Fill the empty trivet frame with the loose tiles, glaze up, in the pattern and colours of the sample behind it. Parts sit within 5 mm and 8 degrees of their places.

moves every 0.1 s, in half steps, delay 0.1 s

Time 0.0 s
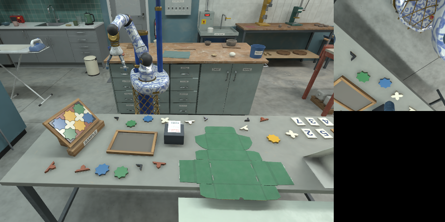C534 R413624578500600500596500528143t500418647i571541647m429541647e420559659

hold
R500494500
R500480500e500482500
R500464500e500464500
R500454500e500456500
R500450500e500458500
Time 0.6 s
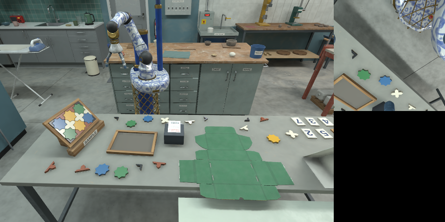C534 R413618578500600500596500528143t500418647i571541647m429541647e420556659

R500454500e500458500
R500460500e500458500
R500472500e500458500
R500488500e500476500
hold
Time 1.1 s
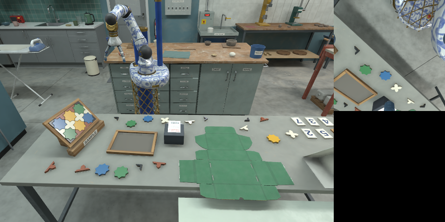C534 R413607578500600500596500528143t500418647i571541647m429541647e420544659

R500498500
hold
hold
hold
B504505496
B511513490
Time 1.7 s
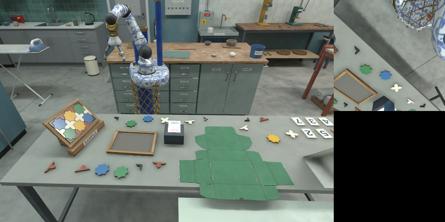C534 R413607578500600500596500528143t500418647i571541647m429541647e420543659

B518521483
B525529477
B532536471
B537542466
B540546463
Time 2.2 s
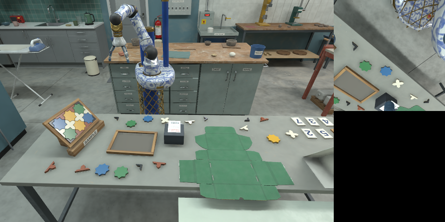C534 R423607574500600500598500521143t500418647i571541647m429541647e437543654

B542548462
B543548461
B542547462
B539544464
B535540468
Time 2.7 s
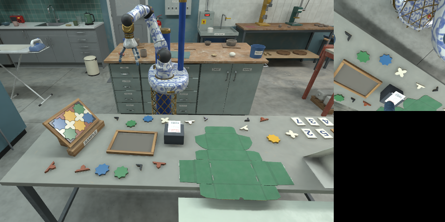C534 R443607563500600500600500507143t500418647i571541647m429541647e468543640

B530534473
B523527479
B516519485
B508510492
hold
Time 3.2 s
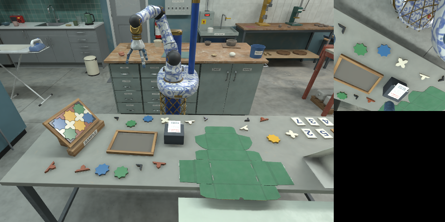C534 R455607554499600500600501497143t500418647i571541647m429541647e487543629

hold
hold
hold
hold
R501500498
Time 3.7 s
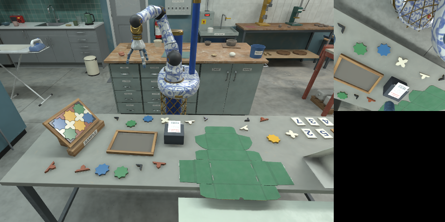C534 R456607553500600500600500497143t500418647i571541647m429541647e488543628

R508504490500498500500t500506500i495497500m505497500
R517510480t500512500i490494500m510494500
R524516472500496500500t500511500i490494500m510494500
R534520463500492500500t500509499i491495499m509495499
R546526452500490500500t500506500i491495500m509495500
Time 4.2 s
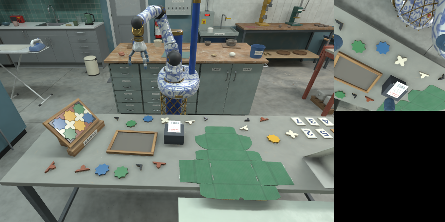C534 R459609550499600500600501499127t500429647i562535647m438535647e488542626

R557532443498488499500t500505500i490495500m510495500
R568536441498484499500t500506500i490494500m510494500
R577538441498484499500t500507500i490494500m510494500
R584538444498484499500t500508500i490494500m510494500
R589538450498482499500t500508500i490494500m510494500
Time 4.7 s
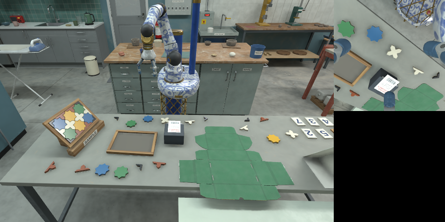C534 R475619535499600501599501511099t500439647i548528647m452528647e489537613

R591540457498482499500t500508500i490494500m510494500
R593540462499484497500t500508500i490494500m510494500
R594540464499484497500t500509500i489494500m511494500
R594538464498482499500t500510500i490494500m510494500
R593538462498482499500t500512500i495497500m505497500
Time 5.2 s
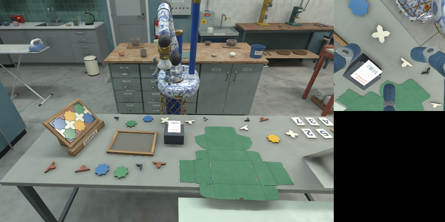C534 R500630523499600501596501527068t500451647i533519647m467519647e499532596

R592540459497484497500t500512500i496498500m504498500
R591540457497484497500t500512500
R591538457499482497500t500507498i488494496m511493496
R592538457498482499500t500502500i499500500m501500500
R594538460498482499500t500501500
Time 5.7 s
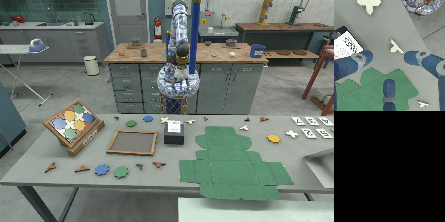C534 R526641512499600501590501543043t500469646i524514646m476514646e523533579

R594538464499482497500t500501501e579528459
R596540467497484497500e573532464
R597540467497484497500m499500500e564534467
R597538469499482497500i501500500e560536467
R598538472499482497500e557538469
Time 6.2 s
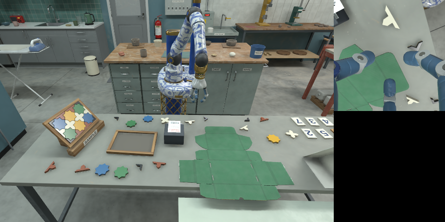C534 R552653503499600500582501557044t500470647i525515647m475515647e545541568

R599540474499482497500e554542472
R599540474499482497500e553546474
R601540477499482497500
R602540479499482497500
R599540481499484497500
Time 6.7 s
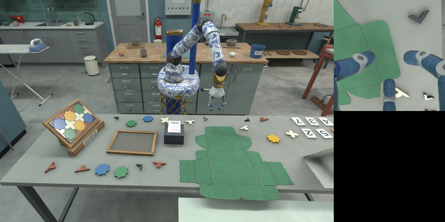C534 R579664497499600501572500570044t500470647i526515647m474515647e561554560

R601540483499484497500
R603540484499482497500e549562485
R603540484497482497500
R600540485499482497500
R593536487499484497500
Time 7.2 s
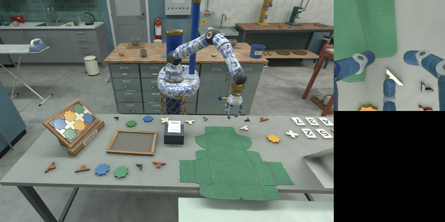C534 R607675492499600500560500580044t500470647i526515647m474515647e574571554

R584532490499486497500
R566528493499488497500
R547526493499490497500
R527520494499494497500
R511514498499496497500
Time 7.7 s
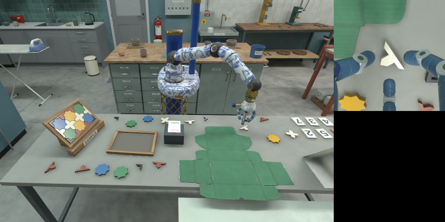C534 R627684490499600501549500587044t500470647i526515647m474515647e581589549

R504508499
hold
hold
hold
hold
hold
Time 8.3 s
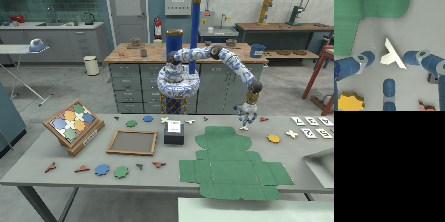C534 R628686490500600500548500588044t500470647i526515647m474515647e581591548

R501498498
hold
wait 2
R499502502
R501504504
R503506505
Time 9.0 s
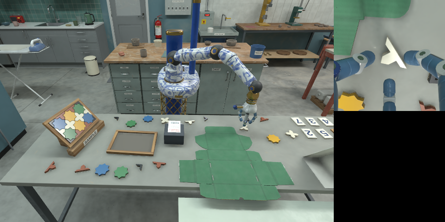C534 R628687490500600500548500588044t500470647i526515647m474515647e581591548

R504508506
R504508508
R502508507
R502508507
R503508505
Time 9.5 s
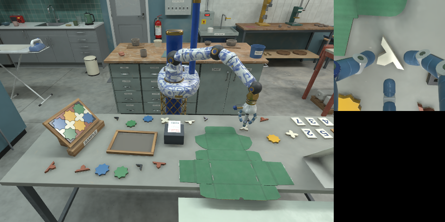C534 R629689492500600500548500588044t500470647i526515647m474515647e582592548

R503508505498500499500
R503508505
R501510503e506508506
R500512500
R500510500
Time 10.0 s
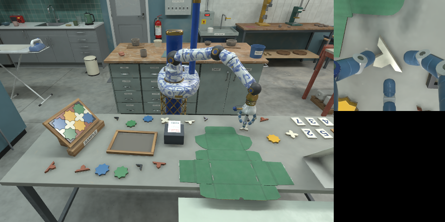C534 R630692493501600499548500588044t500470647i526515647m474515647e583593550

R498510499
R498512499
R500512500
R500510500
R500510500
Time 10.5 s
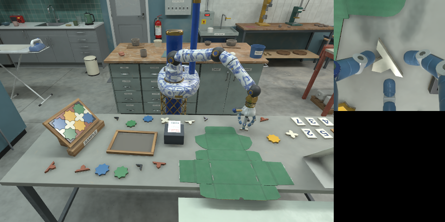C534 R630695493501600499548500588044t500470647i526515647m474515647e584595549

R500510500
R500510500
R500510500
R500510500
R500510500
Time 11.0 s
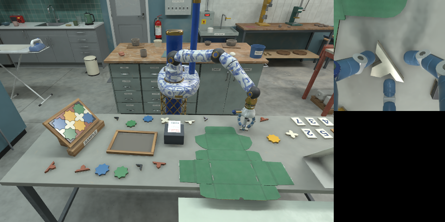C534 R630698493501600499548500588044t500470647i526515647m474515647e584597549

R499508502
R499506502
R500500500
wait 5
Rt500501500m501500500
R498498499502498501500t500505500i496498500m504497500
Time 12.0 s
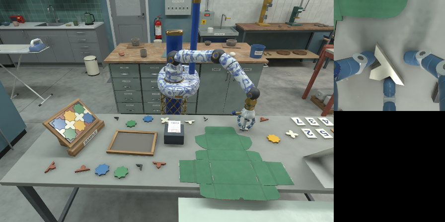C534 R630699493501600499548500588044t500470647i526515647m474515647e584598548

Rt500505500
Rt500505500i496498500m504497500
R500498500t500505500i496497500m505498500
Rt500505500i496497500m505498500
Rt500505500i496497500m505498500
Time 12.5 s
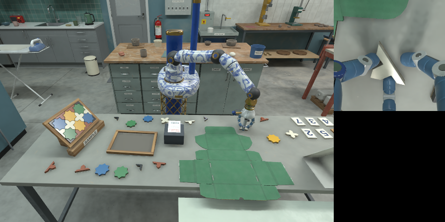C534 R630699493500600500547500588031t500477647i521512647m480512647e584598548

Rt500505500i495498500m505497500
Rt500501500i495498500m501499500
Ri495498500
Ri495497500
Ri496497500
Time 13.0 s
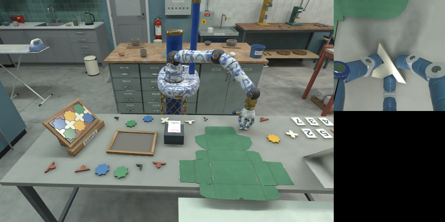C534 R630699493500600500547500588023t500480647i514509647m482511647e584598548

Ri495497499
Rt500503499i498499499m503498499
Rt500506498i495497497m508495497
Rt500510496i491495494m512493494
Rt500510496i489494494m513493494
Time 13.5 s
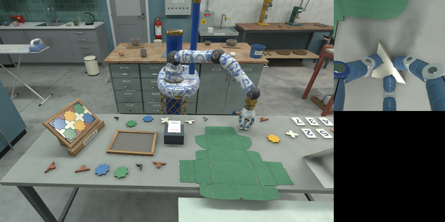C534 R630699493500600500547500588020t500480647i512507647m483510647e584598548

Rm512493494
hold
hold
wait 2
R497492501t500508496i492495495m510493495
R496484501t500507497i493496496m508494496
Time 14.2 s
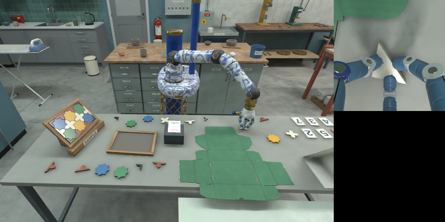C534 R630699493500600500547500588019t500481647i511507646m484510647e584598548

R492476499500506500500t500506497
R482468496500514500500i494497497m507494496
R466458493500522500500t500505498m507495497
R451452490500528500500i495497498
R431448485502532501500m506495497
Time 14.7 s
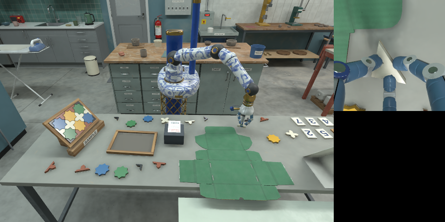C534 R624690491501600500558500582019t500481647i512507646m483510647e582590549

R416450480501536503500
R406466479499540502500e475452504
R399482479499540502500e477462501
R398490478500540500500e473468491
R396492478502540501500m506496497
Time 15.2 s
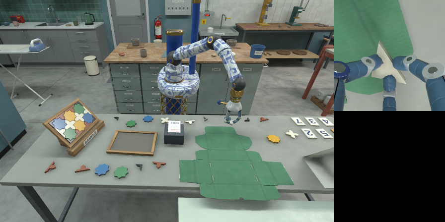C534 R600681486500600499583500556019t500481647i512507646m483510647e575575550

R398492478501540503500
R398492478499540502500
R398494476499540502500
R398494478502538501500e473492480
R398496478500538500500e475496479
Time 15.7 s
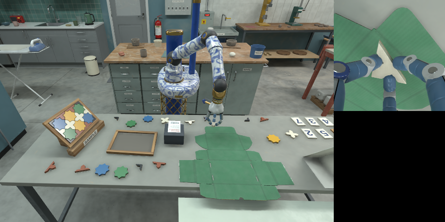C534 R572679479500600500598500521019t500481647i512507646m483510647e565568545

R398496478499540502500
R396498478499540502500
R398500476499540502500
R398500478499540502500
R398502478499538502500e468512468
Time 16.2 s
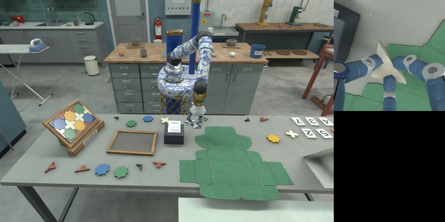C534 R544679473499600500599501483019t500481647i512507646m483510647e557567538

R398502478500538500500e469518466
R399504479500540500500
R398506478499540502500
R398506478499540502500
R398506476499538502500e456528462
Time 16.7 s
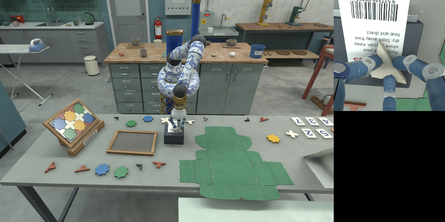C534 R515680467498600500585502448019t500481647i512507646m483510647e546572529

R398508478500538500500e453532463
R398510478498540499500e447534463
R399514479497540501500e444538464
R408522480499536502500e446542467
R422526482499532502500e452542473
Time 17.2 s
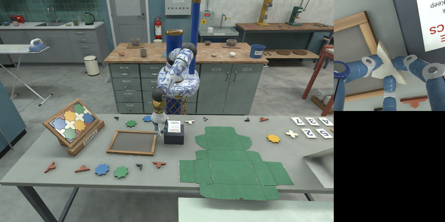C534 R488683460498600501560502420019t500481647i512507646m483510647e532580519

R445530488497526501500e463538479
R465532492497520501500e476534483
R482526496498514499500
R492518497498510499500
R498508499
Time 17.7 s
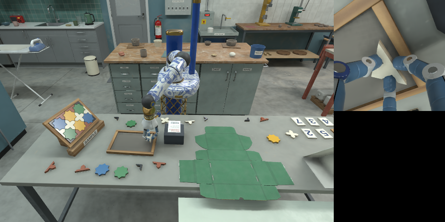C534 R476691458499600501543502410019t500481647i512507647m483510647e523590513

R500502500
hold
hold
R503502497502500501500
R506504494506500502500
R508506494506500502500
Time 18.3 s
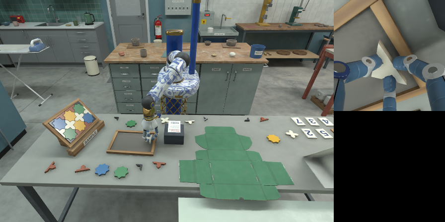C534 R476692457498600501542502409019t500481647i512507647m483510647e523592513

R506506494504500501500
R503504497
hold
hold
hold
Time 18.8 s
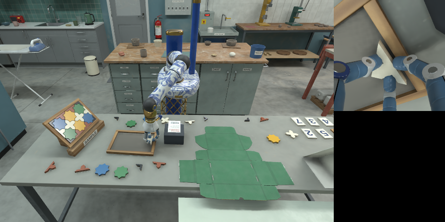C534 R478693456497600505541505409019t500481647i512507647m483510647e523595512

R500502500501502498500i495498497m505495497
R500504500
R500506500
R500506500
R500506500
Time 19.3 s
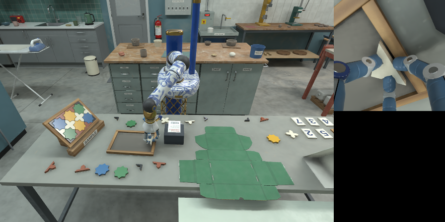C534 R478694456498600505541505409019t500481647i512507646m483510646e522595512

hold
hold
R500500500
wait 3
R500498500500498500500
R500500500502496501500
R500500500500496500500
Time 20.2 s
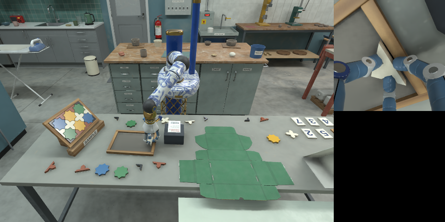C534 R478695456498600505541505409019t500481647i512507646m483510646e522596512

hold
hold
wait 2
Rt500503499i498498499m503498499
Rt500499500i499500500m501500500
R502498501i501501500m499500500
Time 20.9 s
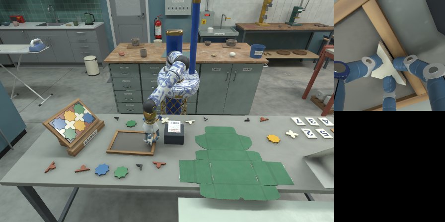C534 R478695456498600505543505410020t500481647i512507646m483510647e522596512

Rt500498500i501501500m498501500
Ri502501500
Rt500499500
Ri502501500
Ri504502500m501499500
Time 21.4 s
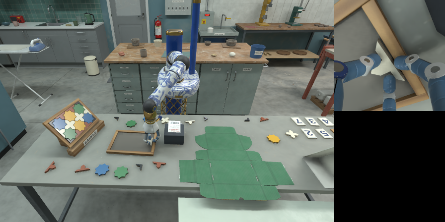C534 R478695456498600505543505410025t500478647i514508646m481511647e522595512

Ri504502500
hold
R502500501
R504500499
R506500500i501500500
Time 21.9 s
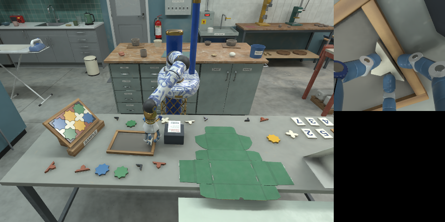C534 R478695456498600505543505410027t500478647i518511646m482510647e522595512

R506500500
R504498499
Rm500501500
R498500499
R496500501
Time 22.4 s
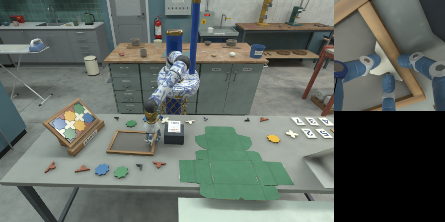C534 R479695456498600505543505410027t500478647i519511646m481510647e523595512

R493500502
hold
hold
hold
R500494500t500498500i502501500m498501500
R502486501
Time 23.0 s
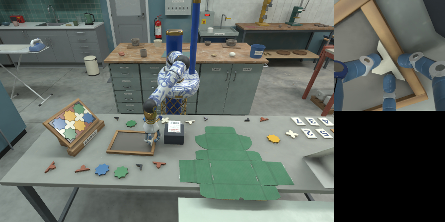C534 R478695456498600505543505410027t500478647i519511646m481511647e522595512

R503474503500496500500i502501500
R505464504500492500500
R510448508500486500500
R518438515500482500500e527454520
R537434523500478500500
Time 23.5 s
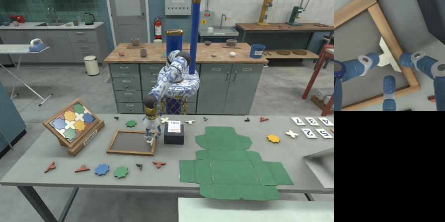C534 R480686457498600504548505413032t500476647i521512646m480512647e524589514

R552442532500476500500
R569466546502476501500
R581488553503476499500
R587498555501474498500e556456546
R586500557501474498500
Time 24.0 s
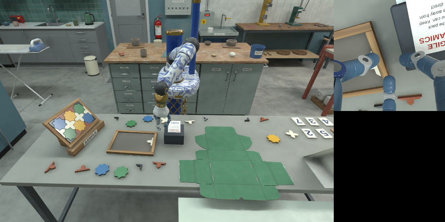C534 R495675467497600503567504425032t500476647i521512646m480512647e537573524

R588500557503476499500
R586500557503476499500
R585500556500474500500
R586500557500474500500e537470554
R586500557501476498500e535476552
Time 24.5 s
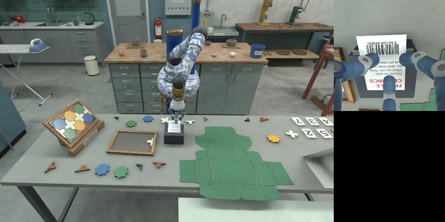C534 R519674483497600501583503444032t500476647i521512646m480512647e549561539

R587504555501476498500e530478550
R585512554501476498500e525484544
R581522553503474499500e526492536
R581530553503474499500e526500530
R581534553501476498500e526502528
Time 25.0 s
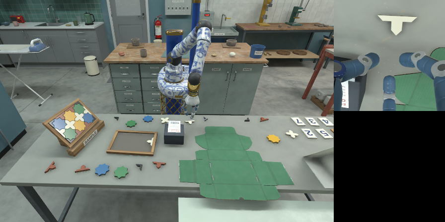C534 R542677498498600500594502465032t500476647i521512646m480512647e558556552

R580534552501476498500e527504526
R578534551501474498500e528508524
R573532548501476498500
R564530541501480498500
R547530530501484498500
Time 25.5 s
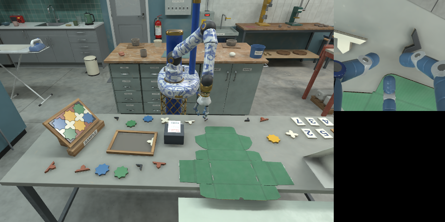C534 R564687513499600500599501488032t500476647i521512646m480512647e566558560

R532532519501486498500
R516526510499490497500
R507516504499494497500
R501508503
hold
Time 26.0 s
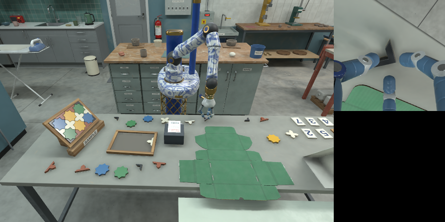C534 R572694518500600500600500500032t500476647i521512646m480512647e569561559

hold
hold
R500510500t500506500i496498500m505497500
R500522500500502500500
R500522500t500506500i496498500m505497500
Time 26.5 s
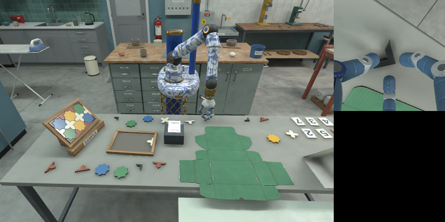C534 R572695518500600500600500500030t500477647i520511646m480511647e569562558

R499516497t500506500i496498500m505497500
R500510500t500506500i496498500m505497500
Rt500506500i496498500m505497500
Rt500506500i496497500m505497500
Rt500502499i499499500m502499499
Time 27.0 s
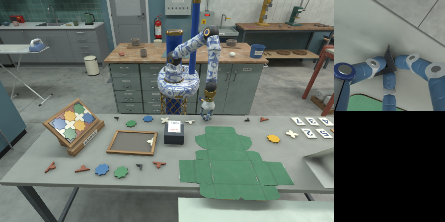C534 R572699518500600500600500499014t500487647i515508647m487507647e569564555

Rt500505497i495497497m507496496
Rt500508495i490495494m511494493
Rt500510495i488494494m513492493
Ri489494494m512493493
R498498499t500505497i494496497m507495496
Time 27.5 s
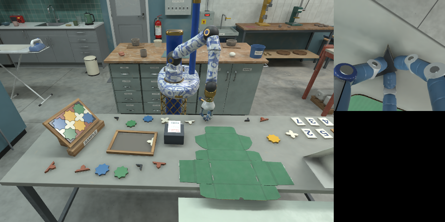C534 R572699518500600500600500499011t500488647i513508646m489507647e569564555

R498494499t500505498i495497498m506495497
R498490499500502500500t500504498i495498498
R497484497500510500500i495498498m505496497
R496478494500522500500e508494520
R487472487500536500500t500504498i496498498
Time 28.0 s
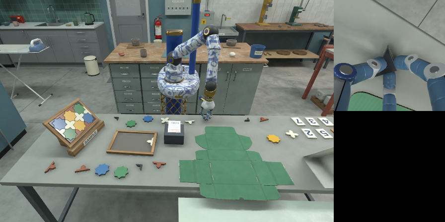C534 R571697517500600500600500495012t500488647i513508646m488507647e569563556

R479466480500548500500m505496497
R469460473500560500500
R465458467500568500500i495498498
R460460463500570500500t500505498m506496497e502500507
R458462461500568500500e505504504
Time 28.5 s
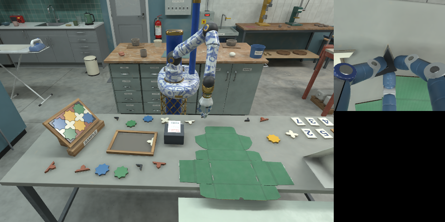C534 R565687511500600500586500449012t500488647i514508646m488507647e569560560

R458462461500568500500
R458462461500568500500i495497497
R460464461500564500500m506495497
R462466464500558500500
R468470470499548502500e504508493
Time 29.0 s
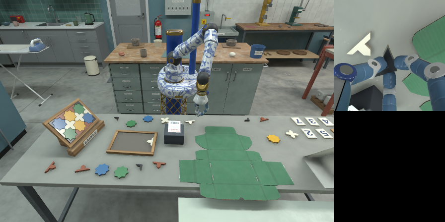C534 R554677500500600500538500407012t500488647i513508646m488507647e568560559

R474476477499536502500e506510494
R482482484500526500500e502506494
R485488489500516500500
R492494493
R499498497500502500500
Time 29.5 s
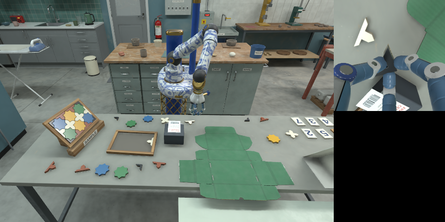C534 R547671494500600501506501400012t500488647i513508646m488507647e569562557

hold
hold
hold
B502496500
B505488500
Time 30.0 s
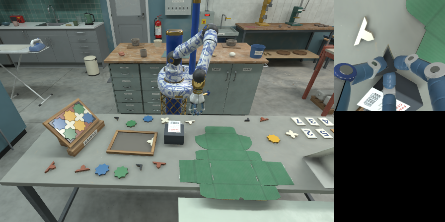C534 R547671494500600500505501400012t500488647i513508646m488507647e569562557

B508480500
B512473500
B515466500
B518459500
B521452499
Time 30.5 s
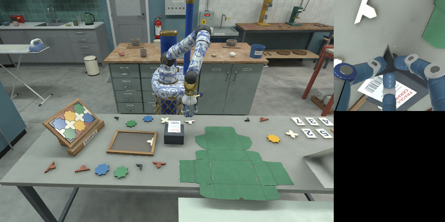C534 R533671488500600501506501400012t500488647i513508646m488507647e556562552

B523447499
B524443500
B526440500
B527438500
B527437500
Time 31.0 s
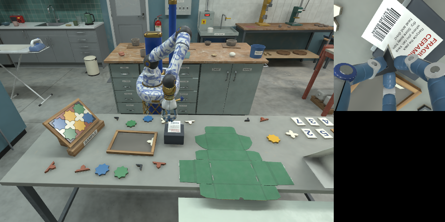C534 R501671476500600500505500400012t500488647i513508646m488507647e526562541

B527437500
Ri495498498 B527438499
B526440499
B524444500
B522449500
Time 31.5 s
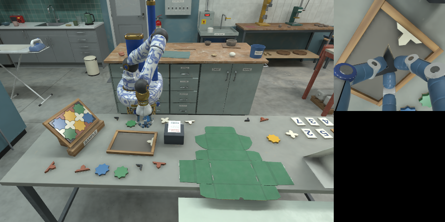C534 R466671463500600501505501400012t500488647i513508646m488507647e491562527

B520454500
B518460500
B515467500
B511474499
B507482499
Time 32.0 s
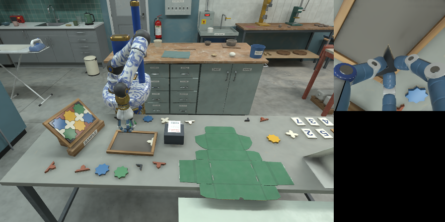C534 R444671454500600501505501400012t500488647i513508646m488507647e467562518

B504491500
hold
R502500501
hold
hold
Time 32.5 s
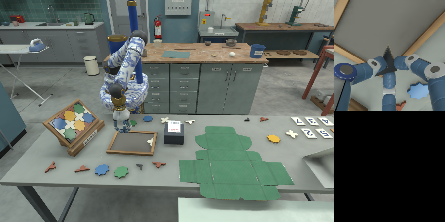C534 R440671453500600501505501400012t500488647i513508646m488507647e462562516

hold
hold
R494504498500506500500
R487510494500512500500
R482516492500520500500
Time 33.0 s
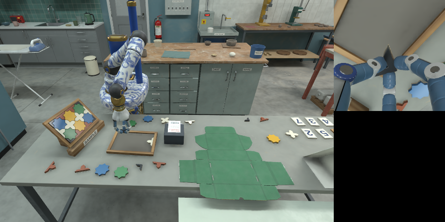C534 R439672452500600501502501400012t500488647i513508646m488507647e462562515

R476522490500528500500
R469528485500538500500
R462534481498548499500
R456538479498556499500e503542461
R455540478498562499500i496498498m506494496
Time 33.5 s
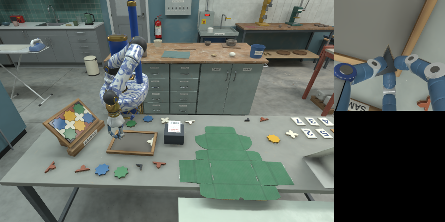C534 R431679448500600501467501406012t500488647i513508646m488507647e462568508

R458540480498560499500
R461536483498554499500
R471530486498546499500
R482526492500536500500e502530482
R491518497499524502500
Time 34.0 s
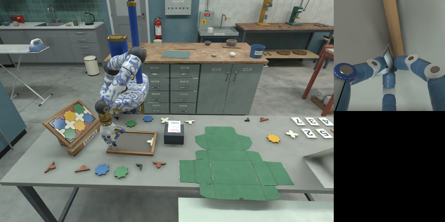C534 R421689443501600501425501434012t500488647i513508646m488506647e461579497

R496512499497514501500
R498506499498506499500
hold
hold
R502498501500500500500
hold
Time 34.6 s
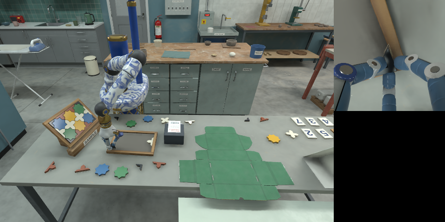C534 R421692443500600500419500441012t500488647i513508646m488506647e461582496

hold
R500504506499498502500
R501508511499496502500
R501506509
hold
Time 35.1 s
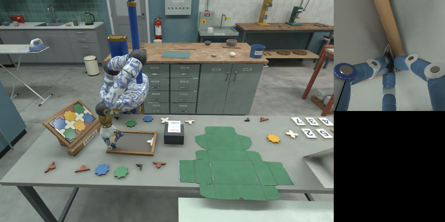C534 R421693444499600500420499440012t500488647i513508646m488506647e462582496

hold
Ri497497499m506496497
hold
R500504500
R498506499
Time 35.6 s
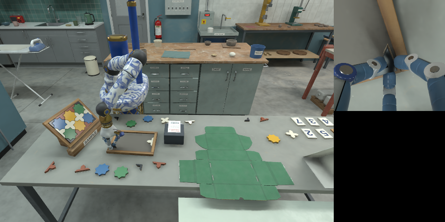C534 R421693445499600500420499440012t500488647i514507647m488507647e462582496

R498508499
R500508500
R500506500
hold
hold
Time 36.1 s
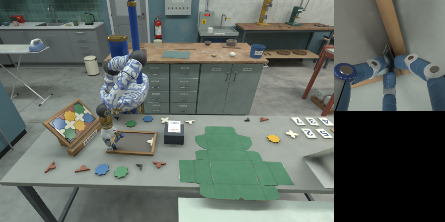C534 R421695444499600500420499440012t500488647i514507647m488507647e462583496

R499500502t500506497i495498498m505495497
hold
R500500500
Rt500504498i497499498m504496497
Rt500501499i499499499m501499499
Rt500499500i501500500m500501500
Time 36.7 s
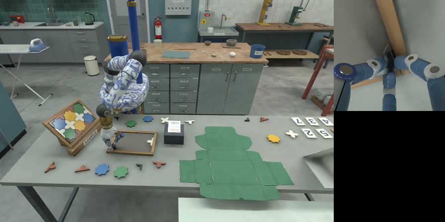C534 R421695445499600500420499440012t500488647i514508646m488507647e462583496

Rt500499500i501500500m499501500
R498500499t500498500i502501500m498501500
hold
hold
Ri499500500
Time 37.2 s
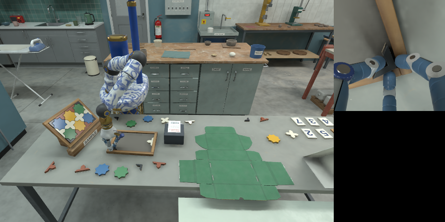C534 R421695444499600500420499440017t500485647i516508646m487508646e462584495

R498500499i498499500
R495500496
R489500494
R489500496
R492500499
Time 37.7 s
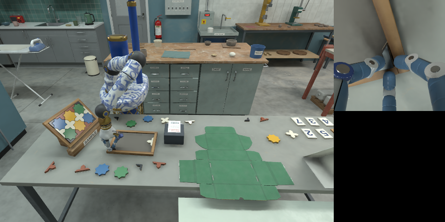C534 R419695444500600500420500440016t500484647i514508646m486508646e461584495

R497500497
R503500492
R505500497t500502499
R504500506t500502499
hold
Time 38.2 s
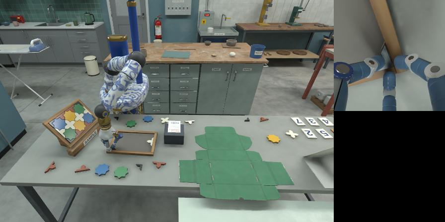C534 R419695443499600500420499440016t500485647i514508646m486508646e461584494

Rt500499500
hold
hold
R500494500t500494500i505503500m495503500
R498486499t500489500i509506500m490506500
R493476496t500487500i511507500m489507500
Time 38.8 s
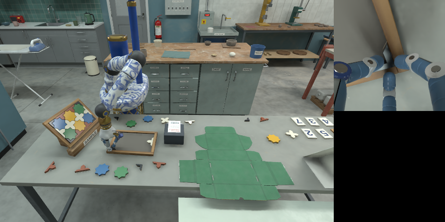C534 R420694444499600500420499440021t500481647i516509646m484509646e461583495

R487470487502498501500e496494499
R475472468e486504485
R460480451500496500500m498501500e470512469
R446488435500496500500e455522453
R437492424500494500500e444530445
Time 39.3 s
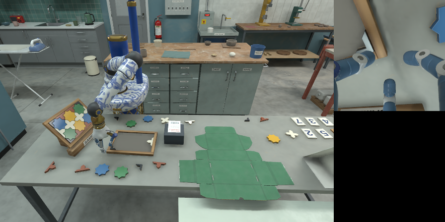C534 R413688435499600501421500438044t500470647i526515646m474515646e457583492

R434496419498494499500e437538443
R434502421498494499500
R438508428
R445514437498496499500
R461524453498496499500
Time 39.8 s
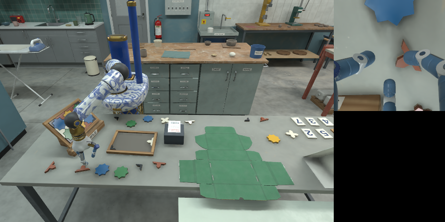C534 R395688414499600501424500435044t500470647i526515646m474515646e440593477

R477530469498496499500
R489526484
R494518492
R499510497
hold
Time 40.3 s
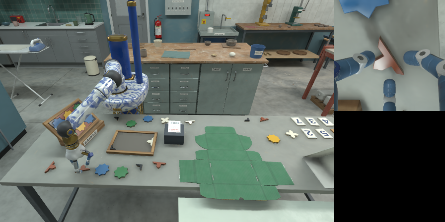C534 R390695408500600501426501433044t500470647i526515646m474515646e430601472

hold
hold
R501510498498498499500t500505500i496498500m504497500
R503520499
R502520501t500505500i496498500
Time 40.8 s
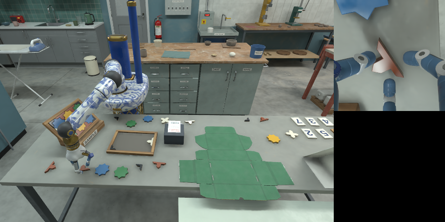C534 R391697408500600500426500433040t500472647i524514646m476514647e430602472

R500516500t500505500i496498500m504498500
Rt500505500i496498500m504498500
Rt500505500i496498500m504498500
Rt500505500i496498500m504498500
R500500500t500505500i496497500m504497500
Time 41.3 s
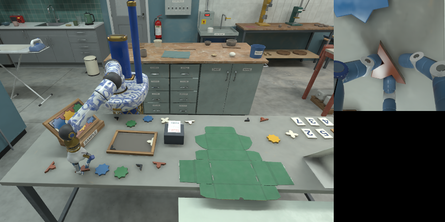C534 R391699408500600500426500432027t500480647i519511646m481511647e430604471

Rt500499500i496497500m500499500
Ri496497500
Rt500499499i496498500m500500499
Ri496498500
Ri496498500
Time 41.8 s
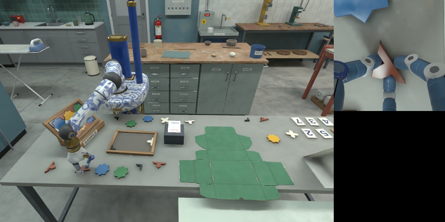C534 R391699408500600500426500432023t500480647i513507647m481511647e430604471

Ri499500500
Rt500504499i496498498m505497498
Rt500507497i492495495m509494496
Ri491495495m510494496
R500494500t500505498i493496496m507496497
R501486503t500503499i495497497m505497498
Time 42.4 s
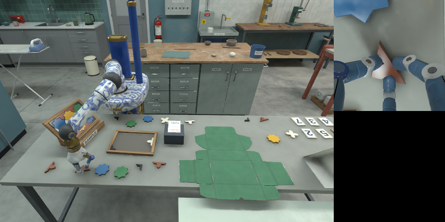C534 R391699408500600500426500432019t500481646i511506646m482510646e430604471

R506476506500502500500i496498498m504498498e515486507
R516466510500504500500t500503499e522480510
R529458520500506500500i496498498m504498499e536466518
R544456532500510500500e548456527
R563464544502512501500e564460536
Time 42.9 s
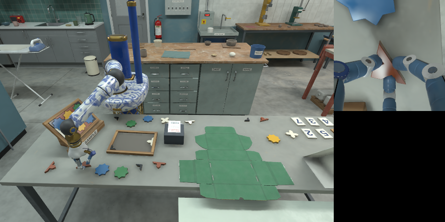C534 R394692411500600499424500434020t500481646i512507646m482510646e435598474

R578478556502512501500m505497498
R587490561502514501500i495497498
R589496562503514499500
R587500561503514499500e568480556
R585504560502514501500
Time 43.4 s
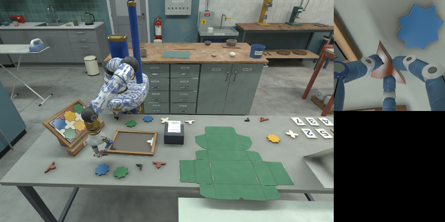C534 R415687425500600500417500444020t500481646i512506646m482510647e454587487

R580506557500512500500i496498498m504498498
R572510550501512498500t500502499i497498498
R554514539503510499500
R537516527502506501500
R522516516502504501500t500503499m503498499e515512511
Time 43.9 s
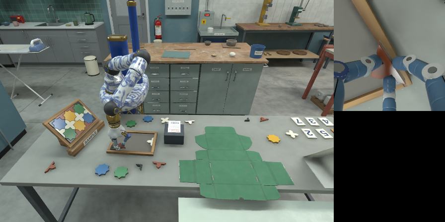C534 R435689440500600500411500454020t500480646i512506646m482510646e467584501

R510514508e509514503
R504508501
hold
hold
R499504502500502500500
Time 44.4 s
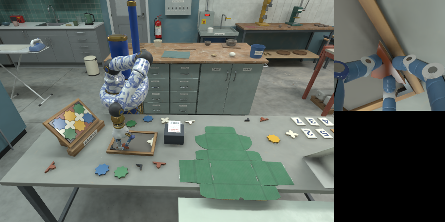C534 R438692442500600501410500456020t500480646i512506646m482510646e470586503

R499510502499502502500
R499512502
R500510500
R500506500
R500504500
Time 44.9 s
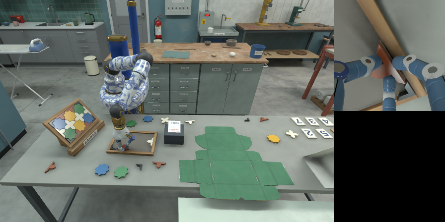C534 R438695442499600501410499457020t500480646i512506646m482510646e470587502

hold
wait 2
Rt500501499i498499499m502499499
Rt500499500i499500500m501500500
Ri501501500m499501500
Rt500498500i502501500m498501500
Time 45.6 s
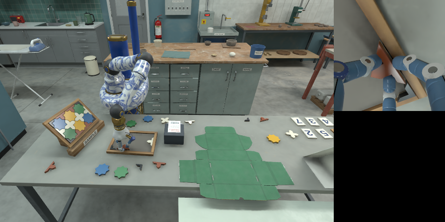C534 R438695442499600501410499457021t500480646i512506646m482510646e470587502

Rt500498500m498501500
hold
Rt500500501i505503500
Rt500501500m501499500
R499500497i504503500
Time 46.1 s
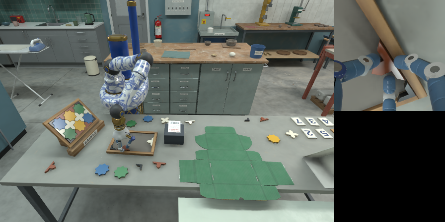C534 R438695442499600501410499457026t500477647i515508646m480512647e470587502

R500500494
R500500494i501501500
R499500496
R499500496
hold
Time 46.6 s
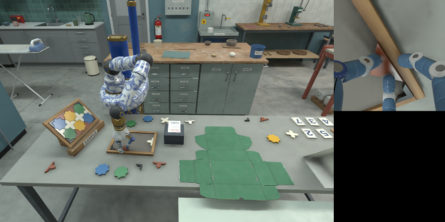C534 R438695441499600501410499456028t500478646i519511646m481511647e470588502

R500500500m501501500
R499500504t500499500m501501500
R500500506
hold
hold
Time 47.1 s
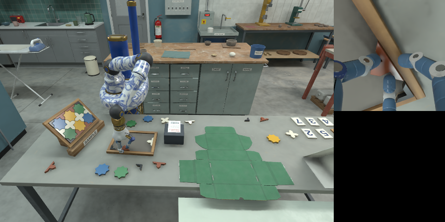C534 R438695442499600501410499457028t500478646i519511646m481511647e470588502

Rt500501500
hold
R500496500t500498500i502501500m498501500
R500492500t500498500
R501486498500494500500
R503478497500486500500
R512474489500474500500
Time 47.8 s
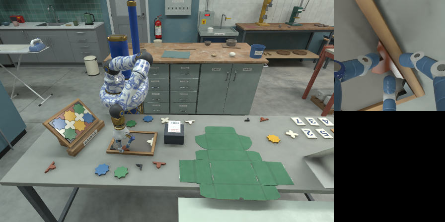C534 R438694442499600501411499455032t500476646i520512646m480512647e470586502

R522476478500462500500e499494504
R535480465500454500500e499504497
R547488455500446500500e496510488
R553494450500442500500e492514480
R553498448500440500500e491520478
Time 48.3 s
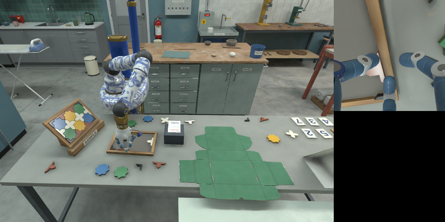C534 R446688434499600500434499425032t500476646i521512646m479512647e469586502

R554500446501440498500e487524475
R553502448501440498500
R550508451500442500500
R544516456500448500500
R535522465499456497500
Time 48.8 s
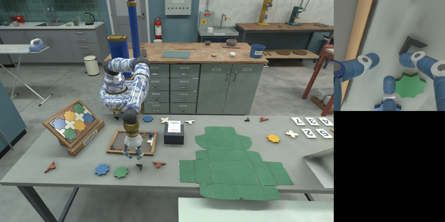C534 R461688420499600501485500401032t500476646i521512646m479512647e465593495

R522526478499464497500
R512524489499472497500
R504516493499482497500
R503510499500490500500
R500504500
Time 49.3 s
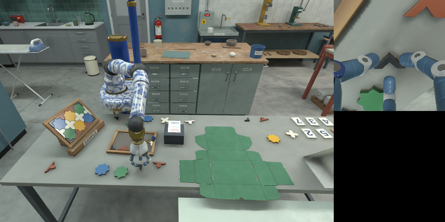C534 R466694415500600500516500401032t500476646i521512646m479512647e462599489

hold
hold
hold
R497510501t500505500i496498500m505497500
R497520501
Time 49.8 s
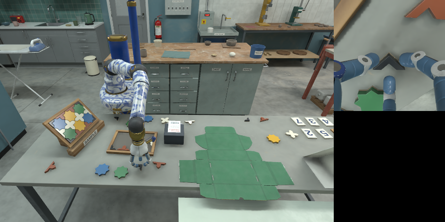C534 R466695415500600500518500402032t500476646i521512646m479512647e462600489

R497522501t500505500i496498500e504518499
R499516502t500505500i496498500m505497500
R500508500500498500500t500505500i496498500m505497500
R500502500t500505500i496497500m505497500
Rt500505500i496497500m505497500
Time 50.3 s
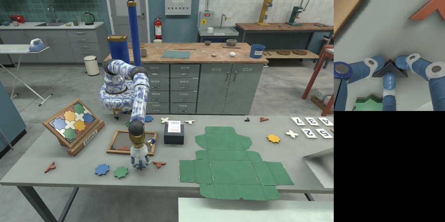C534 R466699415500600500519501402016t500485646i515509647m487508647e463603489

Rt500503500i496497500m501499499
Rt500502499i497498499m504497498
Rt500505497i493496496m508495495
Rt500508495i489494493m513493493
R500500500
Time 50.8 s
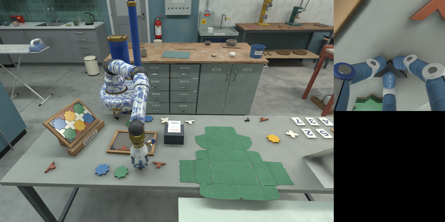C534 R466699415500600500519501402012t500487647i512507647m488507647e463603489

Ri491495495m511494494
R500494500t500506497i493496496m509495495
R501486503t500505498m508495496
R501478509t500504498i494497497
R503470516m507496496
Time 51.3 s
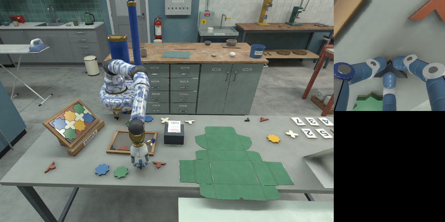C534 R466698415500600500519500402011t500487646i512507646m489506647e463602489

R507462530t500504498i495498497
R508458545
R514464566m506496497
R519474582502498501500i495498498e535446566
R520484591e533452570
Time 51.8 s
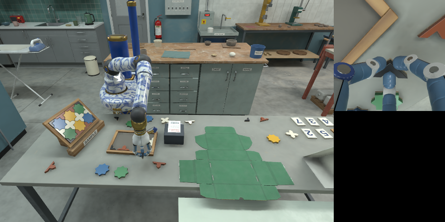C534 R469688428500600500519500402011t500487646i512507646m489506647e468590498

R521492594502498501500e528456568
R521498594e521460568
R519500593e518464567
R519504593502498501500e516468566
R522506592
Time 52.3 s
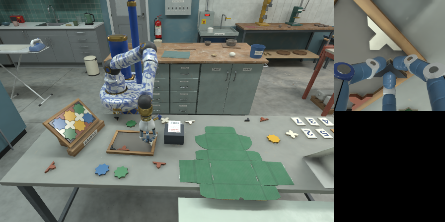C534 R474687453500600500520500402012t500487646i512507646m489506647e475577518

R520508585
R517510575501498503500
R512514559
R509516541
R505516523
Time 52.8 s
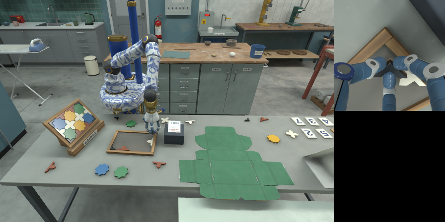C534 R479690473499600500522500402012t500487646i512507646m489506647e477571532

R501514509e508510503
Re506508502
R500502500
hold
hold
R497504497503498499500
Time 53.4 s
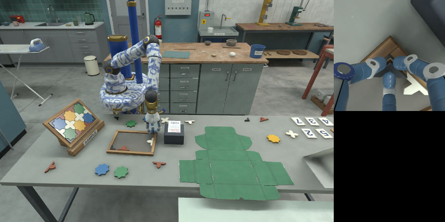C534 R479692476499600500522501402012t500487646i512507646m489506647e478572533

R493508496
R495508496
R498508499
R500508500
hold
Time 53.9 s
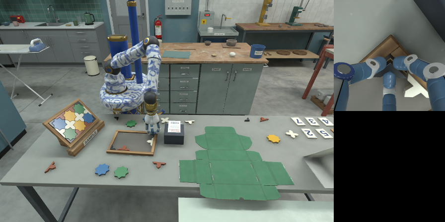C534 R478694475500600502523502403012t500487646i512507646m489506647e478573531

R500502500
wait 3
Rt500502499i498499499m503498498
R500498500t500501500i499500500m501500500
Rt500499500i501501500m499500500
Rt500498500i502501500m499501500
Rt500498500m498501500
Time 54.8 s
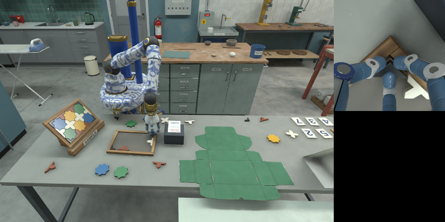C534 R478695475500600502523502403013t500486646i513508647m488507647e478573531

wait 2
Rt500499500m498501500
hold
R502500501
R503500503
R506500506
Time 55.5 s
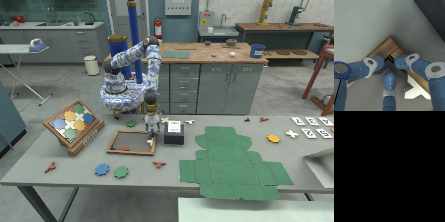C534 R479695475500600502523502403018t500483646i515508646m485509647e478573531

R509498505
R509498503
R505500504
R498500506m501500499
R495500503
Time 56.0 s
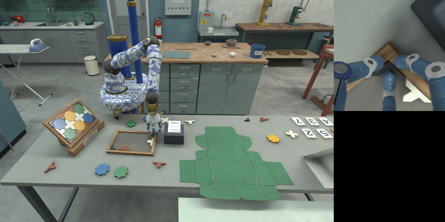C534 R480695476500600501523502403019t500483646i515508646m484509647e478573532

R495500496
R496500494
hold
hold
hold
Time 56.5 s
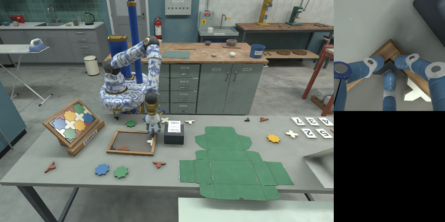C534 R479695476500600502523502403018t500483646i515508646m485509646e478573531

R500494500t500494500i505503500m495503500
R500486500t500488500i510506500m490506500
R501476503t500488500i511506500m489506500
R503466503
R508450507500502500500e492476531
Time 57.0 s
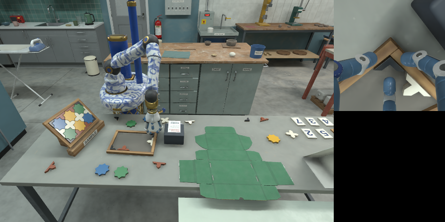C534 R480691476500600501523501403040t500472646i524513646m476514646e477571533

R514438515500504500500e490470543
R528434529500504500500
R542440539500504500500
R559464551500504500500
R573488558500504500500
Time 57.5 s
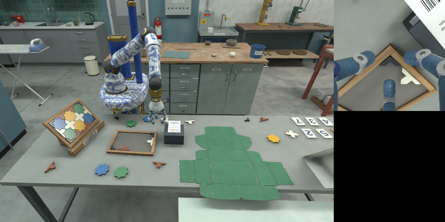C534 R487675483500600501520501402045t500470646i526515646m474515646e474563544

R579500560500504500500e516518554
R582500557500504500500e516524552
R585500554500504500500e516524541
R585500548500504500500e516526533
R589504543501504498500e519532525
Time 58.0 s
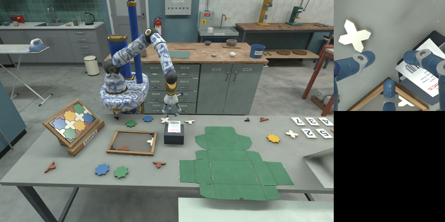C534 R510675499499600500516500401045t500470646i526515646m474515646e477567558

R588510538501504498500e521540518
R582532532e527550507
R574554525501502498500e532560500
R566562518499504497500
R556558515499504497500
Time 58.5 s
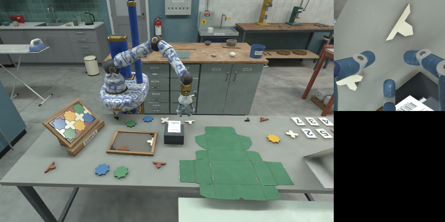C534 R532683508499600500512501401045t500470646i526515646m474515646e484580562

R541548510
R527538507501502496500
R514526503
R506518500
hold
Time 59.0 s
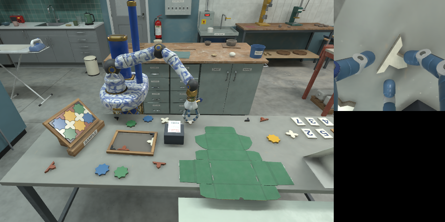C534 R540694511500600500510501400045t500470646i526515646m474515646e489592560

hold
hold
R500500500
R500502500t500502500i498499500m502499500
R500510500t500505500i496498500m503498500
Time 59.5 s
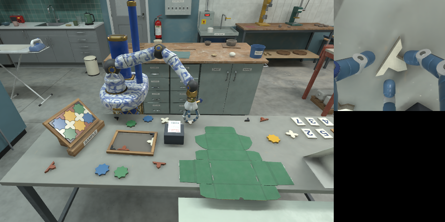C534 R540695511500600500510500401045t500470646i526515646m474515646e489592560

R499518502m503498500
R499520502t500505500i496498500m503498500
R500516500t500505500i496498500m503498500
R498510499t500505500i496498500m503498500
Rt500505500i496498500m504498500
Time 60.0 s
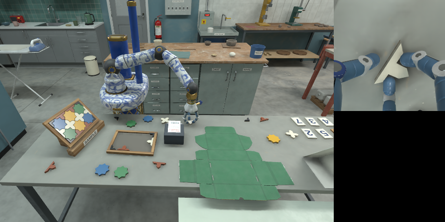C534 R540699511500600500510500401032t500478646i521512646m478513646e490595559

Rt500505500i496498500
R500498500t500505500i496498500m504498500
Rt500505500i496497500
Rt500505500i500499500m499500500
Rt500505500
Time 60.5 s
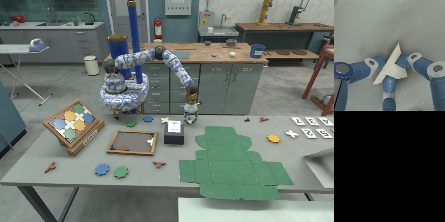C534 R540699511500600500510500401022t500485647i517509647m481511647e490595559

Rt500502499i495498498m504498499
Rt500504497i490495495m510495496
Rt500507495i486492493m513492494
Rt500507496i488493494
Rm511494495
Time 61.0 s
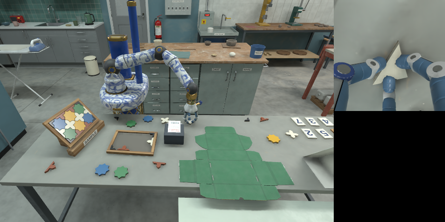C534 R540699511500600501510500401019t500487646i516509646m482510646e490595559

R500498500t500506497i490495495m510496495
R500492500i491496496m509496496
R498486499t500504498i492496497m508497497
R490476499500496500500i492497497
R479466499500490500500i493497497m507498497e490470511
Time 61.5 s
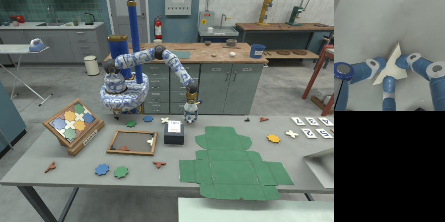C534 R540697511500600501510501401019t500486646i516509646m482510646e490594559

R461458497500484500500t500504498e485458514
R443456494499478502500t500503499m506498498e479446512
R419466490499474502500e473436506
R401478488499472502500e468434500
R391484486501470503500i494498498e467436491
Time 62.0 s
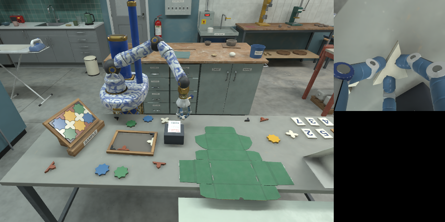C534 R524688509501600500529500404020t500486646i516509646m482510646e484580562

R389488486501468503500e467440485
R389490486499468502500e465444478
R389492486499470504500e465448473
R389494486501470504500e463452464
R391496480501468503500e464456456
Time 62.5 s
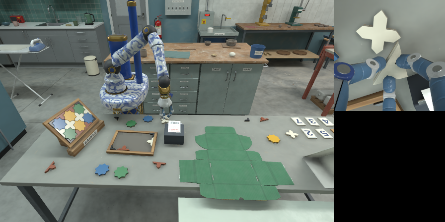C534 R495684505501600500556500417020t500486646i516509647m482510646e474563557

R398498464499468502500
R407498445499470502500
R414500431499470502500
R417502426499470502500e481498424
R417504428499470502500
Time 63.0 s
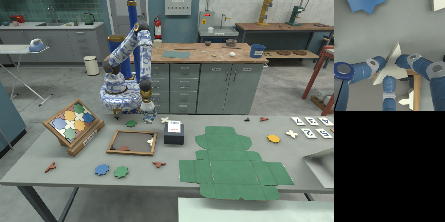C534 R469684491501600500578499437020t500486646i516509647m482510646e465554539

R413506433499468502500
R408506440499468502500
R404508447499470502500e460504430
R401510454499470502500
R402510459499470502500
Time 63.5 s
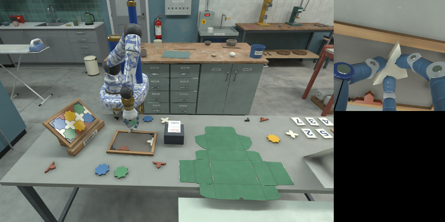C534 R444686474501600500593499462020t500486646i516509647m482510646e455554518

R408508461499472502500
R419510464500474500500e456512449
R441512468502478501500e472518459
R462514468499484502500
R480516478499490502500
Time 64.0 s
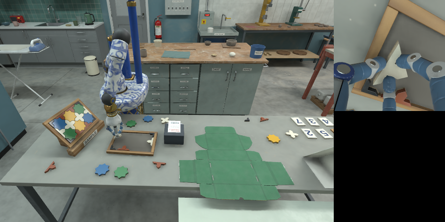C534 R423689464501600501599499486020t500486646i516509647m482510646e442557502

R493514489500494500500
R499508496
hold
hold
hold
R502504501501498498500
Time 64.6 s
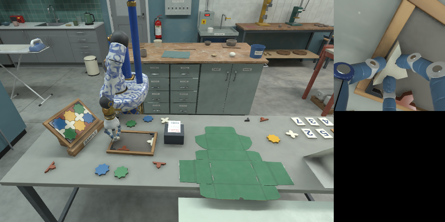C534 R422692462501600501599499490020t500486646i516509647m482510646e440559498

R502508501501498496500
R502508501
R500508500
R500508500
R500506500
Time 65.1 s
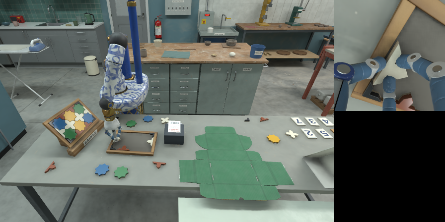C534 R422694462502600502600498490020t500486646i516509647m482510646e439560497

hold
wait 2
Rt500501500i496499499m503499499
Rt500501500i499500500m501500500
Rt500499500i501500500m499501500
Rt500498500i502501500m498501500
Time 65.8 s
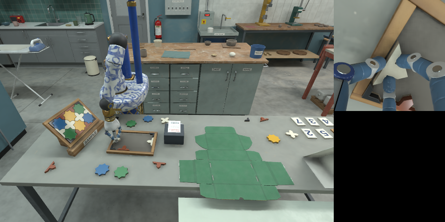C534 R422695462503600502600498490021t500486647i517510647m482510647e439561496

hold
Rt500498500
Rt500496500
Ri499500500m501499500
Rt500497500m502499500
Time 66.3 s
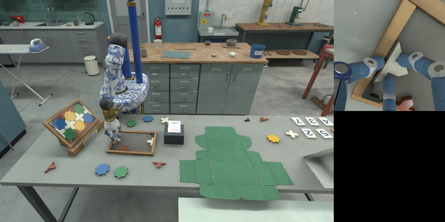C534 R422695462503600502600498490025t500483647i518510647m480511647e439561496

hold
R496498501m502499500
R494498500
R493500502
R493500502
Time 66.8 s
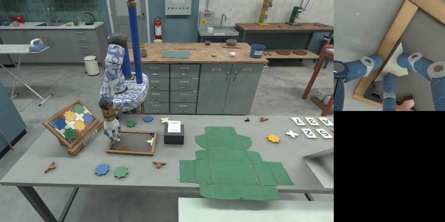C534 R421695462503600501600498491025t500480647i517510647m482510647e438561496

R494500500
Ri500499499
R502500501
R506500500
Rm500498500
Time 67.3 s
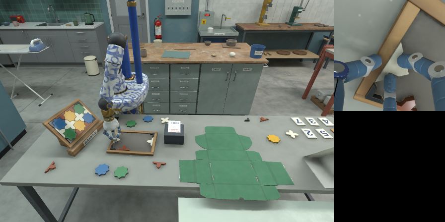C534 R421695462503600502600498490025t500480647i517510646m483511647e438560496

R503500499m500499500
hold
hold
R500496500t500497500i503502500m498502500
R500492500500502500500t500491500i508505500m493505500
R498486499500512500500t500491500i508505500m492505500
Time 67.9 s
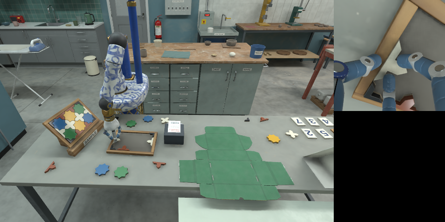C534 R421694462503600501599498490027t500478647i518510646m482510647e438560496

R497480497500524500500
R492476487500536500500
R486476474500548500500e520504504
R477482463500560500500e521516494
R471488454500568500500e516524484
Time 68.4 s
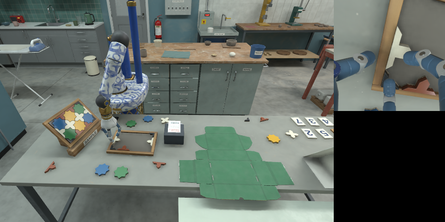C534 R419688458503600501591498458043t500470647i526515646m475515647e441559498

R469492449498570499500e511530480
R467494449497570501500
R466494451499570502500
R465492452500570500500
R463494454498570499500
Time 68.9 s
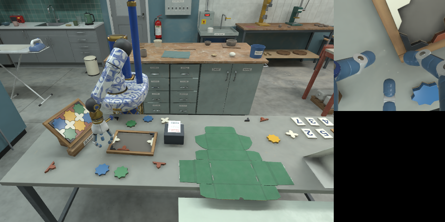C534 R410686444502600500545499411044t500470647i526515646m474515647e444568493

R461494453498570499500e501536473
R460496455497570501500e501540473
R460496457497570501500e494536475
R455496459498570499500e486538472
R454498461498570499500
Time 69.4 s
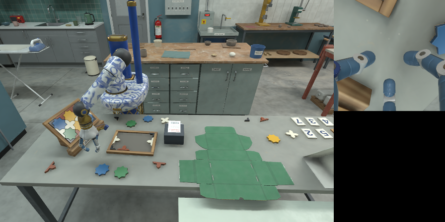C534 R399685431501600499480499402044t500470647i526515646m474515647e443578485

R453498465500570500500
R450498466500570500500
R447500470497570501500
R446502473497570501500e472536476
R447502476498570499500e468536477
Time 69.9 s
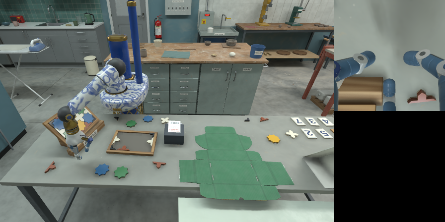C534 R385685422500600499423499436044t500470647i526515646m474515647e436587478

R444502477498570499500e463532479
R443502481498570499500e460530480
R442504485498570499500e460530482
R441504487497572501500
R441504488497570501500
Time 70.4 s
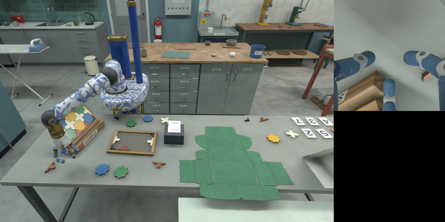C534 R370686417500600500400500499044t500470647i526515646m474515647e426597472

R441506488498570499500
R440506490498570499500
R442506491498570499500
R443508494498570499500e449532494
R447514495497564501500
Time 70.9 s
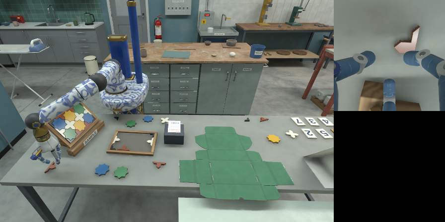C534 R354688414500600501421500562044t500470647i526515646m474515647e411604469

R457520496497558501500
R472522497498548499500
R484522499498538499500
R492518499498526499500
R496512499498516499500
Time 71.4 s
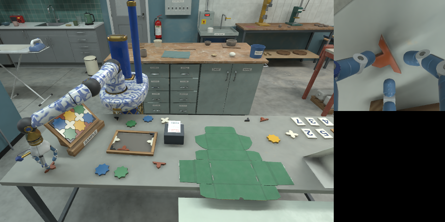C534 R345693413500600500458500591044t500470647i526515646m474515647e401611468

R498506499499508502500
hold
R502498501500500500500
hold
R500502500t500503500i498499500m503498500
R500510500t500505500i496498500m505497500
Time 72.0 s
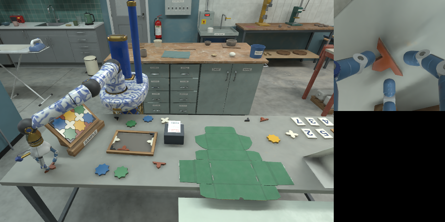C534 R344694413500600500463500593044t500470647i526515646m474515647e401612468

R500520500501500498500t500505500
R500522500t500505500i497498500m505497500
R500518500t500505500i497498500m505497500
R500508500t500505500i497498500m505497500
Rt500505500i497498500m505497500
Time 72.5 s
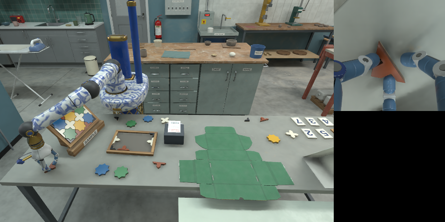C534 R345699413501600501463500593031t500478647i521512646m481511647e399614468

Rt500501500i496498501m501500500
Rt500499499
Ri496498500
Ri495497500
Ri495497499
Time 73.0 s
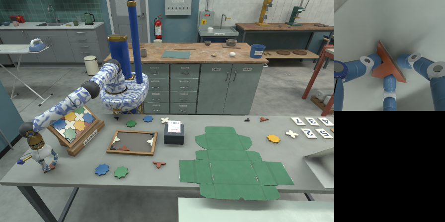C534 R345699413501600500463500593025t500479646i517510647m482511647e399614468

Rt500499501i495497500
Ri495497500
Ri499499499m502498499
Rt500504498i495497497m507496497
Rt500508497i491495494m511494495
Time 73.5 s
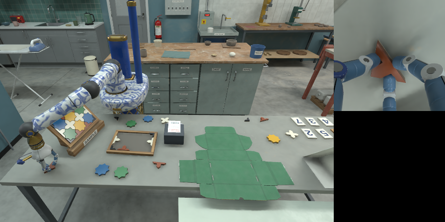C534 R345699413501600500463500593022t500477647i512507647m482510647e399614468

Rt500506497i493497496m508496496
R502494501t500504498i494497497m506497497
R504486501500498500500t500503499i496498498
R508474501500494500500m505497498
R517466499500488500500t500503499e523482499
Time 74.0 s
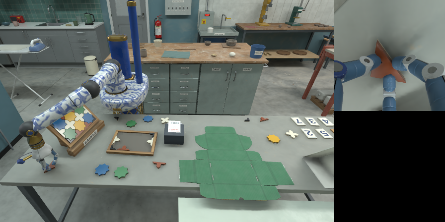C534 R345698413501600500462500593020t500479646i511506646m484509646e400613468

R536460499500480500500e540476499
R555456500500472500500t500503499m504498498e556464502
R580464501502466501500e573468503
R597476501502462501500m505497498
R605484502502460501500i495498498
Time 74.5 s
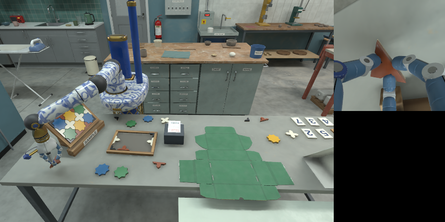C534 R357688413501600500443500582020t500478646i512506646m484509646e413606468

R608488505503460499500
R608490507503460499500e580478525
R606492510501462498500e579482529
R607496515501462498500
R606496517502460501500
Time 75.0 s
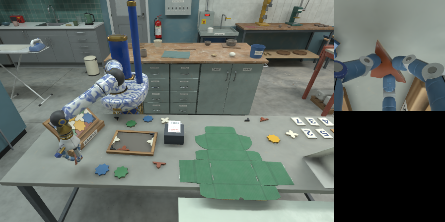C534 R387685415501600500417500555020t500478646i512506646m484509646e436598474

R605498521502460501500
R603500526502462501500e566484541
R602502530503462499500e565488545
R603504533503460499500e560486548
R600506536500460500500e555484550
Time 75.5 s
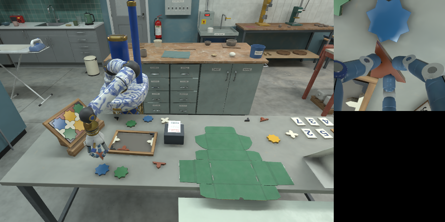C534 R415685421500600501402500521020t500478646i512506646m484509646e455593486

R599508539500460500500e554486554
R597510543503462499500e548488552
R595510545503462499500e544488553
R587510542502464501500
R578510539500468500500
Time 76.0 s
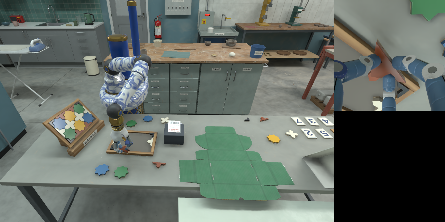C534 R442687433500600501401500483020t500478646i512506646m484509646e469589500

R559512531500474500500
R544516521503478499500
R525516513503486499500
R511514506500492500500
hold
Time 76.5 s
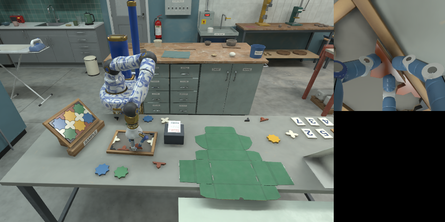C534 R457691440500600501408500461020t500478646i512506646m484509646e475588508

R500502500
hold
hold
R500504500502498501500
R501508503
R501510503e504512499
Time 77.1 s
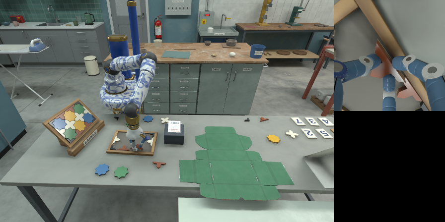C534 R458692440499600502409500459020t500478646i512506646m484509646e475589508

R499510502
R500508500
R500506500
hold
hold
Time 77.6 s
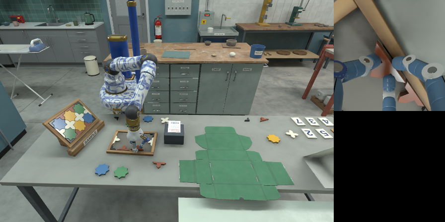C534 R458695441499600502409500458020t500478646i512506646m484509646e476591508

hold
Rt500502500i497499499m503499499
Rt500499500i499500500m501500500
Ri501500500m499500500
Rt500498500i502501500m498501500
Rt500498500
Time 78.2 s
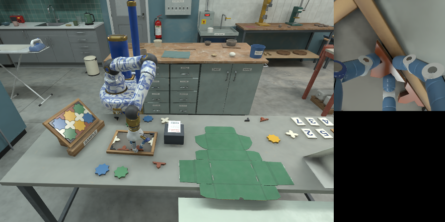C534 R458695441499600502409500458022t500477647i513506647m483509647e476591508

hold
Rt500500499i504503500m499501500
Rt500502500i506504500
hold
Ri503502500
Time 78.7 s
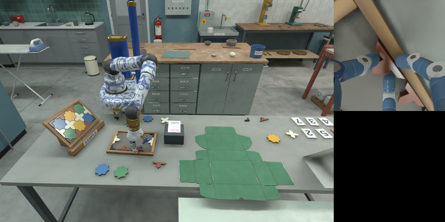C534 R458695441499600502409500458028t500477646i517510647m481511647e476591508

R499500497
R498500493
R498500493
R500498494
R499498496
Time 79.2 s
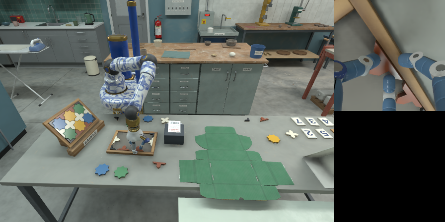C534 R458695440499600502409500458029t500478647i519511647m481511647e475592507

hold
R500500500
R501500504m501501500
R500500506
hold
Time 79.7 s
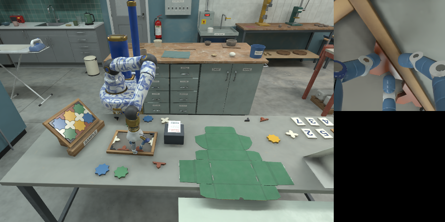C534 R458695440499600502409500458029t500477647i519511647m481511647e475591507

hold
hold
R500494500t500495500i505503500m495503500
R502488501t500493500i507504500m493504500
R505478497500492500500
R511472493500480500500
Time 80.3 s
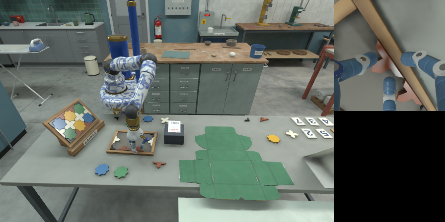C534 R458693440499600502409500458039t500472647i524513647m476514647e475590508

R527474482500470500500
R546480471500462500500t500499500e498508493
R560488459500452500500e498520487
R570494454500446500500e493526477
R573498451500444500500e489532469
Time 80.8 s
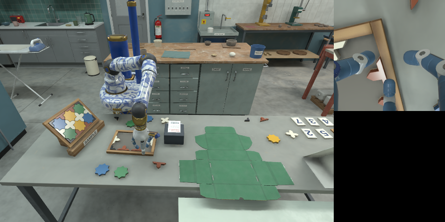C534 R470688432499600501430500428044t500470647i526515647m474515647e474591506

R574502449499444497500e486538466
R570510454499448497500
R560518461499452497500
R543524472499460497500
R527528484499470497500
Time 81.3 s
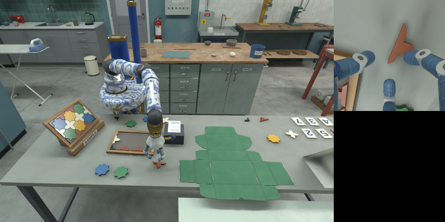C534 R488690421499600501472501404045t500470647i526515647m474515647e470602496

R514524490499480497500
R506518496499486497500
hold
hold
hold
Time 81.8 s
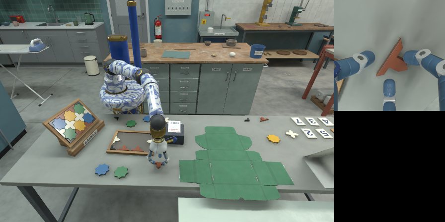C534 R490695419500600500486500401045t500470647i526515647m474515647e468608493

R501510498t500505500i496498500m505497500
R499520497501500498500
R498522499t500505500i496498500m505497500
R499518502t500505500i496498500m505497500
Rt500505500i496498500m505497500
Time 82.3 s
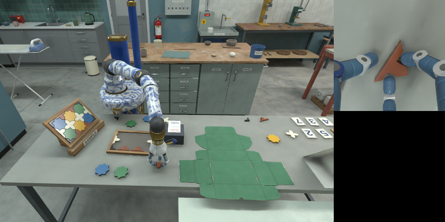C534 R490699419500600501486501401034t500475647i522513647m479512647e467610492

R500502500t500505500i496498500m505497500
Rt500505500i496497500m505497500
Rt500505500i496497500m505497500
Rt500505500i499500500m501500499
Rt500505500
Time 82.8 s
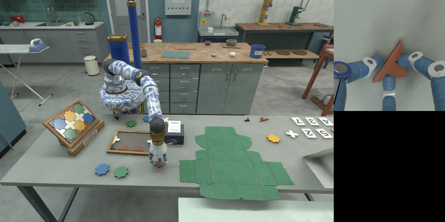C534 R490699419501600500486501401022t500483647i519510647m484509648e467610492

Rt500505500i500501499
Rt500502499i494497498m507496498
Rt500504497i489494495m511493495
Rt500507495i486491493m515491493
Ri487493494m513493494
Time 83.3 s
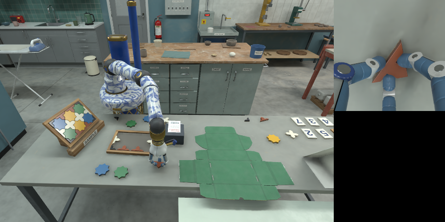C534 R490699419501600501486501401019t500486647i518510647m484508647e467610492

Rm513494494
R500498500t500507497i488495495m512495495
R500492500t500506497i490496496m511496495
R497486501t500505498m510496496
R494478506i491496497m509496496
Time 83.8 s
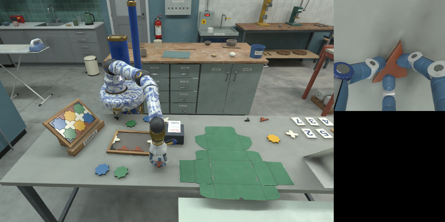C534 R490698419501600500486501401019t500486646i518509646m485508647e467610492

R489470513t500504498i492497497
R479458525500498500500m508497496e520454528
R466456539m508497497
R454464556499498502500
R444476572501496503500
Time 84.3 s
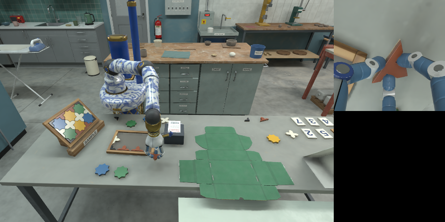C534 R484689426501600500487500401019t500486646i518509647m484508647e471598499

R441486581502496501500t500504499
R443492586502496501500e511440556
R449496590i493497497
R454500592501498503500
R460504594501496503500
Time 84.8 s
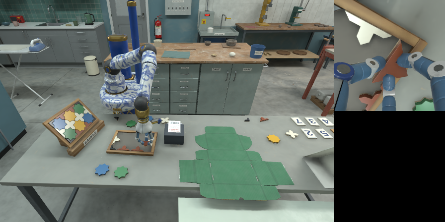C534 R470686448502600499491500400019t500486647i518509647m484508647e474579514

R466506594501496503500e500460551
R474508588e499468546
R478510579501498503500e495472539
R483514562e496482526
R489516545502498501500e500492513
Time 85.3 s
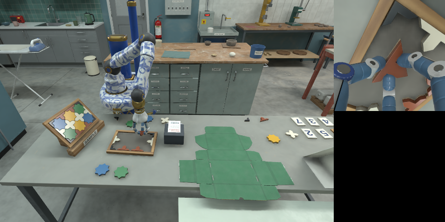C534 R462689472501600499494499400019t500486647i518509647m484508647e473568527

R494516525
R496514511
R497508501
R500502500
hold
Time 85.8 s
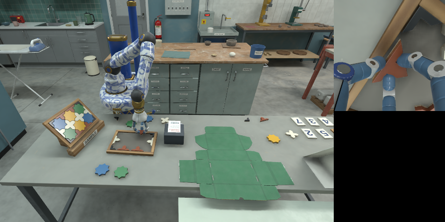C534 R461692476501600500494500400019t500486647i518509647m484508647e473567528

hold
R500504500498498499500
R501508498497498501500
R503508499
R502508501
R498508499
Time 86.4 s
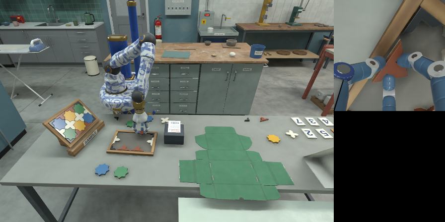C534 R461693476500600499495499400019t500486647i518509647m484508647e474568528

R498504499
R500502500
Ri493498498m508498497
hold
hold
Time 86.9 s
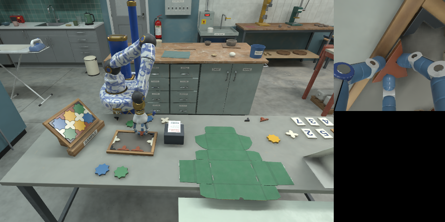C534 R461695476500600499495499400019t500486647i518510647m484509647e474569527

Rt500502499i496499498m504499498
Rt500499500i500499500m500499500
Ri501500500m499500500
Rt500498500i501501500m498500500
Rt500498500i501501500m498501500
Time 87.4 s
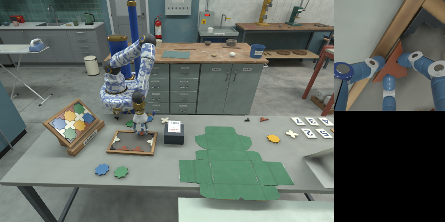C534 R461695476500600499495499400022t500485647i519510647m484509647e474569527

hold
hold
Rt500498500
Ri498499499m501500499
R499498502i497499499
hold
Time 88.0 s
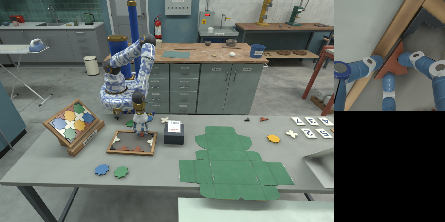C534 R461695476500600499495499400026t500481647i520511647m482510647e474569527

R500500506
R502500507
R502500507
hold
R499500502i499499500
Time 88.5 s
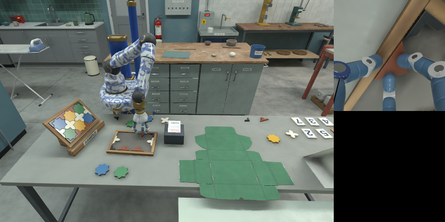C534 R461695478500600499495499400024t500481647i517511647m483510647e474568528

Ri499498500
R499500496
R498500493
hold
hold
hold
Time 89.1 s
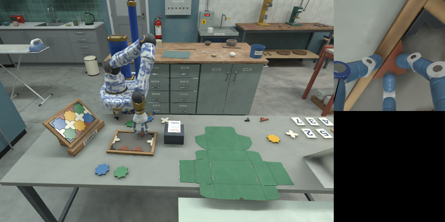C534 R461695477500600499495499400023t500481647i517509647m483510647e474568527

R502492501t500495500i505503500m496502500
R501486503t500489500i509506500m491505500
R504478506500494500500t500484500i514508500m487508500
R513472511500488500500t500485500i514508500m487508500
R529476527500482500500e499484540
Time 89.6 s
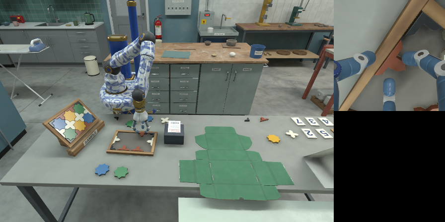C534 R462691478500600499498499400047t500468647i527515647m473515647e473566529

R545482542500478500500i505503500m495503500
R558486553502472501500
R568492563502468501500
R573496567500468500500
R574498569500468500500e505500561
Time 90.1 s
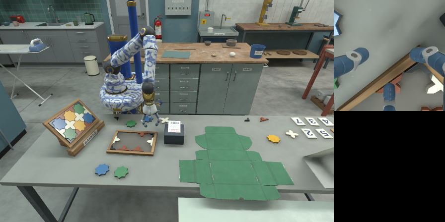C534 R476687492500600499523499403062t500461647i534519647m467519647e473562543

R574502569502468501500e508506558
R573506567502466501500e506510551
R566510560502470501500e507512540
R558514553501474498500e508514532
R542522537501478498500
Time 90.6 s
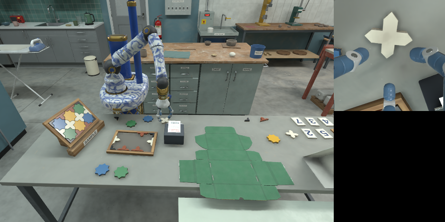C534 R496688510500600500551500414062t500461647i534519647m467519647e474564558

R526528523500482500500
R515524511500488500500
R506518506501492498500
R501508503501496498500
R498502499
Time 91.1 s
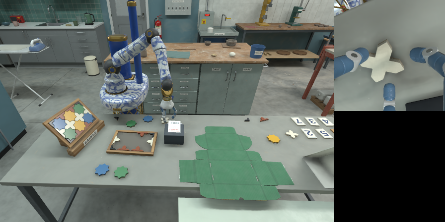C534 R501695515500600500562500421062t500461647i534519647m467519647e477568560

hold
hold
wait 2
R500510500502500501500t500506500i495498500m504497500
R500518500
R500520500t500506500i495497500m504497500
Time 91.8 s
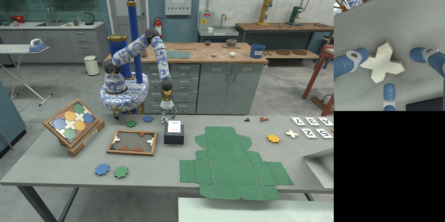C534 R501696515500600500562500421060t500462647i533519647m467519647e478568559

R499514502t500506500i496497500m504498500
R499506502t500506500i496497500m504498500
R498502499t500506500i495497500m504498500
Rt500501500i495497500m504497500
Ri495497500m504497500
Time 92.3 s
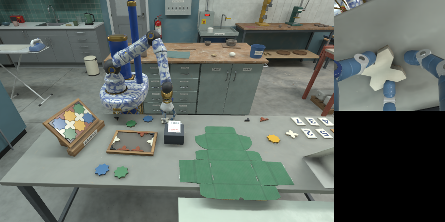C534 R501699515500600501562501421044t500472647i526515647m473516647e479570558

Ri495497500m500499500
R500500500i495497500
Ri495497500
Ri495497500
Ri495497500
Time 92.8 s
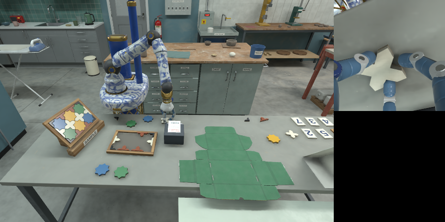C534 R501699515500600501562501421038t500471647i518511647m474516647e479570558

Ri495497500
Ri495497500
Ri495497500
Ri495497500
Ri495497500
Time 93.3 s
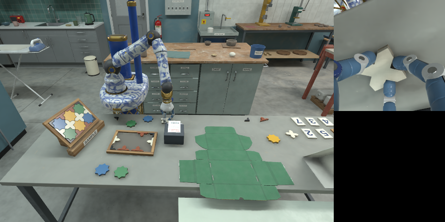C534 R501699515500600501562501421033t500471647i511506647m474516647e479570558

Rt500502499i498499499m502498499
Rt500506498i495497496m507496498
Rt500510497i491495494m511494496
Ri491494494
Rt500507498i493495496m508495497
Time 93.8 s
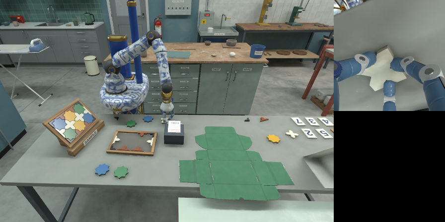C534 R501699515500600501562501421029t500473647i508505646m475515646e479570558

hold
R500498500i494495496m507495497
R500494500t500506498m506495498
R499486497i495496497
R494476494500496500500
R489470488500492500500t500506498
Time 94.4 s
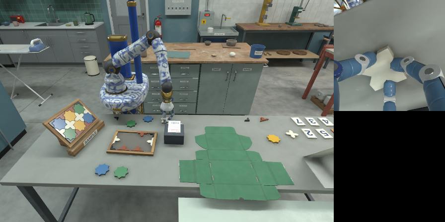C534 R501698515500600501562501421029t500473647i509505646m475515646e479569558

R481462475500488500500e484476492
R472458459500486500500i494495497
R457466441500482500500t500507497i494495496m508494497
R445478426499478502500i493494496
R441488419499478502500e489492439
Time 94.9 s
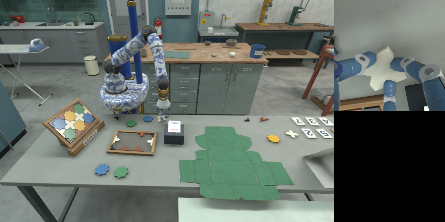C534 R494688505501600500571500430029t500472647i509505647m475515646e473562552

R441494419499478502500
R440498421499478502500
R441500419499478502500
R441502419500478500500e485508432
R440506421500478500500
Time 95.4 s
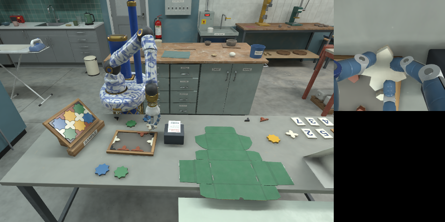C534 R478686483500600500584500446029t500472646i508505646m475514646e469561533

R445508426499480502500
R452508435497482501500
R462510449498486499500
R472514463500490500500
R484514478499492502500
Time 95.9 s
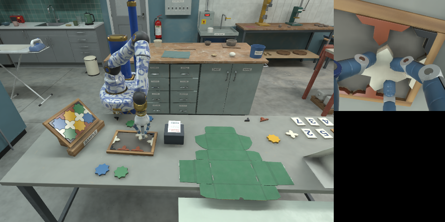C534 R464689464500600500593500463029t500472646i508505646m475514646e464564516

R494512492
R499506497498498499500
hold
hold
hold
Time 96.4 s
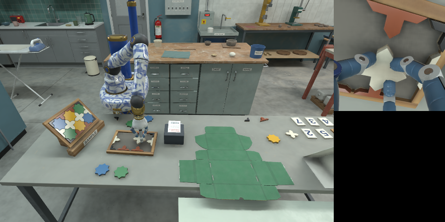C534 R462692461500600500594500467029t500472646i508505646m475514646e464566513

R501506503t500507498i495495496m506494497
R501514504497500501500i496495497
R501518503t500506499m505495498
R501516503e509512497
R500512500i497497498
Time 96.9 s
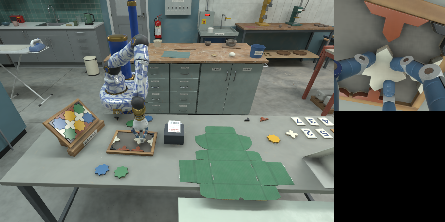C534 R462694461499600499594500467029t500472647i509504646m475514646e464567512

R500508500
Rm504496498
hold
R500500500
hold
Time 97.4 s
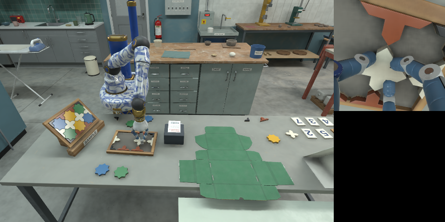C534 R463696461499600499594500467029t500472647i509505646m475514646e465569512

hold
hold
R501502498
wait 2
Rt500505498i498497499m503497499
Rt500502500i499499500m501499500
Rt500499500i501500500m499500500
Rt500499500i501501500m499501500
Rt500498500i502501500m498501500
Rt500498500i503501500m498501500
Rt500494500i507504500m495503500
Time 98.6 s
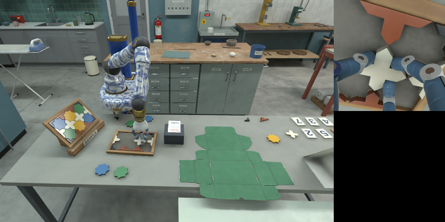C534 R463697461499600499594500466032t500470647i510505647m474515646e466569511

Rt500489499i515509500m491505500
Rt500491499i519511500m493504500
Rt500497499i515509500m497502500
Rt500503500m501500500
R500494500t500504500m503499500
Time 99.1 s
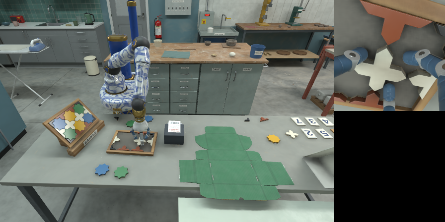C534 R463697461499600499594500466059t500460646i528515647m466519647e466569511

R499488502
R503478503500492500500m502499500
R509468505500480500500
R521458513500466500500
R531452521502456501500
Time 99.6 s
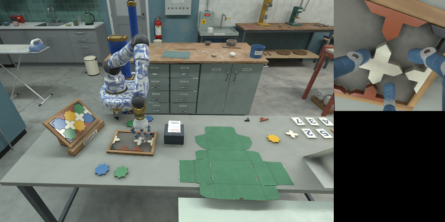C534 R464692462500600499596500473057t500464646i531518647m469518647e464566514

R543444529502446501500e492464544
R552438534502440501500e490462549
R558442541502438501500e488466547
R564454543502438501500
R568472544502442501500
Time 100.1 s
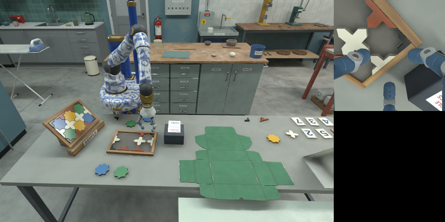C534 R476677470500600499597500525057t500464646i531518647m469518647e461555525

R569484544500448500500
R561490539500458500500
R548494533502468501500
R534496524502476501500
R524498517500486500500
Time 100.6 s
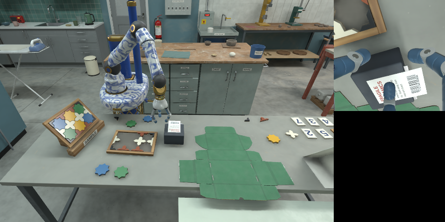C534 R492672482500600500576500565057t500464646i531518647m469518647e461553532

R514498509501494498500
hold
hold
R498500499500500500500
hold
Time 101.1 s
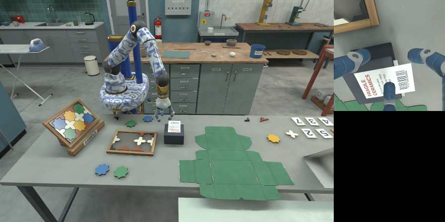C534 R496671484500600500572500570057t500464646i531518647m469518647e462553533

hold
hold
R498500499
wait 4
B500503500
B500506500
B500510500
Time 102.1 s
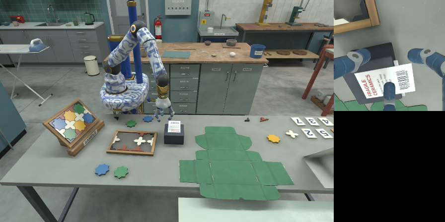C534 R496671484500600500572500570057t500464646i531518647m469518647e462553533

B500513500
B500516500
B500520500
B500523500
B500526500
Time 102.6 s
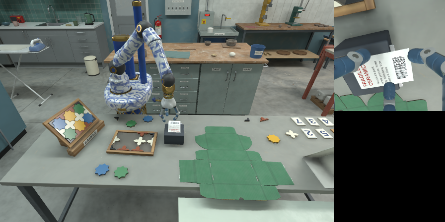C534 R505672483500600500572500570057t500464646i531518647m469518647e470553532

B499529499
B499531499
B500533500
B500536500
B500539500
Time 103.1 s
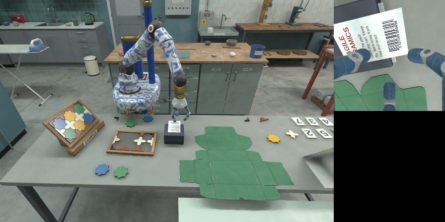C534 R522672483500600500572500570057t500464646i531518647m469518647e486553532

B499541500
B499542500
B500544499
B500545499
B499546500
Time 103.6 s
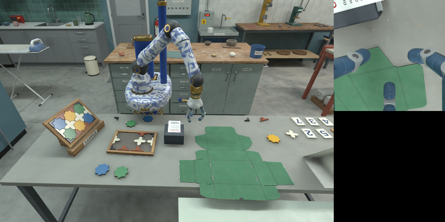C534 R545672482500600500572500570057t500464646i531518647m469518647e509553531

B499547500
B500548500
B500549500
B499549499
B499549499
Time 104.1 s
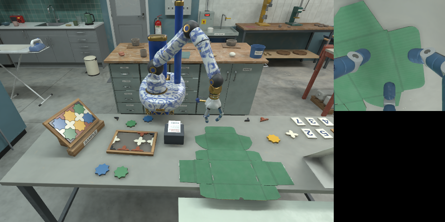C534 R571672481500600500572500570057t500464646i531518647m469518647e535553530

B500548500
B500548500
B499547500
B499546500
B500545500
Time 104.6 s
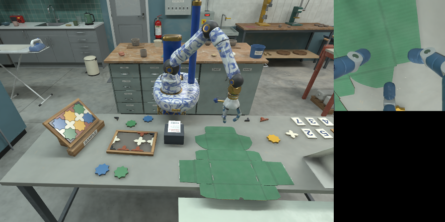C534 R598672480500600500572500569057t500464646i531518647m469518647e561553529

B500544499
B500542499
B499540500
B499537500
B500535500
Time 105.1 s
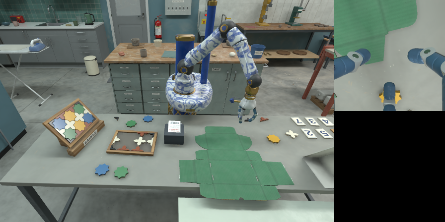C534 R621672479500600500572500569057t500464646i531518647m469518647e585553528

B500533500
B500531500
B500528500
B500525499
B499522499
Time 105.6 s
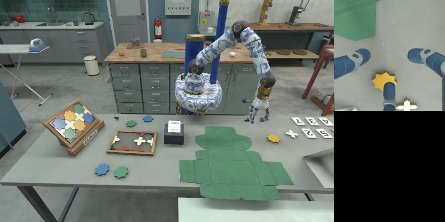C534 R638672478500600500572500569057t500464646i531518647m469518647e603553527

B499519500
B500515500
B500512500
B500509500
B500506500
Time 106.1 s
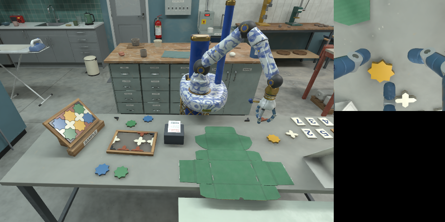C534 R646672477500600500572500569057t500464646i531518647m469518647e612553527

hold
hold
hold
R506504508500496500500
R513508517500490500500
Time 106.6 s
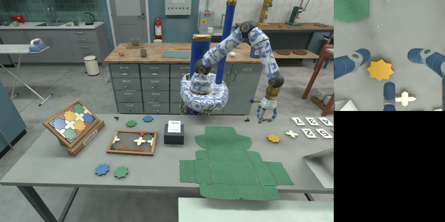C534 R647672478500600500572500569057t500464646i531518647m469518647e614553527

R518512527500480500500
R523518533500474500500
R530522544500466500500
R537526554500456500500
R542530563500448500500
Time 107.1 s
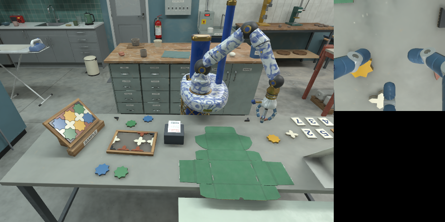C534 R654677487500600500553500585057t500464646i531518647m469518647e616554529

R545534566500444500500e523518518
R547536567500442500500e525520519
R547534568500440500500e524520517
R543532561501444498500e523522514
R535532554501450498500
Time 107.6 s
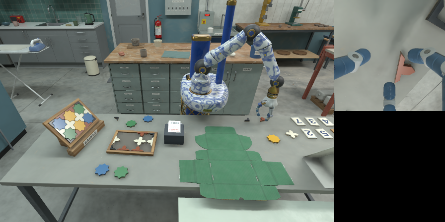C534 R666686506499600500500500600057t500464646i531518647m469518647e622560533

R527532539501460498500
R517530525500468500500
R508522513500478500500
R503514505501486498500
R499508502
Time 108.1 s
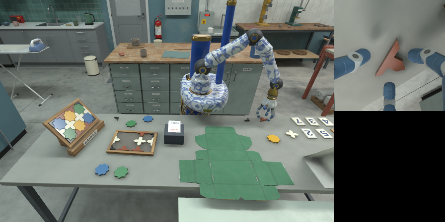C534 R672694514500600500469500595057t500464646i531518647m469518647e627565535

hold
hold
hold
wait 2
R503498499
hold
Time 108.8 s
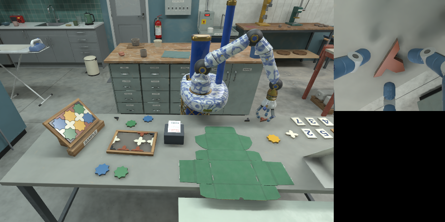C534 R672694514500600500468500595057t500464646i531518647m469518647e627566534

R500500500
hold
hold
R503510499t500502500i498499500m502499500
R503520499t500504500i496498500m504497500
R503520499t500504500i496498500
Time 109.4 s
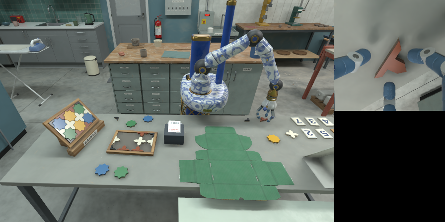C534 R672696514500600500468500595055t500465646i530517647m470518647e628567533

R501514498t500504500i496498500m504497500
R500508500t500504500i496498500m504498500
Rt500504500i496498500m504498500
Rt500504500i496498500m504498500
Rt500504500i496498500m504498500
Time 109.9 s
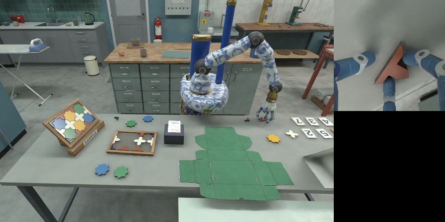C534 R672699513500600500468500595041t500471646i524514647m476514646e630569533

Rt500504500i496498500m504498500
Rt500504500i496498500m504498500
Rt500504500i496497500m504498500
Rt500504500i496497500m504497500
Rt500504500i496497500m504497500
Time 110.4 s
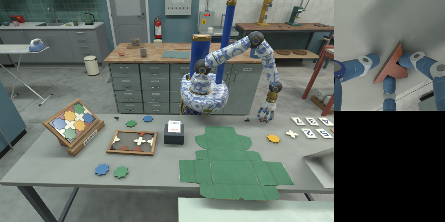C534 R672699513500600500468500595029t500477646i519511647m481511647e630569533

Rt500504500i496498500m504497500
Rt500504501i500501500m500501500
Rt500504500m500501499
Rt500505500i500501499m500501499
Rt500506500
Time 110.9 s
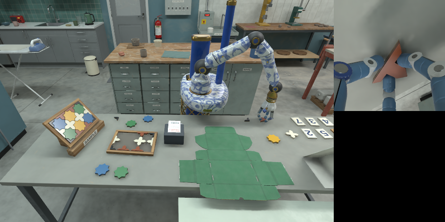C534 R672699513500600500468500595023t500484647i518510647m482510647e629569533

hold
Rt500501499i497498499m503499499
R500498500t500503497i493495497m507495497
R498492499t500505496i490493495m510493495
R496486499i492495496m508495496
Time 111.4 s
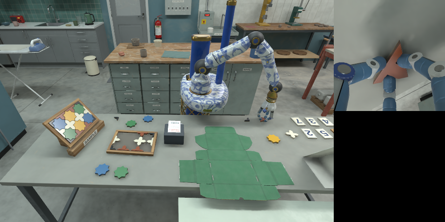C534 R672698513500600500468500595020t500486646i517510646m483510646e629569533

R491476497500506500500t500505498i493497497m507497497
R482468492500514500500m506498498
R465462484500522500500t500504499i494498498
R448462474502530501500m505497498
R428470463502538501500e465462492
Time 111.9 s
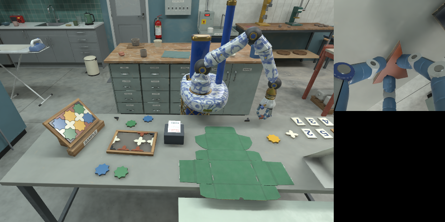C534 R666690511501600500480500598020t500487646i517510646m483510646e625563533

R412480454499542502500i495497498
R407486452499542502500
R405488449501542503500
R406488447502542501500m505498498
R405488449500542500500
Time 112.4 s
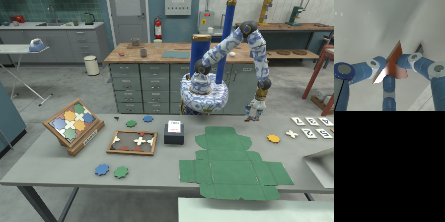C534 R642686498501600501520499598020t500487646i517510646m483510646e614553527

R406488447499542502500e465482478
R408488446499544502500
R412488443499544502500
R410488440499542502500
R412488441499542502500
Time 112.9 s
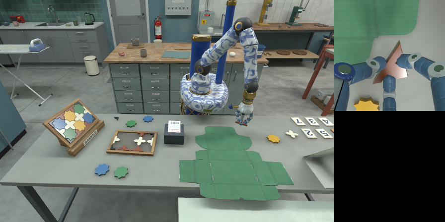C534 R617682482501600500558499582020t500487646i517510646m483510646e603548519

R412488443499542502500
R408488448500542500500e471498473
R404488453500542500500
R401488461499542502500
R400488466501542503500
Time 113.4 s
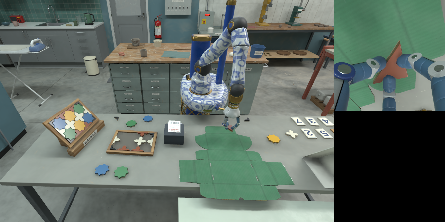C534 R592679467501600500585499553020t500487646i517510646m483510646e593547510

R397488474499542502500
R397488480499544502500e467498480
R396488488500544500500e468500483
R394488494500542500500e466500482
R394488502499542502500
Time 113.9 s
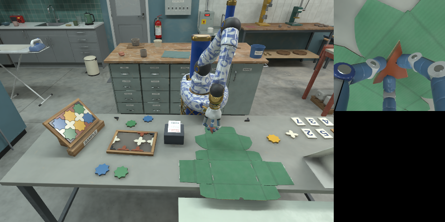C534 R564676461501600500599499514020t500487646i517510646m483510646e582546504

R394488507499542502500
R393492510501542503500
R393496510501542503500e465512473
R394500507500542500500e464518469
R394500502500542500500e461520466
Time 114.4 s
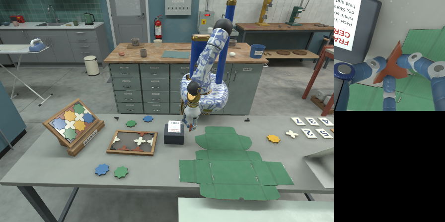C534 R534674463501600500596499473020t500487646i517510646m483510646e571547499

R393500504499542502500e459524465
R393498504499542502500
R394498507499544502500
R393498510499544502500
R394500513499542502500e447534470
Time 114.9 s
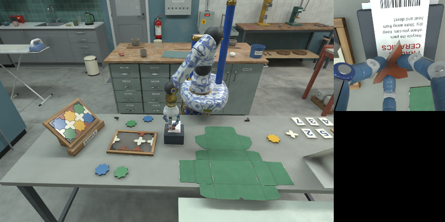C534 R504674464501600500577500437020t500487646i517510646m483510646e558553490

R393500517499542502500e446538471
R394502519499542502500e440538478
R396506522499542502500e437540481
R399518523499542502500e432548481
R403532524499542502500e427556484
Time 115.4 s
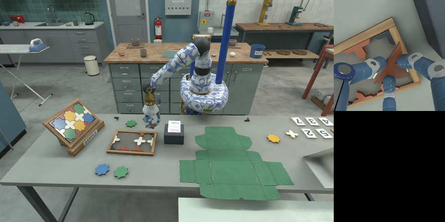C534 R475675469500600500546500411020t500487646i517510646m483510646e542564483

R404538523499542502500e425562490
R406540523499542502500e426564494
R413536521499540502500e430562500
R422532518497536501500e439556507
R439530513497528503500
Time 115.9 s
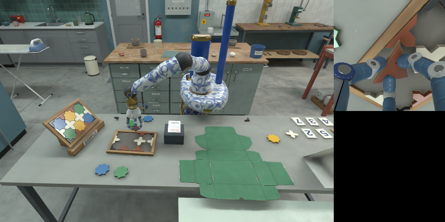C534 R450685475501600501509501400020t500487646i517510646m483510646e522581480

R457526509499522504500i494498498m505497498
R475520504499516502500
R489516501499510502500
R496508501
hold
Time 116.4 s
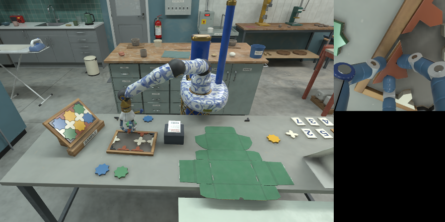C534 R441692477500600500492500400020t500487646i517510646m483510646e513591482

hold
hold
R501504498498500499500
R501510496496498501500
R501512498
R502512501
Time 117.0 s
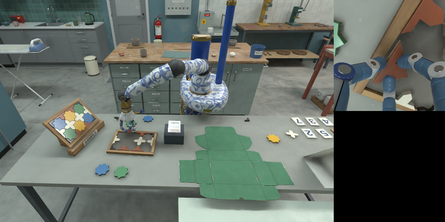C534 R441693476500600499493499400020t500487646i517510646m483510646e512591482

R500510500
R500506500
hold
hold
hold
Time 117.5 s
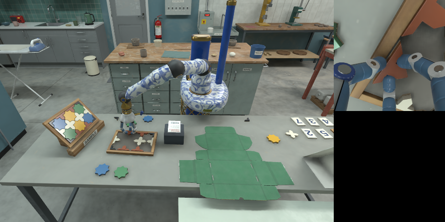C534 R441695476500600498493498400020t500487646i517510646m483510646e512592482

Rt500502499i497499499m503499499
Rt500499500i499500500m501500500
Ri501500500m499500500
Rt500498500i502501500m498501500
Rt500498500
hold
Rt500496500
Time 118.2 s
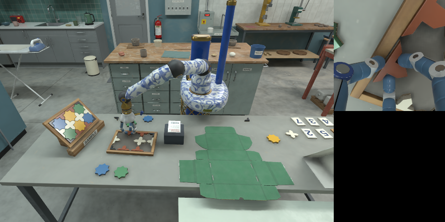C534 R441695476500600498493498400024t500484647i519511647m481511647e512592482

Ri499499500m501500500
Rt500497500i498499500m502499500
hold
R501500503
R500500506
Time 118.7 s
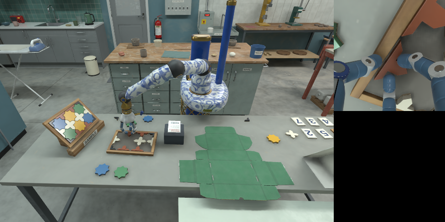C534 R441695476500600498493498400025t500480647i518510647m482510647e512592482

R500500506
R502500507
hold
R501500504501500498500
R500500500i501498500
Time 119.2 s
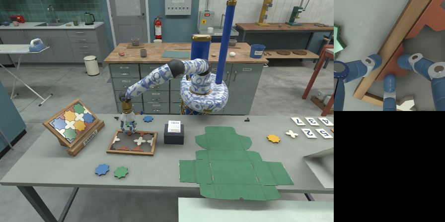C534 R441695478500600498493498400025t500480647i517512647m482511647e512591482

R499500496
R500500494i501497500m501498500
hold
Ri499500500
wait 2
R500492500t500496500i503502500m496502500
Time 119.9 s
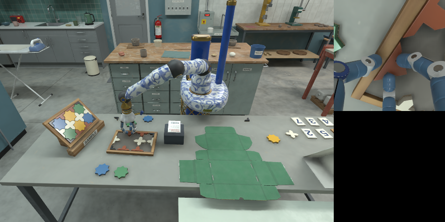C534 R441695477501600498493498400024t500480647i517510647m483510647e512592482

R502484501
R509476499500498500500
R520468496500496500500i502501500
R540466494500494500500e539462490
R560466491500492500500e553456486
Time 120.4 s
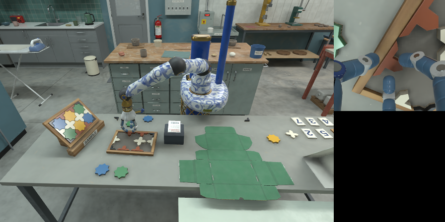C534 R444690476500600498494498400032t500476647i520511647m479511647e514587482

R580462487500490500500e567446489
R594458485501490498500e578438493
R598456484503490499500e581440498
R599458483503488499500e583442505
R601466483501488498500e581448510
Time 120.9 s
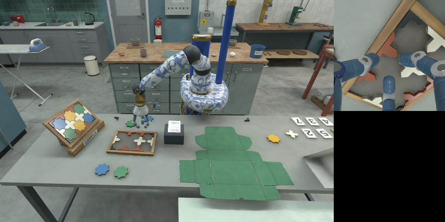C534 R465679473500600498503498400032t500476647i521512647m479512647e533572480

R604478484501490498500e580456514
R606490487501490498500e576462517
R607496490503488499500e571466520
R608498492503488499500e571468522
R608500494501488498500e567472527
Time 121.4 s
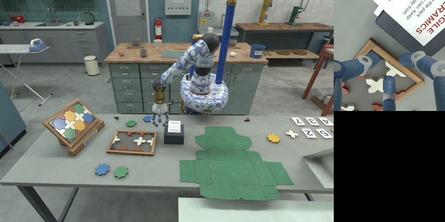C534 R494674470500600498514498401032t500476647i521512647m479512647e555559485

R608502494501490498500e566474531
R608500492501490498500e563478532
R607500483501488498500e563482532
R606500479501488498500e562488529
R604500474501488498500e560494529
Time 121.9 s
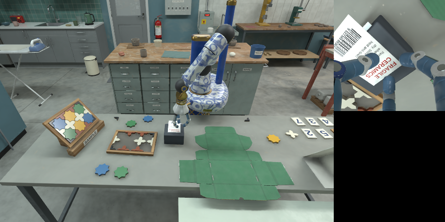C534 R524674467500600498525498403032t500476647i521512647m479512647e574552493

R604500474501488498500e558496528
R604504478501490498500
R607508483501490498500
R607510490501488498500
R606512498500488500500e551504532
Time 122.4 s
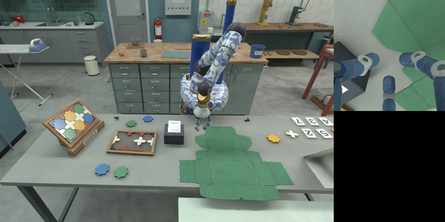C534 R553675462500600499535499406032t500476647i521512647m479512647e590551501

R606514506498488499500e552506534
R606514512499488497500e545506536
R603512520501490498500
R601512526501490498500
R600514534501488498500
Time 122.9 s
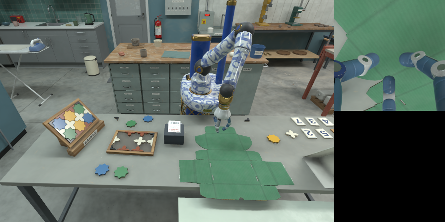C534 R582679464500600500545500411032t500476647i521512647m479512647e604553511

R599514539501488498500e537506546
R596512547500488500500e537506553
R592512554500488500500e531504553
R585514560501488498500e526504553
R583514566501490498500
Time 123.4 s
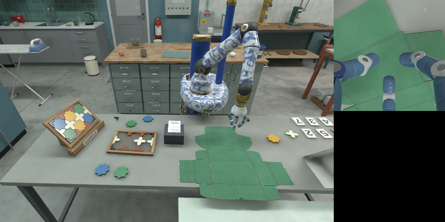C534 R609682476499600500555500416032t500476647i521512647m479512647e614554525

R580514571501490498500
R574514575501488498500
R568512580501488498500
R567512582501488498500e515508562
R564514574500490500500
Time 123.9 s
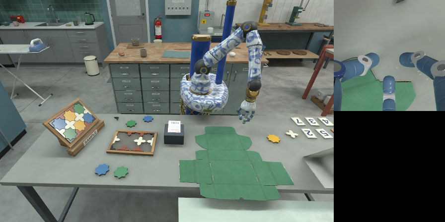C534 R630686497500600500563500422032t500476647i521512647m479512647e619555540

R557518563500492500500
R544522544501492498500
R531526527501494498500
R516524514501496498500
R506518506
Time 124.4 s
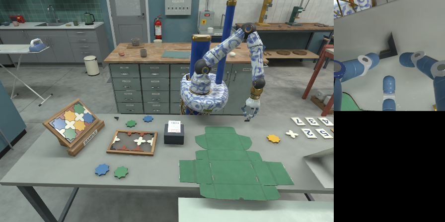C534 R644692512500600499569500427032t500476647i521512647m479512647e624561552

R502508501
R500502500500498500500
hold
hold
R500510500t500505500i495497500m505497500
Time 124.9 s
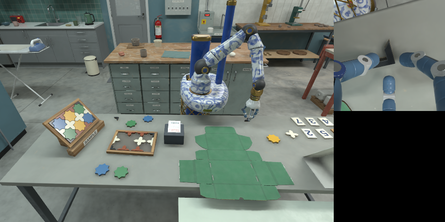C534 R645695513500600500570500429032t500476647i521512647m479512647e626562551

R500520500503500499500
R500520500t500505500i495497500m505497500
R499514497t500505500i495497500m506497500
R500508500t500505500i495497500m506497500
R500502500t500505500i495497500m506497500
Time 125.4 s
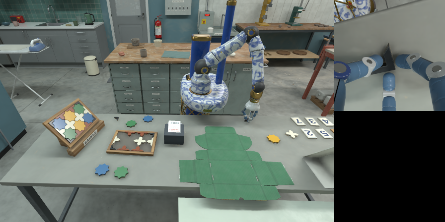C534 R645699513500600501570500429020t500482647i515509647m484508647e628564548

Rt500505500i495497500m506497500
Rt500502499i497499498m503498498
Rt500505497i493496495m507496495
Rt500508496i489494493m511494493
Rt500509495i488494493m512493493
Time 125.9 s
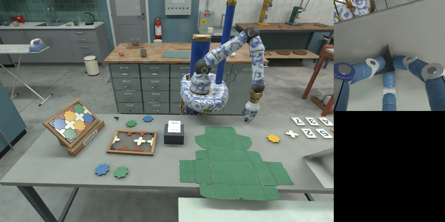C534 R645699513500600501570500429012t500486647i512507647m489507647e628564547

Ri489494494
Rt500507496i490494495m510494494
R498494499t500506497i492495496m509494495
R498486499t500505498m508495496
R494474494i493496497m507495496
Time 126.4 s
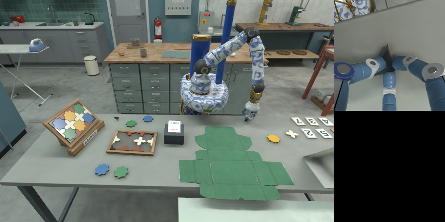C534 R645699513500600501570500429011t500486646i512506646m489506647e627564548

R488466485t500505498m506496497e484482509
R474462470500502500500i494497497
R462460456t500505498
R446470435
R433484425499502502500m506496497
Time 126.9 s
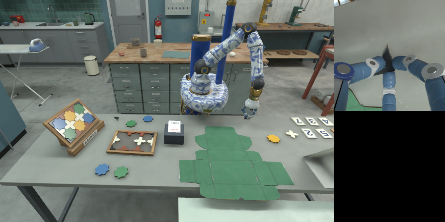C534 R639689506501600501570500428011t500486646i512506647m489506647e622558546

R428490419i495497497
R426490418e488498437
R424492419e487500439
R423494421499502502500m505496497e481502437
R422494423e477504437
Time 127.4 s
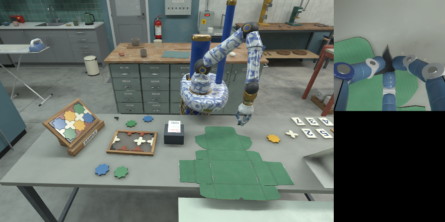C534 R620686484501600501569500428011t500486647i512506646m489506647e617555529

R419492426500502500500e474506439
R417494428
R414496431
R412496435499502502500
R408496440
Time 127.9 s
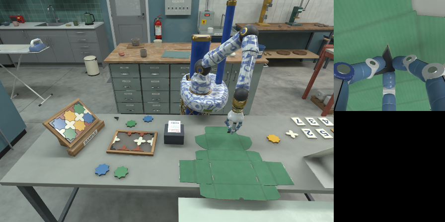C534 R598685464501600501568500427011t500486647i512506646m489506647e609557511

R407496443497502501500e465512446
R404498447e463514447
R401498454e456516447
R398498457500502500500e451516450
R396500463e449516451
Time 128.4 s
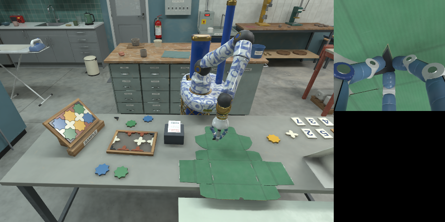C534 R572684448501600500567500426011t500486647i512506646m489506647e598560495

R394502469e446516454
R395502473497502501500e443518457
R394502477e441518461
R392504483
R391504486500502500500
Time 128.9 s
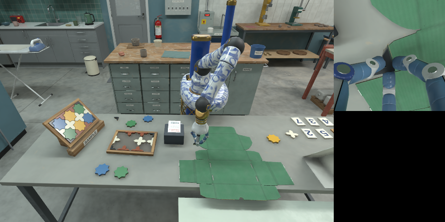C534 R543685439501600500566499425011t500486647i512506646m489506647e582566482

R391504491
R391506493e435528474
R389506497499502502500i496497498e436530476
R391506499e430530481
R392506502e427530486
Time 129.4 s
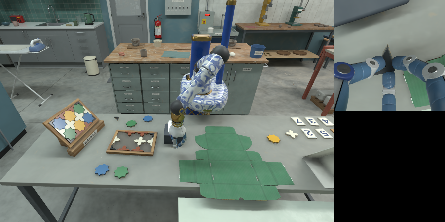C534 R513686436502600501565499424011t500486647i512506646m489506647e563573474

R392508502e425534490
R399508504497502501500e430532493
R412506504e438532496
R429508504
R449512502
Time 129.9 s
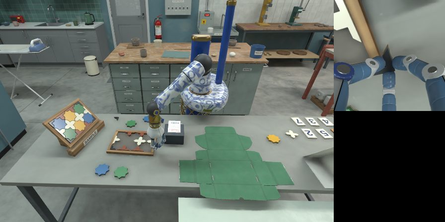C534 R484688437502600500564499423011t500486647i512506646m489506647e543582471

R470512501
R487512502
R496508501
hold
hold
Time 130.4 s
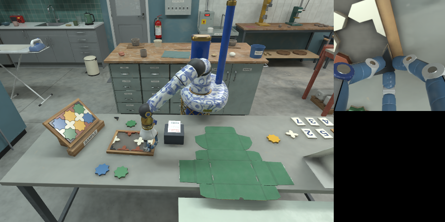C534 R477692437501600499564499423011t500486647i512506646m489506647e537587471

hold
R499504504501502503500
R496510507
R496512505501502503500
R497510501
R500508500
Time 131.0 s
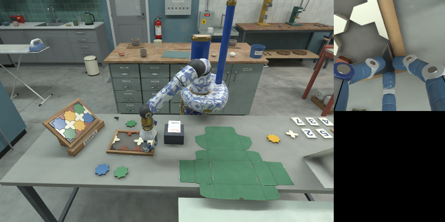C534 R476693438500600500563500422011t500486647i512506646m489506647e537588471

R500506500
hold
hold
hold
Rt500503499i498499500m502498499
Rt500499500i499500500m501500500
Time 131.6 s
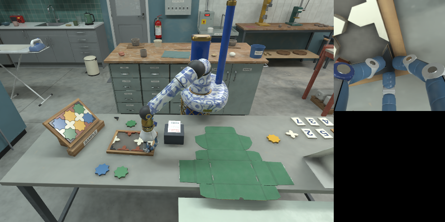C534 R476695438500600500563500422011t500486647i512506646m489506647e537589470

Ri501500500m499500500
Rt500498500i501501500m499501500
Ri502501500m498501500
R503500499t500499500
hold
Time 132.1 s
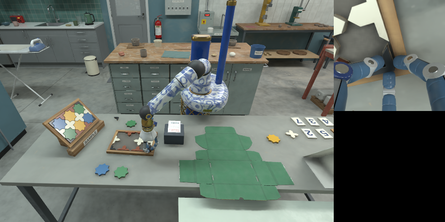C534 R476695438500600500563500422015t500483647i513507647m487507647e537589470

R500500500m499501500
hold
hold
R503498497i500501500
R507498492
R508500490
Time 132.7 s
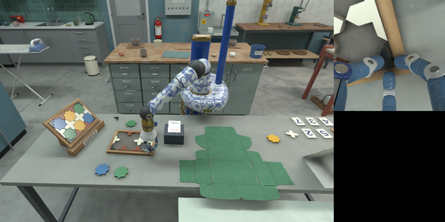C534 R476695437500600500563500422018t500483647i514508647m486508647e537589470

R505500491
hold
R506500502m500500499
R504500506
R496500505
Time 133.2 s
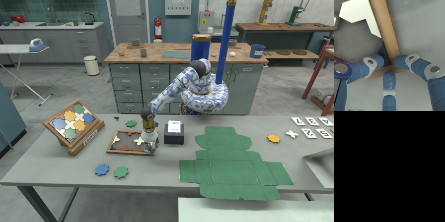C534 R478695436500600500563500422018t500483647i514508647m486508647e538589470

R492500504t500501499
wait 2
Rt500499500
hold
R499500497
R498500493
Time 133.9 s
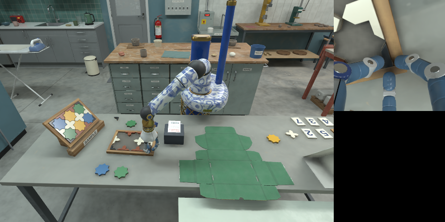C534 R477695437500600500563500422018t500483646i514508647m486508646e537588470

R498500493
hold
R499500502
R500500506
R502500507
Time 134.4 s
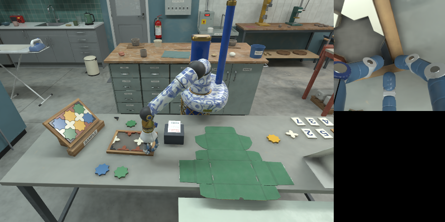C534 R477695436500600500563501422018t500483646i514508647m486508646e537589470

hold
R500498500
hold
hold
R500494500t500494500i505503499m494503500
R502486501t500489500i510506499m490506500
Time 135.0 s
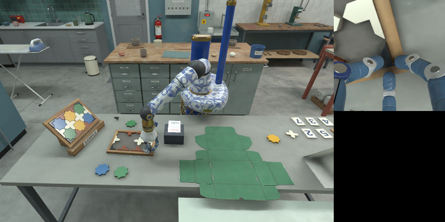C534 R477695437500600500563500422018t500483646i514509647m486508646e537589470

R511476499t500484501i514508500m486509501
R522472499501502498500t500483500i516509500m485509500
R544476496501506498500e541480497
R565484494500506500500t500494500
R589490492500506500500
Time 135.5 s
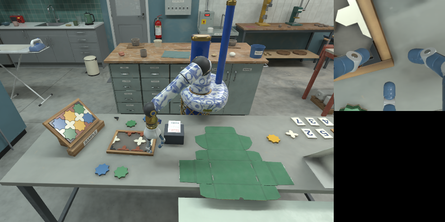C534 R484689436500600500561500420059t500462646i532519646m468518646e542584471

R602492492500508500500
R606492491500510500500
R608492492503508499500e579478510
R608494494503508499500e578484512
R606494493500508500500e575482517
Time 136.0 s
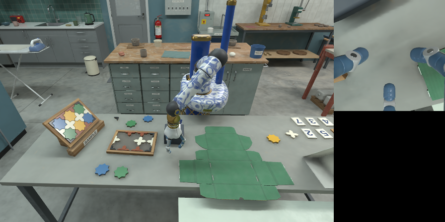C534 R512686434500600500554501416062t500461647i534520646m467519646e562575473

R605494495501508498500e571482522
R607494496501508498500e568486523
R608496498501508498500e567488527
R608494500501508498500e566490529
R605494502500508500500
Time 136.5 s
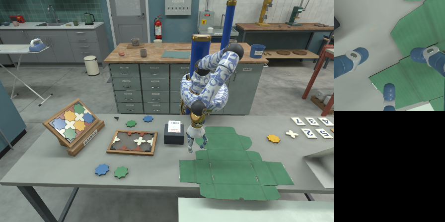C534 R542685434500600500548500412062t500461647i534520646m467519646e583571479

R607496502500508500500
R608498505501508498500
R606498506501508498500e559500537
R605498508501508498500e559502539
R608498511500508500500e554502539
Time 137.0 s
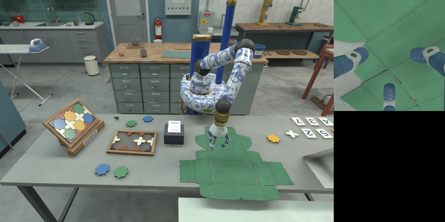C534 R571684435500600500540501409062t500461647i534520646m467519646e600569489

R607498513498508499500e551502543
R607500515499508497500e549506542
R606500519501508498500e547508541
R605500521501508498500e545510542
R605500521500508500500
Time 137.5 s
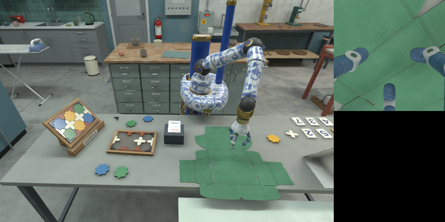C534 R601684440500600500533501406062t500461647i534520646m467519646e615570500

R604502522500508500500
R603502526499508497500
R602504528499508497500e537518542
R602504530501508498500e537524542
R604504531501508498500e533524539
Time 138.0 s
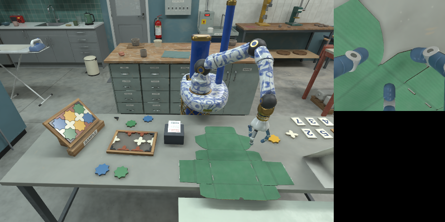C534 R629685447500600500525500403062t500461647i534520646m467519646e626574512

R603504533501508498500
R602504534498508499500
R600504536498508499500
R599506538501508498500e523532531
R599506539501508498500e523536531
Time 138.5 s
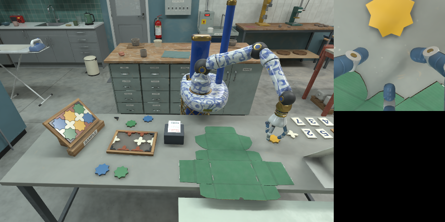C534 R657686457499600500517500401062t500461647i534520646m467519646e634582523

R601506538499508497500e521538524
R600506540499508497500e518536516
R599508539501508498500e515542511
R591510537501506498500e514546503
R580512533501506498500e511546499
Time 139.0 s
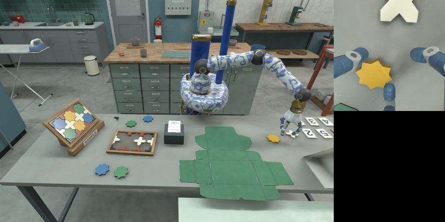C534 R685688468499600500509500400062t500461647i534520646m467519646e640593528

R557520524
R537528515499504497500
R519524506
R509516503
R502510501501500498500
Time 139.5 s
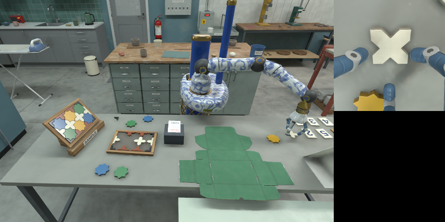C534 R696694473499600500505500400062t500461647i534520646m467519646e642604527

hold
hold
R500498500
R500500500t500503500i498499500m502499500
R503510499t500505500i496498500m504498500
R504518499502500501500t500505500
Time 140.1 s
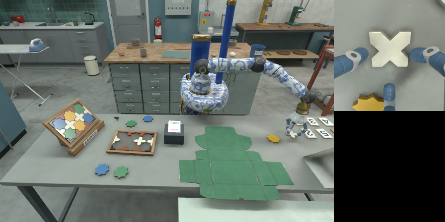C534 R697695473500600500505500400062t500461647i534520646m467519646e642604527

R502520501t500505500i496498500m504498500
R500516500t500505500i496498500m504498500
R500508500t500505500i496498500m503498500
Rt500505500i496498500m503498500
Rt500505500i497498501m503498501
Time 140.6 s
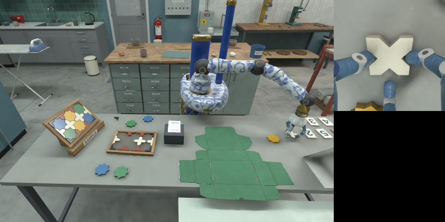C534 R697699473500600501505501400047t500469647i528516646m473516646e642608525

Rt500506500i497497501m503498501
Rt500501500i496497500m504498500
Ri500499499m505497499
Rt500499499m505497500
Rm504497500
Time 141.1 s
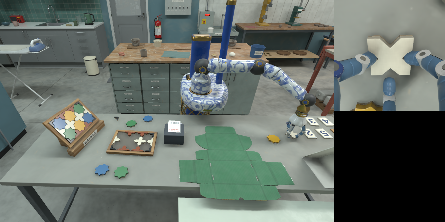C534 R697699473500600501505501400041t500472647i526516647m477513647e642608525

Rm504498500
Rm505497500
hold
Rm504497500
Rm505497500
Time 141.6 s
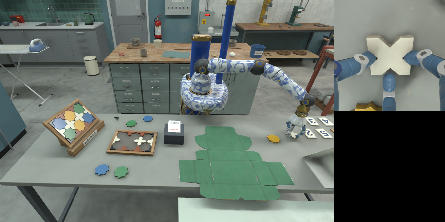C534 R697699473500600501505501400037t500471647i527516647m484509647e642608525

Rm505497500
Rm505497500
Rm505497500
Rm505497500
Rt500503499i497498499m503498498
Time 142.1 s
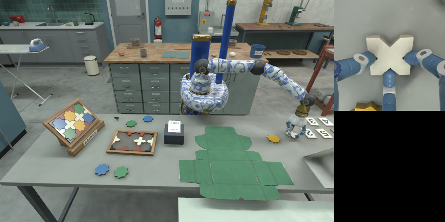C534 R697699473500600501505501400032t500471647i527516647m490506647e642608525

Rt500506498i493496498m506496496
Rt500510497i489494496m509494493
R500498500t500508498i491495497m508495495
R498492499t500506498i494496498m505497496
R496486501t500505498i495496498m504497497
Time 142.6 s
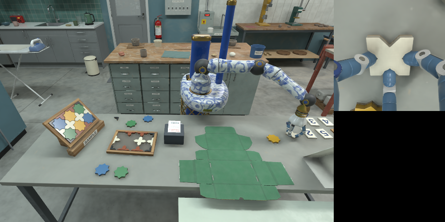C534 R697699473500600501505501400028t500472646i525515646m492505646e642608525

R489476501500504500500
R481466500500506500500
R463460498500508500500i496496499
R442458497500512500500m504496498
R417468497500516500500e490436535
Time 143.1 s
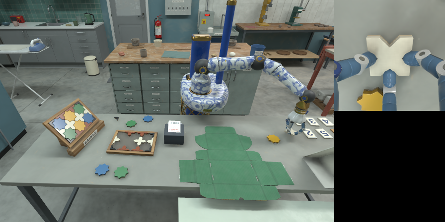C534 R692692473500600501501501400029t500472646i525515646m491505646e641599529

R398480495500516500500t500506498i494495497m505496497e487440532
R392484495501516503500i493495497m506495496e484444522
R390486495501516503500t500507498e481448513
R389490497501518503500e479452506
R389490497501518503500e478454501
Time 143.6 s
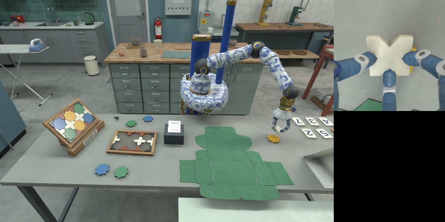C534 R666686472501600501487501401029t500472646i525514646m492505646e637582536

R389488497499516502500e478458497
R390488495499516502500e477460492
R389488497501518503500e475464485
R389488497501518503500e475468481
R390490495501518503500e474470477
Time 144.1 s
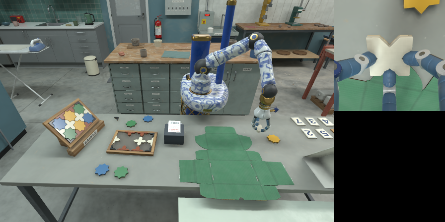C534 R636683471501600501471501404029t500472646i525514646m492505646e630570534

R390490495501518503500i494495498m505495497e474472472
R389488492499516502500e473476468
R389488490499516502500e470478463
R393488487502518501500e470484456
R391490485502518501500e470490452
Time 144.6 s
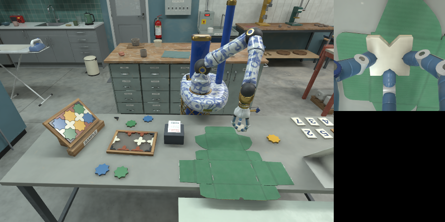C534 R607680469501600500456501410029t500472646i525514646m491505646e622562526

R393490481499516502500e469492449
R393488479499516502500e467496447
R395488479501518503500e464498444
R394488483501518503500e462500445
R392488489499516502500e459502446
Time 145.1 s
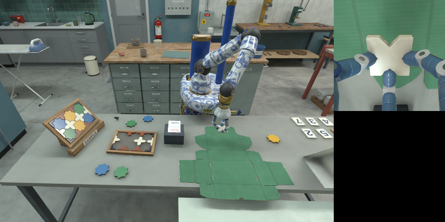C534 R577677463501600501441501419029t500472646i525514646m491505646e612559511

R392488495500516500500e454502449
R393490504500516500500i494494498m504495497e451500452
R394490509499516502500e448502453
R392492512499518502500e444504454
R392498514499518502500e440510452
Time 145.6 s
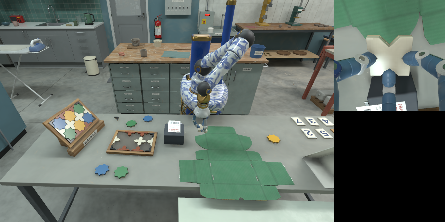C534 R547674462502600500430502429029t500472646i525514646m491505646e599559497

R392500514501516503500e436514451
R393498510501516503500e432518452
R393498504500516500500e429522455
R392498502500518500500e425526458
R392498500499518502500e424528462
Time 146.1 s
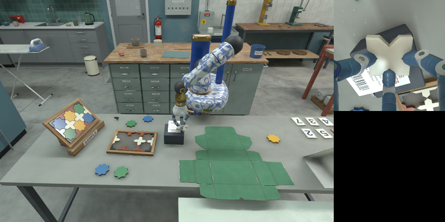C534 R518674465502600500419502441029t500472646i525514646m491504646e580564483

R393500498499516502500e423530466
R391500497499516502500e419534471
R391500497499516502500e419536477
R392506495499516502500m503495498e418540481
R394514494497516501500e414546486
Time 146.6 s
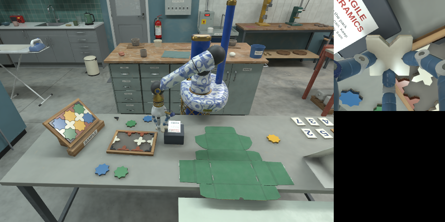C534 R488674464502600501411502455029t500472646i525514646m491504646e557573474

R396526495497518501500
R398532495499518502500
R398534495499516504500
R400536496497516503500e415562509
R406534496497516501500
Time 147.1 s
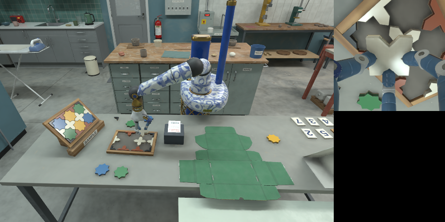C534 R459681463502600501405502470029t500472647i525514646m491504646e532588472

R418530493497514501500
R436526495497510503500
R455524495497508503500
R474518496499506502500
R488514498499504502500
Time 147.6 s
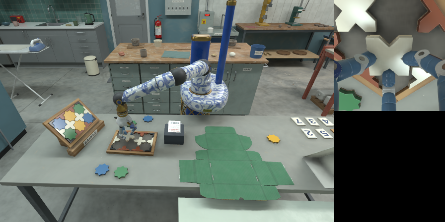C534 R439690462502600500402502482029t500472647i525514646m491504646e513602478

R496508499
hold
hold
hold
R499506497496498499500i496494498m503497498
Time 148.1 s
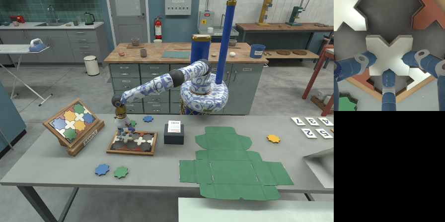C534 R437692462501600500401501484029t500472647i525514646m491504646e512604479

R499514496493496496500t500507498i497495498
R501518498t500506498m502497498
R500518500
R500514500i496496499m502497499
R500508500
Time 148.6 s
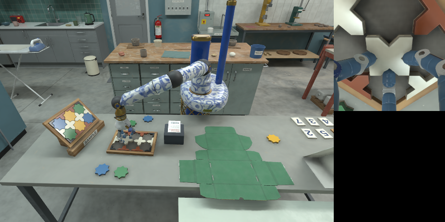C534 R437696461503600497402503482029t500472647i525514646m491505646e510606480

R500504500i497496499
hold
hold
R499500502
R501500504
hold
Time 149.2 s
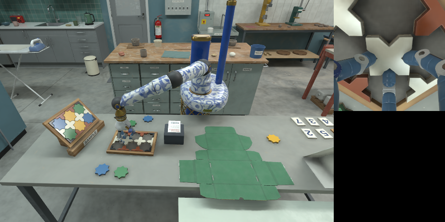C534 R437697461503600496402503482029t500472647i526514646m491505647e510606480

R500500500500502500500
R500500500
Rt500505498
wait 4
R501500503
hold
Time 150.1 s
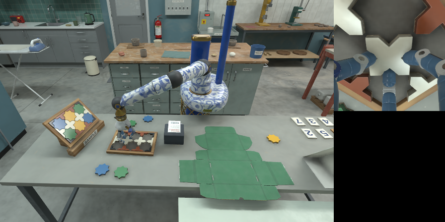C534 R437697462503600496402503483029t500472646i526514646m491505647e510606480

hold
hold
R501502498
hold
R499502497500502500500
hold
R500500500
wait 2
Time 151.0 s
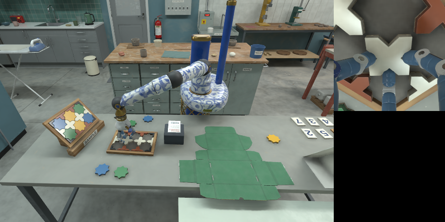C534 R437697462503600496401503484031t500470647i526514646m491505647e510606480

Rt500504499i497498499m501498499
Rt500501500i499499500m500499500
Rt500499500i501500500m499500500
Rt500499500i501501500m499501500
Rt500498500i502501500m498501500
Rt500497500i503501500m497501500
Rt500494500i505503500m493504500
Rt500490500i508505500m486508500
R500500500t500492500m483511500
Rt500497500i503503500m485509500
Rt500502500i499500500m488508500
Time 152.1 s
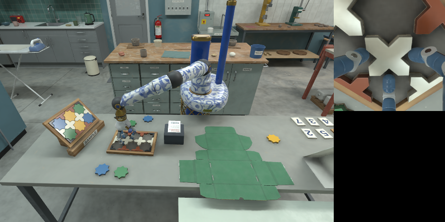C534 R437697462503600496401503484052t500460647i534518647m479512646e510606480

R500494500t500504500i497499500m491506500
R499488502m492505500
R497478508500502500500t500502500i498499500m498501500e505494497
R493468515500506500500m502499500
R485464531500510500500
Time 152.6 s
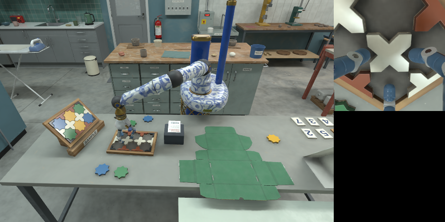C534 R437695462503600496401503484060t500463647i532518647m466520646e510605480

R479466550502514501500
R470476570502516501500
R463486585502518501500
R459492592502520501500
R459494592502520501500e468502532
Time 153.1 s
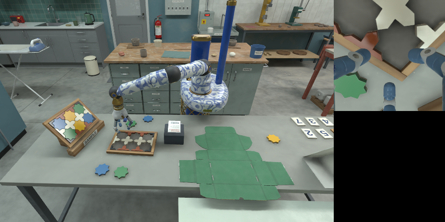C534 R430687478502600497400502498057t500464647i532518647m468519646e506600484

R461498592502518501500e468506533
R461502592504518501500e464510537
R461504592504520501500e461512542
R462506588501518503500e460514544
R464512583501516503500
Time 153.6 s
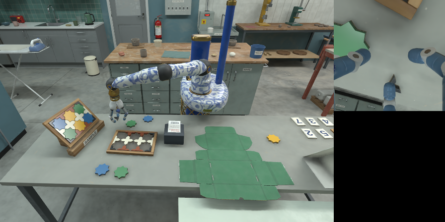C534 R419687503501600499401501516057t500464647i532518647m469518646e495602495

R468516571502516501500
R476524551502514501500
R487528533501510503500
R494524517501506503500
R497516508500504500500
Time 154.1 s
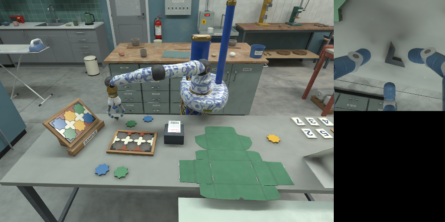C534 R411693520500600500404500529057t500464647i531518647m469518646e488607505

R497510501500502500500
hold
hold
hold
R500510500t500503500i498499500m502499500
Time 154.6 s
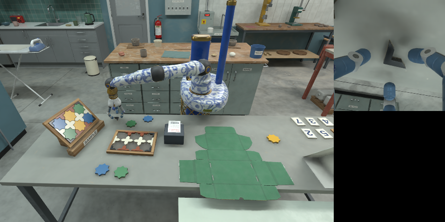C534 R410695521500600500405500531057t500464647i531518647m469518646e487609506

R501520498498500499500t500505500i496498500m503498500
R501520498t500505500i496498500m503498500
R502514501t500505500i496498500m503498500
R502508501t500505500i496498500m503498500
Rt500505500i496498500m503498500
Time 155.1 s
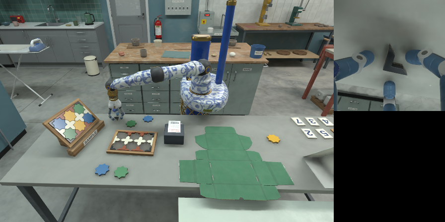C534 R411699520500600499405501531048t500469647i528516646m472517646e486611506

Rt500505500i496498500m503498500
Rt500505500i496498500m503498500
Rt500505500i496498500m503498500
Rt500505500i496497500m503498500
Rt500505500i496497500m503498500
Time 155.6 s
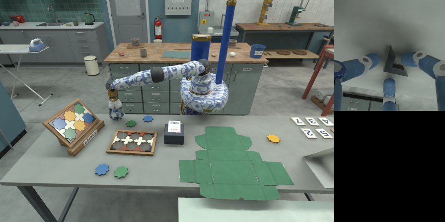C534 R411699520500600499405501531035t500477647i522513647m476514646e486611506

Rt500505500i496497500m503498500
Rt500505500i496498500m503498500
Rt500505500i496498500m503498500
Rt500505500i496498500m503498500
Rt500505500i496498500m503498500
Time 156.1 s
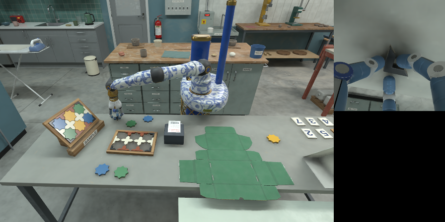C534 R411699520500600499405501531022t500485647i516509647m480511646e486611506

Rt500505500i496497500m504498500
Rt500500499i500499500
Rt500499499i500500499m504498500
Rm504498500
hold
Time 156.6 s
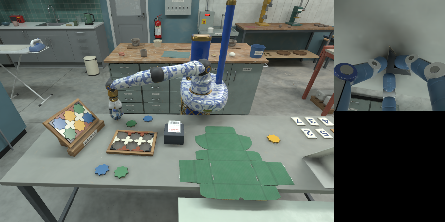C534 R411699520500600499405501531015t500488646i515508647m485509646e486611506

Rm504498500
Rm504498500
Rt500501500i498499499m502499499
Rt500504498i494496497m505497497
Ri495497497m504498497
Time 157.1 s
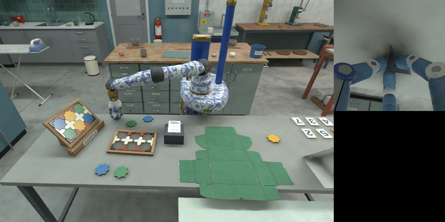C534 R411699520500600499405501531013t500487646i515509647m488507647e486611506

Ri494497498
Rt500504498i493496497m505497497
R500494500t500504499i494497498m505498498
R501488498500498500500t500503499
R502482494500490500500i495497498m504499498
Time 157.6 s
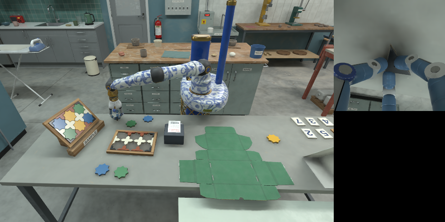C534 R411699520500600499405501531011t500489646i514508646m489506646e486611506

R504474489500478500500
R506466477501464498500e513482485
R510462463501452498500e518482477
R514464446500442500500
R520472433500436500500m505498498
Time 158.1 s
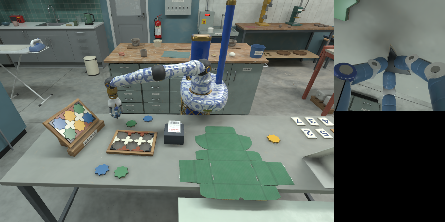C534 R412691515501600499400501505011t500489646i514508646m489506646e489606503

R523484425502434501500
R522494421502432501500m504498498
R522500421501432498500i494497497
R522502423501434498500
R520506429498438499500e518508477
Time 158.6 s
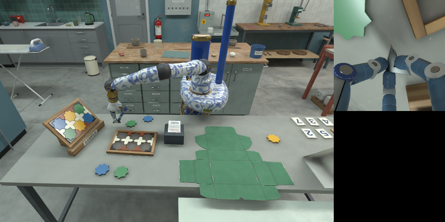C534 R418688495500600500417500445011t500489646i514508646m489506646e496601494

R519508437498444499500e515510480
R514512452500454500500
R509514467500464500500
R506516483500476500500
R503512492500486500500
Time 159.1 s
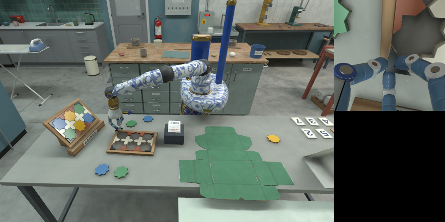C534 R423690480501600499453500412011t500489646i514508646m489506646e499603490

R501506496
R500502500500498500500
hold
Ri495496497m504499498
R500500500498500499500
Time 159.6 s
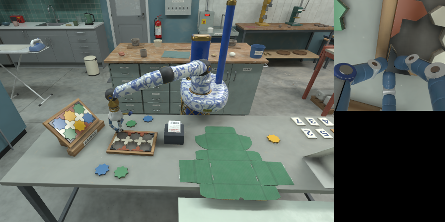C534 R423692479501600500459500409011t500489646i514508646m489506646e499604490

R503504499496494501500
R505508497494490500500
R503508497
R500508500500498500500
R500508500
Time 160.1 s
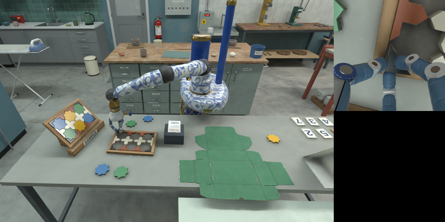C534 R424694478501600496463497407011t500489646i514508646m489506646e499603490

R501506498
R500502500
hold
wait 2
Rt500502499i497498499m502500499
Rt500499500i499500500m501500500
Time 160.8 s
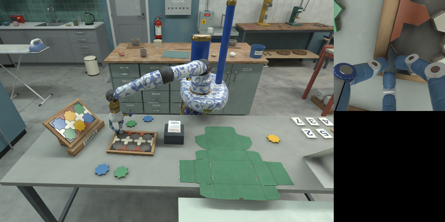C534 R423695478501600497463497407011t500489646i514508646m489506646e499604490

Ri501500500m499500500
Rt500498500i501501500m498501500
Rt500498500i502501500
hold
Rt500497500
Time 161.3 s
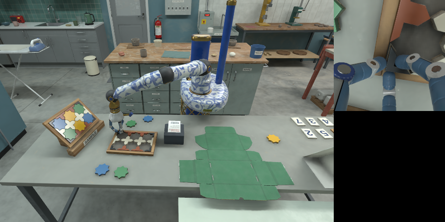C534 R423695478501600497463497407015t500486646i515509647m487507646e499604490

Ri499500500m499501500
Ri499499500m499501501
R499500502t500499500
R497500503
R494500506
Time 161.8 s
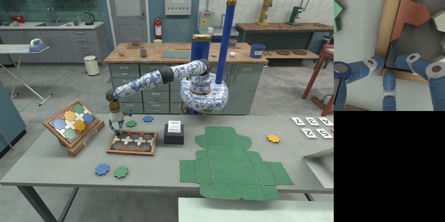C534 R423695478501600497463497407018t500483646i515509647m485508647e499604490

R495500509
R497500509
hold
R494500500
R495500496
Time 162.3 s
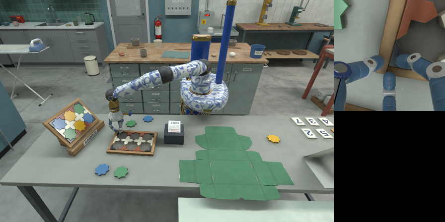C534 R422695480501600497463497407019t500483646i516509647m485508647e498604491

R503500497i498499499
R508500496i497500499
hold
Ri499500500
Ri501500501
hold
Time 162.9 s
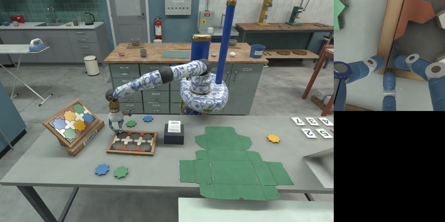C534 R423695479501600497463497407018t500483646i515509647m485508647e498604491

R498498499i501500500
R492498499
R492500499
hold
R502500501
R506500500i499501500
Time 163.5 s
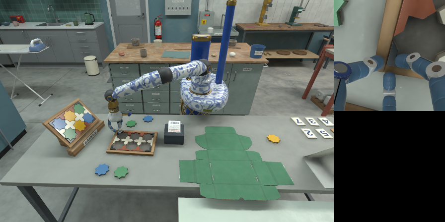C534 R422695479501600497463497407019t500483646i516508647m485508647e497605492

Ri499500500
R503498499
hold
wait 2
R500498500t500494500i505503500m495503500
R502494501t500488500i510506500m490506500
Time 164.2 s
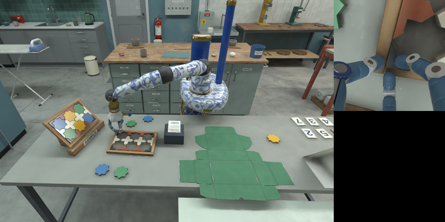C534 R422695479501600497463497407019t500483646i515509647m485508647e498605491

R501486503t500484500i514508500m486508500
R503482503500498500500t500483500i516509500m484509500
R506478508t500482500i516509500m483510500
R511476516t500486500i513508500m487508500
R518480527502498501500i508505500e519474487
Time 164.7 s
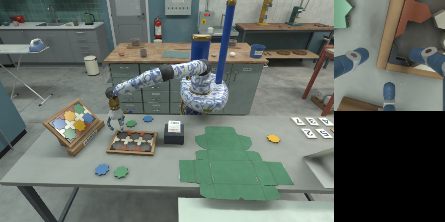C534 R423690480501600496464497407065t500459646i535520647m465520647e499601491

R524486535
R527494539503498499500
R528496541503496499500
R528498541m499500500
R527500539503498499500
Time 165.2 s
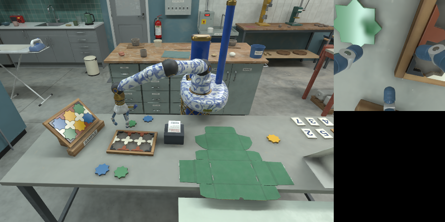C534 R430688491500600498467498406078t500453646i540523647m460523647e504593488

R527504539503498499500
R527510539502498501500e510488495
R523516533502498501500
R518520527504498499500
R511522518
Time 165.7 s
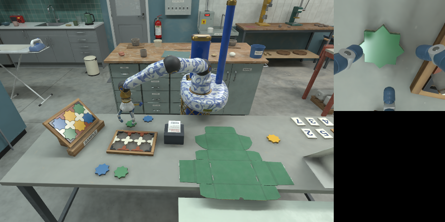C534 R437691500500600499468499405078t500453646i540523647m459523647e507588488

R508520509
R504514506500498500500
R501508503
hold
hold
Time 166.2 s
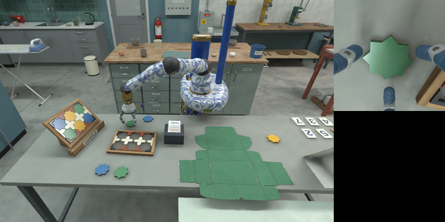C534 R438695503500600500470500405078t500453646i540523647m459523647e506589488

hold
hold
R500512500t500503500i498498500m503499500
R500522500t500505500i496497500m504498500
R498522499499498497500m504498500
R500516500t500505500i495498500m504497500
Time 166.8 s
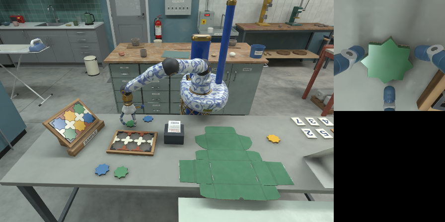C534 R438698502500600500470500405072t500456646i538522647m462522647e505591488

R499508502500500500500t500505500i495498500m505497500
R500502500t500505500i495498500
Rt500499500i499499500m501500500
Rt500503500i496497499m504497499
Rt500507499i492495498m509494498
Rt500510498i489493497m512493497
hold
Rm510493497
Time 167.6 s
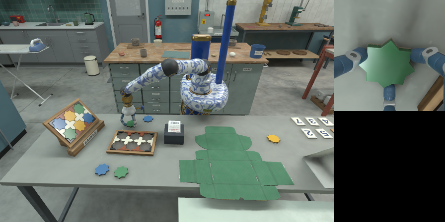C534 R438700503501600500470500405061t500461647i532519646m467520647e504592488

R500498500t500509498m509493497
R500492500
R503486499
R507476492500502500500
R513466485500504500500i492493498m508492498e523482487
R526456473500506500500
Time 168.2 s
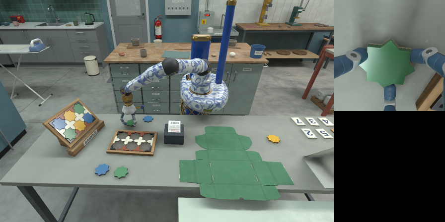C534 R439697502501600499470500405061t500461647i532519646m468520646e505590488

R538454456500506500500
R553468436500508500500
R567482421501510498500
R571492414501510498500e572492461
R570500416501508498500i493492498
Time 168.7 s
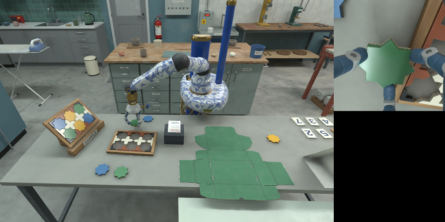C534 R451687488501600499463500407061t500460647i532519646m467519647e520582481

R566506423501508498500
R559508431501508498500
R546512446501506498500m507492498
R532516462500504500500
R518516479500504500500
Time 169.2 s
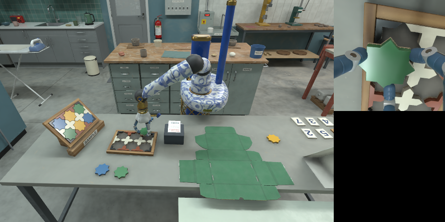C534 R468689468501600501456501410061t500460647i532519646m468519647e535583473

R510516491
hold
R500502500498500499500
hold
hold
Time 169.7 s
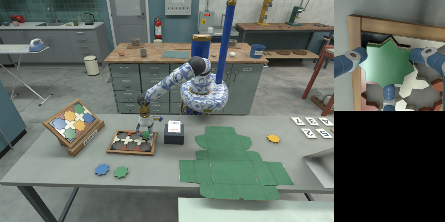C534 R471692465502600501454501411061t500460647i532518646m467518647e537584472

R499500497t500509498i494493498m506493498
R497504497503500499500t500508498i496494498m504494498
R498506499t500507499i497495499m503494499
R498504499i498495499m502495499
R500502500t500506499m502496499
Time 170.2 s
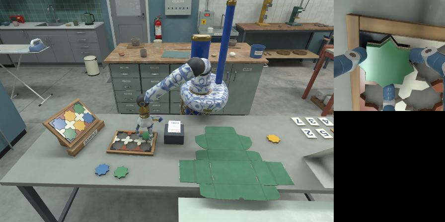C534 R470693465502600501454502411061t500460647i532518646m467518646e536586472

R500502500i498496499
hold
R499500502i499497499m502497499
hold
hold
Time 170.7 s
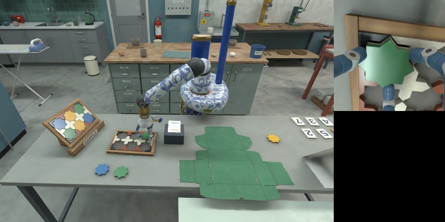C534 R470694465502600501454502411062t500459647i533518646m467518646e536586472

Rt500504499i499497500m502498500
Rt500501500i499499500m500499500
R500498500t500499500i501500500m499500500
Rt500499500i501501500
Rt500498500i502501500m498501500
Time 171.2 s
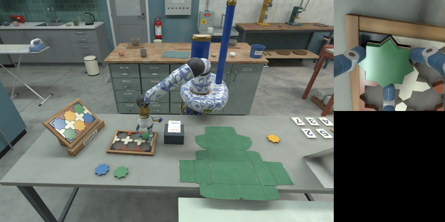C534 R470694465502600501454502411064t500458647i534519646m466519647e536586472

Rt500498500i503502500m497502500
Rt500498500i504503500m496503500
hold
hold
Rm499501500
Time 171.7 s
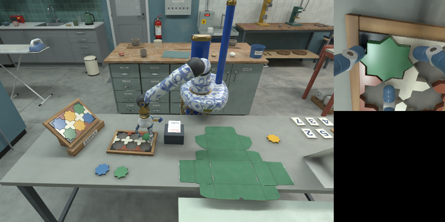C534 R470694465502600501454502411072t500456647i537522646m462521646e536586472

hold
hold
R500492500
R501486503e509496499
R499488515
R499494527
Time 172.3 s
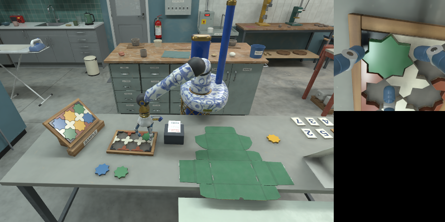C534 R470692466502600501454502411072t500456647i538522646m462522646e537585472

R497496535
R497498533
R499500521
hold
hold
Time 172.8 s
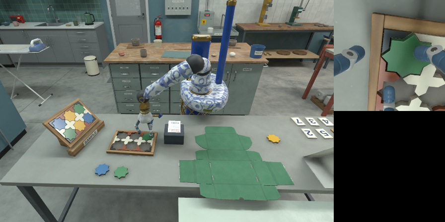C534 R470691473502600501454502411072t500456647i538522646m462522646e535583473

hold
R500502500
R500506500
R500508500
R500510500
R500510500
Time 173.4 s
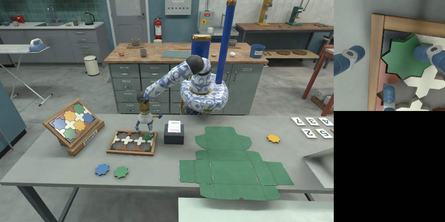C534 R470693472502600501454502411072t500456647i538522646m462522646e535583473

Ri501500501
R500500500
hold
hold
Ri501501501
hold
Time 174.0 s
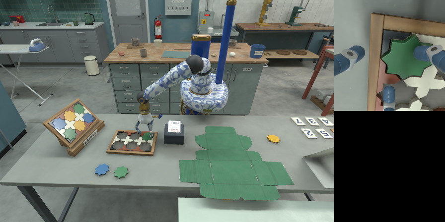C534 R469693472502600501454502411073t500456647i538522647m462522646e535583473

hold
R502496501502498501500
R501492498503498503500
R501494485
R503496473
R503498465i499500499
R503502467
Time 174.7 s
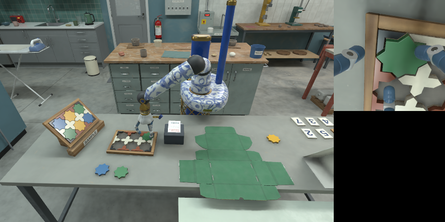C534 R470691469501600502455502411073t500456647i539523647m462522646e537583472

R501506479
R500510494
R500510500
R500508500
R500504500
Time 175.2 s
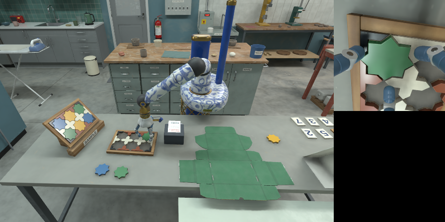C534 R470693465501600502455503411073t500456647i538523646m462522646e537586471

hold
hold
hold
R496500499
R492500497
R492500497
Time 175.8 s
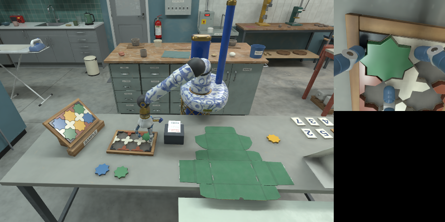C534 R470694465501600502455502411073t500456647i538523646m462522646e537586471

R494500498
R496500499
R496500499
hold
hold
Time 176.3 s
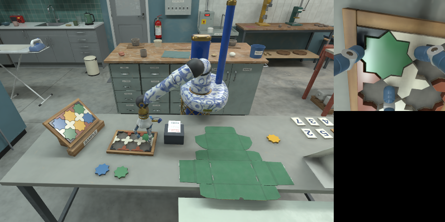C534 R468694464501600502455503411073t500455647i538523646m462522646e535587471

Ri501500500
hold
R500498500t500498500i503501501m497502500
R500492500i503501501
R502486501i502501500
R508476503
R516466501e523478501
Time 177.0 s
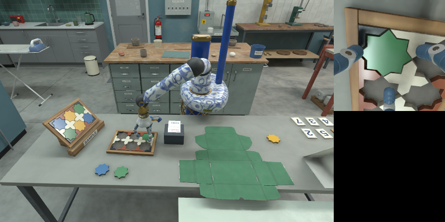C534 R469692464501600502455502411078t500454647i541523647m459523646e536586472

R533454503e539468503
R549448504500502500500
R568442506
R582442507
R596462503501502498500e582452521
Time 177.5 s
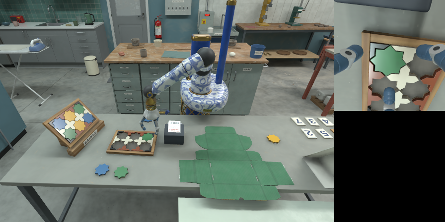C534 R482678465500600501454501411078t500453647i541524647m459524646e548574474

R605486502e584466520
R609500501e583472524
R611500502e582474527
R611500502501502498500e580474533
R610502499e576478536
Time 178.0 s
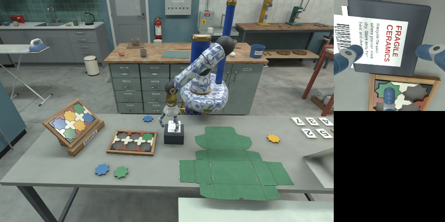C534 R511675466500600502453501412078t500453647i541524647m459524646e571563481

R608500494e576484538
R608500488501502498500e573488541
R607502483e569494540
R606504479e567498539
R608508481e563502540
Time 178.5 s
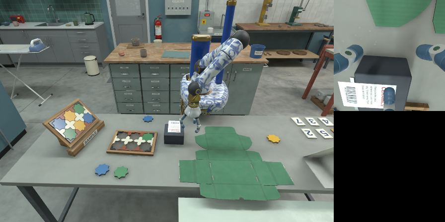C534 R541675464500600502452502412078t500453647i541524647m459524646e592559492

R608512486498502499500e560504541
R608512494e557504544
R607512502e553504549
R607512509e548506552
R607512513499502497500e545506555
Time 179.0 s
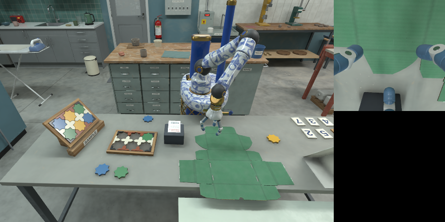C534 R570678462500600501451501413078t500453647i541524647m459524646e609560505

R607512515e543508555
R607512515e542510552
R608512507e539516547
R608512500e537522542
R609510496499502497500e535526539
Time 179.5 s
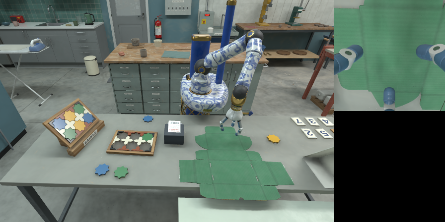C534 R600682465500600501450501413078t500453647i541524647m459524646e622564520

R609510496
R608512498
R608512498
R608512500500502500500e531538527
R607512502498502499500e529542527
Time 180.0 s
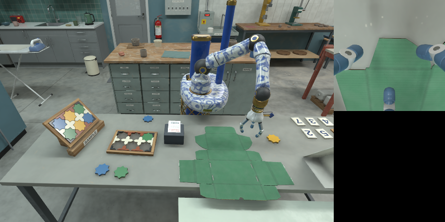C534 R630685465500600501449501414078t500453647i541524647m459524646e631572529

R609512503e525542519
R608510500e521542511
R600512498e518542502
R585516497499502497500e516540497
R562522498e513536494
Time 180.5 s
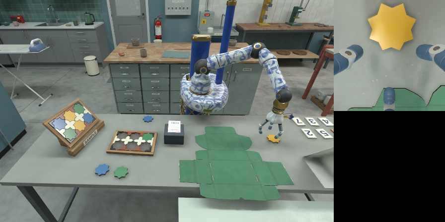C534 R659689466499600501448500415078t500453647i541524647m459524646e638585534

R541528497
R522526497
R509518497
R501508498
hold
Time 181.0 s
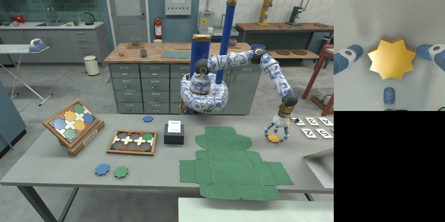C534 R667695466500600500447500415078t500453647i541524647m459524646e640592532

hold
R500500500
hold
R501506498t500505500i496498500m504498500
R501516496502500501500
R500520494t500505500i496498500m504498500
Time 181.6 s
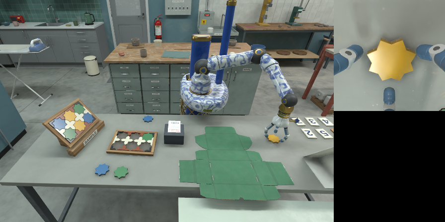C534 R667696466500600500447500415077t500454647i540523647m460523646e640593532

R499518496t500505500i496497500m504498500
R500510500t500506500i496497500m504498500
Rt500506500i496497500m504497500
Rt500499500i496498500m500499500
R500500500t500502499i499500500m501499500
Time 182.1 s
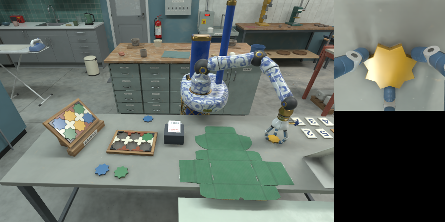C534 R667699465500600501447501415064t500462647i535519647m465521647e641595530

Rt500506498i495498499m506496499
Rt500510498i491495498m511494498
Rt500511498i489494497m513493497
hold
Rm512492497
Rm511491497
Ri490496498
R498500499
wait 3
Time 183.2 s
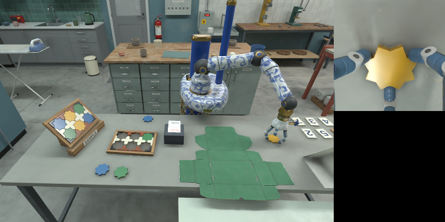C534 R667699465500600501447501415060t500464647i532518646m465521647e641595530

R498492499
R496484501i490497498
R489474501
R479466499
R462458500500498500500e492466510
R441456499500496500500
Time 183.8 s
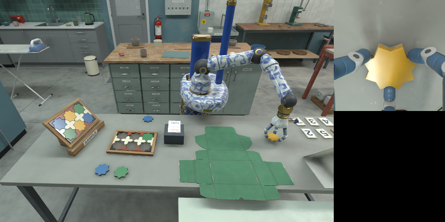C534 R665694465500600501447501415060t500464647i532518646m465521647e640591531

R417466497500496500500
R399478493502496501500
R391484493501496503500e477460486
R387484491501494503500e478464484
R387484491e474464477
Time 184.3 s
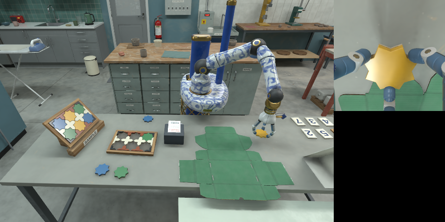C534 R642686464501600501451501413060t500464647i532518646m465521647e634578530

R387486491499496502500e472466471
R389486492499496502500i491498498e470468469
R389486497501496503500e467470466
R389486498501494503500e464472463
R389484498e462472462
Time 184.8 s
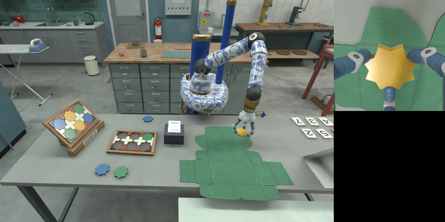C534 R611682462501600501455501411060t500464647i531519646m465521647e626568522

R388484500499496502500e460474461
R387486502499494502500e458478461
R390486501e455482458
R390484501501496503500e451484456
R389484498501494503500e450488454
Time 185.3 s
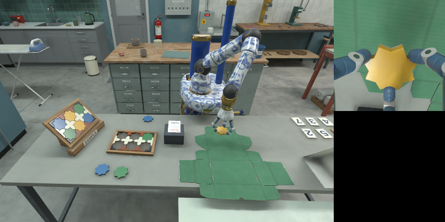C534 R581678461501600500459500409060t500464647i531519646m464521647e613560511

R389486498e446492452
R390486501500496500500e444494454
R391486505500496500500
R390490507501496503500
R390494507501496503500
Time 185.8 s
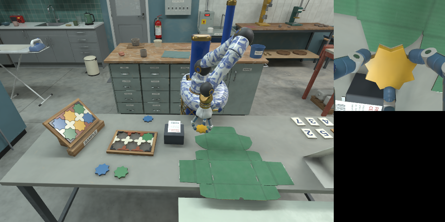C534 R550674461502600500463501407060t500464647i531519646m464521647e597557498

R391498505499496502500e436510453
R389498503499494502500e436516453
R389498503e430518457
R389498505499496502500e426520462
R388498507499494502500
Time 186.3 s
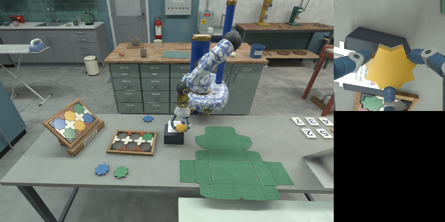C534 R520674462501600500468501405060t500464647i531519646m464521647e578560486

R390498507
R391500510499496502500
R391500512499494502500e420530480
R392506514e420536481
R394514515499496502500e416538486
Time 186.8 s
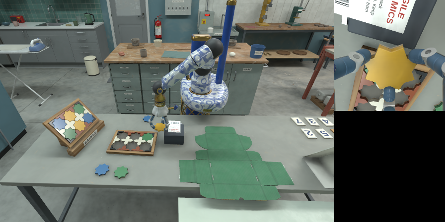C534 R489674465501600500472501404060t500464647i531519646m464521647e555567478

R399530512499494502500e413546490
R404544510e414556492
R411548508499496502500
R422544505499496502500
R440538503
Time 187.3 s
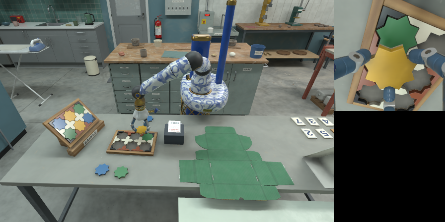C534 R462683468502600501476501403060t500464647i531519646m464521647e531581476

R460532501497498501500
R477524501
R490516499499498502500
R496508499
R500502500499500502500
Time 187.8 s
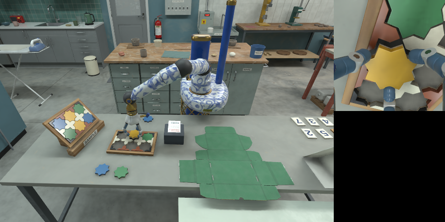C534 R451692468501600500478501402060t500464647i531519646m464521647e521589477

Rt499507498i492497498m513493497
hold
hold
R502502501498498499500t500506498i494498498m510493497
R504504501498494499500t500505499i495499499m509494498
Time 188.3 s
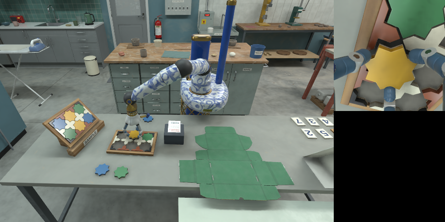C534 R451692468501600500478500402060t500465647i531519646m465521647e521589477

R502506501t500504499
R500506500i496499499m508494498
R500506500t500504499i496500499m508495498
Rm507495498
R500500500t500503499
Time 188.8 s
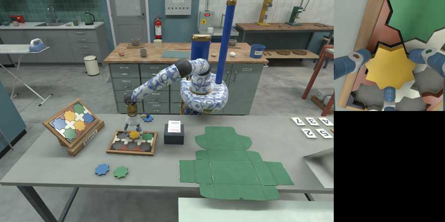C534 R452694468501600499481500402061t500464647i532519646m464521647e521589477

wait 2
Rt500502500i498500500m504498500
Rt500501500i500500501m500501500
Rt500499500i501501500m499501500
Rt500498500i501501500m499501500
Rt500497500i502501500m498500500
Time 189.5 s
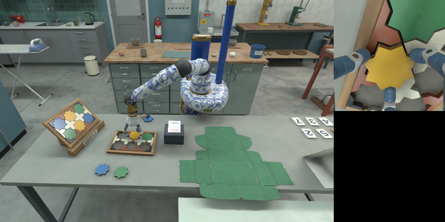C534 R452694468501600499481499402063t500463647i533520647m463522647e521589477

Rt500494500i504502500m497501500
Rm499500500
Ri503501500m501499500
hold
hold
R500494500t500496500i504502500m497501500
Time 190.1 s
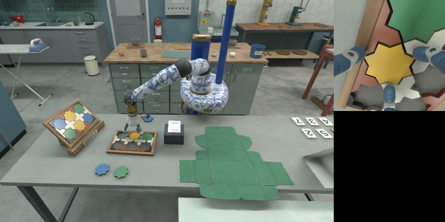C534 R452694468501600499481499402071t500457647i537522647m462522647e521589477

R501486503
R504480508500498500500e508488501
R507476517500496500500e510482501
R511478537500496500500e510470508
R517484556500496500500e507466511
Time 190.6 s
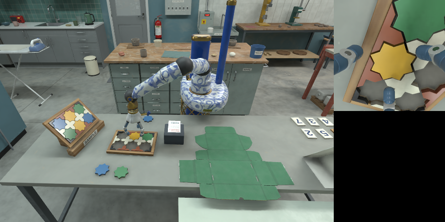C534 R453689471501600499483499401077t500453646i540523647m460523647e522586477

R524490573500496500500e506464515
R527492583502494501500
R529496588503494499500
R529498590503494499500
R529502590503494499500e490472524
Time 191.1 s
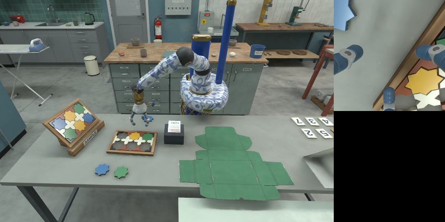C534 R459687493500600499488499401078t500453646i540524647m459523647e523576482

R529506588503494499500e488478523
R526510578e481484525
R523516569502496501500e479490525
R516522552502496501500e478500516
R511526531503496499500
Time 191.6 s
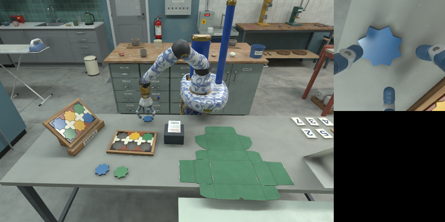C534 R466690514500600499493499400078t500453646i540524647m459523647e519569490

R505524516
R502518507
R501508503
hold
hold
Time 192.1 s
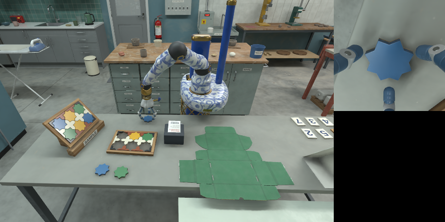C534 R467695517500600500494500400078t500453646i540524647m459523647e515571491

R498510499498500499500t500503500i498498500m503499500
R498520499t500505500i496497500m504498500
R500522500t500505500m504498500
R500516500t500505500i496498500m504498500
R500508500t500505500i496498500m504498500
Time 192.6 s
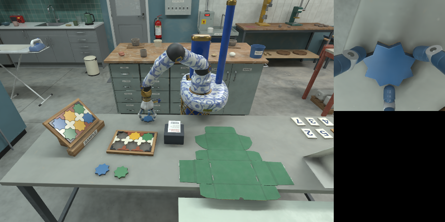C534 R467699517501600499494500400069t500458647i537521647m463521647e512573491

Rt500505500i496498500m504498500
Rt500499500i496498500m504497500
Rt500502500i498499500m502498500
Rt500505499i494497499m507496499
Rt500510498i490495497m511494497
Rt500510498i489494497m512493497
hold
R500498500m512493497
R500492500
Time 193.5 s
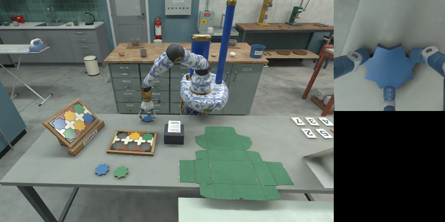C534 R467699517500600499494499400061t500463647i533518646m466520647e512574491

R499486497
R494476492
R488466485500502500500
R478458471500504500500i489497498m511492497
R467456455500506500500e523502480
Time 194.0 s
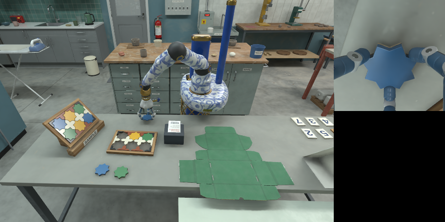C534 R466694515500600499494499400061t500463647i533518646m466520647e515571491

R451466437500506500500e515520473
R439480423500506500500
R434492414500508500500
R434496413499508502500
R434500414499508502500
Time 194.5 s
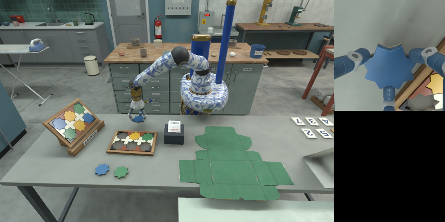C534 R452687497501600500487500401061t500463647i532519646m465520647e517577485

R436504415497508501500e472562489
R438508420497506501500
R446510429497506501500
R457514445497506501500
R468518462497504503500
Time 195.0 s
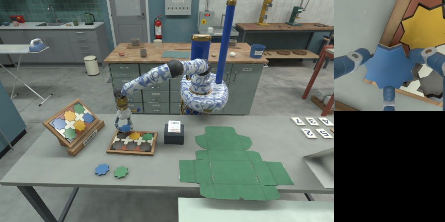C534 R436688475502600501480501402061t500463647i532519646m465520647e509594483

R482518479497502503500
R492514491
R497508497
hold
hold
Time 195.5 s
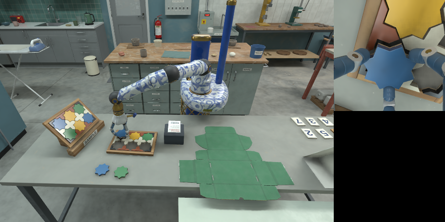C534 R431692470501600500478500402061t500463647i532519646m465520647e505600484

hold
R500502500t500506498i493498498m510494497
R501506503500498500500i494498499m509494498
R501506503t500505499i495499499m508495498
R500506500500498500500t500504499i496499499
R500504500m507496498
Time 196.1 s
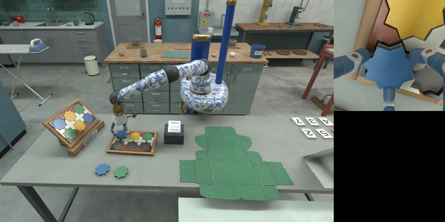C534 R431693470500600500479500402061t500463646i532519646m465520647e505600484

R500502500t500504499i496499499
hold
Rt500503499
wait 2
Rt500502500i498500500m503498500
Rt500501500i500501500m500500501
Rt500499500i501501500m499501500
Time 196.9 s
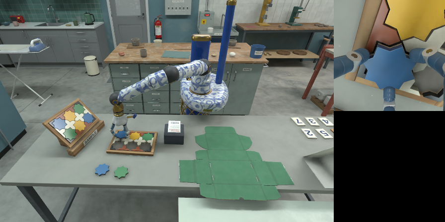C534 R431694470500600500480500402063t500462646i533519647m464520647e505601485

Rt500498500i502501500m499501500
Rt500497500i502501500m498501499
Rt500495500i504502500
hold
hold
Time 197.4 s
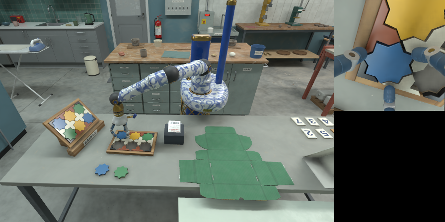C534 R431694470500600500480500402069t500458646i536521647m462522646e505601485

hold
Ri501500500
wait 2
R500494500t500497500i503502500m498501500
R499486502
R499476504500502500500
R498466506
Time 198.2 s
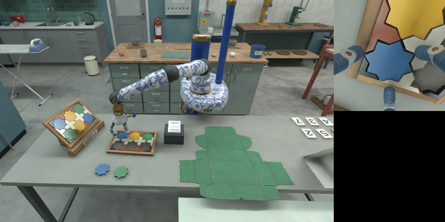C534 R431692470500600500480500402076t500454646i540523646m460523646e505600485

R496454513500502500500
R490444522e502474507
R485430531500502500500
R484420535500504500500
R485414537
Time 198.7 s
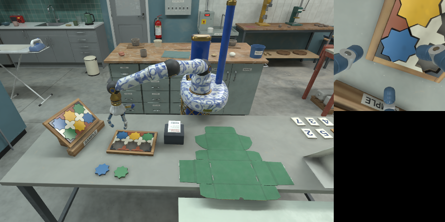C534 R428676475500600499478499403077t500454646i540523646m460523646e506592486

R484414535501504498500
R483416537
R483418539502502501500e493474521
R484418535502502501500
R485422531500504500500
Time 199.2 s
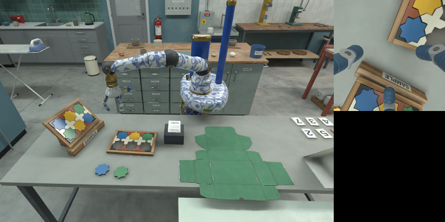C534 R424653485500600500475500403077t500454646i540524646m460523646e505582493

R487434527
R490448524
R492464516
R494474511501502498500
R498486506
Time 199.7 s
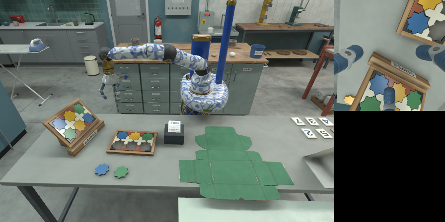C534 R421638492500600500473500404077t500454646i540524646m460523646e502576500

hold
hold
hold
B500499500
B500495500
B500489500
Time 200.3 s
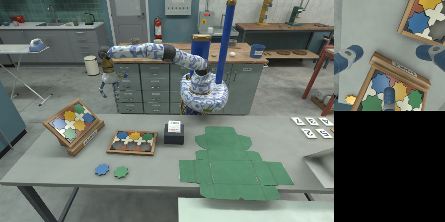C534 R420637492500600500473500404077t500454646i540524646m460523646e501576501

B500484500
B500479500
B500473500
B500468500
B500464500
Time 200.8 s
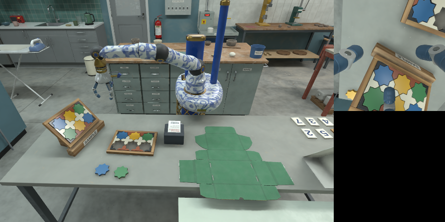C534 R409637493500600500473500404077t500454646i540524646m460523646e491576501

B501460500
B501457500
B500454500
B500451500
B500449500
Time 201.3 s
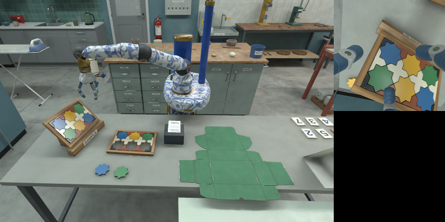C534 R386637494500600500473500404077t500454646i540524646m460523646e469576502

B500448500
B501447500
B501448499
B500448499
B500449500
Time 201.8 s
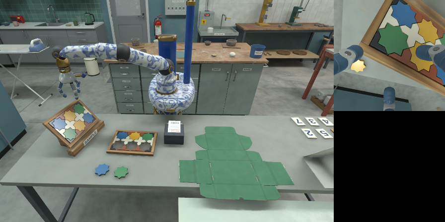C534 R357637495500600500473500404077t500454646i540524646m460523646e440576503

B500451500
B500454500
B500457500
B501461500
B501465500
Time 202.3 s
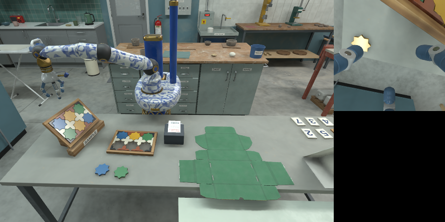C534 R331637497500600500473500404077t500454646i540524646m460523646e414576505

B500469500
B500473500
B500478500
B500484500
B500490500
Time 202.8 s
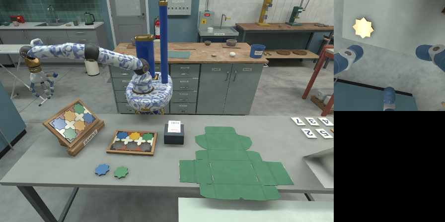C534 R316637497500600500473500404077t500454646i540524646m460523646e398576505

hold
hold
hold
hold
R498512506
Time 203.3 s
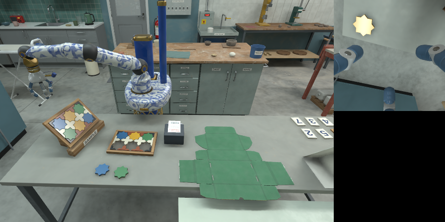C534 R315637497500600500473500404077t500454646i540524646m460523646e395576505

R499526510
R497540516
R496550520500502500500
R493566527
R491582533500502500500
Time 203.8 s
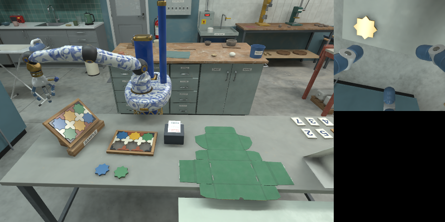C534 R314647501500600500472500404077t500454646i540524646m460523646e395578505

R490592537e484534497
R491598539500502500500e482542496
R490600541502504501500
R490600541
R492594537499502502500
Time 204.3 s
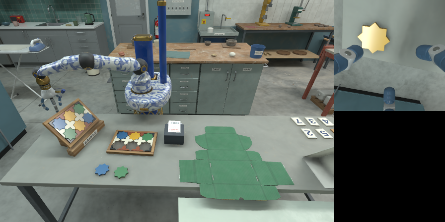C534 R311674512501600500470501405077t500454646i540524646m460523646e389588505

R491582533499502502500
R494566525
R497550516e489534502
R499534508499502502500e494524498
R499520504
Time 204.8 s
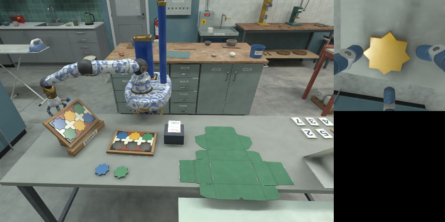C534 R309693519501600500468500405077t500454646i540524646m460523646e384599508

R499508502
hold
hold
hold
R502510501t500503500i498498500m502499500
R504522499499500497500t500505500i496497500m504497500
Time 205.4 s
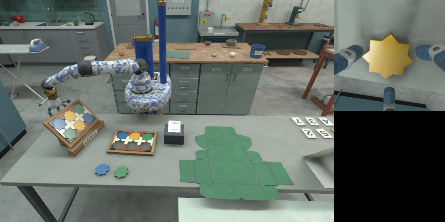C534 R309695519500600499468500405077t500454646i540524646m460523646e383601508

R503522499
R500516500500500500500t500505500i496498500m504498500
Rt500504500i496498500m504498500
R502502501t500499500i496498500m504498500
Rt500498500i496498500m504498500
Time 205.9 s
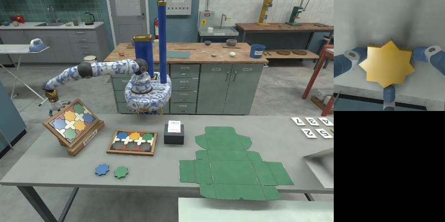C534 R310699519501600499468500405066t500460646i536520647m465521646e383603509

Rt500503500i498498500m503498500
Rt500507499i494496498m506496498
Rt500511498i490494497m510494497
Ri489494497m510494497
hold
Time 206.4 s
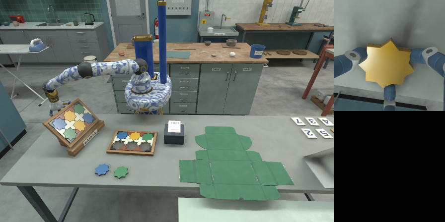C534 R310700519501600499468499405061t500460646i532519646m468519646e383603509

R500498500i491494498
R500492500
R501484498i492493498
R506472496
R509462492
R518448483500502500500
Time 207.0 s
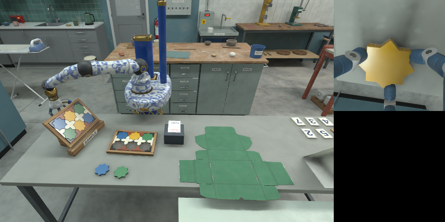C534 R311695518501600499468499405060t500460646i531519646m468519646e383601508

R527434475
R535418470e542442470
R541408465501502498500e551440469
R544404462501504498500
R544404462
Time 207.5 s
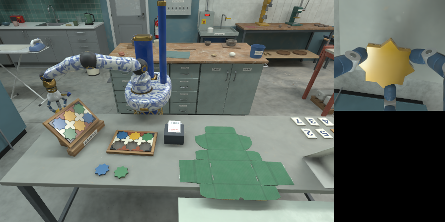C534 R319674511500600499466499406060t500460646i532519646m469519646e393586501

R544402462501502498500
R545402460501502498500m508493498
R544404462501502498500e554454489
R549410460501502498500
R563438450501502498500
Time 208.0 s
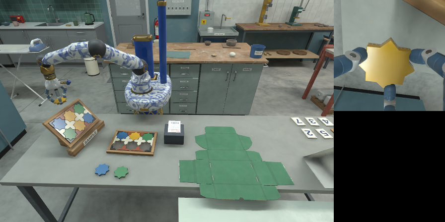C534 R332648500500600499464499407060t500460646i531519646m468519646e409569497

R577470439501502498500
R588490433501502498500e578478476
R592498434501502498500
R593504436501502498500
R592510440501502498500
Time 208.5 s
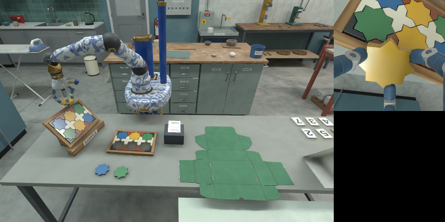C534 R354642484500600500462500407060t500460646i531519646m468519646e430560493

R590526446501502498500e569496483
R587540449501502498500e565506482
R588548452501502498500e559508486
R589550456501502498500i493493498m507493498e558508490
R590550458e558508492
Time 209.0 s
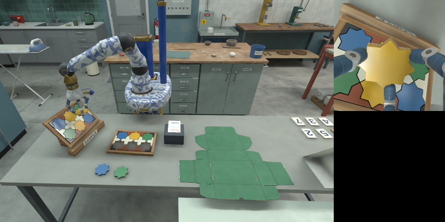C534 R379652469501600500460501408060t500460646i531519646m468519646e450559489

R589550460501502498500e559510493
R591550463e559512494
R592548464e558512498
R594548466500502500500e557514500
R594550471e557516500
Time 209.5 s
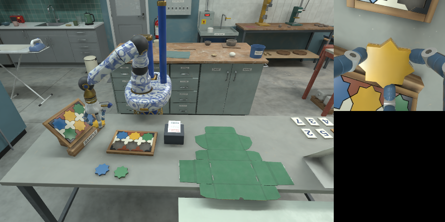C534 R405666459502600501459502409060t500460646i532519646m468519646e467562487

R594550471499502497500e556518502
R594548472499502497500e554522501
R596548473500502500500
R595548475500502500500
R588546477
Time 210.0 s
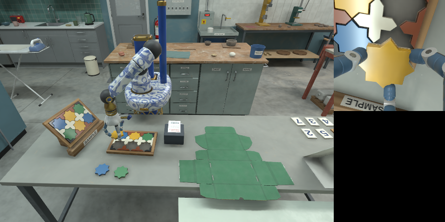C534 R431680452501600502457502410060t500460646i532519646m468519646e483568488

R576540481499502497500
R562534485e533522503
R544528489
R523522493500500500500
R511516498
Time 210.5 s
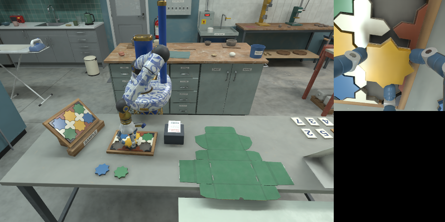C534 R448690448502600501456502410060t500460646i532519646m468519646e493574488

R504508499
hold
hold
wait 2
R497502501t500509498i495493498m505494498
R495504503497500501500t500508498i496494499m504495499
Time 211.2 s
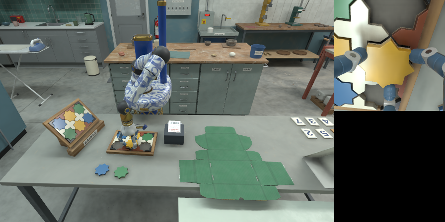C534 R449692448502600502456502410060t500460646i532519646m468519646e493576488

R495506503t500507498i497495499m503496499
R499504502500500500500i498495499
R500504500t500506499i498496499m502496500
Rm502497500
hold
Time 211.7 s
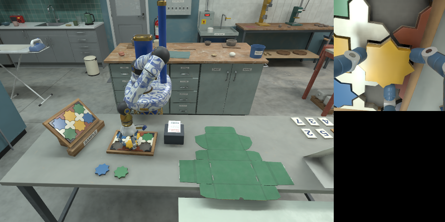C534 R448694448502600501456501410061t500460646i533519646m468519646e493576487

hold
R500500500t500503500i499498500m501498500
Rt500500499i499500500m500499500
R500498500t500499500i501500500m499500500
Rt500499500i502501500m498501500
Rt500498500i503501500
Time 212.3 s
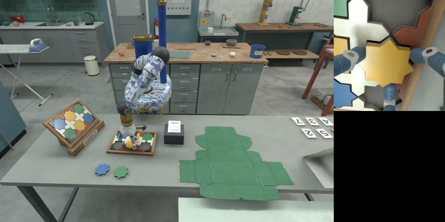C534 R448694448502600501456501410064t500458646i533519646m467519647e493576487

Rt500497500i505503500m495503500
Rt500498500
hold
hold
hold
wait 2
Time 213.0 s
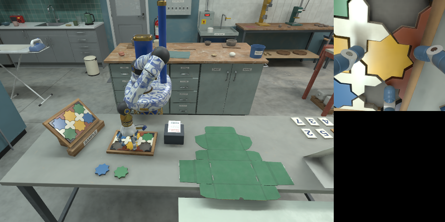C534 R448694448502600501456502410073t500455646i538522646m462522647e493576487

R500494500t500498500i503501500m497501500
R501486498
R499478491i502501500
R497476478m499501500
R493480458
R489486437e494526481
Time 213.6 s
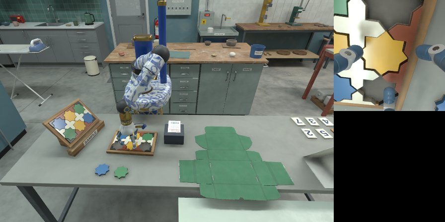C534 R448689445502600501456501410077t500454646i540523646m460523647e493575488

R486490417499502502500
R486494404
R485498400497500501500
R484504402e463556460
R486510409e460560463
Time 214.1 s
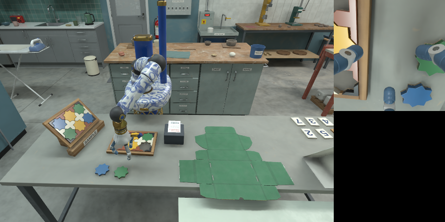C534 R445687423501600501455502411077t500454646i540523646m460523647e487585480

R489516420
R490522442
R494528462496500501500
R499526478
R499518491
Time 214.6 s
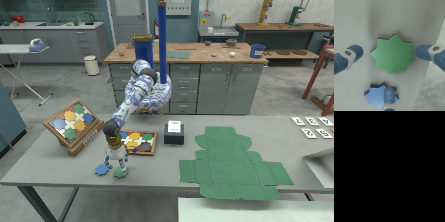C534 R442692405500600501455501411077t500454646i540523646m460523647e476600471

R499508497
hold
hold
R500512500501500498500t500503500i498499500m502498500
R498522499t500505500i496498500m504497500
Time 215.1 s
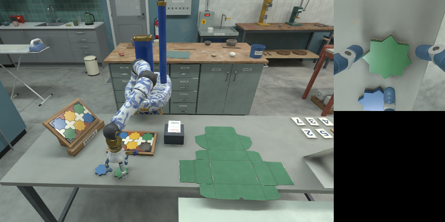C534 R442695403500600500455500411077t500454646i540523646m460523647e476602471

R498522499
R500516500t500505500i496498500m505498500
R500510500t500505500i496498500m505498500
Ri496498500m505498500
Rt500499500i496498500m504497500
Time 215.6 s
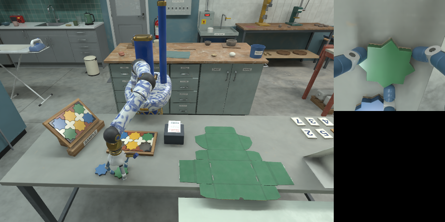C534 R442700403501600500455501411066t500460646i536521646m465521647e474605470

Rt500502500i498499500m502498500
Rt500506499i494496499m506496498
Rt500510498i491494498m510494497
Rt500510498i490493497m511493497
Rt500510498
R500498500
R499492502
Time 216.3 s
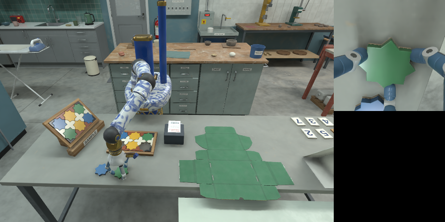C534 R442700403501600500455501411061t500461646i533519646m468520646e474605470

R499484504
R497476509
R494466519
R490456535m509492498e523458514
R486454554501502498500
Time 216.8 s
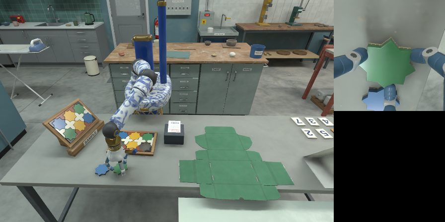C534 R441693406501600500455500411061t500461646i533519646m468520646e476600471

R480466578
R473480599
R471492606i492493498m509492497e520446528
R471500606e513458523
R473504599
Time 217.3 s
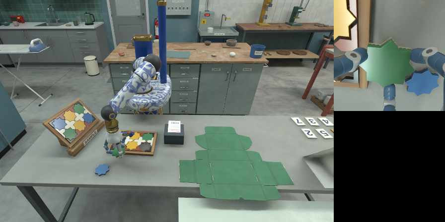C534 R434687430502600499454500411061t500461647i533519646m468519647e482583479

R476508589
R481512570
R486516548
R492516529
R496514513i493492498m508492497
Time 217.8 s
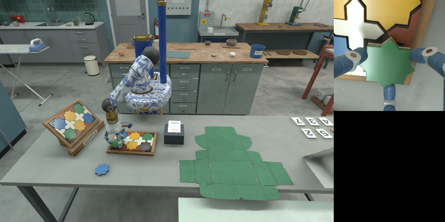C534 R429690449502600499454500411061t500461647i533519646m468519647e481575482

R499508504
hold
R500500500
hold
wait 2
R500502500502502501500t500509498i494494498m505492498
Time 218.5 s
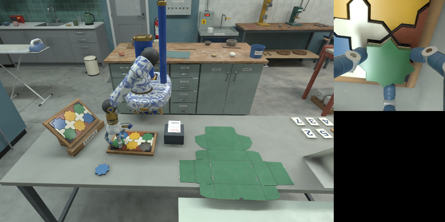C534 R428692450501600500454501411061t500460647i533518646m468519646e480576481

R500504500504502501500t500508498i496495498m504493498
R500504500t500507499i497496499m503494499
R498504499m503495499e503508497
R498504499t500507499i498496500e503510497
R500502500m503496499
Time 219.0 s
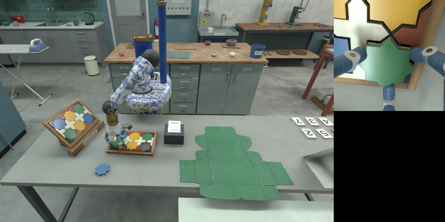C534 R428693450501600502453502412062t500459647i533518646m467518646e481578481

Rt500506498
Ri498497499m502496499
hold
R500500500t500506499
Rt500505499m502497499
Rt500501500i500499500m501499500
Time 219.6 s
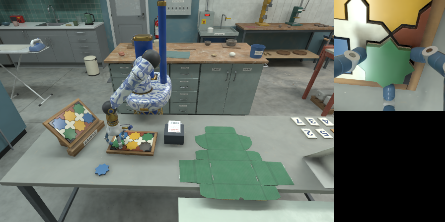C534 R428694450501600502453502412062t500459646i534518646m467518646e481578481

R500498500t500499500i501500500m499500500
Rt500499500i501501500m499501500
Rt500498500i502501500m498501500
Rt500498500i503501500m497501500
Rt500497500i504503500m495503500
Rt500499500
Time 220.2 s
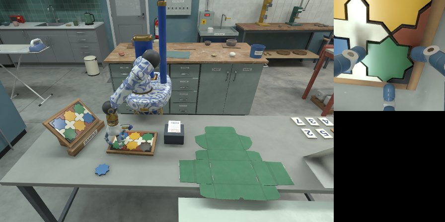C534 R428694449501600502453502412067t500457646i536519646m465520646e481578481

hold
Rm499501500
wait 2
R500494500t500497500i502502500m498501500
R499486497
R497478491t500498500
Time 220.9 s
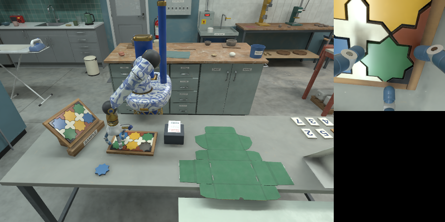C534 R428693449501600502453502412074t500455646i539522646m461522646e481578481

R494476481500502500500m499501500
R487480462
R482486441
R476492420e477536473
R473494411497502501500e470546469
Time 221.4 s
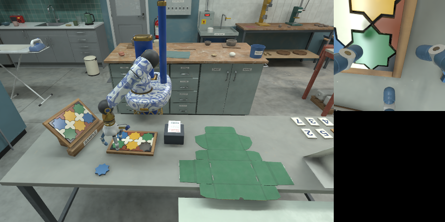C534 R426688441501600502453502412078t500453646i540523646m460523646e479579480

R472498406e462550468
R472504406e453554470
R472510413e450556473
R477516423496502501500
R483522444
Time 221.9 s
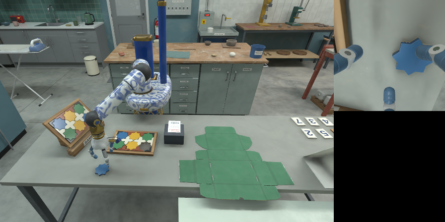C534 R419688416500600502452502412078t500453646i540523646m460523646e468594471

R489528465
R496526482
R498518493
R499508497
hold
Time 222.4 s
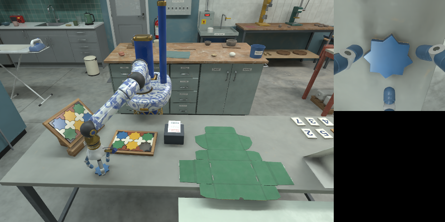C534 R416695408500600501451501413078t500453646i540524646m460523646e461602468

hold
hold
R500512500t500505500i496497500m504498500
R500522500501500498500
R498522499t500505500i496497500m504497500
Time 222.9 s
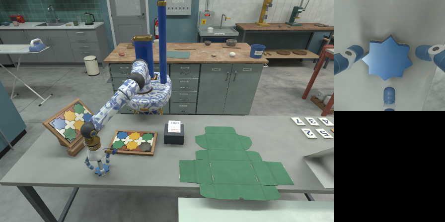C534 R416697407500600500451501413074t500455647i539522646m461523646e460603468

R497516501t500505500i496498500m504497500
R499508502t500505500i496498500m504498500
Rt500499500i496498500m504498500
Rt500501500i499500500m501500500
Rt500504499i496497499m505497499
Rt500509498i492495498m508495498
R500500500t500511498i489493497m511493497
Rt500510498
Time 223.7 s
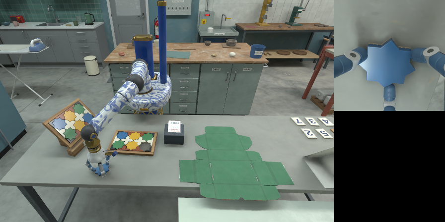C534 R416699407501600501451501413062t500461646i533520646m467520646e459605468

Ri491493498m509493498
hold
R502494501
R502486501
R507476504
R513468511
R527460520
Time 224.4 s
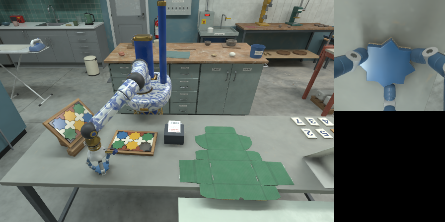C534 R417696408501600501451501413061t500461646i533520646m467519646e460603468

R540456530500498500500e554454516
R557462543i492492498m508492498
R573474554
R580486558503498499500
R581492559
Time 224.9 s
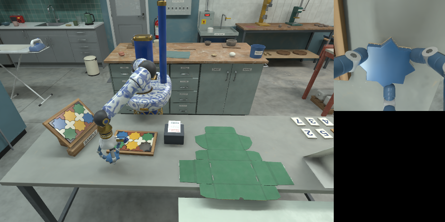C534 R432687419501600500452500412061t500461646i533519646m467519646e476589474

R581498559502498501500e570466543
R583500560502498501500e569472546
R583504560e562474548
R579506560503498499500e556476548
R574506555
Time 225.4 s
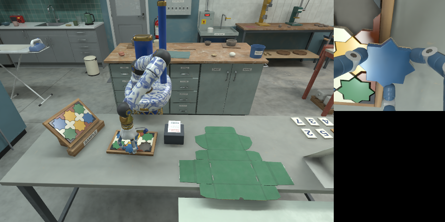C534 R454687435501600500454500411061t500461646i533519646m467519646e494579486

R566508548
R551514536502498501500
R535516527
R520516515t500509498i493492498m507492498
R510514508
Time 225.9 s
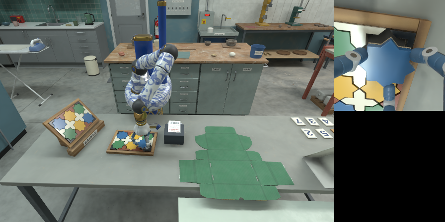C534 R468690446501600501455501411061t500461646i533519646m467519646e504575496

hold
R500502500501500498500
hold
hold
R498500499t500509498i494493498m506493498
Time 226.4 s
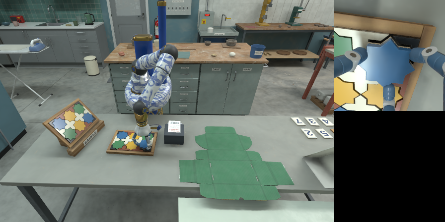C534 R469692447501600501455502411061t500460646i533518646m467518646e504576496

R497504497t500508498i496494498m504494498
R499506497t500507499i497495499m503495499
R500504500t500507499
R499502502t500506499i498496499m502496499
R499502502
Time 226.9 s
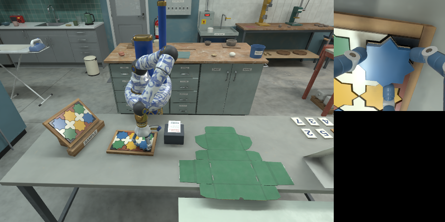C534 R469693446501600501455502411062t500459647i533518646m467518646e504577495

R500502500m502497499
Ri498497499
hold
Rt500506499
Rt500504500i499498500m501498500
Rt500501500i499499500m501499500
Rt500499500i501500500m499500500
R500498500i501501500m499501500
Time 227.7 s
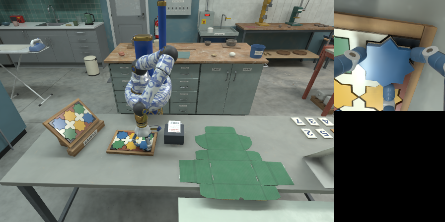C534 R469694446501600501455502411064t500459647i534519646m466519646e504577495

Rt500498500i502501500m498501500
Rt500497500i504502500m496502500
Ri504503500m496503500
hold
hold
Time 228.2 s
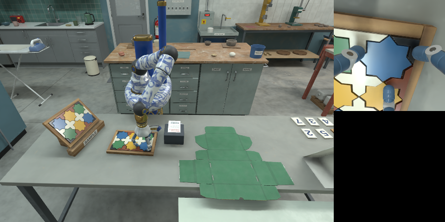C534 R469694446501600501455502411072t500455647i538521646m462521646e504577495

hold
hold
hold
Rt500495499i505503500m495503500
hold
Rt500495500
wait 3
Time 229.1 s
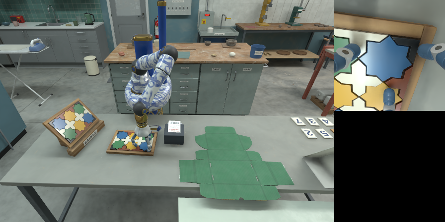C534 R469694446501600501455502411084t500449647i543525646m457525646e504577495

R500496500
R499492502
R499484504
R499476504e506490513
R500464506
R500452513
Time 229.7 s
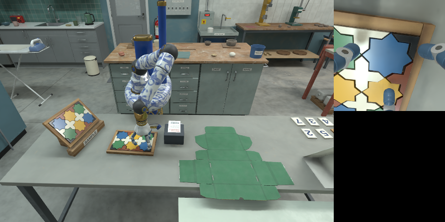C534 R468690447501600501455502411085t500449647i543525646m457525646e504575497

R497440520
R497430527
R496426530e500452551
R495430532
R499440529
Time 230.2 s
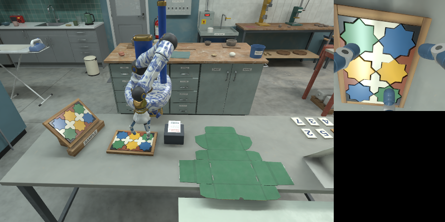C534 R468673453501600500455501411085t500449647i543525646m457525646e504563507

R498454525
R498468518
R498480512
R498488506
hold
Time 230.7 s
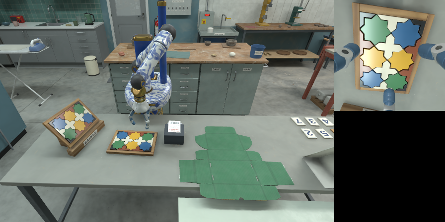C534 R467662459501600501455501411085t500449647i543525646m457525646e502555517

hold
R500500500
hold
hold
hold
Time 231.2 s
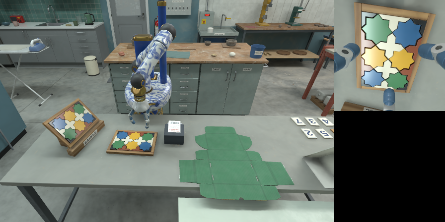C534 R467661459501600501455501411085t500449647i543525646m457525646e502555517

hold
hold
hold
hold
hold
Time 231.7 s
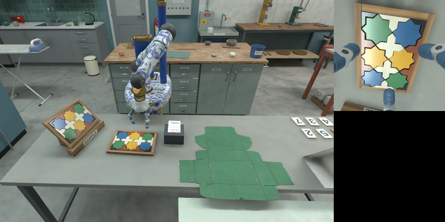C534 R467661459501600501455501411085t500449647i543525646m457525646e502555517

done
